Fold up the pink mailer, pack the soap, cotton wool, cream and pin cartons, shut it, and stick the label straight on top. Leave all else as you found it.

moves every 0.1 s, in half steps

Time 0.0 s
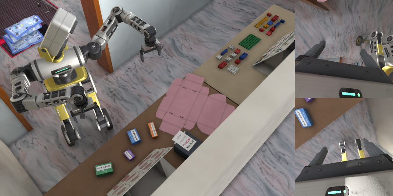C554 R404808444500600500410500456110e333764440 L490820564500600500410500457110e439770616

hold
R500496500 L500496500
R500486500e500486500 L500486500e500486500
R500470500e500470500 L500472500e500470500
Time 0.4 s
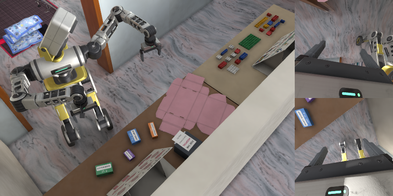C554 R404805444500600500410500456110e333763440 L490818564500600500410500457110e439769616

R500458500e500458500 L500458500e500460500
R500450500e500454502 L500450500e500456500
R500450500e502454502 L500450500e500456500
R500454500e500456502 L500454500e500456500
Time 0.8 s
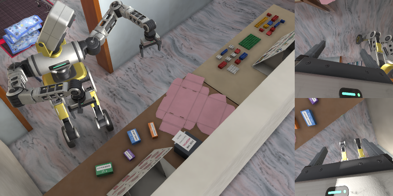C554 R404795444500600500410500456110e333753441 L490807565500600500410500457110e439760616

R500460500e500460500 L500460500e500460500
R500462500e500462500 L500462500e500462500
R500462500e500462500 L500462500e500462500
R500462500e500462500 L500460500e500462500
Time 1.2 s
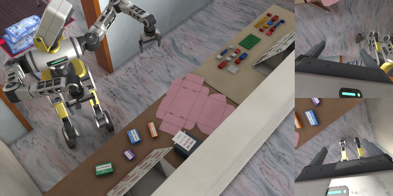C554 R404786444500600500410500456110e333744441 L490799564500600500410500457110e439751616

R500464500e500462500 L500462500e500462500
R500464500e500462500 L500464500e500462500
R500462500e500462500 L500464500e500462500
R500462500e500464498 L500462500e500462500
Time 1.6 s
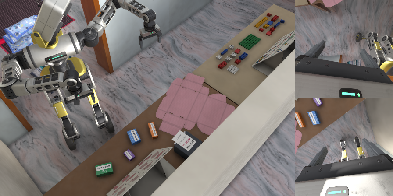C554 R404778444500600500410500456110e333736441 L490790565500600500410500457110e439743616

R500470500e500466498 L500470500e500462500
R500484500e498474496 L500484500e500470500
hold
hold
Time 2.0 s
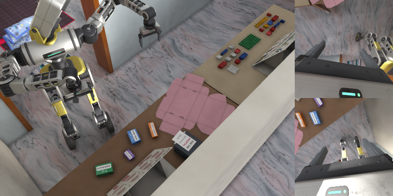C554 R404775444500600500410500456110e333731440 L490787565500600500410500457110e439737616

hold
hold
L500498500
hold
R502500504502502498500
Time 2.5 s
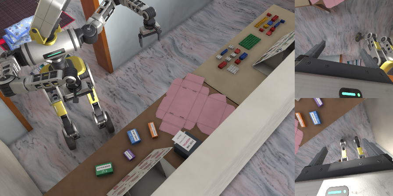C554 R404775444500600500410500456110e333731440 L490787564500600500410500457110e439737616

R504500510506506496500
R508502516510510496500
R512502524512514494500e498498500
R516502532516518492500e496496500
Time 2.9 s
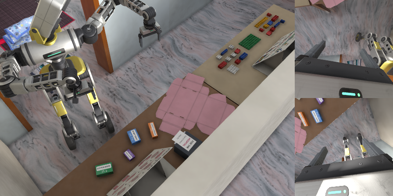C554 R406775447504600506407506463110e332731440 L490787564500600500410500457110e439737616

R516500538522524490500e492498498
R518496544528528490500e492502496
R522492550532532492500e492502496
R524488558538538492500e494500496
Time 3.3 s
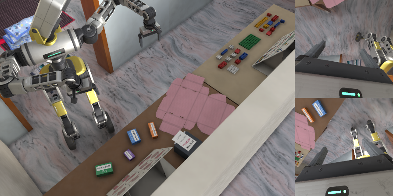C554 R410775457513596524403517485110e331731439 L490787564500600500410500457110e439737616

R526484562544542494500e490504494
R528476562548546498500e488506494
R530466564554552502500e488504494
R532458562560554506500e486504494
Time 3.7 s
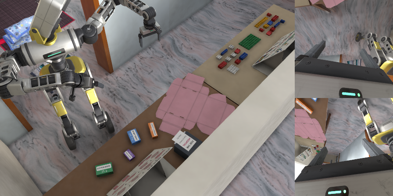C554 R416770471528583548405517526110e329732438 L490787564500600500410500457110e439737616

R532450558568556510500e486504494
R534442552574560517500e484506492
R536434542580562525500e484506492
R536428528586560531500e484506492
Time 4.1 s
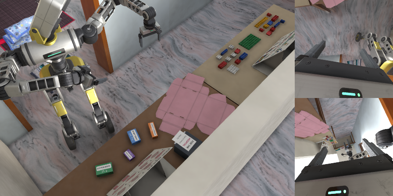C554 R423757482547555570427480565110e326732437 L490787564500600500410500457110e439737616

R538428514592560537500e484506494
R540426496598560541500e484504494
R544426476604562543500
R544430452610562547500
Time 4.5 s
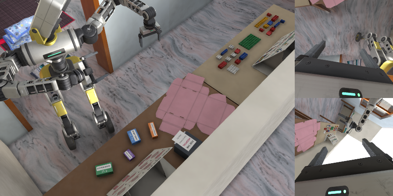C554 R432741482569519570471419551110e322733436 L490787564500600500410500457110e439737616

R543440426616562547500
R539458402618564543500
R529478386612564539500
R515496376602564535500
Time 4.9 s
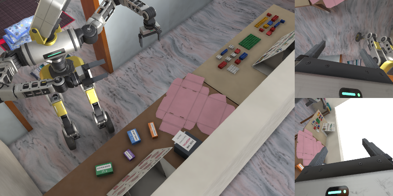C554 R440732462593498536509404472110e317735434 L490787564500600500410500457110e439737616

R501516374592564531500
R487532376584562529500
R471546384578560529500e474502496
R457558396570560528500
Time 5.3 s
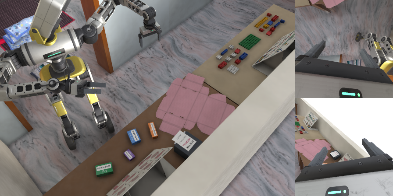C554 R437738435599511492499443418110e311735433 L490787564500600500410500457110e439737616

R443568410564558530500
R433572424560556530500
R422576437558554528500e476504498
R414578451554552530500e476512496
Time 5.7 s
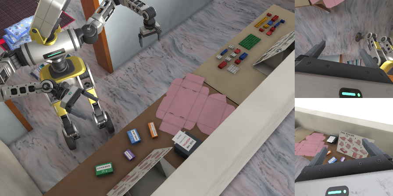C554 R423754419584541464469483407110e305735433 L490787565500600500410500457110e439737616

R410578461548550530500
R406574469544548530500
R404568477542544530500
R404560485538540530500e476514498
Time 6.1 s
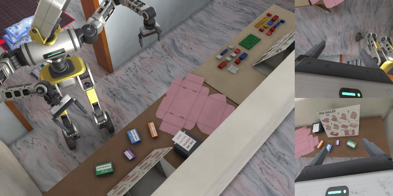C554 R403769412557571459439503421110e299737432 L490787565500600500410500457110e439737616

R406554491534538528500
R412550497530534526500
R418540499526530524500
R426534501522526522500e484510500
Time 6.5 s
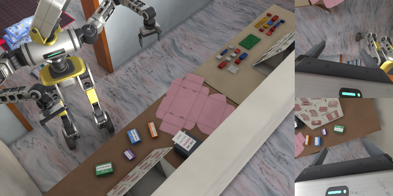C554 R383780411532588466420506441110e294739432 L490787565500600500410500457110e439737616

R436526506520522520500e488516498
R446522506518518518500
R456516506514514514500
R466512506510510512500
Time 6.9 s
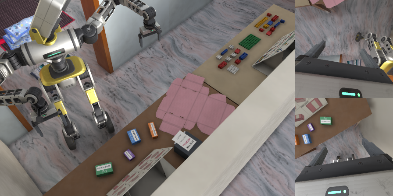C554 R371785413516595474412502453110e291742432 L490787564500600500410500457110e439737616

R478506504506506508500
R490502502
hold
hold
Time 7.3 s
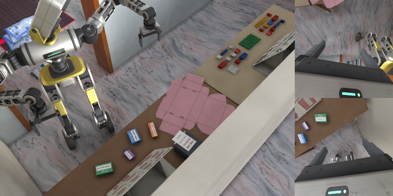C554 R368786413512596476410500456110e290742432 L490787564500600500410500457110e439737616

R500500500 L480502458496500498460
L461504414494500496460
L453504394492500496460
L455504396490500496500
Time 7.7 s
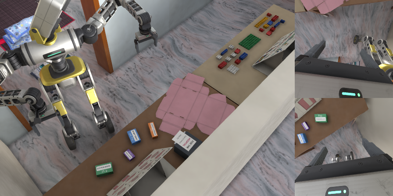C554 R368786413512596476410500456110e290742432 L483788550503600497410501456110e444738613

R500500500 L455504398490500498500
L455504398490500498460
L455504396490500496460e566530444
L455504396492500496460
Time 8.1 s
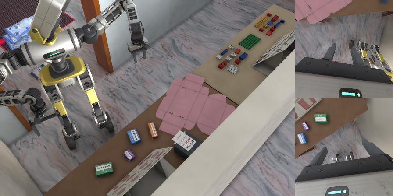C554 R368786413512596476410500456110e290742432 L473789528505599490410500456033e456741604

L455504396490500496467
L453504398490500496500
L453504398490500496500
L455504398492500498500
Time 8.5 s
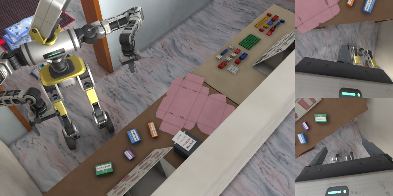C554 R368786413512596476410500456110e290742432 L463789505509598483410500456000e471753583

L455504398492500498500
L455502396490500496500
L453504396490500496500
L453504398492500496500e499522378
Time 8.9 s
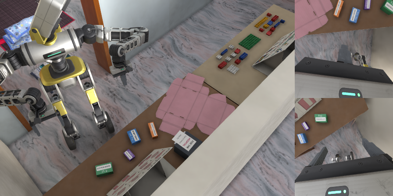C554 R368786413512596476410500456110e290742432 L453790483511597478410500456000e477766554

L453504398492500496500e493500390
L457502404490500496500e489486408
L472502440e492486448
hold
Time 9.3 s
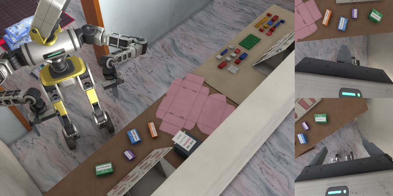C554 R368786413512596476410500456110e290742432 L444791464514595473410500456000e475765535

hold
hold
L500500500
B500500504
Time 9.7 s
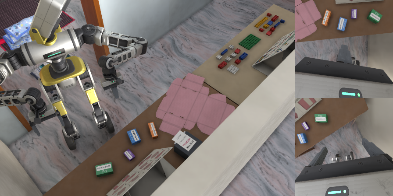C554 R368786413512596476410500456110e290742432 L444791465513595472410500456000e475765535

B500500511
B500500520
R502500500 B500500528
B500500536
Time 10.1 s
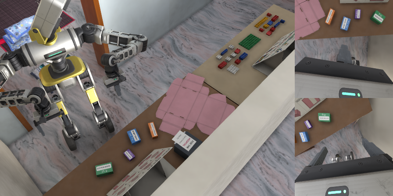C554 R375786415513596477413500451110e296742429 L448791470515595473413500451000e475765542

L502500502 B500500543
R502500502 B500500550
B500500556
B500500562
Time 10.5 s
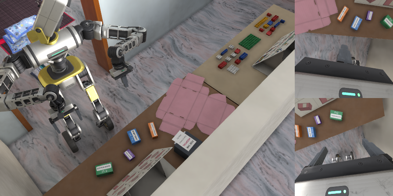C554 R393786420516596479421500439110e313742423 L458791486518595476421500439000e474765561

B500500567
B500500572
B500500576
L500500502 B500500579
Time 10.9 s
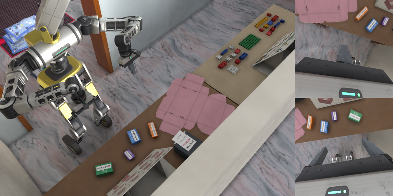C554 R418786432520596483436500423110e339742418 L467791510523595480436500424000e466765588

B500500581
B500500582
B500500583
R502500500 B500500583
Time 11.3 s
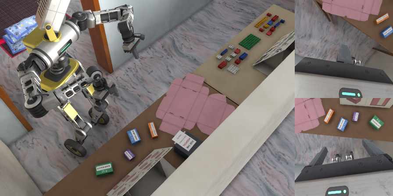C554 R442786453524597489457500410110e369742420 L470791541527595486456500410000e451765615

B500500582
B500500581
R498500500 B500500578
B500500574
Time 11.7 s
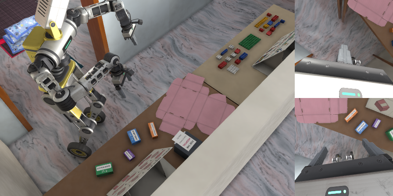C554 R460786478526597495480500402110e398742429 L466791570530595493479500402000e429765638

B500500570
B500500565
B500500560
B500500554
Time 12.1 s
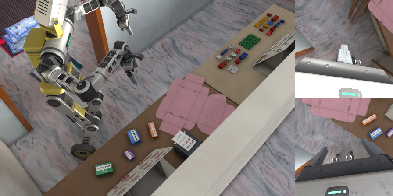C554 R470786502526596500500500400110e419742441 L458791593531595499499500400000e408765652

R500500498 B500500547
L502500498 B500500540
B500500533
B500500525
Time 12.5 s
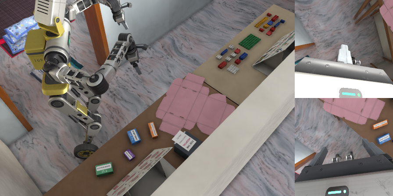C554 R474786517526596503512500401110e431742450 L451791606530595503512500401000e394765659

R500500498 B500500516
L500500498 B500500508
B503500502
B510500500
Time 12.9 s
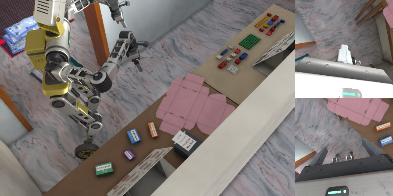C554 R475786521526596504515500401110e434742453 L449791609530595504515500401000e391765660

R500500500500502502500 B521500500
R502502500 B531500501
B541500501
B549500501
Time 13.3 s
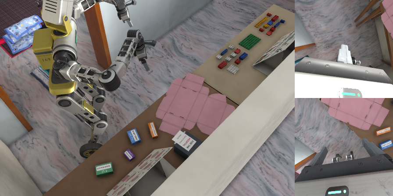C554 R487786523526597504515500401110e446742455 L461791611530595504515500401000e403765662

B556500500
B561500500
B565500501
B567500501
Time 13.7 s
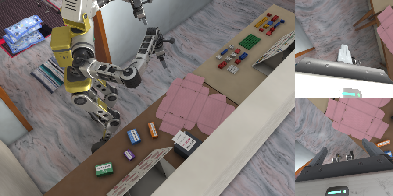C554 R513786527525597504515500401110e472742459 L487791615530595504515500401000e428765666

B568500501
B567500501
B564500501
B560500500
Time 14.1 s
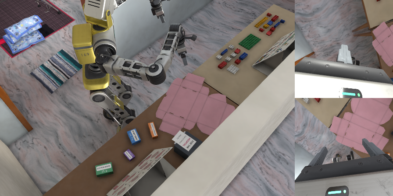C554 R542786532525597504515500401110e501742463 L515791620530595504515500401000e457765670

B554500500
B547500500
B539500501
B530500501
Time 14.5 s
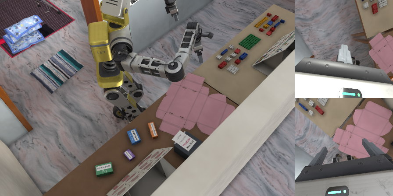C554 R563786535525597504515500401110e522742467 L536791623530595504516500401000e477765674

B520500500
B510500500
B502500496
B499500486
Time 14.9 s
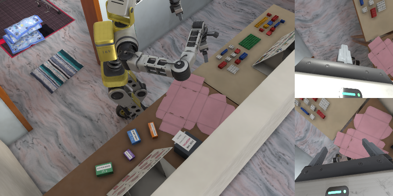C554 R568786536525597504515500401110e527742467 L542791624530595504515500401000e483765674

B500500472
L502500498 B501500460
R502502498 B501500449
R500500498 L500500498 B500500439
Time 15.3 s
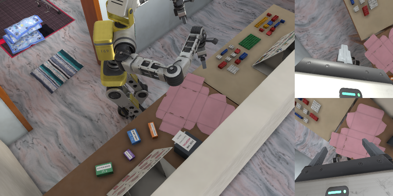C554 R565786522526597501504500400110e517742458 L549791612530595501504500400000e496765669

B500500432
R498500498 L500500498 B500500427
R500500498 L502500498 B500500424
B500500424
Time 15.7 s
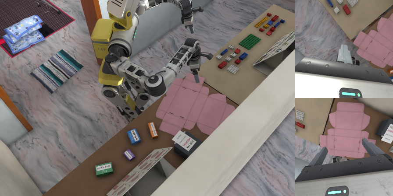C554 R555786495525597495482500402110e494742444 L559791587530595494483500402000e520765654

B500500426
B500500430
B500500436
B500500445
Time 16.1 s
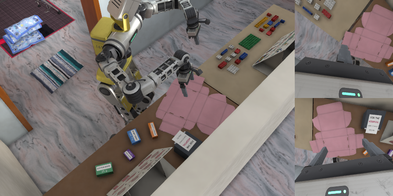C554 R540786472524597490462500408110e469742435 L563791561528595488462500407000e539765635

R500500502 L500500502 B500500455
B500500467
L500500502 B500500480
R502500502 L500500502
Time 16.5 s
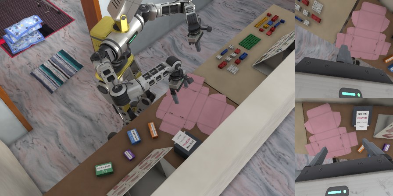C554 R531786463523597488452500412110e457742433 L563791549527595485453500412000e547765624

L500500504
hold
R500500500
hold
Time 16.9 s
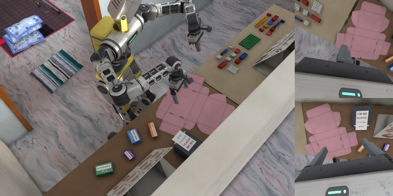C554 R531786463523597488452500412110e457742433 L563791549527595485452500412000e547765625

hold
R500506498500500500460 L498506496500500502500
R504540488502498506460 L488536474494500512500
R506578476506498512460 L476570450488502522500
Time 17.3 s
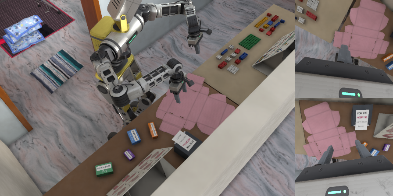C554 R531791461520597489453500412057e457744433 L561796545521596482452494412000e547766624

R508598470508498514460 L472586438486502526500
R508598468508498512460 L470586438486502526500
R508596470506496512470e514540504 L468584438486502526500
R506596472506496514500e516536506 L468584438486502526500
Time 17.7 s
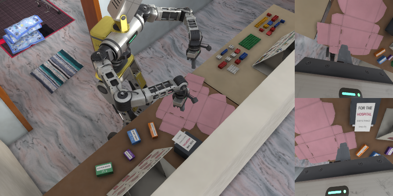C554 R533813454510599495455500411000e459753433 L555815532501596472454476414000e547777618

R508596472506498512500e518538510 L470584440486500526500
R508594472506498512500 L472582442486500526500
R512590476506498510500 L480582446486502522500
R516588486504498506500 L490584456490502516500
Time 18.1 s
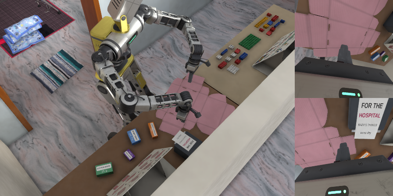C554 R535833449501600500456500410000e464763436 L550833520484592464459460418000e544788611

R520584494 L504584470494500510500e486530476
R524574500500500500500 L512578484
R516544502 L512548494
hold
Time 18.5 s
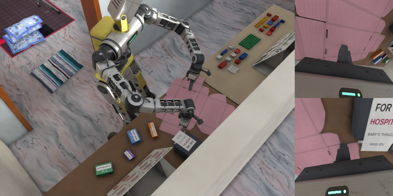C554 R539846449500600500456500410000e470770441 L551846516481591462460458418000e542794607

R500498498
hold
hold
hold
L502530500
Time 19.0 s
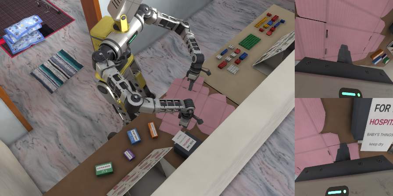C554 R539845449501600500456500410000e470770441 L552846516482591462460458419000e542794607

R500506500 L502560500
R502538502500500502500 L500564500
R502570506 L500548500
R502570506 L500536500
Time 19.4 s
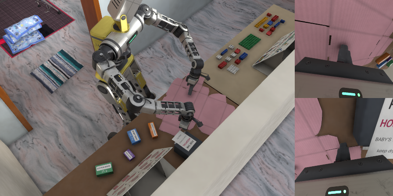C554 R539855449499600500456500410000e471775444 L552858516482591462460458419000e539798605

R502550506 L500526500
R504526506 L500522500
R506510508
R508502510
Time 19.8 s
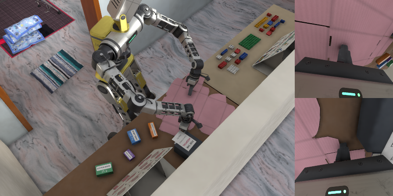C554 R540860451500600500456500410000e473778447 L552859516482590461460457419000e539798605

R508500510
R508486510500500500500
R508468512e502476492
R510456520 L498520500
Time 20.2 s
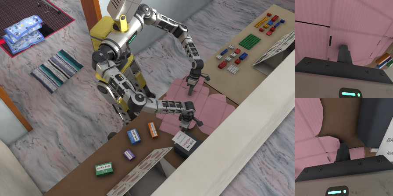C554 R540855452499600498456498410000e474776446 L552859516482590462460457419000e539798605

R514454526
R520460536
R524470546
R528488556
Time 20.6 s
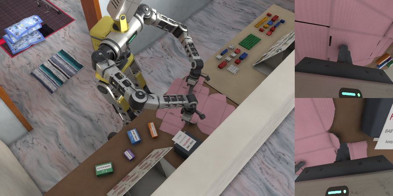C554 R543846458499600498456498410000e475772446 L552859516482590461460457419000e539798605

R530510562
R532532564
R530530556
R524536548
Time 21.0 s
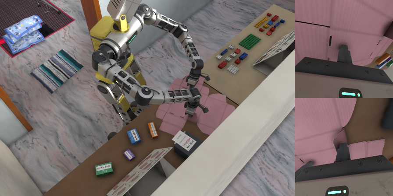C554 R550852471500600499456499410000e482775455 L552859516482590461460457419000e539799605

R516538536 L500514500
R494502532504500498500e498494494 L506484498
R472464534512500494500 L516450500504502500500
R458464534526500488500 L540434516512502494500
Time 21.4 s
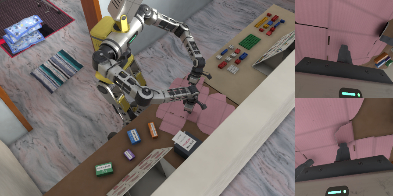C554 R547850479503600505456506410000e482775454 L554852517482591464460459418000e540797605

R452488534540500482500 L564446538522500488500
R452510532546500478500 L584472559530500484500
R456518528544500478500 L592488569536500482500
R472534518528500486500 L593494573538500482500e522458480
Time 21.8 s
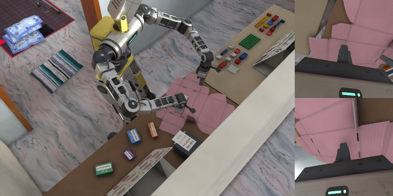C554 R537853485517592535460539417000e465781441 L572846529493599486456485411000e545788603

R488546506512500494500 L588494569536500482500
R498544502 L556496544524500488500
R500534500 L518500514
R500524500
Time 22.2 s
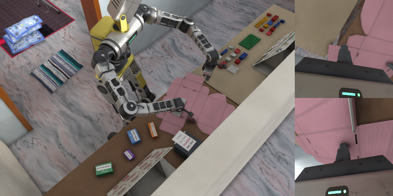C554 R537859486519590538461543419000e462785442 L582845537500600500456500410000e548783600

hold
hold
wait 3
L504502498
L504504498
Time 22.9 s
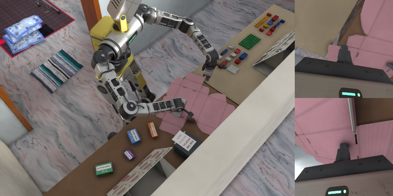C554 R537859486519590538461543419000e462786442 L582846537500600500456500410000e548783600

hold
hold
hold
L500540502
L500574502500498502500
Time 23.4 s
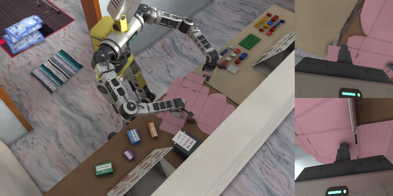C554 R537859486519590538461543419000e462786442 L582848537500600500456500410000e547784599

L500574502
L500548498
L498526494
L496510490
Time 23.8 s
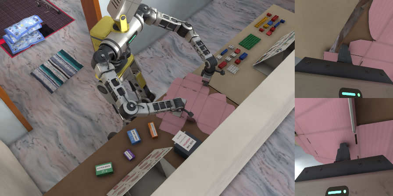C554 R537859486519590538461543419000e462786442 L581860537499600500457500410000e545789597

L496504486
L496500486
L496486488
L494470486
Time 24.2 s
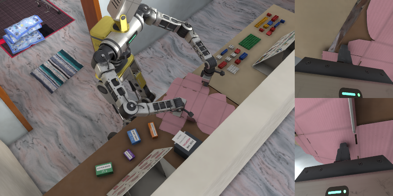C554 R537859486519591538460542419000e462786442 L581859536500600501457501410000e545789596

L492458480
L488454472
L482458460
L478470452
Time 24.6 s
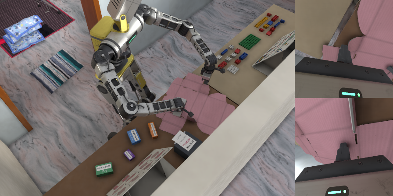C554 R537859486519591538460542419000e462786442 L579849532500600501457501410000e547786595

L474490444e500494464
L472512440e496500456
L474522442
L474528444
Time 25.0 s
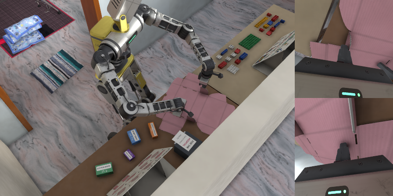C554 R537859486519590538460543419000e462786442 L573849520500600500456500410000e546786586

L478538452
L484542464
L492528482
hold
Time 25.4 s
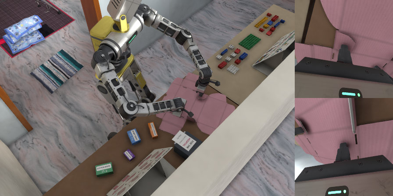C554 R537859486519590538460543419000e462786442 L570856513500600500457500410000e542789578

hold
R494520512e504498502 L480474500500500498500
R488520524e504504504 L454450502498500496500
R482520534e502510506 L430456502494500488500
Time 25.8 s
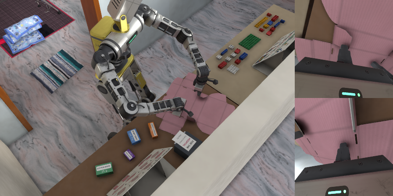C554 R537858487520591537460542418000e462785441 L565851513501600499456500410000e544788582

R480522540e502510506 L414476501490500480500
R478522538 L404490499488500476500
R476522538 L402494497488500474500
R478524538 L402494495488500474500
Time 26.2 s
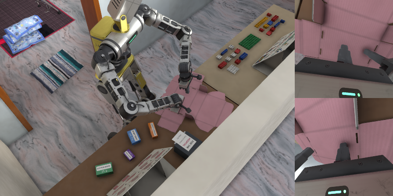C554 R534858492521591537461542418000e462785441 L545847513519598491456500410000e543792589

R478522538 L402496497488500476500
R484522522 L402498503488500478500e482524482
R490522506 L402500511490500482500
R494522500 L404506523494500488500
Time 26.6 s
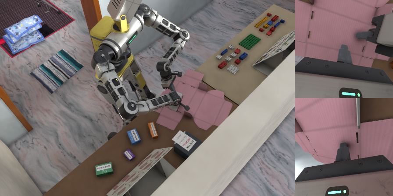C554 R533859496520590538461543419000e462785442 L523846514535592482456499410000e539797587

L404512533498500494500
L406516541e468534488
L414516541e470532488
L448510526
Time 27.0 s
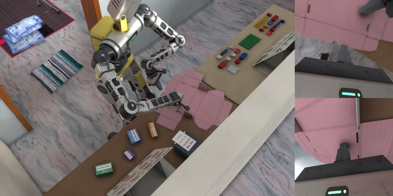C554 R533859496520590538461543419000e463785442 L503849522538591481456499410000e533805584

L482504508
hold
hold
L508528504502502500500
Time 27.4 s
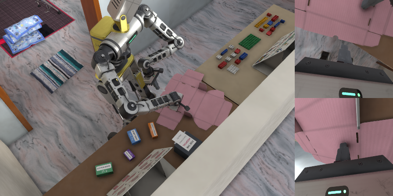C554 R533859496520590538461543419000e462786442 L500849523538591481456500410000e531806583

L516552508502506500500
L518562510500506500500
L518556506500506500500
L520538498e506494514
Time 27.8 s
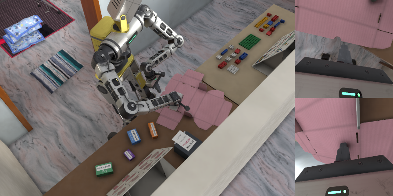C554 R533859496520590538461543419000e462786442 L504861525537591480453501412000e532808589

L524516492e510488504
L520492490
L514474492
L518458488498500502500
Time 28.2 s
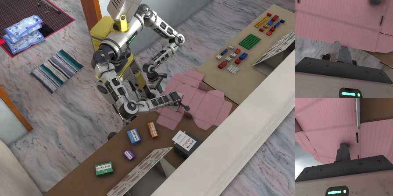C554 R533859496520590538461543419000e463785442 L506860524536591481452501412000e533805589

L522452482496500504500
L528452472492500510500
L534456464488500518500
L538464464486502526500e528468530
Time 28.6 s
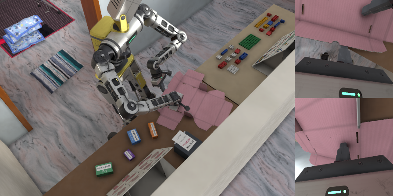C554 R533859496520590538461543419000e463785442 L511851520528593477452493412000e537801591

L542474466486502530500e526468536
L546484470488504532500
L546492474488504534500
L548502474488506532500
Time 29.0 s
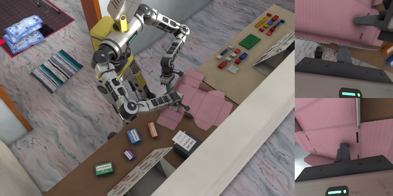C554 R533859496520590538461543419000e463785442 L518848514504595469454474415000e541796599

L548508476488506530500
L540516482490506524500
L528526488494504518500
L518532492498504514500
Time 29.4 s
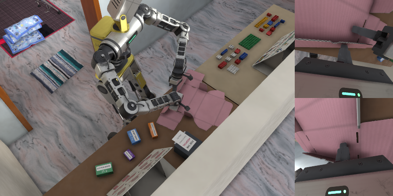C554 R533859496520590538461543419000e463785442 L525851511485592463456460419000e541795602

L514532494500504510500
L516528496
hold
L516522500502498498500
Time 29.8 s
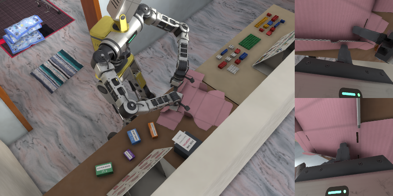C554 R533859496521590538461543419000e463785442 L525853510478590463456457421000e541796602

L516520500
hold
hold
hold
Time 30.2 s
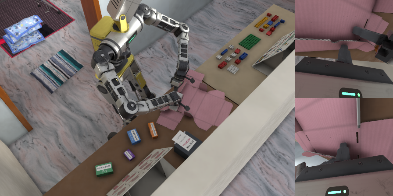C554 R533859496521590538461543419000e463785442 L526853510478590463457457421000e541796602

R498486498500502506500
R506452494500504506500
R522424486496506504500
R528422476488506506500
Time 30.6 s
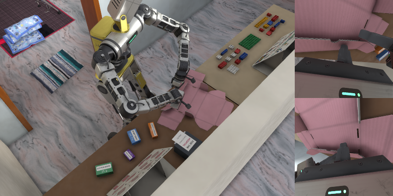C554 R534850494519591536458541419000e463781440 L527853510479590462457457421000e541796602

R536444452474502514500e546446512
R544466430462500522500e568444532
R549476420456500526500
R545478424456500524500
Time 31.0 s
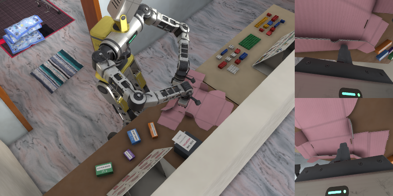C554 R543840481506599512453514413000e476770446 L527853510479590462457457421000e541796602

R526486450472500514500
R510496482490500506500
hold
hold
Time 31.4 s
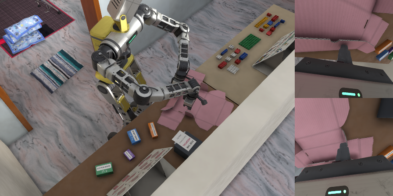C554 R546838475500600500452500412000e481768451 L527853510479590462457457421000e541796602

hold
R500504498
R500502498500500500540
R500502500500500500540
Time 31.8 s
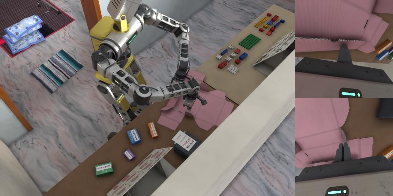C554 R546838475500600500452500412018e481768451 L527853510479590462457457421000e541796602

R502502500500500500540
R502502498500500500513
hold
hold
R506510500
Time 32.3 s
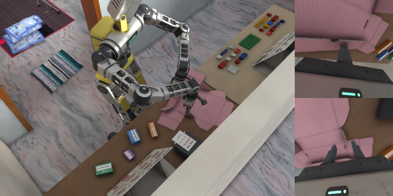C554 R546838475500600500452500412046e481768451 L527853510479590462457457421000e541796602

R512524498
R514540496
R508552496
R504558498
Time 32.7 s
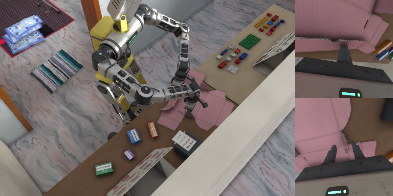C554 R548845475500600500452500412046e482772454 L527853509479590462457457421000e541796602

R502558500
R502546500
R500524500
hold
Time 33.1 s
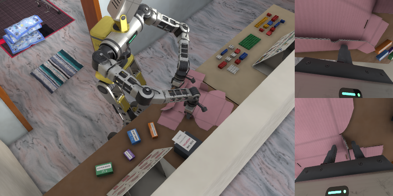C554 R549854475500600500453500412046e483777457 L527853509479590462457457421000e541796602

hold
hold
hold
hold
R504502500
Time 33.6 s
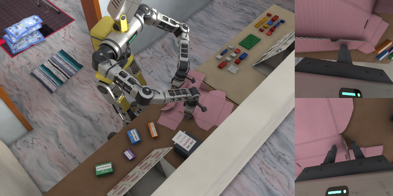C554 R548854475500600500452500412046e483777456 L527853509479590462457457421000e541796602

hold
R502502500
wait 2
R500502500500500500460
R500502500500500500460
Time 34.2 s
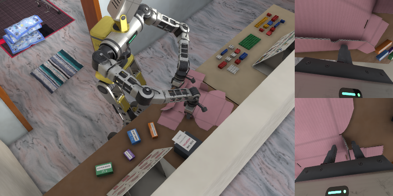C554 R549854475500600500452500412035e483777457 L527853509479590462457457421000e541796602

R502500498500500500465
hold
R500498498494500492500
R498494500488500480500e482482468
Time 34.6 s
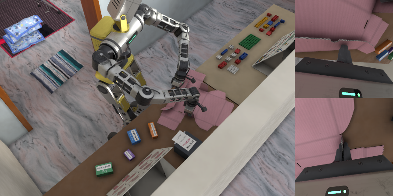C554 R549854475502600499452500412002e482777456 L527853509479590462457457421000e541796602

R496492500484500472500
R494492500482500468500
R492492502482500468500
R492492502482500468500
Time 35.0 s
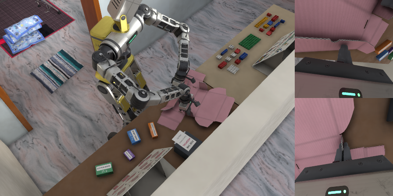C554 R547852475525596486452500412002e477773448 L527853509480590462457457421000e541796602

R492494502482500468500
R490494502482500468500
R490496504480500468500e488508492
R490496504480500468500e490512496
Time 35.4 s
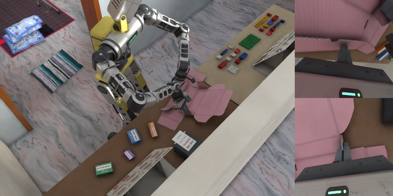C554 R545851476547584474452500412002e473774445 L527853509480590462457457421000e541796602

R490496504482500468500e490520500
R490498504482500470500
R492498504486500476500 L502508504502498492500
L504496502502492480500
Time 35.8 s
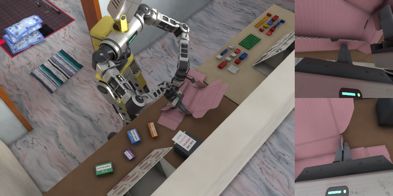C554 R543850478564568465452500412002e471779445 L527853509482591462456458421000e541796602

R498500500498500498500 L508482500500488470500
L510472496498488466500
L512464496498488466500
L512462498498490466500e508490484
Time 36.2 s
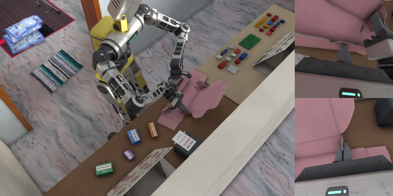C554 R543850477565567464451501413002e471780445 L529848509506592461454468417000e541795601

L522462506506492474500e514480484
L540464520516496488500
L552470532526500502500
L556478538530502512500
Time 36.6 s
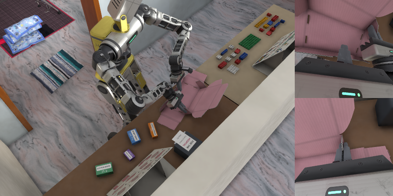C554 R543850478565567465452501413002e471780445 L537840513517594471454481413000e545789599

L554482538530504518500
L554482538530504520500
L558482538528504520500
L566484542528504518500
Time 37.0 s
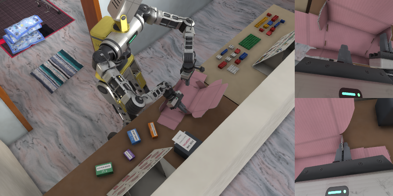C554 R543850478565567465452501412002e471780445 L549836521503600492453494412000e548782598

L578492545522504512500
L588500543510502506500
L572506535504500502500
L536504518
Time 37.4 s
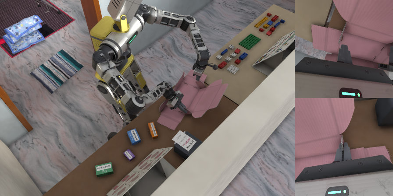C554 R543850478565568465452500413002e471780445 L565836530496600502452500412000e549779599

hold
hold
hold
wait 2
L498500500
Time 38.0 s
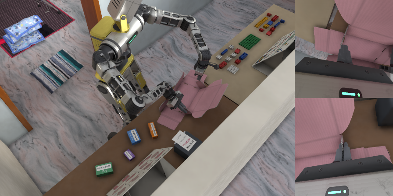C554 R543850478565568465452500413002e471780445 L566836531497600502452500412000e549779599

hold
hold
hold
L500500500500500500540
hold
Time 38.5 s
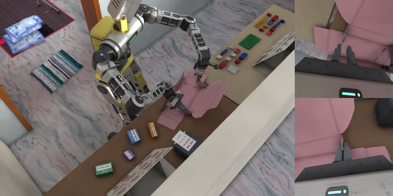C554 R543850478565568465452500413002e471780445 L566836531497600502452500412034e549779599

hold
hold
L504512498500502502500
L510534494500506502500
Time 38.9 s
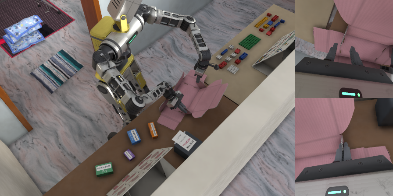C554 R543850478565567465452500413002e471780445 L567838530496600502451500413040e549779599

L508554494500506502500e496514484
L502566496
L498554500
L500528502
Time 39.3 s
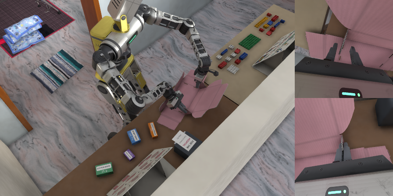C554 R543850478565568465452500413002e471780445 L567849530495600503449500414040e548783596

hold
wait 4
L500498500
hold
hold
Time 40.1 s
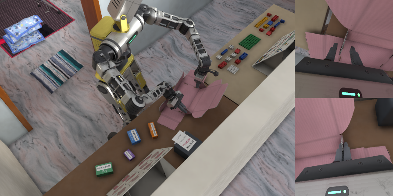C554 R543850478565567465452500412002e471780445 L567849530496600502449500414040e548783596

hold
L500500500500500500460
hold
hold
hold
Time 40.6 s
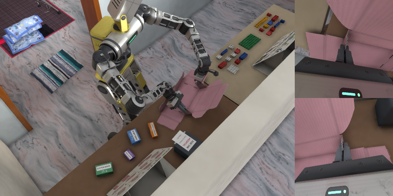C554 R543850478565567464451500413002e471780445 L567849530496600502449500414002e548783596

hold
hold
R500500500498498498528
hold
hold
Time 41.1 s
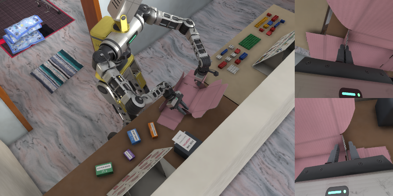C554 R543850478565567465452500412030e470780445 L567849530495600503449500414002e548783596

hold
R488488508
R464464520
R446452524506512502500e494482488
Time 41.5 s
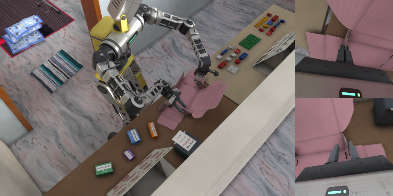C554 R538845480565567464452500413030e469779444 L567849530495600503449500414002e548783596

R442462520518530506500
R448476512526542508500 L498506502494500488500
R454490506528548510500 L492512506482500468500
R460498504530550510500 L488514510472500454500
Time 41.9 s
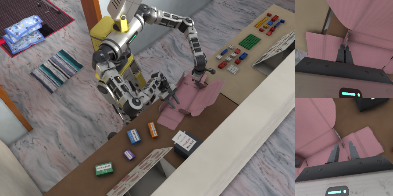C554 R527840483549578460427511433030e468779443 L566850530511599494449500414002e547784601

R464500506530550508500e494514502 L486518512470500450500
R464498504530550508500 L486520510472500452500
R464498504530550510500 L486522510472500452500
R464500504530550510500 L488524508476500458500
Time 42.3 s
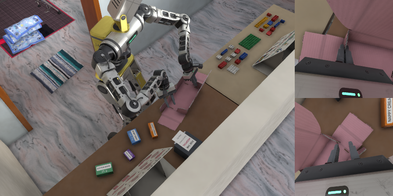C554 R519840484529589465407517468030e465783443 L564853532546585473450500414002e542789616

R464500506528548508500 L490526506482500470500
R464498506528548508500e480512492 L492524504490500484500
R466498506530548510500e478510490 L494520502496502496500
R466498508530548510500e474512490 L496518502
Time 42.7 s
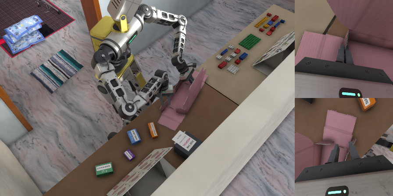C554 R511839485512597478401514507030e461786441 L563854533557575466449500414002e538794620

R466498508530550510500
R466496508530550508500 L496516502504500506500
R468496510530548508500
R476496508522536508500
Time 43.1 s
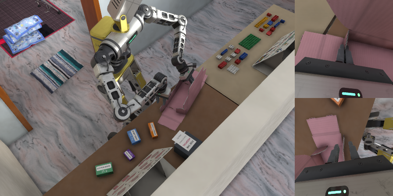C554 R504838487501600497410502544030e453789439 L563854533557575467450500414002e538794620

R490498504510518504500
hold
R502502500
hold
R504506498500498500506
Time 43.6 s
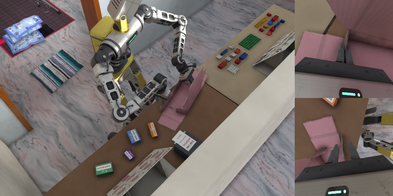C554 R503838487500600499412500548030e451790438 L563854533557575467450500414002e538794620

R506514494
R506526492502498500500
R506536494
R504546496500498500500
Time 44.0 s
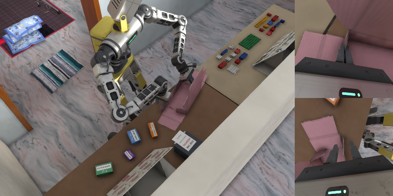C554 R504843486500600500412500547036e450792439 L563854533557575467450500414002e538794620

R502550500
R502540500
R502520500
hold
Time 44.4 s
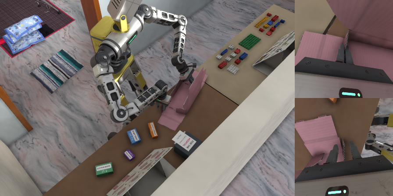C554 R504851486500600500411500546036e449795440 L563854533557575467450500414002e538794620

hold
R500500500500500500464
hold
hold
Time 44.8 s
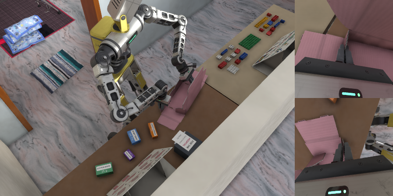C554 R505851486501600500411501546003e449795440 L562854532557575466449500414002e538794620

hold
R498504496e502492496
R506504488500496504500
R516504482500490504500
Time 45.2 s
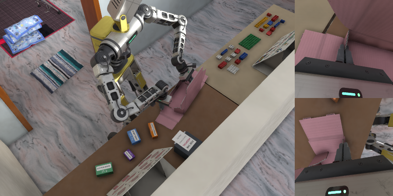C554 R506851485500600501411500545002e450793440 L562854532557575466449500414002e538793620

R526504480500474502500
R532504482498456500500
R534504488498442500500
R532504494498434500500
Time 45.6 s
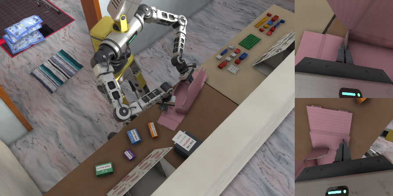C554 R512851482499600501401499511002e453791440 L563854532557575466449500414002e538794620

R532504498498432498500
R532504502498432498500
R532504506498430498500e532484508
R530504510498430498500
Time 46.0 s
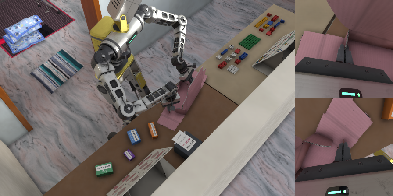C554 R518851483499600501408500461002e459788441 L563854532557575466449500414002e538794620

R528504514498432498500
R526504516498432498500
R524504520500430498500
R522504522500430500500
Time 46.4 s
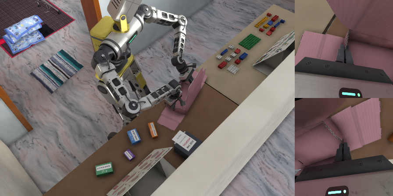C554 R523851487499600501439500421002e465786444 L563854532557575466449500414002e538794620

R518504524500430498500
R514504524500432498500e524486512
R510504526500432498500
R506504526500430498500
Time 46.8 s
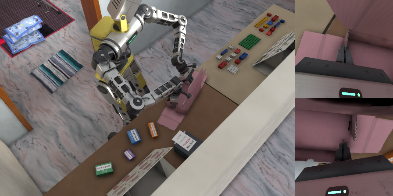C554 R526851493499600500485500401002e471784447 L563854532557575466449500414002e538793620

R502504528500430498500
R498504528500430500500
R494504526500430500500
R492504526500430500500
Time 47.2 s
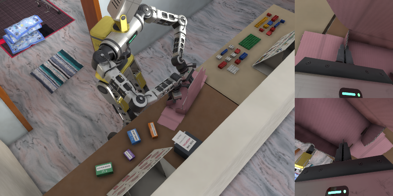C554 R525851499500600500535500406002e474783450 L563854532557575466449500414002e538794620

R488504524500430500500e510488504
R488504520502438500500
R498504502502486500500
R508504484500536500500
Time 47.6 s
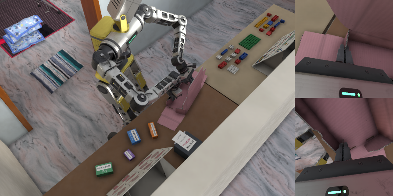C554 R524851502499600500556501417002e476781451 L563854532557575466449500414002e538793620

R512504472500562500500
R510504468500568500500
R508504468500570500500
R504504468500568500500e484506488
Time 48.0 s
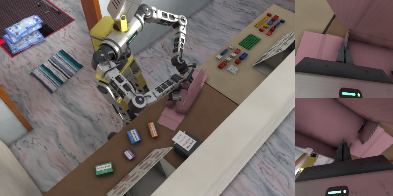C554 R526851496499600500509500400002e473784449 L563854532557575466449500414002e538793620

R500504468500568498500e482502484
R498504470500564498500
R498504482500540500500
R500504492
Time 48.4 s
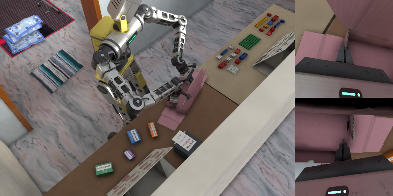C554 R525851491499600501474500404002e470784447 L563854532557575466449500414002e538794620

hold
hold
R498482494500514498514
R496460486500526498500
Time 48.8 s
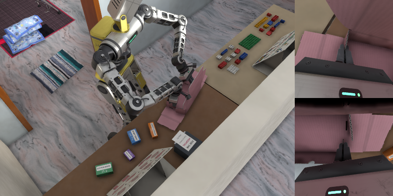C554 R525849490500600500467500406002e470784446 L562854532556576466449498414002e538793620

R492442472500528500500
R484438456502526502500
R472454430502518502500
R465474410
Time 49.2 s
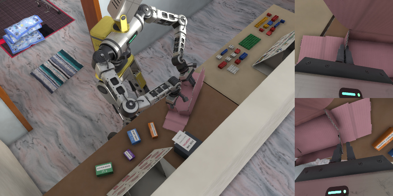C554 R521839479500600499452499412016e464779440 L562854532556575466449499414002e538793620

R465492404504502502500
R469500406502502502500e434480462
R469512408500502500500
R471524414
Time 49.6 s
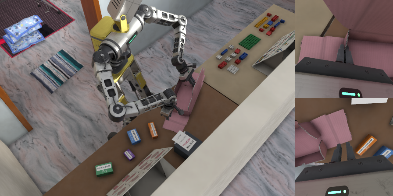C554 R514840458500600500451500413016e449776431 L562854532556575466449500414002e538794620

R478548438
R488564464
R496546486
R500516496
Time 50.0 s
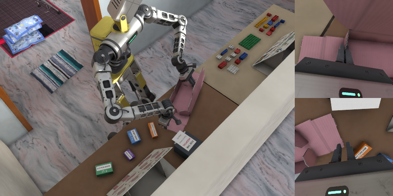C554 R511849452500600500451500413016e444778431 L562854532556575466449500414002e538794620

hold
hold
R516516488500494502484
R534532476500488502500
R540540472500486500500
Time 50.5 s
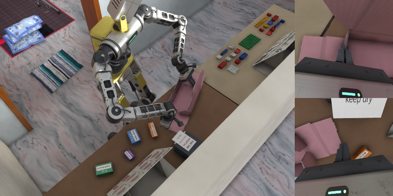C554 R514852449499600500454500411000e447780432 L562854532556575466449500414002e538794620

R536536474500488500500
R524532482500492500500
R514528494
R506516504
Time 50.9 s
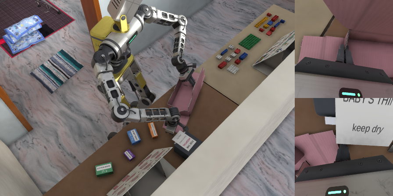C554 R520859445499600500460500408000e452783435 L562854532556575466449500414002e538794620

R506506510
R508504512
R508500516
R506484514e504488498
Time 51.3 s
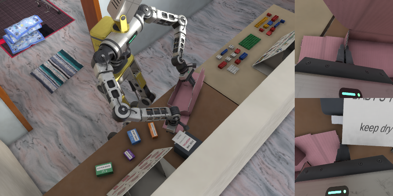C554 R521860447499600500460499408000e453784436 L562854532556575466449500414002e538794620

R506464510e502478492
R510448518
R514448530
R524458548
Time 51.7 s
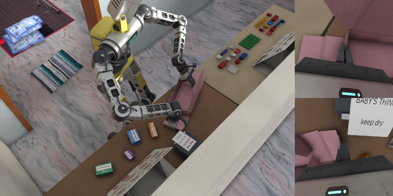C554 R522851450499600499460499408000e454779435 L563854532557576467450500414002e538794620

R530472562
R533494576
R533520580
R518536544
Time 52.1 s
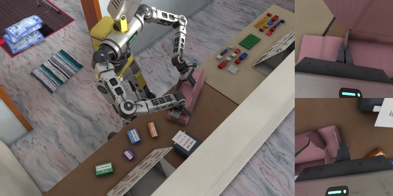C554 R528848464499600500460499408000e462781439 L563854533557575468450500413002e538794620

R504542506
R490542478
R486534468
R488532472
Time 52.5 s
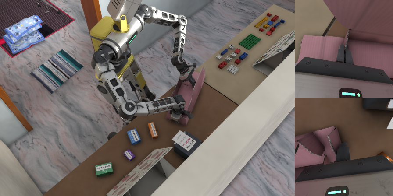C554 R527856462499600500460500408000e461784440 L563854533557575468450500413002e538794620

R496530486
R504518502
R508504514502500498500e508496504
R510486512508500492500
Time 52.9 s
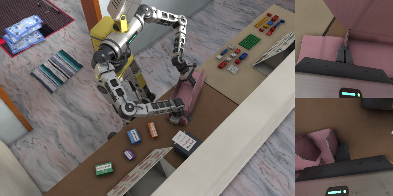C554 R527860461500600501460500408000e461785441 L563854533557575468450500413002e538793620

R510472504516500484500
R512470502522500478500
R512474506524502476500
R514476510526502476500
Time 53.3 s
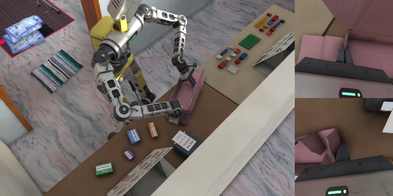C554 R528854462514598514461519410000e453784436 L563854533556576467451499413002e538793620

R514476514528502476500
R514478520528504478500
R516480524528504478500
R520484532528504476500
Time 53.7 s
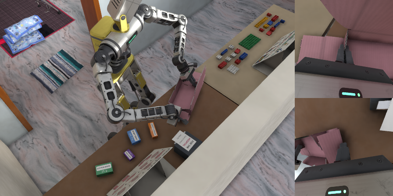C554 R530850464529590532463541417000e445786434 L563854533556576468451499413003e539793620

R522490538528504476500
R522494546528506478500
R522498546524506480500
R516502536516504486500
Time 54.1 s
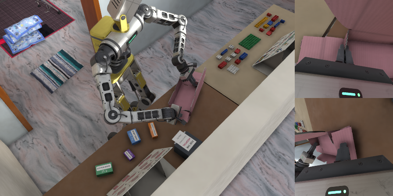C554 R534848472545577546468561428000e441790435 L564854533558575468451500413002e538793620

hold
hold
hold
R494496476500500500540 L494516496502496508500
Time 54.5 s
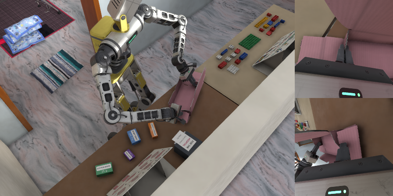C554 R535848474547575547470564429000e440791436 L564854533558575467451500413002e538793620

R488490456500502498540 L498514494504490508500
R496480470504502496539e486486488 L500512492504486510500
R512474506506502496500 L504512492504486508500e508504474
R524478536502504496500 L504512496502492506500
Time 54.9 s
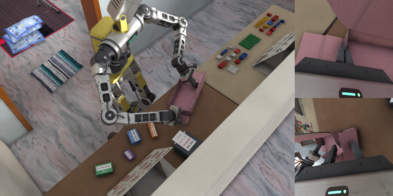C554 R534844469549572548470566431045e438789434 L564854532559577474460500409002e539795616

R530492554498504496500
R530502556490506494500
R526504550484510492500
R516506532476512494500
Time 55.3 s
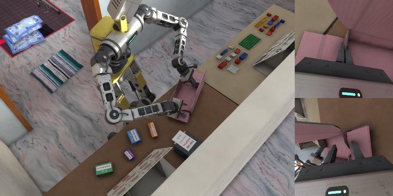C554 R540843480555573540469562428045e443790435 L564854531559577475461500408002e539795615

R508506514470512494500 L500512500502500504500
R504506506468510494500
R504506504466510494500
R504508504466510496500
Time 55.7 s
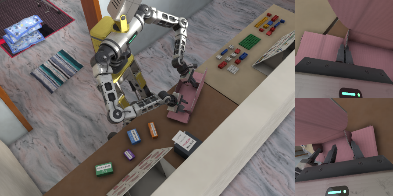C554 R541844482561578517466545418045e446792437 L564854531559577475461500408002e539795615

R504510504466510494500
R502512502466508494500
R502514500464506496500
R502518500464504500500e530514524
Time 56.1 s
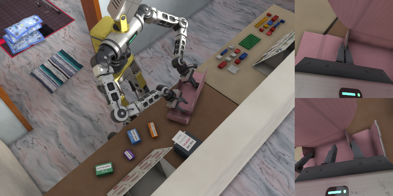C554 R542845483564576494462524411045e450797442 L564854531559577475461500408002e539795615

R500526500466502504500e532512524
R500530496468502506500e528512524
R498532494474500506500
R498522496486500504500
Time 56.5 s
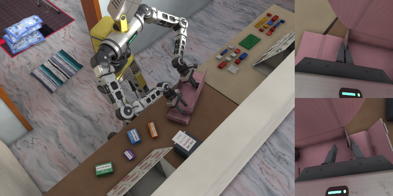C554 R541851482562575475461502408045e456800447 L564854531559577475461500408002e539794615

hold
hold
hold
R500502494500500500460
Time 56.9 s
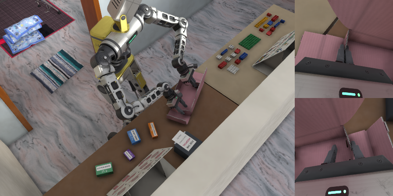C554 R541852482561575474461500408044e456800448 L564854531559577475461500408002e539795615

R498500490500500500460
R498500490500500500469
R500498494
R500498496 L498512500
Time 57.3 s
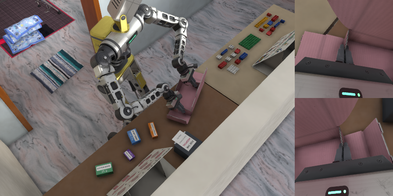C554 R540852480561574473460500408002e455800446 L564854532559577475461500408002e539795615

R498498494
hold
hold
hold
R502500498500502500511
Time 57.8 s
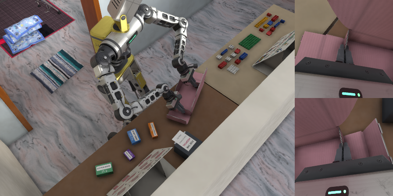C554 R540852479561574474461500408002e454799446 L564854531559577475461500408002e539794615

hold
hold
hold
R494488502
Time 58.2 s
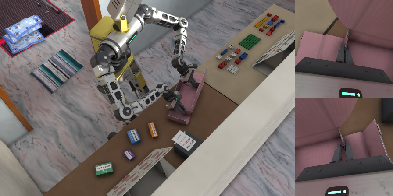C554 R540852479561574473460500408013e454799446 L564854531559577475461500408002e539795615

R484464506
R476450510502500506500
R470450512506500516500e506472482
R466462512512500528500
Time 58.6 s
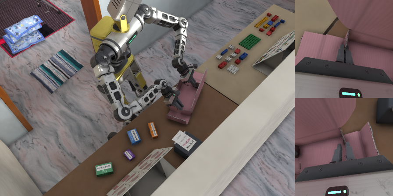C554 R535843481557578475460500408013e454796443 L564854531559577475461500408002e539795615

R462476510516500538500
R460486510518500544500
R460490512520502546500
R470492512516502536500
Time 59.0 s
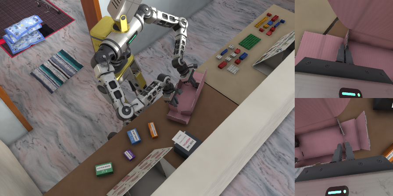C554 R527838483531594486460500408013e457791442 L564854531559577475461500408002e539795615

R486496506508500520500
hold
hold
hold
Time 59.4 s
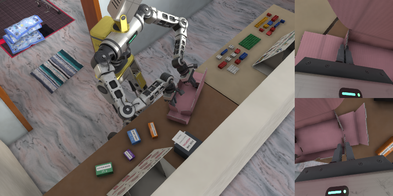C554 R525838484523597489460499408013e459790442 L564854531559577475461500408002e539795615

R500510500500500498487
R500520500
R502524498
R508522496
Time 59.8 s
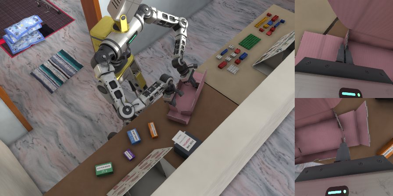C554 R525841484524597489460500408000e458792442 L564854531559577475461500408002e539795615

R514518494
R520516492502500500500
R520516492
R516510492
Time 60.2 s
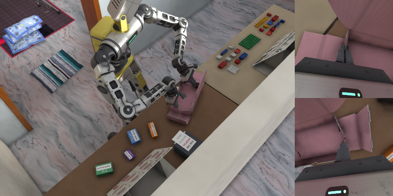C554 R529844482524597490460501409000e459792443 L564854531559577475461500408002e539794615

R508484490504500502500
R504458480508500502500e496474482
R512456454518500504500
R519472428528498504500
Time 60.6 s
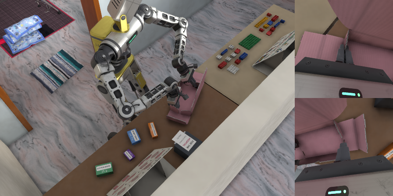C554 R530838477522597497460506409000e457788440 L564854531559577475461500408002e539794615

R509490414534498504500
R493502414532498504500
R479520424530496502500
R472540440526496502500
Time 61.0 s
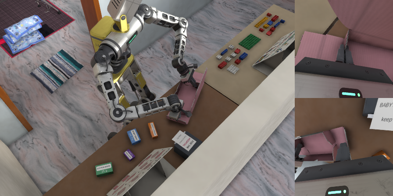C554 R529838460519596520461527412000e448786435 L564854531559577475461500408002e539794615

R482564468518498502500
R494576496510498502500
R500552508504498502500
R500518504502500502500
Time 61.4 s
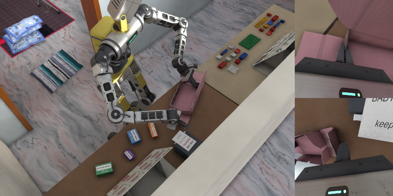C554 R527851456517594530462535414000e446791437 L564854531559577475461500408002e539794615

R502502500
hold
R502504500498500500500
R504522508494500502500
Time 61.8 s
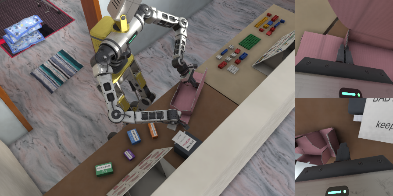C554 R527851456517594530462534414000e446791437 L564854531559577475461500408002e539794615

R508542516490500504500
R510542520492500504500
R510526520496500502500
R510512518
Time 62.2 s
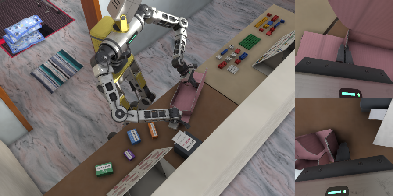C554 R529858460515596525461529412000e450794440 L564854531559577475461500408002e539794615

R508502516
R510486514506502492500
R512472512512502484500e480494488
R516464518518504480500
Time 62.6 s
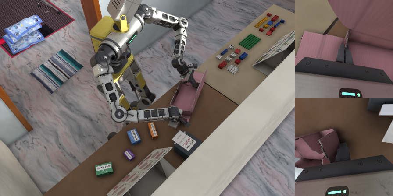C554 R530856463520594528462534414000e448794440 L564854531559577475461500408002e539794615

R518462526520506478500
R520468534524506476500
R524474544526506474500
R524486548524508474500
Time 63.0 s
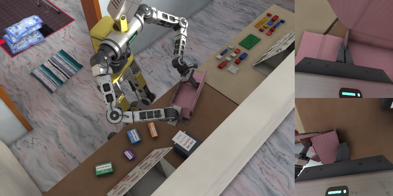C554 R534849469537583541466553423000e442796439 L564854532559577475461500408002e539794615

R522494546520508478500
R514498530512506486500
hold
hold
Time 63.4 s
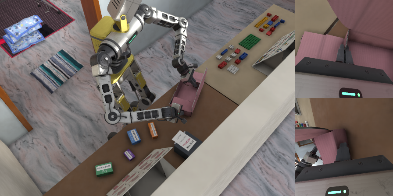C554 R537848475547575547469564429000e440799440 L564854532559577475461500408002e539794615

hold
R492496474500500500540 L500512500
R486488452500500498540 L502512500
R494476466504502496530
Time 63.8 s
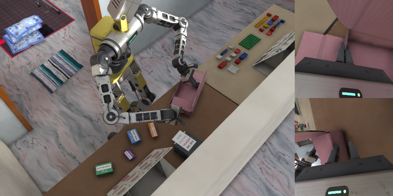C554 R535847470548575547469564429040e437798439 L564854532558577475461499408002e539794615

R506470498506502496500
R520478530504502496500
R528492550498504496500
R530502558490508494500
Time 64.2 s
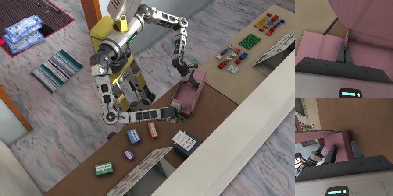C554 R538842474551572547470566431045e439798440 L564854531559577475461500408002e539794615

R526506550484510492500
R518506532476510492500
R508506514470512494500
R504504506466512496500e512502504
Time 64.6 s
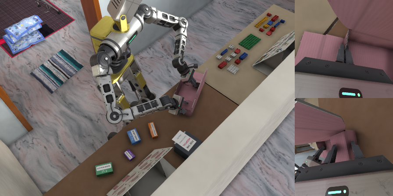C554 R542843482558576530468555423045e442800442 L564854531559577475461500408002e539794615

R502506504466510496500
R504506502466510494500
R504510502466510494500
R504512502464508496500
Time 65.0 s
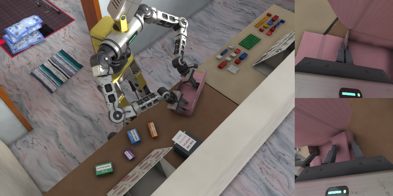C554 R542844482563577505463536414045e444803445 L564854531559577475461500408002e540794615

R504514502464506496500
R502520502464504498500
R502526500464502504500
R500532496468500506500
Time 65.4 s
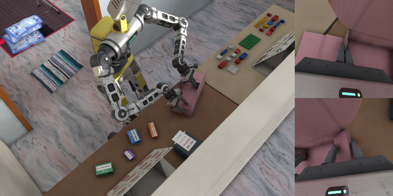C554 R542848483564575482461512409045e449807450 L565854531559577475461500408002e540794615

R498534492474500506500
R498526494486502506500
hold
R500504498
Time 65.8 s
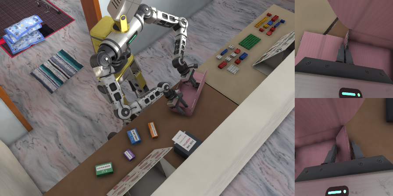C554 R542852482562574473460500408045e451808453 L565854531559577475461500408002e540794615

hold
R500502496500500500460
R500502494500500500460
R498500490500500500465
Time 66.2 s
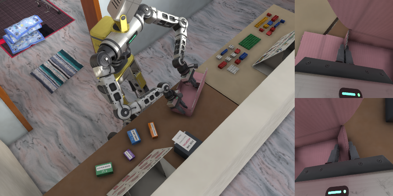C554 R542852481562574474460500408027e450808453 L565854531558577475461500408002e540794615

R500500492
R498500490498500502500
R498500488
R496498486
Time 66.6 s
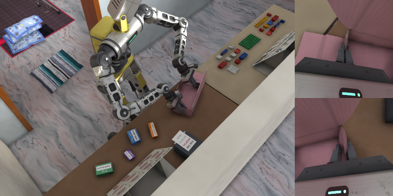C554 R542852480562574474461501408021e450808452 L565854531558577475460500408002e540794615

hold
R498500492
hold
hold
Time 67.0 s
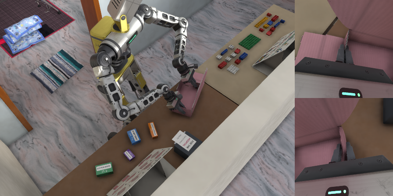C554 R541852479562574474461500408015e449808451 L564854531558577474460499408002e540794615

hold
hold
hold
hold
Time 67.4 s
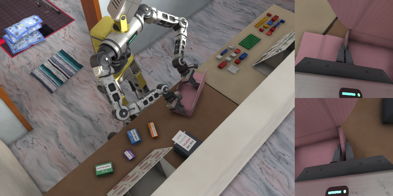C554 R541852479562574474461500408011e449807451 L564854531558577474460499408002e540794615

hold
hold
hold
hold
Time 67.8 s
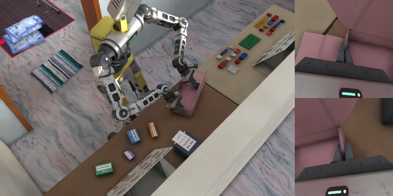C554 R541852479562574474461500408009e449807451 L564854531558577474460499408002e540794615

hold
hold
hold
hold
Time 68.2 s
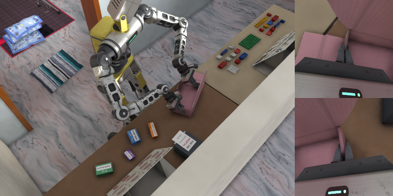C554 R541852479562574474461500408009e449807451 L564854531558577474460499408002e540794615

R506510496500498498506
R508520492498496496500
R508522492496498492500e494502500
R506528492494500490500
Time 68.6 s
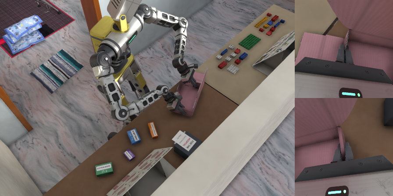C554 R542853478565571474463500407010e448807451 L565854531558577474460500408002e540794615

R506532492494502490500
R506534492494502492500
R504534492
R504534492496502494500
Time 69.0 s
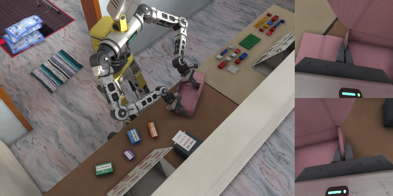C554 R543853478569568473463500407009e447808451 L565854531558577475460500408002e540794615

hold
hold
hold
hold
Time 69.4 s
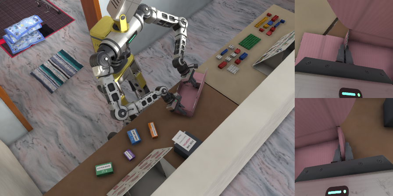C554 R543853478569567473463500407009e447808451 L565854531559577475460500408002e540794615

R504536494498500496508
R504536494498500494500
R504538494
R504540494496500494500
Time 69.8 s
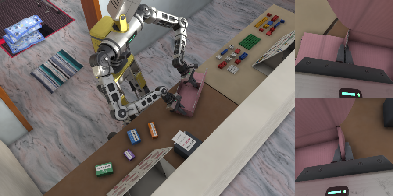C554 R543853478569567473463500407009e447808451 L565854531559577475460500408002e540794615

hold
hold
hold
hold
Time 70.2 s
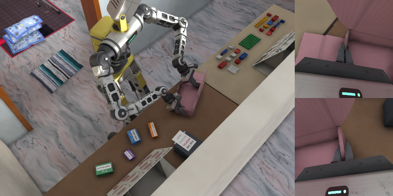C554 R543853478569567472463500407009e447809451 L565854531559577475460500408002e539794615

hold
hold
R502528494500500500490
R500520494502500506500
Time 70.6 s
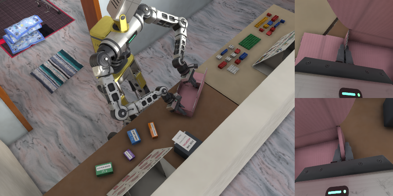C554 R543854478568568473463500407009e447808451 L565854531559577475460500408002e540794615

R498508496504500510500
R496500498504500512500
R498498498504502510500
hold
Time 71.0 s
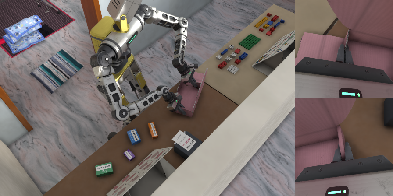C554 R542853478564572474463500407009e449808451 L565854531558577475460500408002e540794615

hold
hold
R500508496500500500508
R500514496498500498500
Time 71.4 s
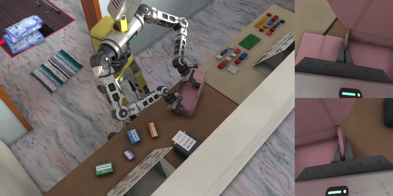C554 R543854478565572475463500407009e448807451 L565854531558577475460500408002e540794615

R500516496496502494500
R502520496496502492500
R502524494496502490500
R504528494494502488500
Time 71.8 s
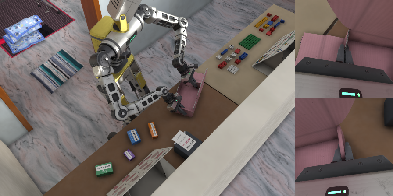C554 R543854478567569473463500407009e448808451 L565854531558577475460500408002e540794615

hold
hold
hold
hold
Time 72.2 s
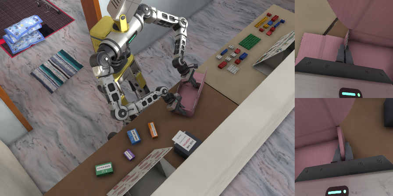C554 R543854478568568473463500407009e447809451 L565854531559577475460500408002e540794615

hold
hold
R502532496496502492508
R502534496
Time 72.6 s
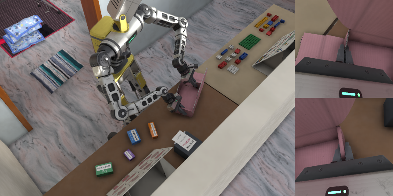C554 R543854478568568473463500407009e447809452 L565854531559577475460500408002e540794615

R502538494
R502540494
hold
hold
hold
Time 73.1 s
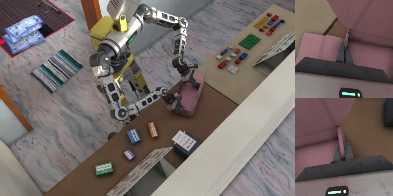C554 R543854478569567473463500407009e447809452 L565854531559577474460500408002e539794615

hold
hold
hold
hold
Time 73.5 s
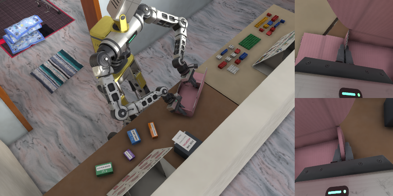C554 R543854478568568473463500407010e447809452 L565854531559577474460500408002e539794615

hold
hold
R500534494496500492490 L500506504502500504528
R500528494496500494500 L498496504
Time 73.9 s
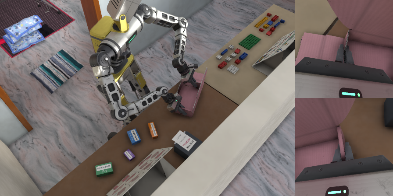C554 R543854478568568473463500407009e447809452 L564854532558577475460500408020e539794615

R500524494498502496500 L490466506
R500518496 L476440510500498502500
Re498500500 L470434516498488508500
L472444522496474512500
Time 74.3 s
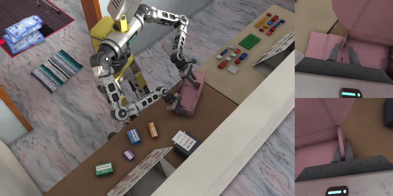C554 R543854478568568473463500407009e447808451 L560844534557579476463498407030e540791618

L476464524494462518500
L480484524492452522500e500504490
L482496524492448526500e498508488
L482500524492446526500e496512490
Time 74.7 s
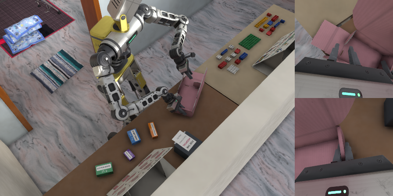C554 R543854478568568473463500407009e448808451 L555838540550586489496489401030e540792617

L482504524492446524500
L484504522490448524500
L482502522490448524500
L482502522492448526500
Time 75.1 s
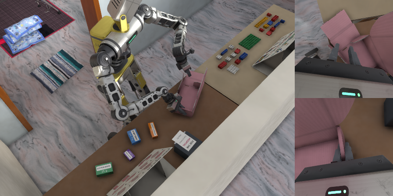C554 R543854478568569473463500407009e448808451 L551838545535594500538485409030e538795616

L482500518492448526500
L480500518492448524500e492508510
L480502520490446524500
L482500520490446524500
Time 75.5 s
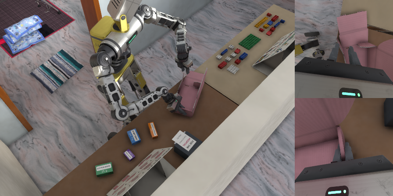C554 R543854478568569473463500407009e448808451 L546838549516599503572490432030e536797619

L482500518492448524500
L482500516492452524500
L490500510494470514500
hold
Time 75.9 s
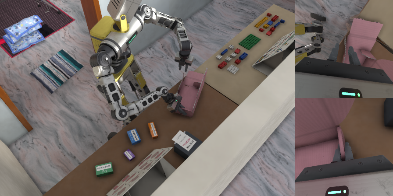C554 R543854478568569473463500407009e448808451 L542838553500600500591499459030e533799622

hold
hold
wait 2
L502504498
hold
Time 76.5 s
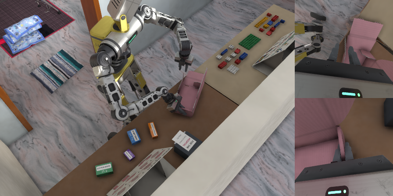C554 R543854478568569473463500407009e448808451 L543838553501600500591499459030e533799622

hold
hold
L504512498500500502506
L508524496
L508534496502500502500
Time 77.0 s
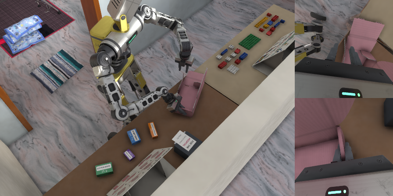C554 R543854478568569473463500407009e448808451 L543840552500600500591500459036e533800622

L504540496
L502548498
L502550500
L502534500
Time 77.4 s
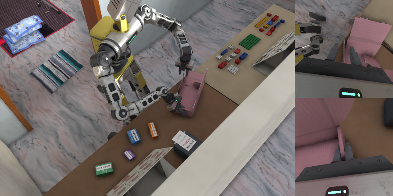C554 R543854478568569473463500407009e448808451 L544850552499600500591501459036e530803622

hold
hold
hold
hold
L502500500500500500464
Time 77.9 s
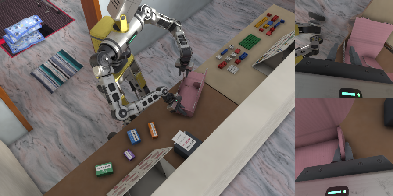C554 R543854478568569473463500407009e448808451 L544851552499600500591501459036e530803622

hold
hold
hold
L496504500
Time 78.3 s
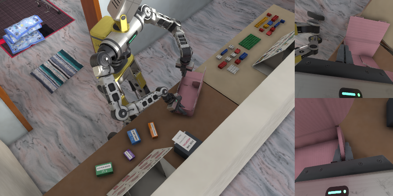C554 R543854479568569475466501406009e448807450 L544851552501600500592499460002e530803622

L508504498502504502500
L520504496502512504500
R498518490496506496500 L528502490502532502500
L530502486500552500500e522482484
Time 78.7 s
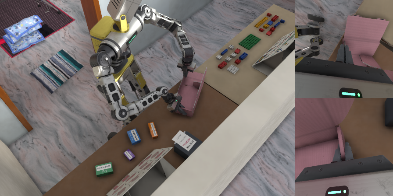C554 R543854478568569473463500407009e448808451 L548851551500600500587500450002e532802621

R500518494 L528502482500564500500
L524504480500566500500
L520504478500568500500
L518502476500568500500
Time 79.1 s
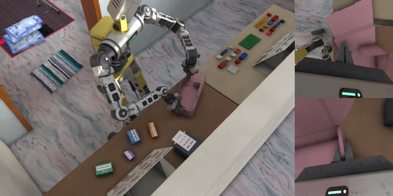C554 R543854478567569473463500407009e448808451 L553851546499600500553500415002e536799616

L514502474500568500500
L510502472500568500500
L506502472500568500500
L502502472500568500500
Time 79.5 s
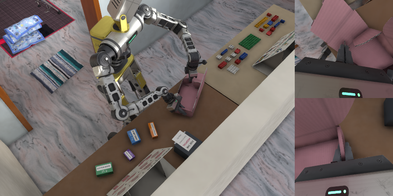C554 R543854478567569473463500407009e448808451 L555851541499600500505500400002e539797611

L498502472498566500500
L494502472498568500500e512488478
L492502472500568500500e512486478
L488502474500568500500e510490478
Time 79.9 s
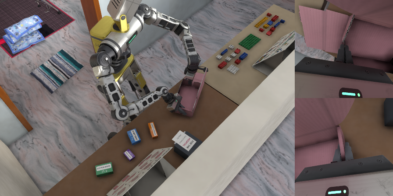C554 R543854478567569473463500407009e448808451 L553851535499600500456500410002e541795605

L484502476500568500500e506492482
L482502478498568500500e506492484
L480502482498568500500
L478502484500568500500
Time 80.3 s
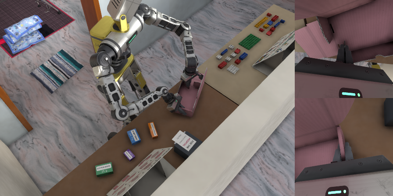C554 R543854478567569473463500407009e448808451 L549851530500600500418500442002e543793602

L476504488500568502500
L474504490500568502500
L474502494500568502500
L476502498500558500500
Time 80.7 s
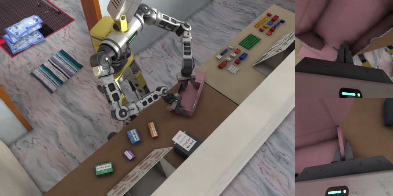C554 R543854478567569473463500407009e448808451 L544851528500600500401500490002e544792599

L496502500500510500500
L518504502500462502500
L530504506500436502500
L530504510500430500500
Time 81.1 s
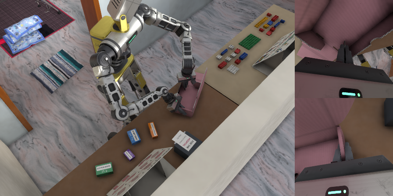C554 R543854478567569473463500407009e448808451 L545851528499600500403499475002e543792600

L530502514500430500500e498502512
L528504516500432500500
L526504518500432500500
L522502520500436500500
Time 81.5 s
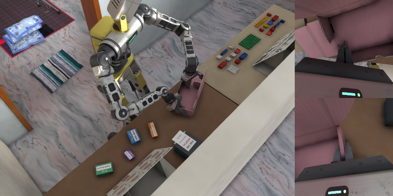C554 R543854478567569473463500407009e448808451 L551851531499600500427500431002e542793602

L514502514500458500500
hold
L504502500
hold
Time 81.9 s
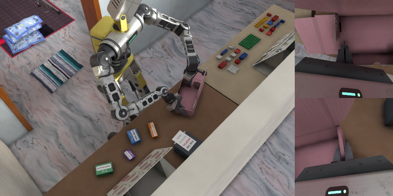C554 R543854478567569473463500407009e448808451 L552851533499600500441500419002e542794604

L504500500500498500514
L506482504500486500500
L508460510500476500500
L516446524500472500500
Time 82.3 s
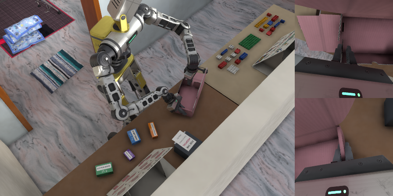C554 R543854478567569473463500407009e448808451 L553847534499600500449500414016e542793605

L526444540500474500500
L540460560500482500500
L549482576500490500500
L553496584
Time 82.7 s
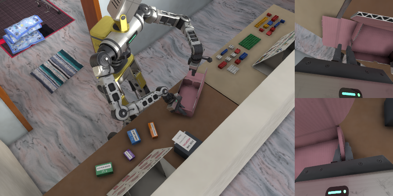C554 R543854478567569473463500407009e448808451 L561838546500600500462500408016e543788616

L553500584502498500500e492472564
L551512584502498500500
L549526578
L536550554
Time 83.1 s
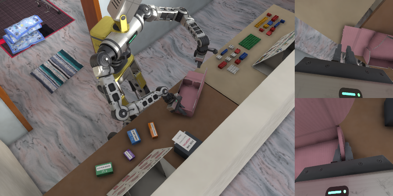C554 R543854478567569473463500407009e448808451 L572841564500600500463500407016e540784629

L520564530
L508546512
hold
hold
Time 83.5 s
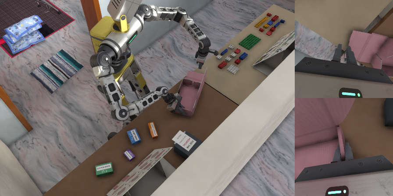C554 R543854478567569473463500407009e448808451 L574849569500600500463500407016e538786630

hold
hold
L500530496500500500484
L500556496
L500556498
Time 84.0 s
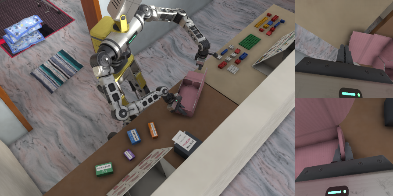C554 R543854478567569473463500407009e448808451 L574855568500600500463500407000e538788629

L500538496
L498520492
L496508490
L496502486
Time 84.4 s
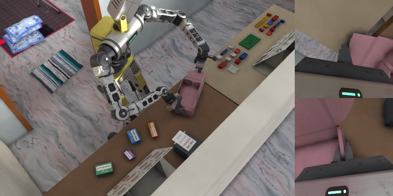C554 R543854478567569473463500407009e448808451 L574860567500600500463500407000e537790627

L496498486
L498482490
L496462486
L492450478
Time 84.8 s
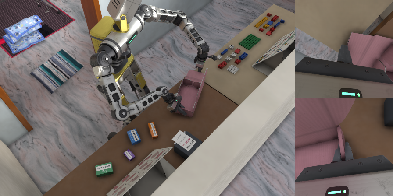C554 R543854478567569473463500407009e448808451 L573856566500600501463501407000e538789627

L488448466
L480460450
L474476434e514500464
L469498424
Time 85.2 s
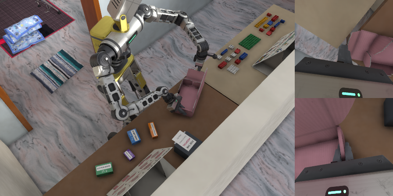C554 R543854478567569473463500407009e448808451 L570847558501600501463501407000e541788623

L469520424
L484534456
L498542492
L508542522
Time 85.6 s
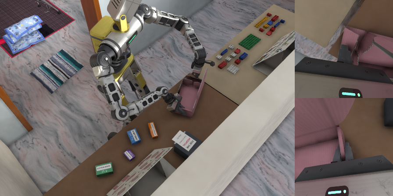C554 R543854478567569473463500407009e448808451 L566852548500600500463500407000e541792615

L514536534
L514534528
L506532514
L500518496
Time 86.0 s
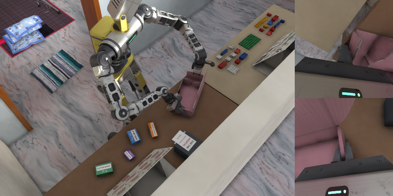C554 R543854478567569473463500407009e448808451 L568859553500600500463500407000e539793618

L496504484498500500500
L498486480488500500500
L504472486476500500500
L504468484468500502500
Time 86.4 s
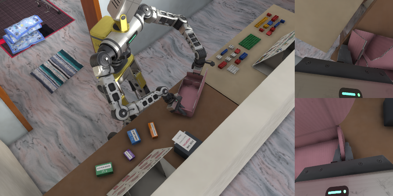C554 R543854477567569472462500407009e448808451 L568857551500600492463493407000e538793621

L504472482464498502500
L502474480464498502500
L498476478464498502500
L496478476464496502500
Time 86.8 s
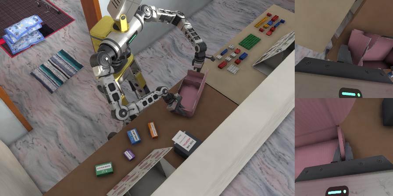C554 R543854477567569472461500408009e448808451 L568852549499595468464470412000e535792629

L494484472464496504500
L492488468464496506500
L490492464464496506500
L486494458466494502500e484512512
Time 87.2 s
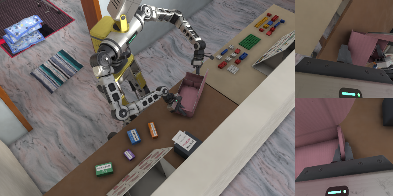C554 R543854477567569472461500408009e448808451 L566849543497583445468447421000e531793634

L486498456470492502500e486514506
L490500470480494502500
hold
hold
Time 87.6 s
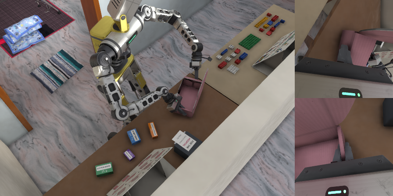C554 R543854477567569472462500408009e448808451 L564848537499574433472435429000e529795635

hold
L516496522500500500540
L528488540500500498540
L524476526496500498539
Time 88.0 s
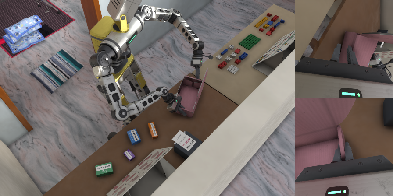C554 R543854477567569473462500407009e448808451 L567847542500574433471436429036e528793638

L508470496492500500500
L494480466494498500500
L484494444498494496500
L480504438502492490500
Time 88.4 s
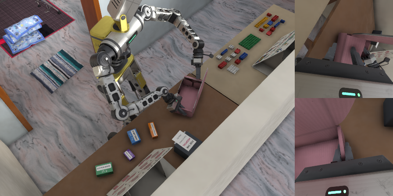C554 R543854477567569473463500407009e448808451 L566843536502571430472433431045e529794636

L482504446506490484500
L488506466512488478500
L496506484518488474500
L500506494520488472500
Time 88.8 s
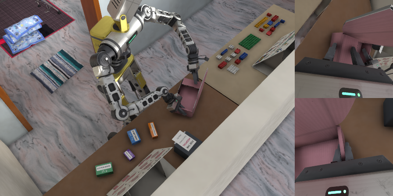C554 R543854477567569473463500407009e448808451 L563843528519575437468444424045e530797631

L500506496522488472500
L502508496522490472500
L502510496520492470500
L502512496520492470500
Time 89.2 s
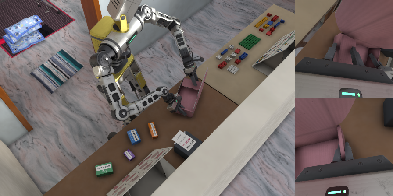C554 R543854477567569473463500407009e448808451 L563844528540577451464464414045e529803626

L502514496522494472500
L502520496524496474500
L502526498528498476500e502516460
L502532502528498482500
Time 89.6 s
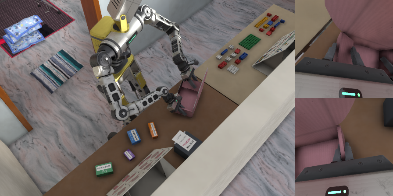C554 R543854477567569473463500407009e448808451 L563848527557575466462487408045e528807618

L504534506522500486500
L504524506514500492500
hold
hold
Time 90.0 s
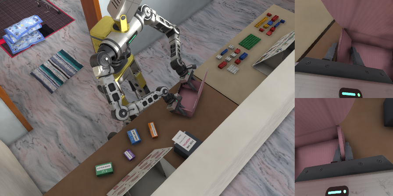C554 R543854477567569473463500407009e448808451 L563852528562574474462500408045e528809614

L504502502500500500460
L506502506500500500460
L508500510500500500460
L504500506500500502490
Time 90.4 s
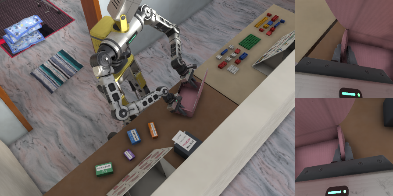C554 R543854477567569473462500407009e448808451 L564852530562574474462500408015e528808616

L504500504500500502492
L506500506500500500492
L506500506500500500493
L506500504502500500494
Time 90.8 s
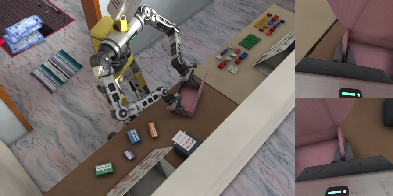C554 R543854477567569473463500407009e448808451 L564852530561574474461499408012e528808617

L506500504502500500494
hold
hold
hold
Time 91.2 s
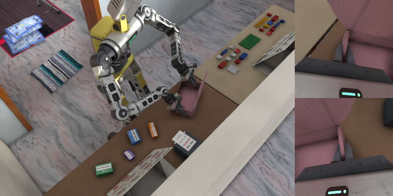C554 R543854477567569473463500407009e448808451 L564852530561575474461499408010e528808617

hold
L506502502500498498506
L506510502
L508520502498500496500
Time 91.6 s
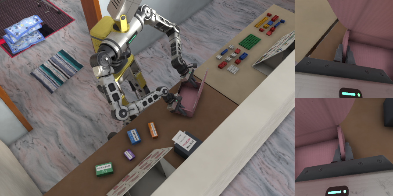C554 R543854477567569473463500407009e448808451 L565852530562574474462499408010e528808617

L510524502498500492500
L512528502498498488500
L512530502498498488500
L510530500496500490506
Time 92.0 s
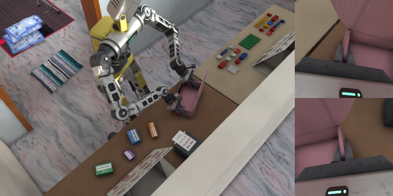C554 R543854477567569473462500407009e448808451 L565853530567569472462500407009e526810617

L510530500496500492500
hold
hold
hold
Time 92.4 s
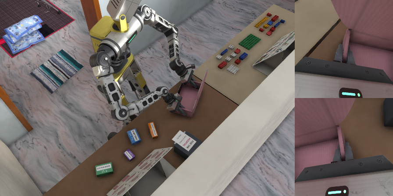C554 R543854477567569473462500407009e448808451 L566854530568568472462499407009e525810617

hold
hold
L508532500498500494508
L508536500
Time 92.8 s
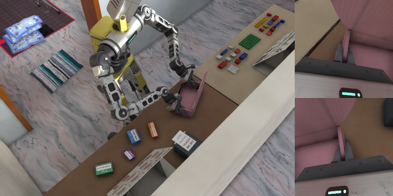C554 R543854477567569473462500407009e448808451 L566854530568568472462499407010e525810617

L508540500
L508542502498500492500
hold
hold
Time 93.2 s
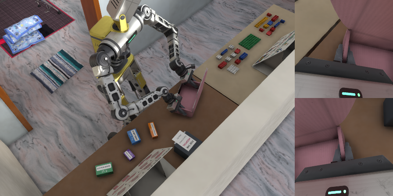C554 R543854477567569473462500407009e448808451 L566854530568568472462500407010e525810617

hold
hold
hold
R502508498498500498540 L506532500498500494514
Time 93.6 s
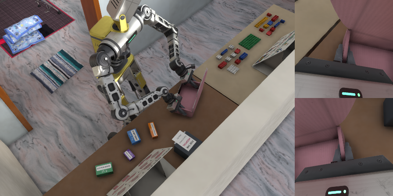C554 R543854477567569473462500407009e448808451 L566854530568568472462500407010e525810617

R500496500498500500540 L504522500498500496500
R488464504498500498540 L504510498498500498500e502498502
R476430510500500496535 L500494500
R464418506500502500500 L490460504498500494500
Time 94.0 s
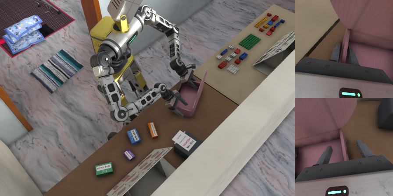C554 R539844479567569473462500407077e447806449 L565853530566569472462499408024e526809617

R452426498502506502500 L478430510
R432454480508516508500 L472414514500500498500
R414486459512524512500e448482470 L472414518502500502500e518476510
R406502449514528514500e436478468 L482414528504502510500
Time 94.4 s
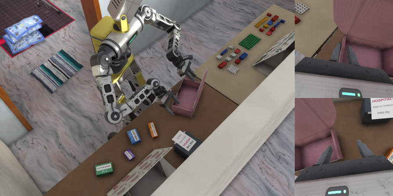C554 R524836473559575469451503413077e440803443 L559834534566570472461499408024e529806620

R402506447514530516500e432476470 L488414538508504516500
R402508447514530516500 L492412544510506520500
R402508447514530516500 L492412546512506522500
R402508449516530516500 L492412546512506524500
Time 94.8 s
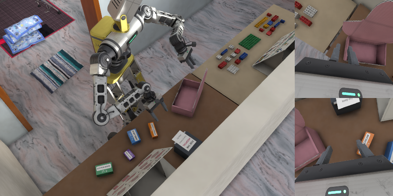C554 R503837462542584467433505426077e424797437 L557815543553581475458500409024e535796624

R404508449516530514500 L492412546512506524500
R404508449514528514500 L492412546512506524500e534428512
R404506451514528516500 L492412546512506524500e536402522
R404506451514528516500 L492410548512504524500e528394528
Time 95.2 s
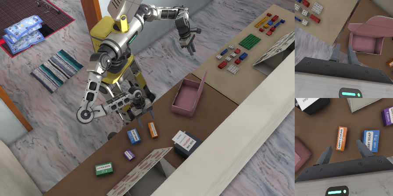C554 R482838451526592469418504443077e407783432 L556796553538590481454500411024e541781628

R404506451514528516500 L492416544510504522500e514408526
R404506451514528516500 L494446528506504514500e504444516
R412504455514528514500 L498482510
R446504472510518508500
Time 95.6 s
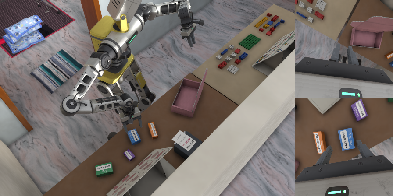C554 R463839442511596475408500461077e395761431 L555787558530594483452500412024e543768631

R480502490
hold
hold
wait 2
L500498500
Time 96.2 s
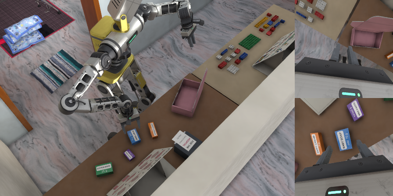C554 R462839441510597476408500462077e394758432 L555787558530594483452500412024e543768631

hold
hold
hold
R504532494500498500500
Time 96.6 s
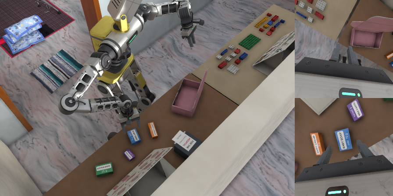C554 R462840441510596476408500462077e394758432 L555787558530594483452500412024e543768631

R506562488
R506566488500498502500
R504554490
R504544494500498500500
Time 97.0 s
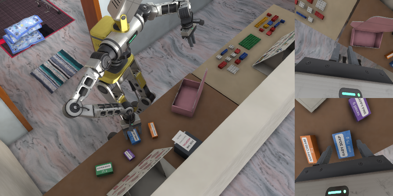C554 R463853439509597476408499460077e396767432 L555787558530594483452500412024e543768631

R502536496
R500522498
hold
hold
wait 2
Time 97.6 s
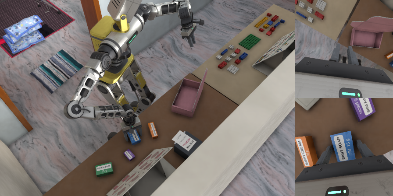C554 R463857438510597476408500460077e397770432 L555787558530594483452500412024e543768631

R500500500500500498471
R502494502
R500468506
R506440510500498500500
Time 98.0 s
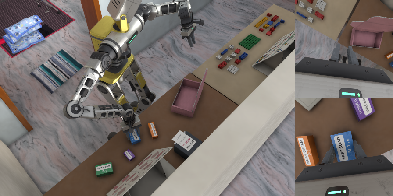C554 R463854439511597476408500460054e396768432 L555787558530594483452500412024e543768631

R534442528500490500500
R566458548500482500500
R584472559500478500490 L500502500
R590476559500476500500e578590505
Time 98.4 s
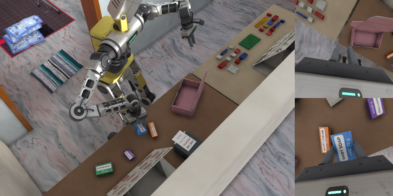C554 R475844448513597478414500450054e403777432 L555787558530594483452500412024e543768631

R592478561500474500500e594580509
R594480563498474500500e602570515
R592480563500474500500
R592480563500474500500
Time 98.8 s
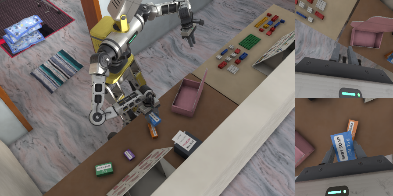C554 R495840461517597480425500434054e424793435 L555787558530594483452500412024e543768631

R592480563500474498500
R592480563500474498500 L500500500
R592484561500474500500
R592488561500474500500
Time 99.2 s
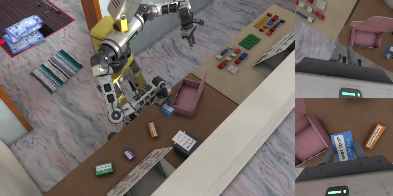C554 R515836474520597484439499421054e447798442 L555787558530594483452500412024e543768631

R592494563500474498500
R592498565500474498500e586492545
R592500565500474498500
R586500559502476498500
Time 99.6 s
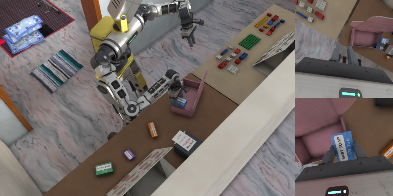C554 R535835488523596488456499410054e466797452 L555787558530594483452500412024e543769631

R554502536502486500500
hold
R500500500500500498500
hold
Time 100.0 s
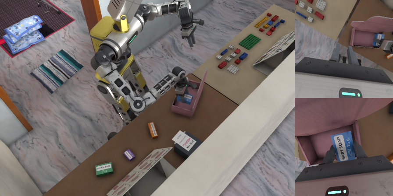C554 R542835492524596490462500408054e471796457 L555787558530594483452500412024e543769631

hold
R504530496
R508556492502498502500
R508566494
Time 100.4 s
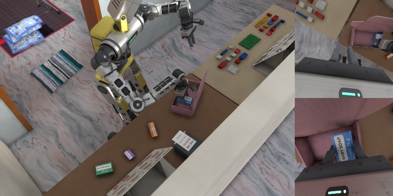C554 R543841492524597490462500408054e470798457 L555787558530594483452500412024e543769631

R506560496
R504554498
R506546498
R504536500
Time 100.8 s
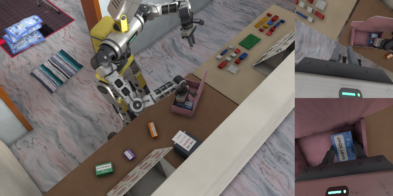C554 R544853491523597491462500407054e469802460 L555787558530594483452500412024e543769631

R502524500
R500512500
hold
hold
R500500500500500500500
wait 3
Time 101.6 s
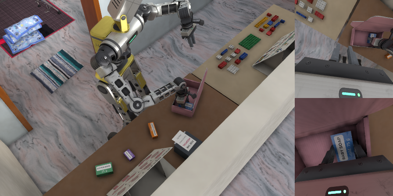C554 R544856491524597490462500407054e469803461 L555787558530594483452500412024e543769631

R500500500500500500510 L504500540e474476548
R500494500500500500507 L505500580e441462596
R496460502 L505498598500498500500e421456607
R490424502 L505500594
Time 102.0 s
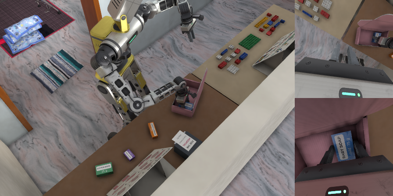C554 R544853491524597490462500407061e469802460 L556787572530594484453500412024e533762647

R476416492500498500500 L505500594
R462426478500496500500 L507500596
R442454456500492500500 L507498594
R426480437500490502500 L505498586
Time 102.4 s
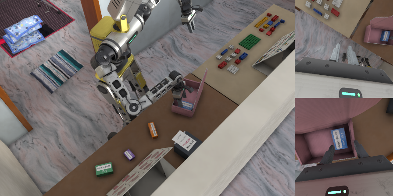C554 R536838487525596491465500406061e464798451 L557787592530594484453500412024e509749664

R419498427500488502500 L504500554
R417500427500488500500 L502500520
R416502429500488500500e398472441
R416502429500488502500
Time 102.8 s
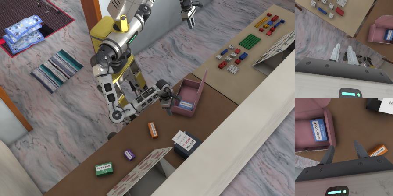C554 R518837471526596493474500403061e443795438 L558787599530594484453500412024e501745667

R418502429500488502500
R418500429500488500500
R418500429500488500500
R416502429500488502500
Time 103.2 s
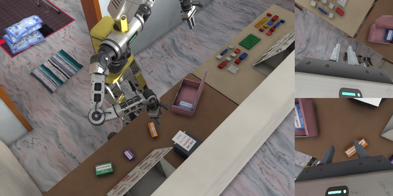C554 R500837456526597496483500401061e419784431 L558787599530594484453500412024e501745667

R416502429500488502500
R418500429500488500500
R418500429500488500500
R419502427500490500500
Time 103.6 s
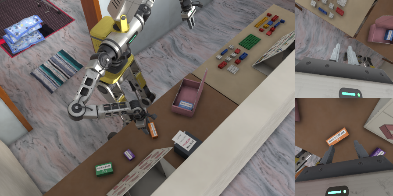C554 R482837441526597498492500400061e399766430 L558787599530594484453500412024e501745667

R417502427500490500500
R416500429500488500500
R416500429500488500500
R418500429500488500500
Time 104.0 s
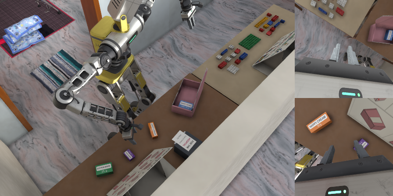C554 R464837426526597501500500400061e389747435 L558787599530594484453500412024e501745667

R418502429500488500500e476458522
R418502429500488500500
R416500429498486500500
R416500429498486502500
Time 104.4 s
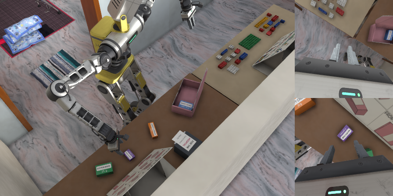C554 R446838410526597503509500400061e384739439 L558787599530594484453500412024e501745667

R418500429500488502500
R418502431500488500500
R416502431500486500500
R422502435500488500500
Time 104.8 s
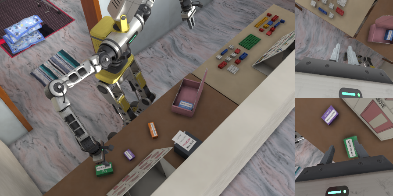C554 R428838395526597505518500402061e382741440 L558787599530594484453500412024e501745667

R452502460500492500500
R484500486
hold
hold
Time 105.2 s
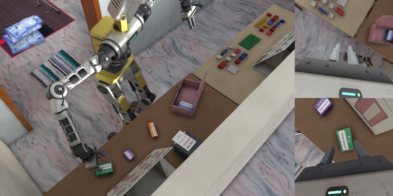C554 R422838390526596506521500402061e382743440 L558787599530594484453500412024e501745667

R506532498498498502516
R510562496
R512568498
R508554498
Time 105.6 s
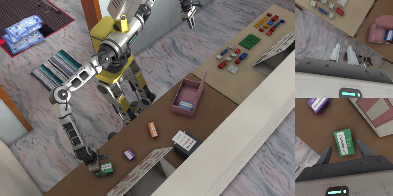C554 R424848390525597506522500403077e386749437 L558787599530594484453500412024e501745667

R506544500498498500500
R504538500
R502522500500500500500
hold
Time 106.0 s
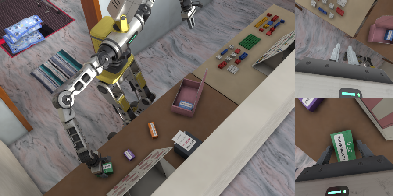C554 R425856390525597505523500403077e389753434 L558787599530594484453500412024e501745667

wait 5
R498500500
hold
hold
hold
R502498502500500500471
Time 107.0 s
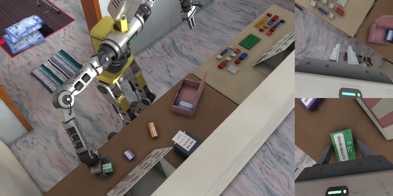C554 R424856390525597505523500403077e389753434 L558787599530594484453500412024e501745667

R502492502
R498468500
R500444504
R526444528502504500500
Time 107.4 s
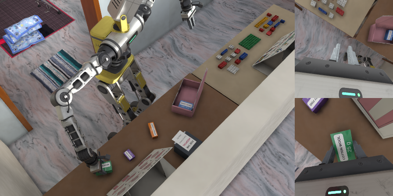C554 R424849390525597505523499403053e386749436 L558787599530594484453500412024e501745667

R554464556502508500492
R570480570500510500500
R573486575500510498500
R575488577502510498504
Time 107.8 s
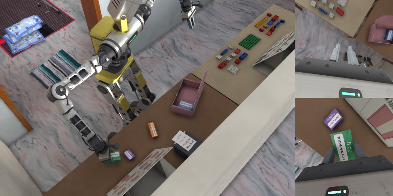C554 R438843404525597504517500401053e384743439 L558787599530594484453500412024e501745667

R575490577502510500500
R575490577500510500500
R575490577500510500500
R575490577502512500500
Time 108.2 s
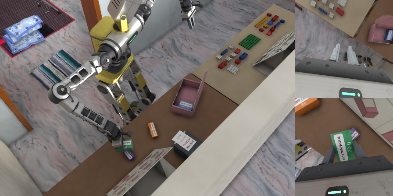C554 R454841420525597502510500400053e386743437 L558787599530594484453500412024e501745667

R575490577502512498500
R573490577500510498500
R575488577500510500500
R575488577500512500500
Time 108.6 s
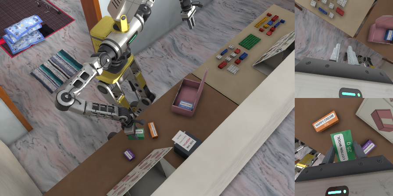C554 R470839437526597500502500400053e392754433 L558787599530594484453500412024e501745667

R575490577502512500500
R575490577502510500500
R573490577500510500500e580588491
R573490575500510500500
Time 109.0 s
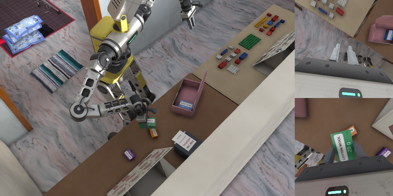C554 R487836453525597499494500400053e406773429 L558787599530594484453500412024e501745667

R575490577500510500500
R575490577500510500500
R575490577500510500500
R573492579500510500500
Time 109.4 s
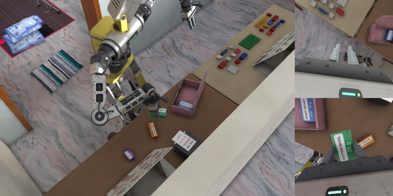C554 R503834469525597497486500401053e429789433 L558787599530594484453500412024e501744667

R573494579500510498500
R575496579500510498500
R575498577500510500500e606522555
R573500577500510500500e600512559
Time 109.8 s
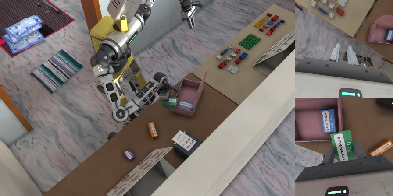C554 R519833486525597494478500402053e453797444 L558787599530594484453500412024e501745667

R573500577500510500500
R573498579500510498500
R575498579502510498500
R575500577502510498500
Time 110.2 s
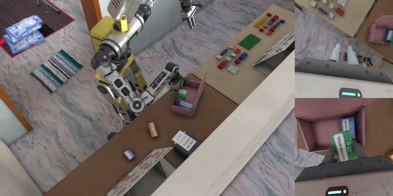C554 R536833503524597492471500404053e472798459 L558787599530594484453500412024e501745667

R573502577500510500500
R573502577500510500500
R570502570500508498500
R544502544500504498500
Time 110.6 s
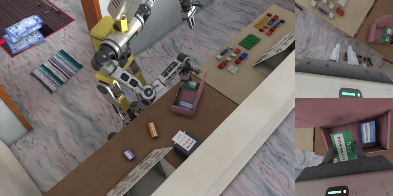C554 R551834519523597490464499407053e485795478 L558787599530594484453500412024e501745667

hold
R502500500502500498500
hold
R502504498
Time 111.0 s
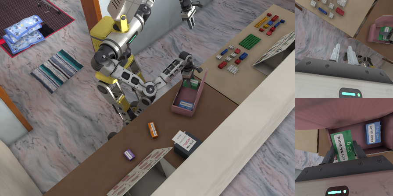C554 R553834521524597490463500407053e486794480 L558787599530594484453500412024e501745667

R506528496500502500500
R508554494500504500500e494510504
R508564496
R508562496
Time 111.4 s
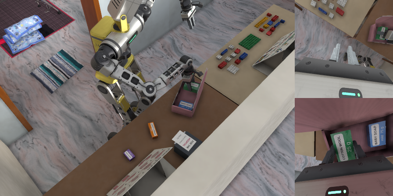C554 R555843520524597490461500408053e485796481 L558787599530594484453500412024e501744667

R506554498
R504546498
R502534498
R502524498
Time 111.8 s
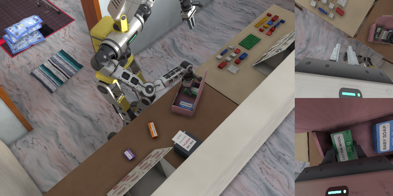C554 R556853519524597490461500408053e484799483 L558787599530594484453500412024e501744667

R502512500
hold
hold
R500500500
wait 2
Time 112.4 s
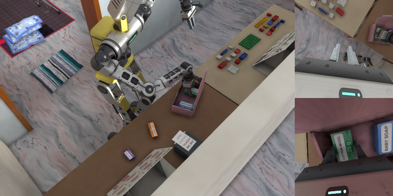C554 R556854519524597490461500408053e484799484 L558787599530594484453500412024e501744667

hold
R500500500500500500510
R500500500500500500508
R500498500
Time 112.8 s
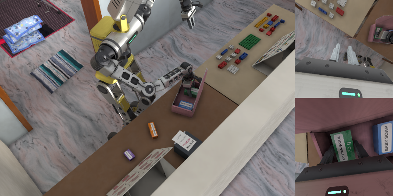C554 R556854519524597490461500408061e484799484 L558787599530594484453500412024e501744667

R498472502
R492436504
R480422492500504500500
R468428476500510500500
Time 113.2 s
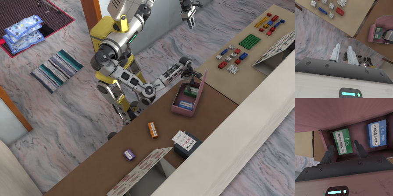C554 R553842518524596490460500409061e484797480 L558787599530594484453500412024e501744667

R452454454500518502500
R438480434500526502500
R429498423500530502500e448520434
R427500421500530500500
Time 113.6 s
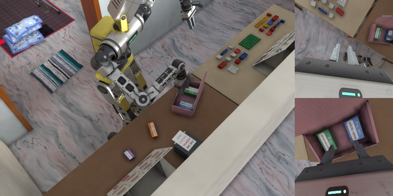C554 R540837505522597486443501418061e477800468 L558787599530594484453500412024e501744667

R427502423500530500500
R429502423500530502500
R429502421500532502500
R427502421500532502500e436492436
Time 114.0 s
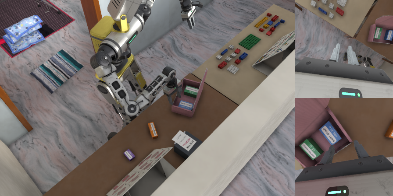C554 R524837488518597482426501432061e462804456 L558787599530594484453500412024e501744667

R427502423500530502500e434480434
R429502423500530502500e428486445
R429506425500530502500e420492455
R429508425500528502500
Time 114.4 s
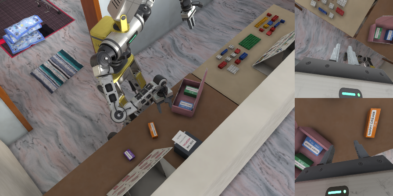C554 R508838472513597478413501450061e447801444 L558787599530594484453500412024e501744667

R429508423498528500500
R429508423498530500500
R429508425500530502500
R431508428500528502500
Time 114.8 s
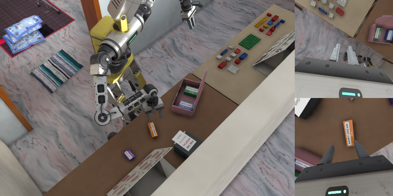C554 R493839456508597476405500470061e428796437 L558787599530594484453500412024e501744667

R452504452500520500500
R480502480
hold
hold
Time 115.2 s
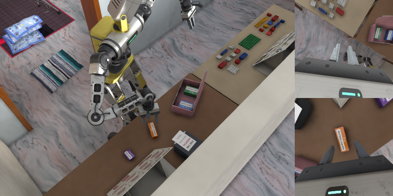C554 R489840451506597475403500476061e420793435 L558787599530594484453500412024e501744667

R492500504500480500495
R482500506500458500500
R478500506498450500500
R478498506498452500500
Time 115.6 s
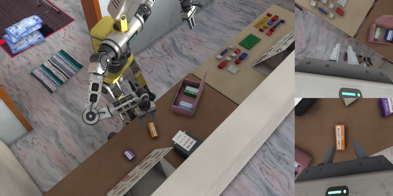C554 R485840453513597477414500450056e414788433 L558787599530594484453500412024e501744667

R478498506500452502500
R478498506500450502500
R476500506500450500500
R478500506500456500500
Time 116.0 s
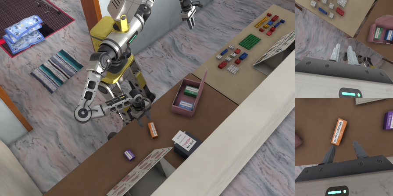C554 R480839454520597483437499422056e406779431 L558787599530594484453500412024e501744667

R486500504500472500500
hold
hold
hold
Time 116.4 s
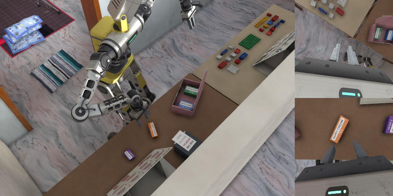C554 R479839454521597485444499417056e403776431 L558787599530594484453500412024e501744667

R500500502500476500500
R498500504502452500500
R496500506502442500500
R496500508500440500500
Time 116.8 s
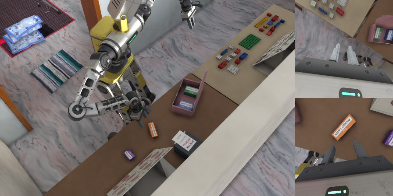C554 R478839455525597494475500403056e400771431 L558787599530594484453500412024e501744667

R496500508500440500500
R496498506500442500500
R494498506500442500500
R494500508500440500500
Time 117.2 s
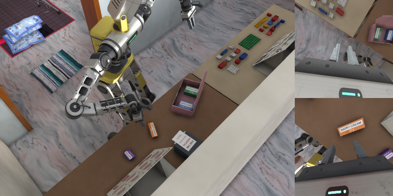C554 R477839457525597505519500402056e398767431 L558787599530594484453500412024e501744667

R494500506500440500500
R494500508500440500500
R494500508500442500500
R494500506502446500500
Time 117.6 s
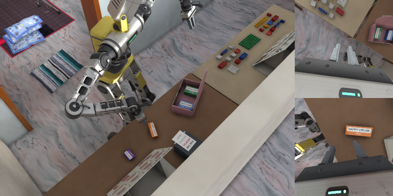C554 R476839459520597515559500419056e398766431 L558787599530594484453500412024e501744667

R496500504502464498500
hold
hold
hold
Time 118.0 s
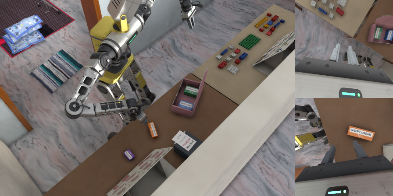C554 R476839459519596518567500426056e398766431 L558787599530594484453500412024e501744667

R500504498498516502500
R498506496498532502500
R498508498500536500500
R498508496500536500500
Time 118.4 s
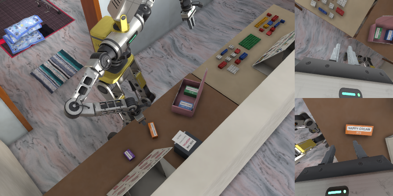C554 R475841458522597513550500413056e398766431 L558787599530594484453500412024e501744667

R500508496500538500500
R498506496500538500500
R498506496500536500500
R498508496500536500500
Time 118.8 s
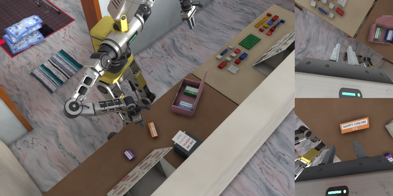C554 R475842457525597506524500403056e397766431 L558787599530594484453500412024e501744667

R498508498500536500500
R498508498500536500500
R498508496500536500500
R498506496500538500500
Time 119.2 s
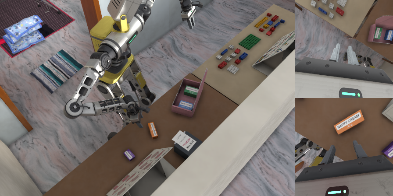C554 R475844457526597499497500400056e397767431 L558787599530594484453500412024e501744667

R498506496500538500500
R498508496500536500500
R496508496500536500500
R496508496498536500500e508510498
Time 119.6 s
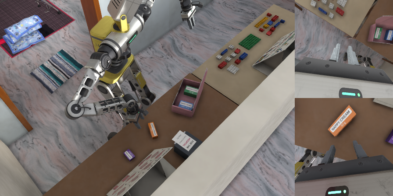C554 R474845456525597492469500405056e398770431 L558787599530594484453500412024e501744667

R498508498498536500500
R498506496500536500500
R496508496500538500500
R496508496500538500500
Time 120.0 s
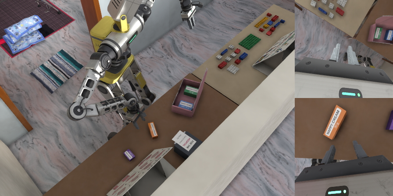C554 R473847455522597485444500417056e400773431 L558787599530594484453500412024e501745667

R496508498500536500500
R496508498500536500500
R496510496500536500500
R496512496500536500500
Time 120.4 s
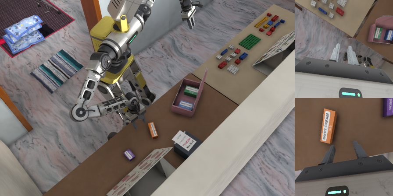C554 R472849454517597480424500435056e401778432 L558787599530594484453500412024e501745667

R496516496500536502500
R496520498500534502500
R498530496500524500500
R500538496500512500500
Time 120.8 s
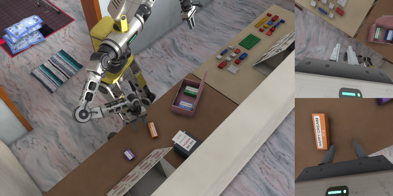C554 R472854453512597477412499453056e403783433 L558787599530594484453500412024e501745667

R500528498
R500510498
hold
hold
R502500502500500498471
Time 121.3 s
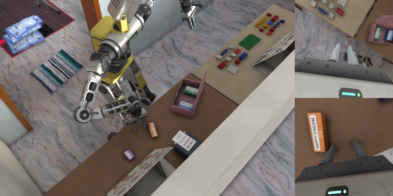C554 R472857453511597477412499453056e404785434 L558787599530594484453500412024e501745667

R502494502
R500466504500498498500
R504440510
R530442528500492500500
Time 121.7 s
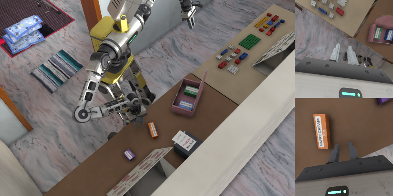C554 R472850454513596477412501452027e403782433 L558787599530594484453500412024e501745667

R562456546500484500500
R580466557500478500500
R586472559500478502500
R588474561500478502500e610550525
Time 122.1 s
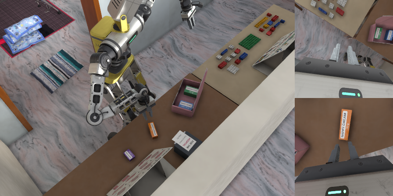C554 R488842465516597479420500441027e420795436 L558787599530594484453500412024e501745667

R588474561500476500500
R588474561500476498500
R588476563500478500500
R588480563500478500500
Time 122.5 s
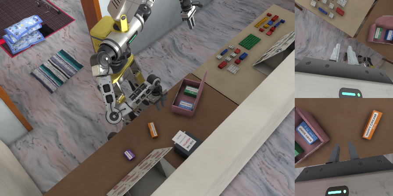C554 R507837478519597482431500428027e443801443 L558787599530594484453500412024e501744667

R588486563500476500500
R590492561500476498500
R590498563500476498500
R590500563500476498500e578484549
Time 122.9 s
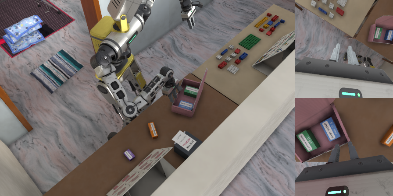C554 R526835492521597485445499417027e463801454 L558787599530594484453500412024e501744667

R590500563500476500500
R590502563500476500500
R584504559502478498500
R552502536
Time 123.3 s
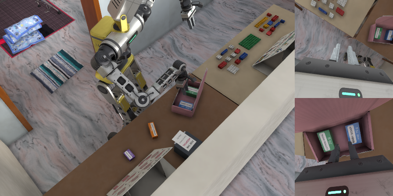C554 R545835505523597489460499408027e478797466 L558787599530594484453500412024e501744667

R518500510500496498500
hold
hold
hold
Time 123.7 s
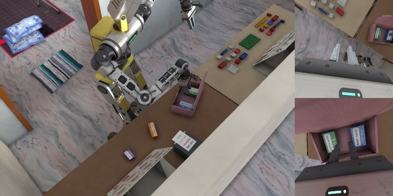C554 R548835507524596489462499407027e479796468 L558787599530594484453500412024e501744667

hold
R468504470502516500529
R436506440502530500500
R423506423500536500500
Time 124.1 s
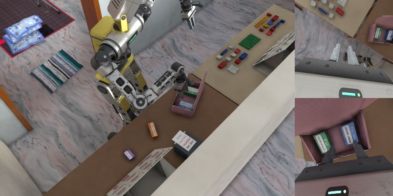C554 R539836498523596487449500414056e474799463 L558787599530594484453500412024e501744667

R423504425500536500500e434514444
R423504425500536502500
R423506425500536502500
R423506425500536502500
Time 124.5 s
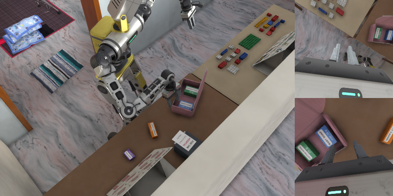C554 R522837482518597482428501430056e459802451 L558787599530594484453500412024e501744667

R423506425500536500500
R423508427500536500500
R423508427500536502500e418488461
R425508427500534502500
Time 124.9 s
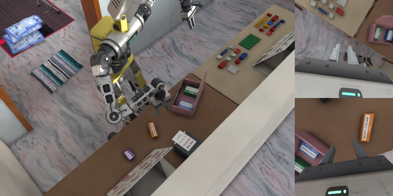C554 R505838467513597478412501452056e441802443 L558787599530594484453500412024e501744667

R425508427500534500500
R423510427500536500500
R428508433500534502500
R456504460500520502500
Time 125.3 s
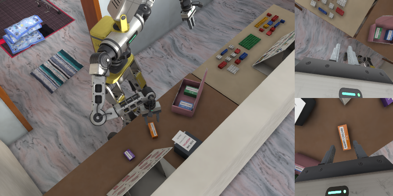C554 R490840452507597476403500475056e422796437 L558787599530594484453500412024e501744667

R484500486
R498500498
hold
hold
hold
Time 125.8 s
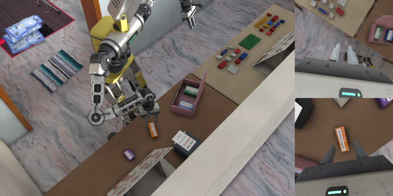C554 R489840452506597476403500475056e420795436 L558787599530594484453500412024e501744667

R508530494
R512560488498498500500
R510564490
R506552492
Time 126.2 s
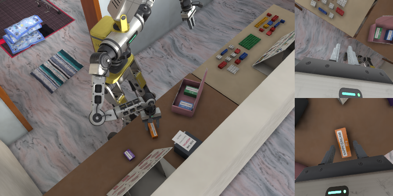C554 R491851450506597475403500475056e420798438 L558787599530594484453500412024e501744667

R504542494500498500500
R500536496
R500522498
hold
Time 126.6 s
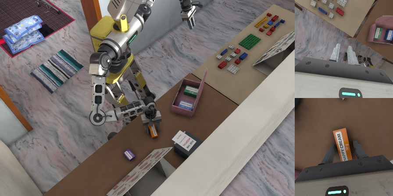C554 R491857449507597475404500474056e419800440 L558787599530594484453500412024e501744667

hold
hold
R500500498500500500471
hold
hold
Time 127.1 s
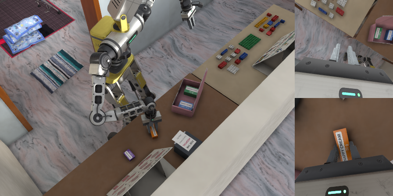C554 R491857449507597475404500474033e419800440 L558787599530594484453500412024e501744667

hold
R500482502e504490492
R500452508500500500492
R514438522500494500500
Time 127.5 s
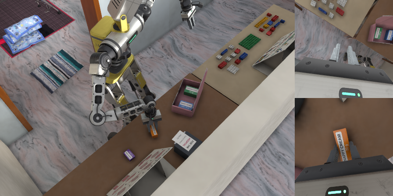C554 R491852449507597475404500474032e420798438 L558787599530594484453500412024e501744667

R540444546500482500500
R562456564500472500500
R572464571500466500500
R575470573500466500500
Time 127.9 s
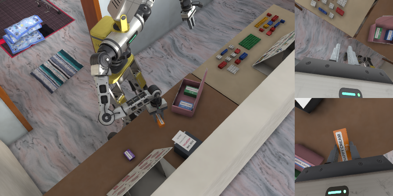C554 R503842461511597477410500456032e434801441 L558787599530594484453500412024e501744667

R575470575500466500500
R575472575500466500500e590500531
R575476575500464500500e588494533
R575482577500464498500e582492539
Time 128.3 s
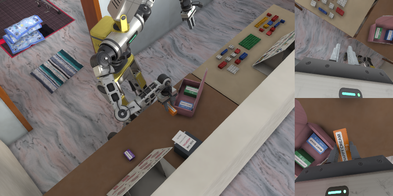C554 R519836477516597480424499435032e454802448 L558787599530594484453500412024e501745667

R575490579502464498500
R577496579502464500500
R577500579500464500500
R577500579500464498500
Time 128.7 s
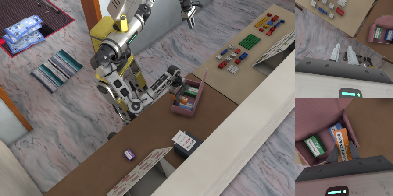C554 R536835494521597485445499417032e470800459 L558787599530594484453500412024e501744667

R575502579500464498500
R558502560502472498500
R530500528
hold
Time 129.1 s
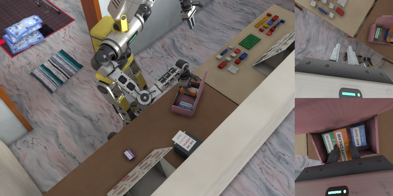C554 R548836507524597490461500408032e479797468 L558787599530594484453500412024e501744667

R500500498500500500500
hold
hold
R500528500500498500500
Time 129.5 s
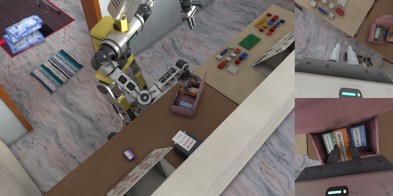C554 R548836506524597490462500408032e479797468 L558787599530594484453500412024e501744667

R502556498
R504566496e490516504
R504560498
R504552498
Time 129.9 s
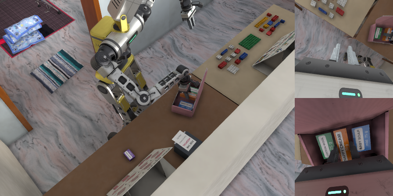C554 R549848506524597490462500407032e477800469 L558787599530594484453500412024e501744667

R504546498
R504534498
R502524500
R502512500
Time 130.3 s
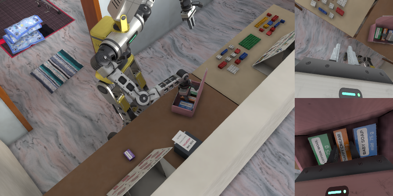C554 R549856506524597490462500407032e476802471 L558787599530594484453500412024e501744667

hold
L500500500
hold
R500500500500500500510
R500500500500500500507
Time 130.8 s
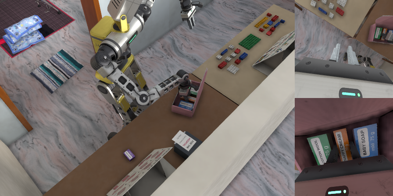C554 R549856506524597490462500407042e476802471 L558787599530594484453500412024e501744667

hold
hold
R500494500
R496460502
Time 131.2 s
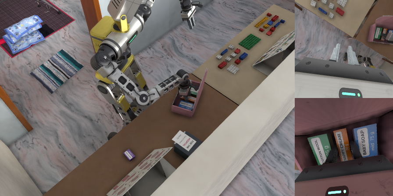C554 R549855506524597490462500407039e476802471 L558787599530594484453500412024e501744667

R490424502
R480412494
R470424480500502500500e494478462
R452452456500506500500
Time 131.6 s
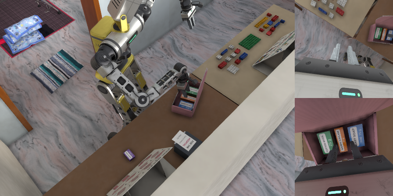C554 R544838503525596490462500408039e476798465 L558787599530594484453500412024e501744667

R434482434500510502500
R425498423500512502500
R425500421500512500500
R425500421500512500500
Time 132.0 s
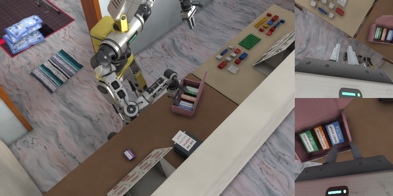C554 R528837487524596488454500411039e462800452 L558787599530594484453500412024e501744667

R425502421500512502500
R425502423500512502500e416486445
R427502423498510502500e412478447
R427504423498510502500e406474453
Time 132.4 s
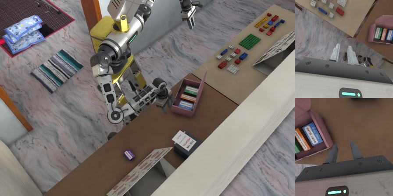C554 R512837470522596486447500415039e443797440 L558787599530594484453500412024e501745667

R427504423500512500500
R425506423500512500500
R425506423500510500500
R427504423500510502500
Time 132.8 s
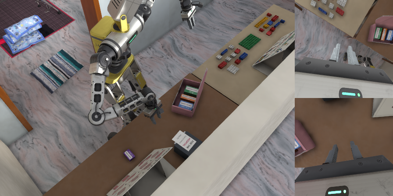C554 R496838454521596484440500420039e422789433 L558787599530594484453500412024e501744667

R427504421500512502500
R427504423500512500500
R427504423500512500500
R425504423500510500500
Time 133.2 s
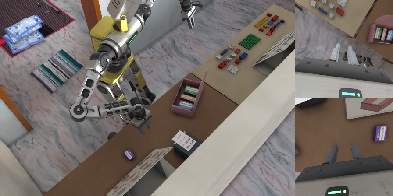C554 R480839437519597482433500426039e403773430 L558787599530594484453500412024e501744667

R425504423500510500500
R427504423500512500500
R427504423500512500500
R427504423500512500500
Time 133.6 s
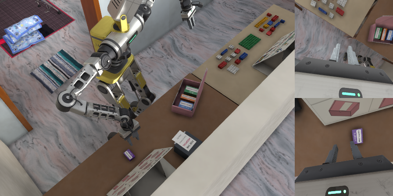C554 R463840421518597481427500431039e392753433 L558787599530594484453500412024e501744667

R431504428500510500500
R456502456500506500500
R484500484
hold
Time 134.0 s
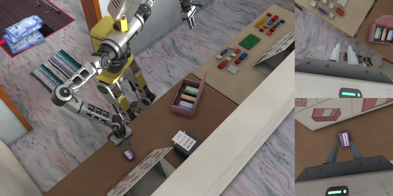C554 R456840413517597480425500434039e390744435 L558787599530594484453500412024e501744667

hold
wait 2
R502502502
hold
hold
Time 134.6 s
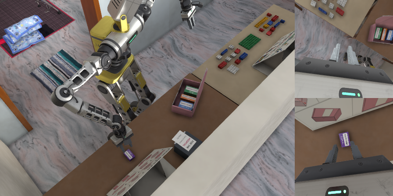C554 R456840413517597480425500434039e390744435 L558787599530594484453500412024e501744667

R500500502
hold
hold
R498502498500500500522
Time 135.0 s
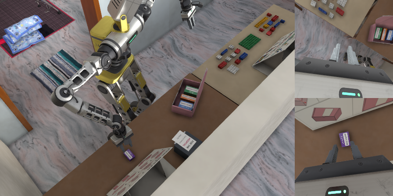C554 R456840413517597480425500434039e390744435 L558787599530594484453500412024e501744667

R498508498
R502532494500502500500
R506558490500504500500
R508564488
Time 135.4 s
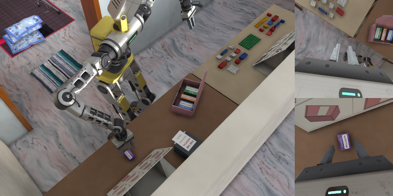C554 R457849412517597480424500436061e391750433 L558787599530594484453500412024e501744667

R506554490
R504544494
R502536498
R500522498
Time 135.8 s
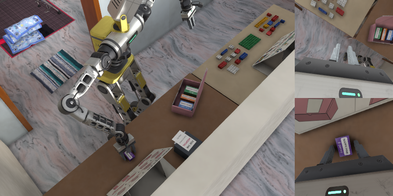C554 R457858410517597480424500436061e393759432 L558787599530594484453500412024e501744667

hold
hold
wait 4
R500498498
hold
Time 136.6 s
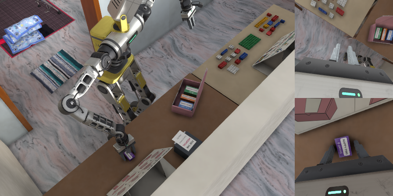C554 R457858410517597480424500436061e393759432 L558787599530594484453500412024e501744667

hold
hold
R502502502500502500471
R502498504
R500470506
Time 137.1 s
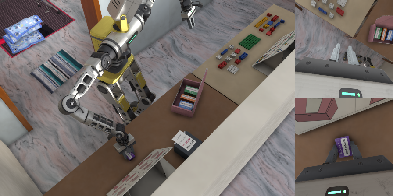C554 R458857411517597480423500436039e394759432 L558787599530594484453500412024e501744667

R504442512
R530444534500494502500
R558462556500490502492
R574478569500488500500
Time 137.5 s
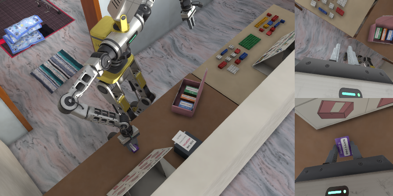C554 R466847419517597480426499433038e393757432 L558787599530594484453500412024e501744667

R579484573500488500500
R581486575500486500500e546578492
R583486575500486500500e556578494
R581486575500486498500e566578500
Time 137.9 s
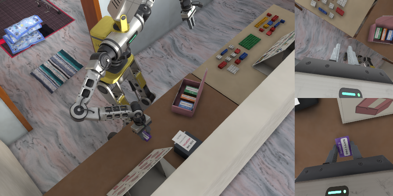C554 R484844435519597482433499425038e403773430 L558787599530594484453500412024e501744667

R581488575502488498500e576574505
R581488575500488500500e586568509
R581486573500486500500
R581486575500486500500
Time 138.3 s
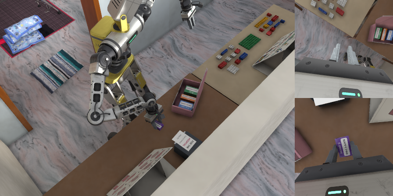C554 R501841451521597484441500419038e420788432 L558787599530594484453500412024e501744667

R579486575500486500500
R581486575500488500500
R581488575500488500500
R581488575500486498500
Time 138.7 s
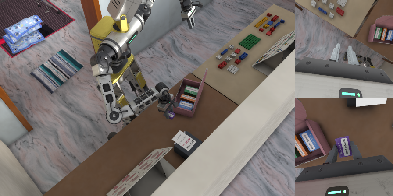C554 R519838467522597486449499414038e442796439 L558787599530594484453500412024e501744667

R579488575500486498500
R579492575500486500500
R581498575500486500500e588496553
R581502575502488500500e584492557
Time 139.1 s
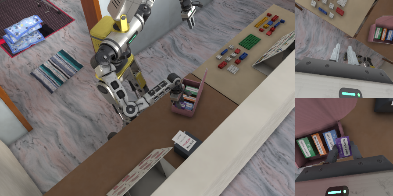C554 R537837483523597488458499409038e462797450 L558787599530594484453500412024e501744667

R576502571502488498500e572492557
R546502544
R516500514
hold
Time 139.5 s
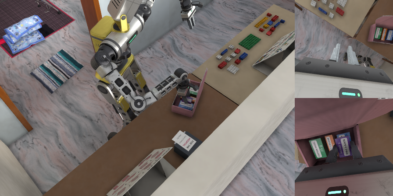C554 R545837491524597490462500408038e472796458 L558787599530594484453500412024e501744667

R500500498500500500500
R500500500
R500506500
R498528500
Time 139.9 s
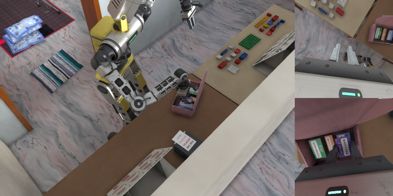C554 R545838491524597490462500408038e472796458 L558787599530594484453500412024e501744667

R500550500
R502554500500498500500
R504544500
R502532498500500500500
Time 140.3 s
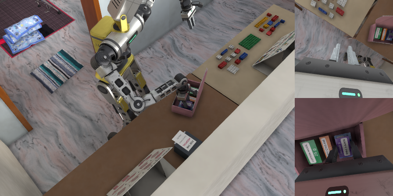C554 R545849491524597490463500407038e470800460 L558787599530594484453500412024e501744667

R502522498
hold
hold
R500504500
hold
R500500500
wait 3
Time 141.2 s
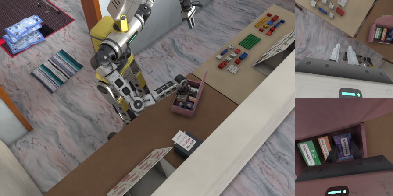C554 R546850490524597490463500407038e470801460 L558787599530594484453500412024e501744667

R500500500500500500510 L500502456502516502476
R500494500500500500507 L503504412504530502500
R498464500 L505506394506534502500
R494426500500496500500 L503504396504534502500
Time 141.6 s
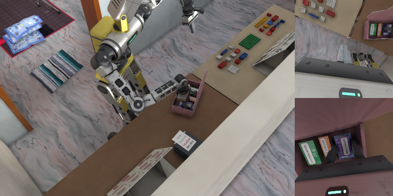C554 R545847491524597490463500407045e470800460 L558788584526595482438501421000e519755659

R492406492500484498500 L501502396504536502500
R496402482502472496500 L503504394504536500500e593550401
R500400472504462496500 L503504394504536500500
R500400468504454496500 L501502396504536502500
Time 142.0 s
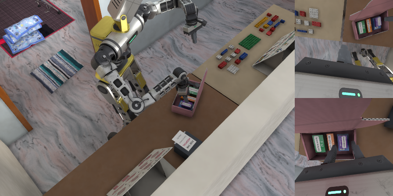C554 R544826487527596496481502402045e470792452 L559788562519596478420503440000e539766638

R498402464502448494500 L501504396504536502500e553512402
R498412460502444494500 L501504396504536500500e543494406
R498440456504440494500 L501504396504534500500e535492406
R498472454506434492500 L503504398502534502500
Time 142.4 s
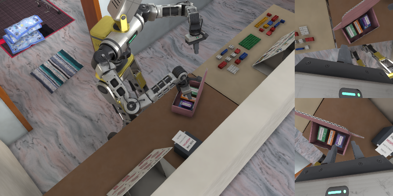C554 R544808479530595511522504403045e467783444 L559789539512597478407504464000e549767617

R498496452506432492500 L503504398502536502500
R500506452504430492500 L501504396502536502500
R508512454504430490500 L501504396504536502500
R514514454504430490500 L503502398502534500500
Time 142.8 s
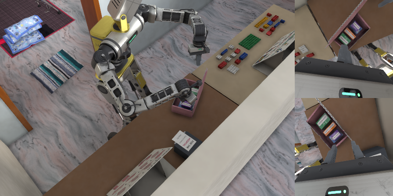C554 R544809468526592529568505426045e463781440 L559790517504598479401502490000e552766594

R518514454504430490500 L503504398502534500500
R518512458504436492500 L503504400502536502500
R510508476502460494500 L503504398502536502500
R502504492 L505506400502534500500
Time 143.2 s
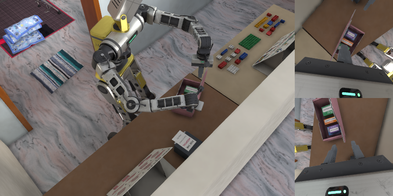C554 R548811460515590542592502462045e469778443 L559791495497598481401501517000e548761572

R500500498498498498500 L503506410502530500500
R500500500498500500500 L503506422502526500500
L504506436500522500500
L502502464500512500500
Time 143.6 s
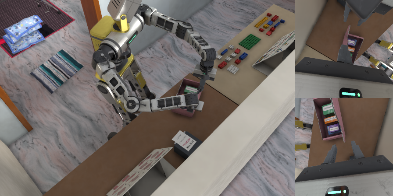C554 R547811460515590541593502462045e469778443 L559792478493599485407499537000e538755552

hold
R500500500 L504500500
hold
hold
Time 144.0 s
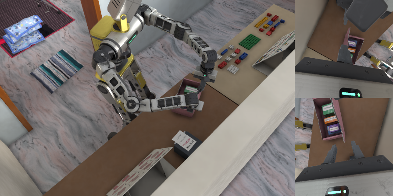C554 R547811460515590541593501462045e469778443 L559792476493599485407500538000e536754550

hold
R504522508500500500484 L500516500
R506544518 L498532500498500500500
R506554522 L498538500
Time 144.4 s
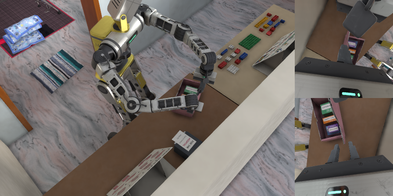C554 R548817463515590541593502462029e469780444 L559797476493598484407500538000e537756551

R506548522 L498534502
R504530512500502498500 L498522502
R502512504
hold
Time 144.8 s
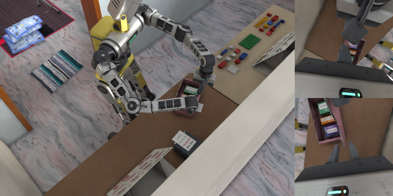C554 R549823465516590541592501462029e469783446 L559800477493598484407500538000e538760552

hold
R500500500500500500470
hold
hold
hold
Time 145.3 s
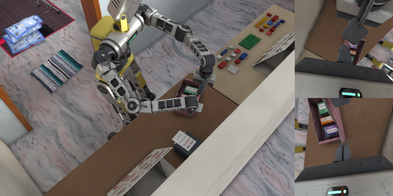C554 R549823465516590541592501462002e469783446 L559800477493598484407500538000e538759552

L490500502
L474502510
L460512518e522520532
L452528522
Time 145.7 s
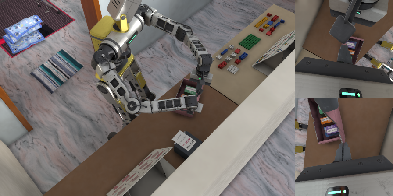C554 R549823465516590541593500462002e469784445 L554801478494598483407501538000e540762556

L450548522
L456566520
L472574512
L490572506
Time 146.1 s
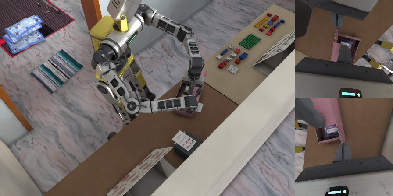C554 R549823465516590541593500463002e468784445 L546811482494598483407501537000e542770562

L496536502502502502500
L494482504
L508438500
L536424494
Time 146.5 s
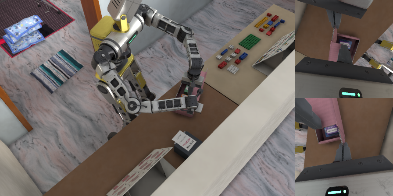C554 R549823465516590541592501462002e469784446 L546809482493598484408500538000e542769561

L552440512
L552468554498500502500
L547490588496500502500e539506588
L545498600496500502500
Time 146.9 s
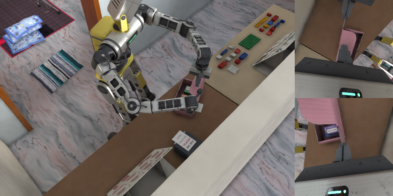C554 R549823465516590541592501462002e469784445 L557800492493598482408500538000e547766570

L541500598
L541500598498500502500
L541502600498500502500
L541502600498500502500
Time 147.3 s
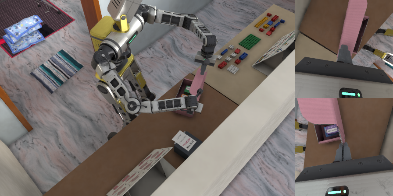C554 R549823465516590541592501462002e469784445 L566800513492598480408500538000e551769591

L541510594494500504500
L543526586484500508500
L545544578476500512500
L544554570472500514500
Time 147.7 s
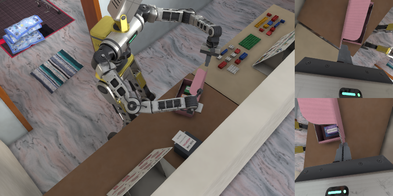C554 R549823465516590541592501462002e469784445 L575806532486594469408499538000e549774610

L534546552476500510500
L516522524
L504504504
hold
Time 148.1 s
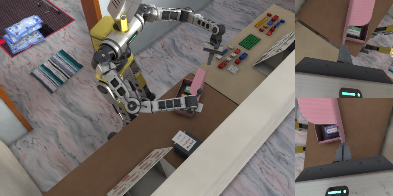C554 R549823465516590541592501462002e469784446 L580811539482590459408499539000e547777618

hold
L498518494500500500530
L494534486502498502500e500508492
L490550478e498514488
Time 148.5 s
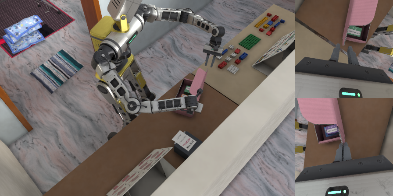C554 R549823465516590541592501462002e469784446 L579815538482590460407498538030e546778617

L490552476500500500500e496520488
L492536484e496514494
L498514494
hold
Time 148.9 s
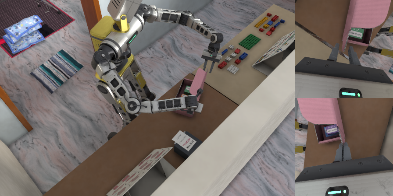C554 R549823465516590541592501462002e469784446 L578823534482590460407498538030e546781615

hold
hold
hold
L500498500
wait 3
L500500502500500500470
hold
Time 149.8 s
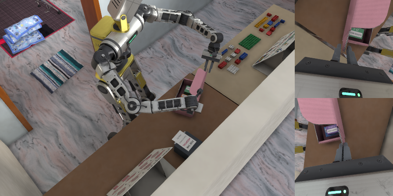C554 R549823465516590541592501462002e469784446 L578822535482590460407498538004e546781615

hold
hold
R496498504500512500500 L494500500500486500500
R488498508500538500500 L486500502500462500500
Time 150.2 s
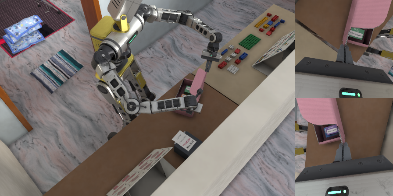C554 R548823465519590539589501455002e468784445 L577822535486590459405499530002e546781616

R484498514500556500500e450520474 L478500504502444500500
R484500518500560500500 L474500502502440500500
R486500520500560502500 L476500498502438502500
R488498520500562502500 L476500494502438502500
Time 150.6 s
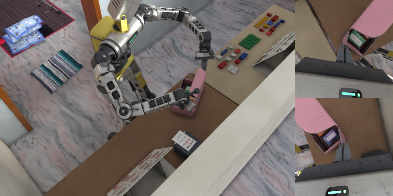C554 R545822468534590527560501420002e458788440 L572822535505590457401499485002e542782625

R488500522500562500500 L476500492502440500500
R490500524500560500500 L476500492502440500500
R494500524500560502500 L478502488502440502500
R498500524500560502500 L480502486500438502500
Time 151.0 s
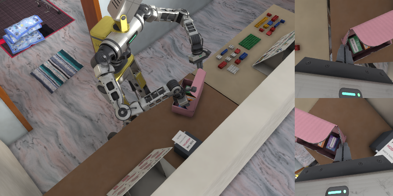C554 R543822473542590508518500402002e455792441 L568822533524591465418499443002e542784624

R500500524500560500500 L482500484500438500500
R500500524500562500500 L484500482502440500500
R504500522500562500500 L486502480502440500500
R506500522500560500500 L488502480500440500500
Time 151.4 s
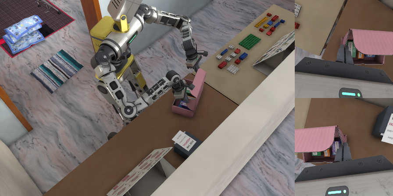C554 R543822478541590488472499404002e461795447 L564822530538590480452500412002e543789613

R508500522500560500500 L490502480500438500500
R510500520502562500500 L494502478502438500500e503512426
R506500510502534500500 L498502488500466502500
R498500494500484500500 L502502506500516502500
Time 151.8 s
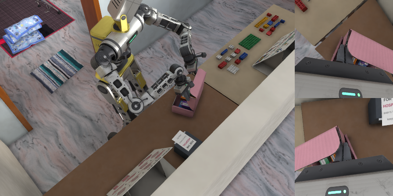C554 R544822481536590476445500417002e470797456 L563822527542590492481500402002e544791600

R492500484500450500500 L506502518500552502500
R492500480502440500500 L510502522500562502500
R494500478502438500500 L510502520500560500500
R496502478500438500500 L512502520498560500500
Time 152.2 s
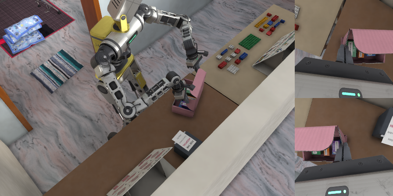C554 R543822476543590495487501401002e461795447 L565822531534590474440500420002e543788614

R496500484500454500500 L510502516498548500500
R498500492500478500500 L506502508500522500500
hold
hold
hold
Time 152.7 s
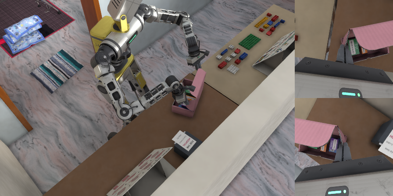C554 R542822475543590502503500400002e457794444 L566822532529590468428499431002e542786620

R500500500500500500514 L500500500500500500514
hold
R500500500
hold
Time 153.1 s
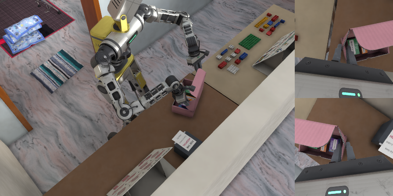C554 R542822475543590502503500400016e457794443 L566822532529590468427499431016e542786620

R494484498502502502500 L498484506500498504500
R482454496506504506500 L492456514500496510500
R484448488516510514500 L498448518498490520500
R500468478530518524500 L514470516496480536500
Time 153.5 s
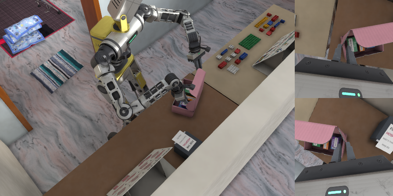C554 R540815474539592505499506400016e458791442 L565815535523592469430493429016e543783621

R514490472540524530500 L530490512494474548500
R518496472542526530500 L534496508492474552500
R516500472542526530500 L532500506490474552500
R518508472540526528500 L530508506492474548500
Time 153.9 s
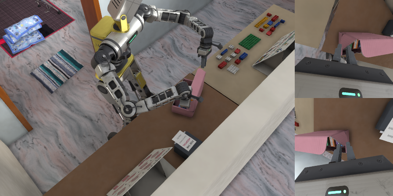C554 R543814467521594529476533409016e465788445 L572814537494594465453467418016e544783618

R518524484530520522500 L524526500494480536500
R516546500 L512546490
R518546516502502502500 L500548476500498504500
R524528528 L496528462e504506472
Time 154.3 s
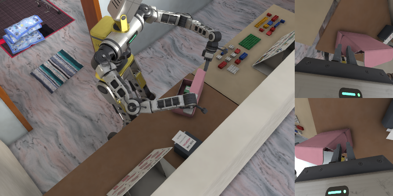C554 R547821467514591540465542417016e469789449 L575821535482591462467458416016e544786614

R526510532 L496508458
R520502528 L494500466
R504504524498502492500e490508496 L486504480496500492500
R482510520492502478500 L472510498490500478500
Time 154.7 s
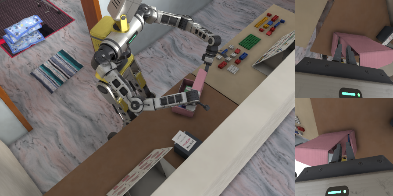C554 R550822472516591539465542416014e471789451 L574822529484591462466458416014e545786610

R466518524488500470500 L458518506486502470500
R462524524486498468500 L454524510486502468500
R464528524486498468500 L458530508486502468500
R466532522488498466500 L458534508488502468500
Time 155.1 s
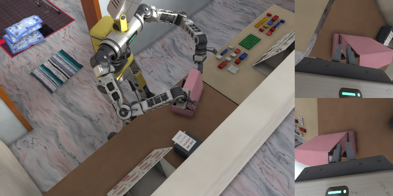C554 R543825475538588529474540412015e455798445 L566825532506588452456460420015e539789625

R468538522488498468500 L460538506488502468500
R472540520486498468500 L464540504486502468500
R478542520486498468500 L470542504486502468500
R480542518488498468500 L474542502486502468500
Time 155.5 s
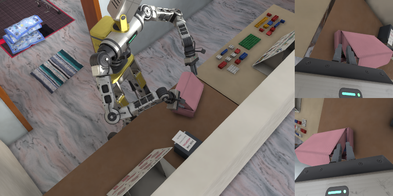C554 R536832478559579520484535408014e438804444 L560832535527578444447464423015e531792636

R482538516490498468500 L476540500486502470500
R486536516490498470500 L480536500488502472500
R488524502494498480500 L488524508492504482500
R486506478502498496500 L502504526498506494500
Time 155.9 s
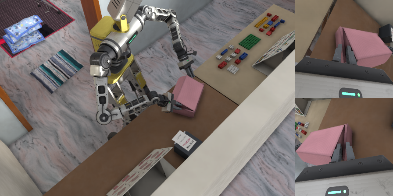C554 R533839479573567515491531405015e425809447 L556839536541567438439470427015e523796641

R494492456514502514500 L510480534512514496500
R510484448532508530500 L510454522528528488500
R526482452544510538500 L504438510538540482500
R536484458548508540500 L502434508540544480500
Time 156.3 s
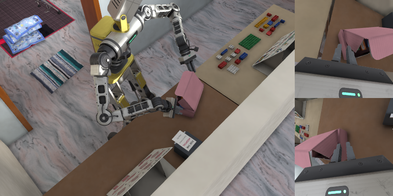C554 R535836469561575526479547414016e431802441 L558830541536574443425487436016e528786644

R544494470544500536500 L500440508536540482500
R550508484536488528500 L500450506532534484500
R554520494528482522500 L500458502528530486500
R552524500524484518500 L500462496524526488500
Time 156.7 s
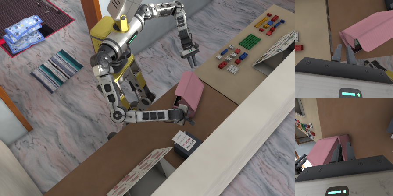C554 R545837465541576551472563428016e451799445 L558819542532583453410511458016e534780640

R546522508518486514500 L496468488522524490500
R538524512514488510500 L492474480520522490500
R536524514512490508500 L490474476520520490500
R534526526510494508500 L486474460522522488500
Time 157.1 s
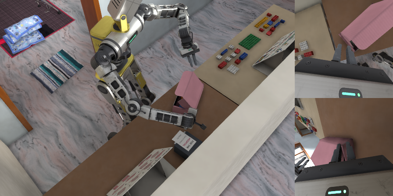C554 R554842467529571564473570434016e470794453 L557812539531587461406523476016e540780631

R532530552 L476478432524526488500e545498396
R528536570500500502500 L467482410526528486500
R527536578 L465482404526528486500
R524528564 L463480404526528486500
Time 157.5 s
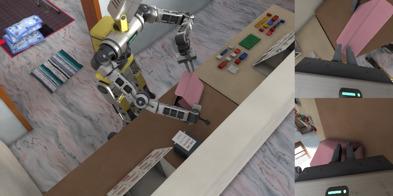C554 R561848481527570566473571435016e478794463 L550808521533590472406535501016e549779604

R512516532 L465480404526528486500
L463480402526528486500
L463482402524528488500e489440378
R500500500 L471484422520524490500e485438404
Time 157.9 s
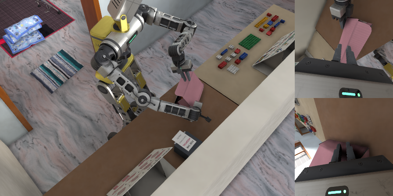C554 R563851485527571565472571435016e480794466 L542804500537591483413541528016e548770575

L486490462510512494500
hold
hold
hold
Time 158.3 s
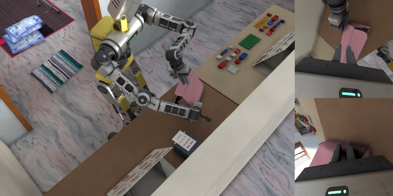C554 R563851485527571565472571435016e480794466 L541803496539591485416542535016e547766569

hold
R496500502500498500500 L500536498498500500529
R492500504 L498572498
R492500502500498498500 L486576504
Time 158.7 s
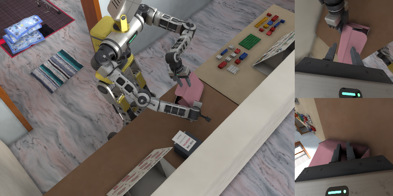C554 R562851485527571566473571435016e479795465 L540810495539591484416542534045e546770570

L470560512
R498500500500500500500 L466552514
L474552510
L488550504
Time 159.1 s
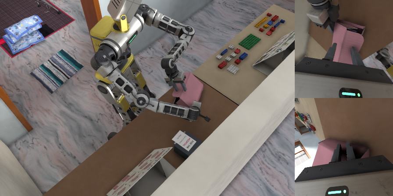C554 R561850485527571566474571435016e478796465 L535822498539591484416542534045e545777571

L498546500
L508542496
L516538494
L518534494
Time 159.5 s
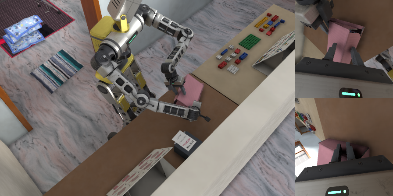C554 R561850485527571566474571434016e478796465 L535831497539591484416542534045e544781572

L516532494
L510532496
L506530498
L504518500
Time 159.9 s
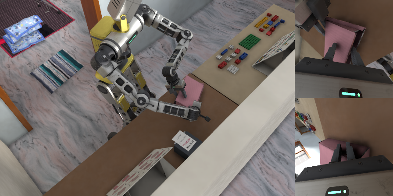C554 R561850485527571566474571434016e478796465 L536838497538591484416542534046e543784572

L504508500
hold
hold
L490508504508500520518
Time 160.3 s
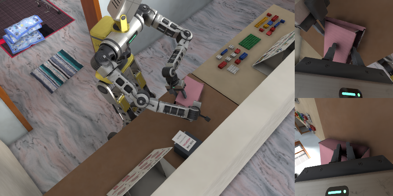C554 R561850485527571566474571434016e478796465 L536838497538591484416541535047e542784572

L478512510516500540500
L474518510520500550500
L482518506520502550500e494502490
L488522504514502536500e494502490
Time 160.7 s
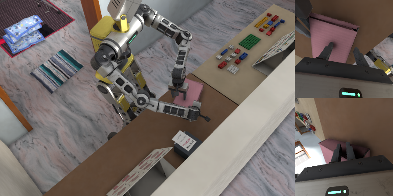C554 R561851486527571566474571434016e478796465 L532841498505600497408506538064e542785571

L494520502508500520500
L496514500
hold
hold
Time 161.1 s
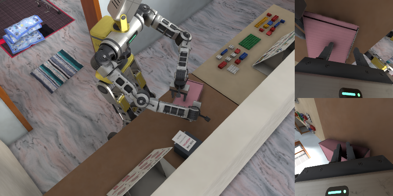C554 R561851486527571566474571435016e478796465 L532844499501600499407501538064e541786570

R504474472500500500484 L506472506500500502500
R506448448498500500500 L516444516498500504500
R496428442494498498500 L540442534492500504500
R482424450486496498500 L560462552490500504500
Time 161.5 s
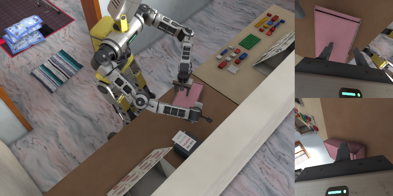C554 R561839476527572564475569432000e478792460 L538834504499600496407500538064e544783576

R468446454470490494500e454494440 L572472559488500506500
R460474460454484490500 L572474559488502506500
R456494464446480486500 L570474558488502504500
R458498466446480486500 L570474560488500504500
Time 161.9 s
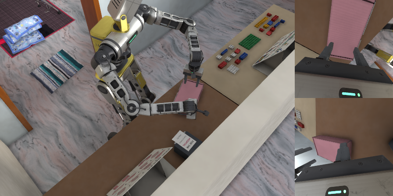C554 R552834467527588538489543410000e467791448 L553828517495599487408500539064e549780593

R460500466446480488500 L570474560488500506500
R464498466446480488500 L570476558488500506500
R464498466446480488500 L570476558488500504500
R462496466446480486500 L566476554490500504500e498480550
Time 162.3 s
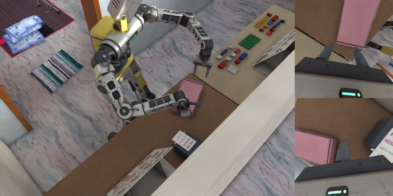C554 R544833459533594505505503400000e457790441 L568823529491597478408500539064e549778608

R462494466444480486500 L542484534494500504500
R462494466444482488500
R462494466446482488500 L500500500500500500500
R464492466446480488500
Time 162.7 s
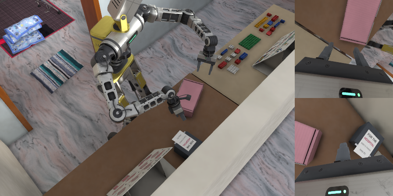C554 R536831452544585473517462409000e448788436 L572822532489596476408500539064e549776611

R464490466446480488500
R464490468444482486500
R464488468444482486500
R466486470444482486500
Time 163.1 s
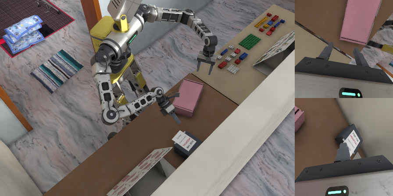C554 R528829445558564449523427436000e438787433 L572822532490596476408500539064e549776611

R466486470446482486500
R464486472446480486500
R464484474444480488500e454490492
R466486476448482488500e462490494
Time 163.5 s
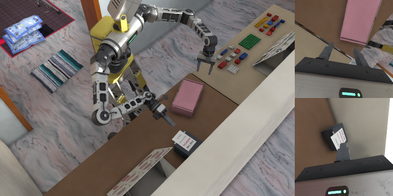C554 R520826440571534438522406473000e428786431 L572821532490596476408500539064e549776611

R480490486468490492500
R494496494488496496500
R500498500
hold
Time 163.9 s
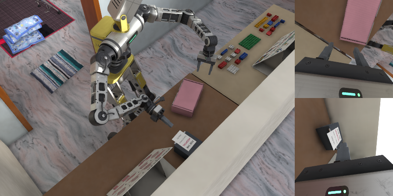C554 R518825438574526438520403483000e425785431 L572822532490597476408500539064e549776611

R500504500500500500530
R504528496
R508554494
R510564492
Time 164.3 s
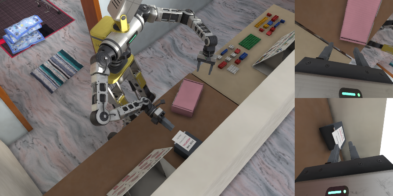C554 R520833437574526438520403484030e426788432 L572822532490597476408500539064e549776611

R512558490500498500500
R518540484
R526522478
R528510476
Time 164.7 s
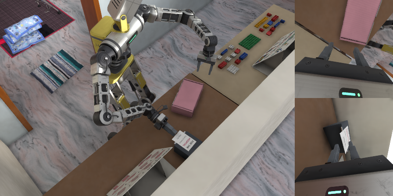C554 R524840433574525438520403484030e429792434 L572822532490597476408500539064e549776611

R524504482
R512500490
hold
R500500498
hold
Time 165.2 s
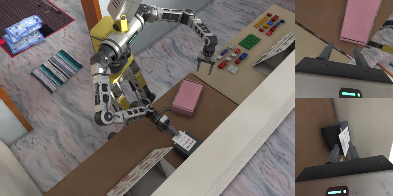C554 R526841431574526438520403484030e430792434 L572822532490597476408500539064e549776611

R500500500500500500470 L500500500500500500460
L500500500500500500460
L500500500500500500460
L500500500500500500474
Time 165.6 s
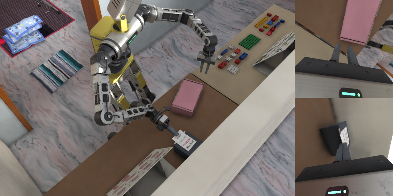C554 R527839431575524438519403484000e430792434 L572821532490596476408500539006e549776611

hold
hold
R498506502
R496498504
R492486508e496484492
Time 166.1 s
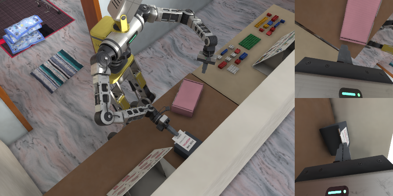C554 R527839431575525438519403484000e430792434 L572822532490597476408500539000e549776611

R488474510
R486466510
R488460510
R490454514
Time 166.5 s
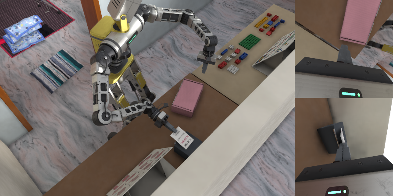C554 R524832434575526438520403484000e428788432 L572822532490597476408500539000e549776611

R496450530500498500500
R506452552500494500500
R519464578500492500500
R527480594500490500500e554524516
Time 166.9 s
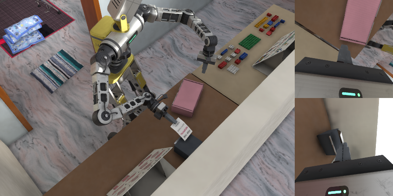C554 R525823445577526441521403484000e430788432 L572822532490597476408500539000e549776611

R531492600500490500500
R531500602500490500500
R529506602500488500500
R529508602500488500500e562536544
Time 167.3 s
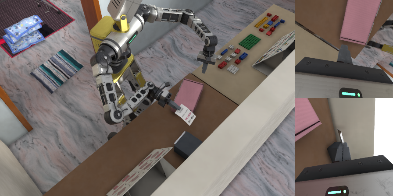C554 R532822467581526448522403486000e443796439 L572822532490597476408500539000e549776611

R531506602500488500500e564534550
R531506602500488500500e562532556 L500500494
R529508602500488500500e558530560 L494496468
R529508602500488500500e556526564 L486490436500502500500
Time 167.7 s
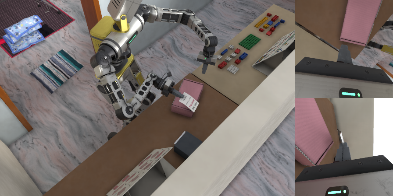C554 R538824489585526455523403488000e457803451 L571821529490596476408500539000e549776609

R531510602500490500500e552524568 L483488422
R527510594500490500500e544520566 L483488420500502498500
R518506560 L483488420
R506502520 L483488426
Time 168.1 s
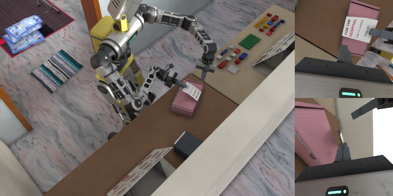C554 R544825507588526460524403490000e466807464 L568819512490597476408500540000e550775593

R500502500 L488492454
R498500500500498500500 L496498484
R500500502 L502500500
hold
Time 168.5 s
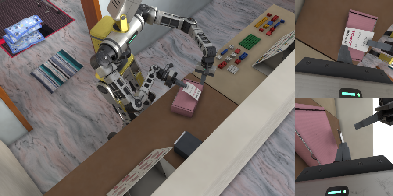C554 R544826508588526461524403490000e466807464 L566818506490597476408500540000e550774588

L500500500500502500500
R500500498
R494508500 L496508498
R486522504502500500500 L488524494
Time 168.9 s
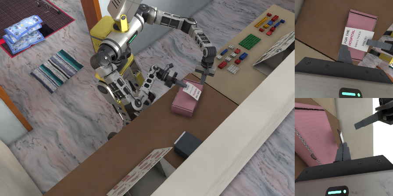C554 R544826508588526461524403490000e465807464 L566818506490597476409500541000e550774587

R482530508 L480536492
R484528506 L476540490
R488524506 L476540490
R490524506 L478542490500500502500
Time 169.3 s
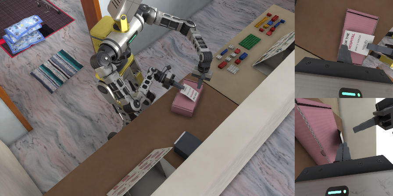C554 R540832509588526461524403489000e463810465 L561826504490597476409500541000e548779587

R490524506 L478542492
R492524504 L476544492
R492524502 L478544494
R494524502 L486546496
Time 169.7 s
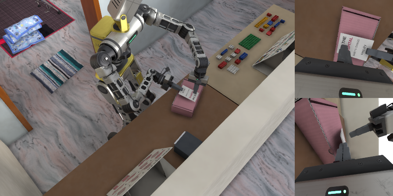C554 R538837510588526461524403489000e461812466 L556836502489597476409500541000e546784586

R498520500 L494542498
Re504498500 L498534500
L500520500
L500508500
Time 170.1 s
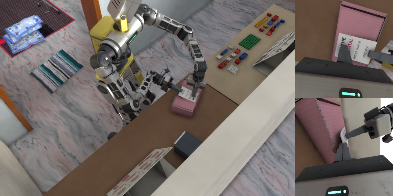C554 R538840510588526461524403489000e461812466 L556843502489597476409500541000e545787585

R500500500
hold
hold
R500500500500500500510
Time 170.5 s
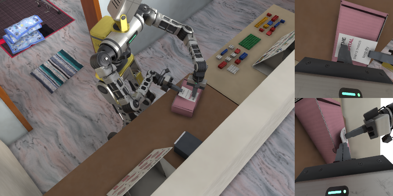C554 R538840510588526461524403489000e461812466 L556843502489597476409500541000e545787585

R500500500500500500509
hold
hold
R492498504
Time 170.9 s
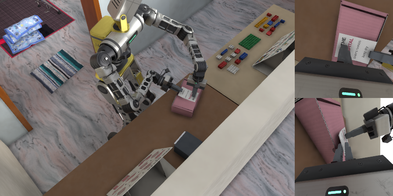C554 R538840510588526461524403489008e461812466 L556843502489597476409500541000e545787585

R476496510
R466498514504500510500
R466502514512500528500
R470508512518500540500
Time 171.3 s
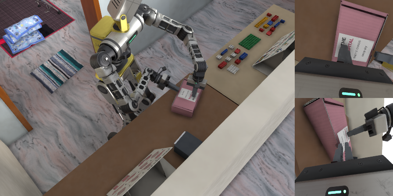C554 R532839513585536462533407485008e459813466 L556843502489597476409500541000e545787585

R476522510520500544500e500498494
R488536506516500536500
R502544500510500522500
R506538498506500510500 L492504504e502496506
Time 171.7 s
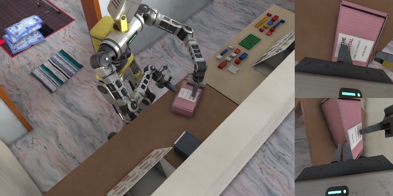C554 R529846514573560468555420476008e459813466 L556843502489597476409500541000e545787585

R504518498502500504500 L476504510
L464506516
L460506518
R502502498 L460506518
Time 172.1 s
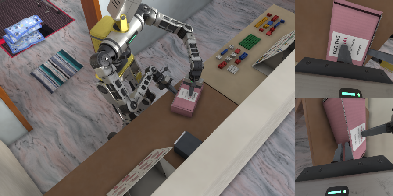C554 R529848514572562468556421475008e458813466 L550843505490597476409500541000e545787589

L460506518
L464504516
L464504516
L464504516
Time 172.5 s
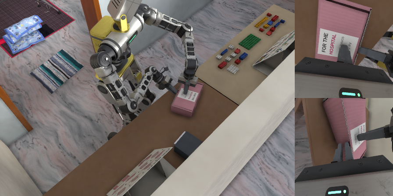C554 R529848514572562469556421475008e458813466 L542843508490597476409501541000e545789594

L464504516
L472504512
L484504506
hold
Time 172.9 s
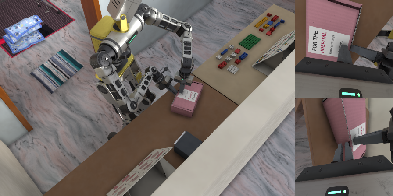C554 R529848514572562468556421475008e458813466 L537843511490597476409500541000e544790596

hold
hold
R486478482506506510522 L508468502500494500530
R470456460514516522500 L518438508500486500500
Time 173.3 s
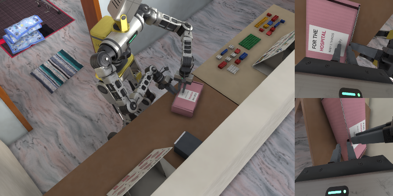C554 R527845511568566468559425471030e458813465 L537839511490597476408500538030e545789596

R464446436522532532500 L532440526502466500500
R469450422526546538500 L540466548504444502500e508480548
R477458418532556532500 L546484560504434502500
R487466422534560522500 L544490562504432502500
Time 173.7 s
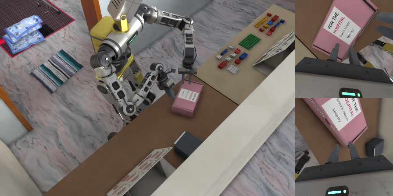C554 R521835495538586466558449436030e457811461 L546832522499597476400498498030e546785605

R495476424534564510500 L540492562504432502500
R503484426534566500500 L542492562504432502500
R509490428534566496500 L542494564504432502500
R508490430532566496500e492494486 L540492564504432502500
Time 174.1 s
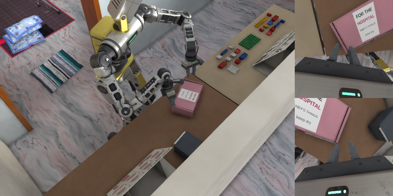C554 R522832479523594476519471406030e454813460 L555830535509598481414498449030e545784617

R508488432532566498500e496476466 L540492566506432502500
R510486432532566496500e496464454 L540492566506432502500
R512486432532566496500e492462450 L540492564504432502500
R510488436530560496500e490464454 L536494560504438502500
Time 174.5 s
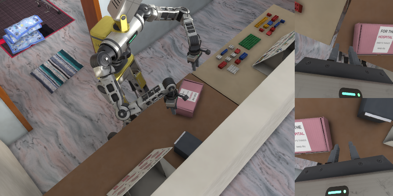C554 R524829464516598490470495405030e453806452 L563829550515598490449499414030e542781625

R506492460520538498500e492476472 L522496538504462500500
R502496486 L508498512502486500500
L500500502
hold
hold
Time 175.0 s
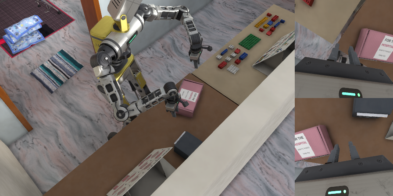C554 R525828461516599494460501408030e452803448 L565828553516599493460500408030e542780627

hold
hold
R500502500
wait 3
R478480518e492488484 L470480504500498502500
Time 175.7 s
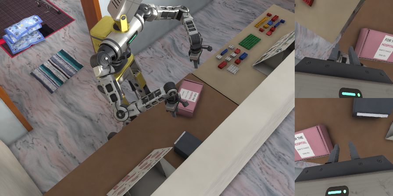C554 R525829461516599494460500408030e452803448 L565828553516599493459500409030e542780627

R456460536500498502500e486472470 L438462510
R444450542500496504500e488464466 L424452513502496502500
R450454540502498504500e494464470 L428456511502496504500
R468474524502498504500e498476480 L456474506
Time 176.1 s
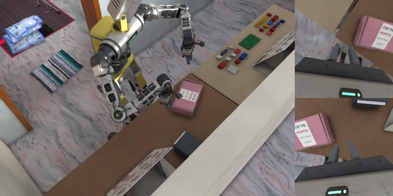C554 R515820469514599494461500408030e449797442 L550819555514599494462500408030e541778629

R488490508
hold
hold
hold
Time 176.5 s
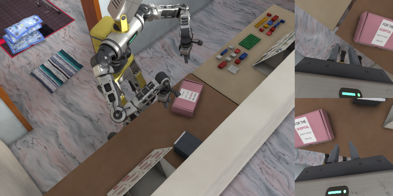C554 R513818470513599495462500407030e449795441 L549818555513599494462500408030e542778629

hold
hold
hold
hold
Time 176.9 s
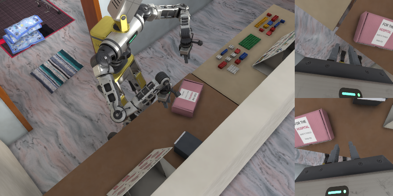C554 R513818470513599495462500407030e449795441 L549818555513599494462500408030e542778629

hold
hold
hold
hold
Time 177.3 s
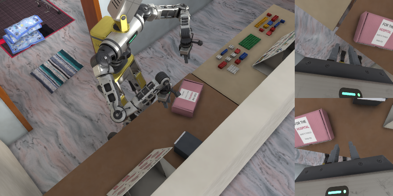C554 R513818470513599495462500407030e449795441 L549818555513599494462500408030e542778629

done
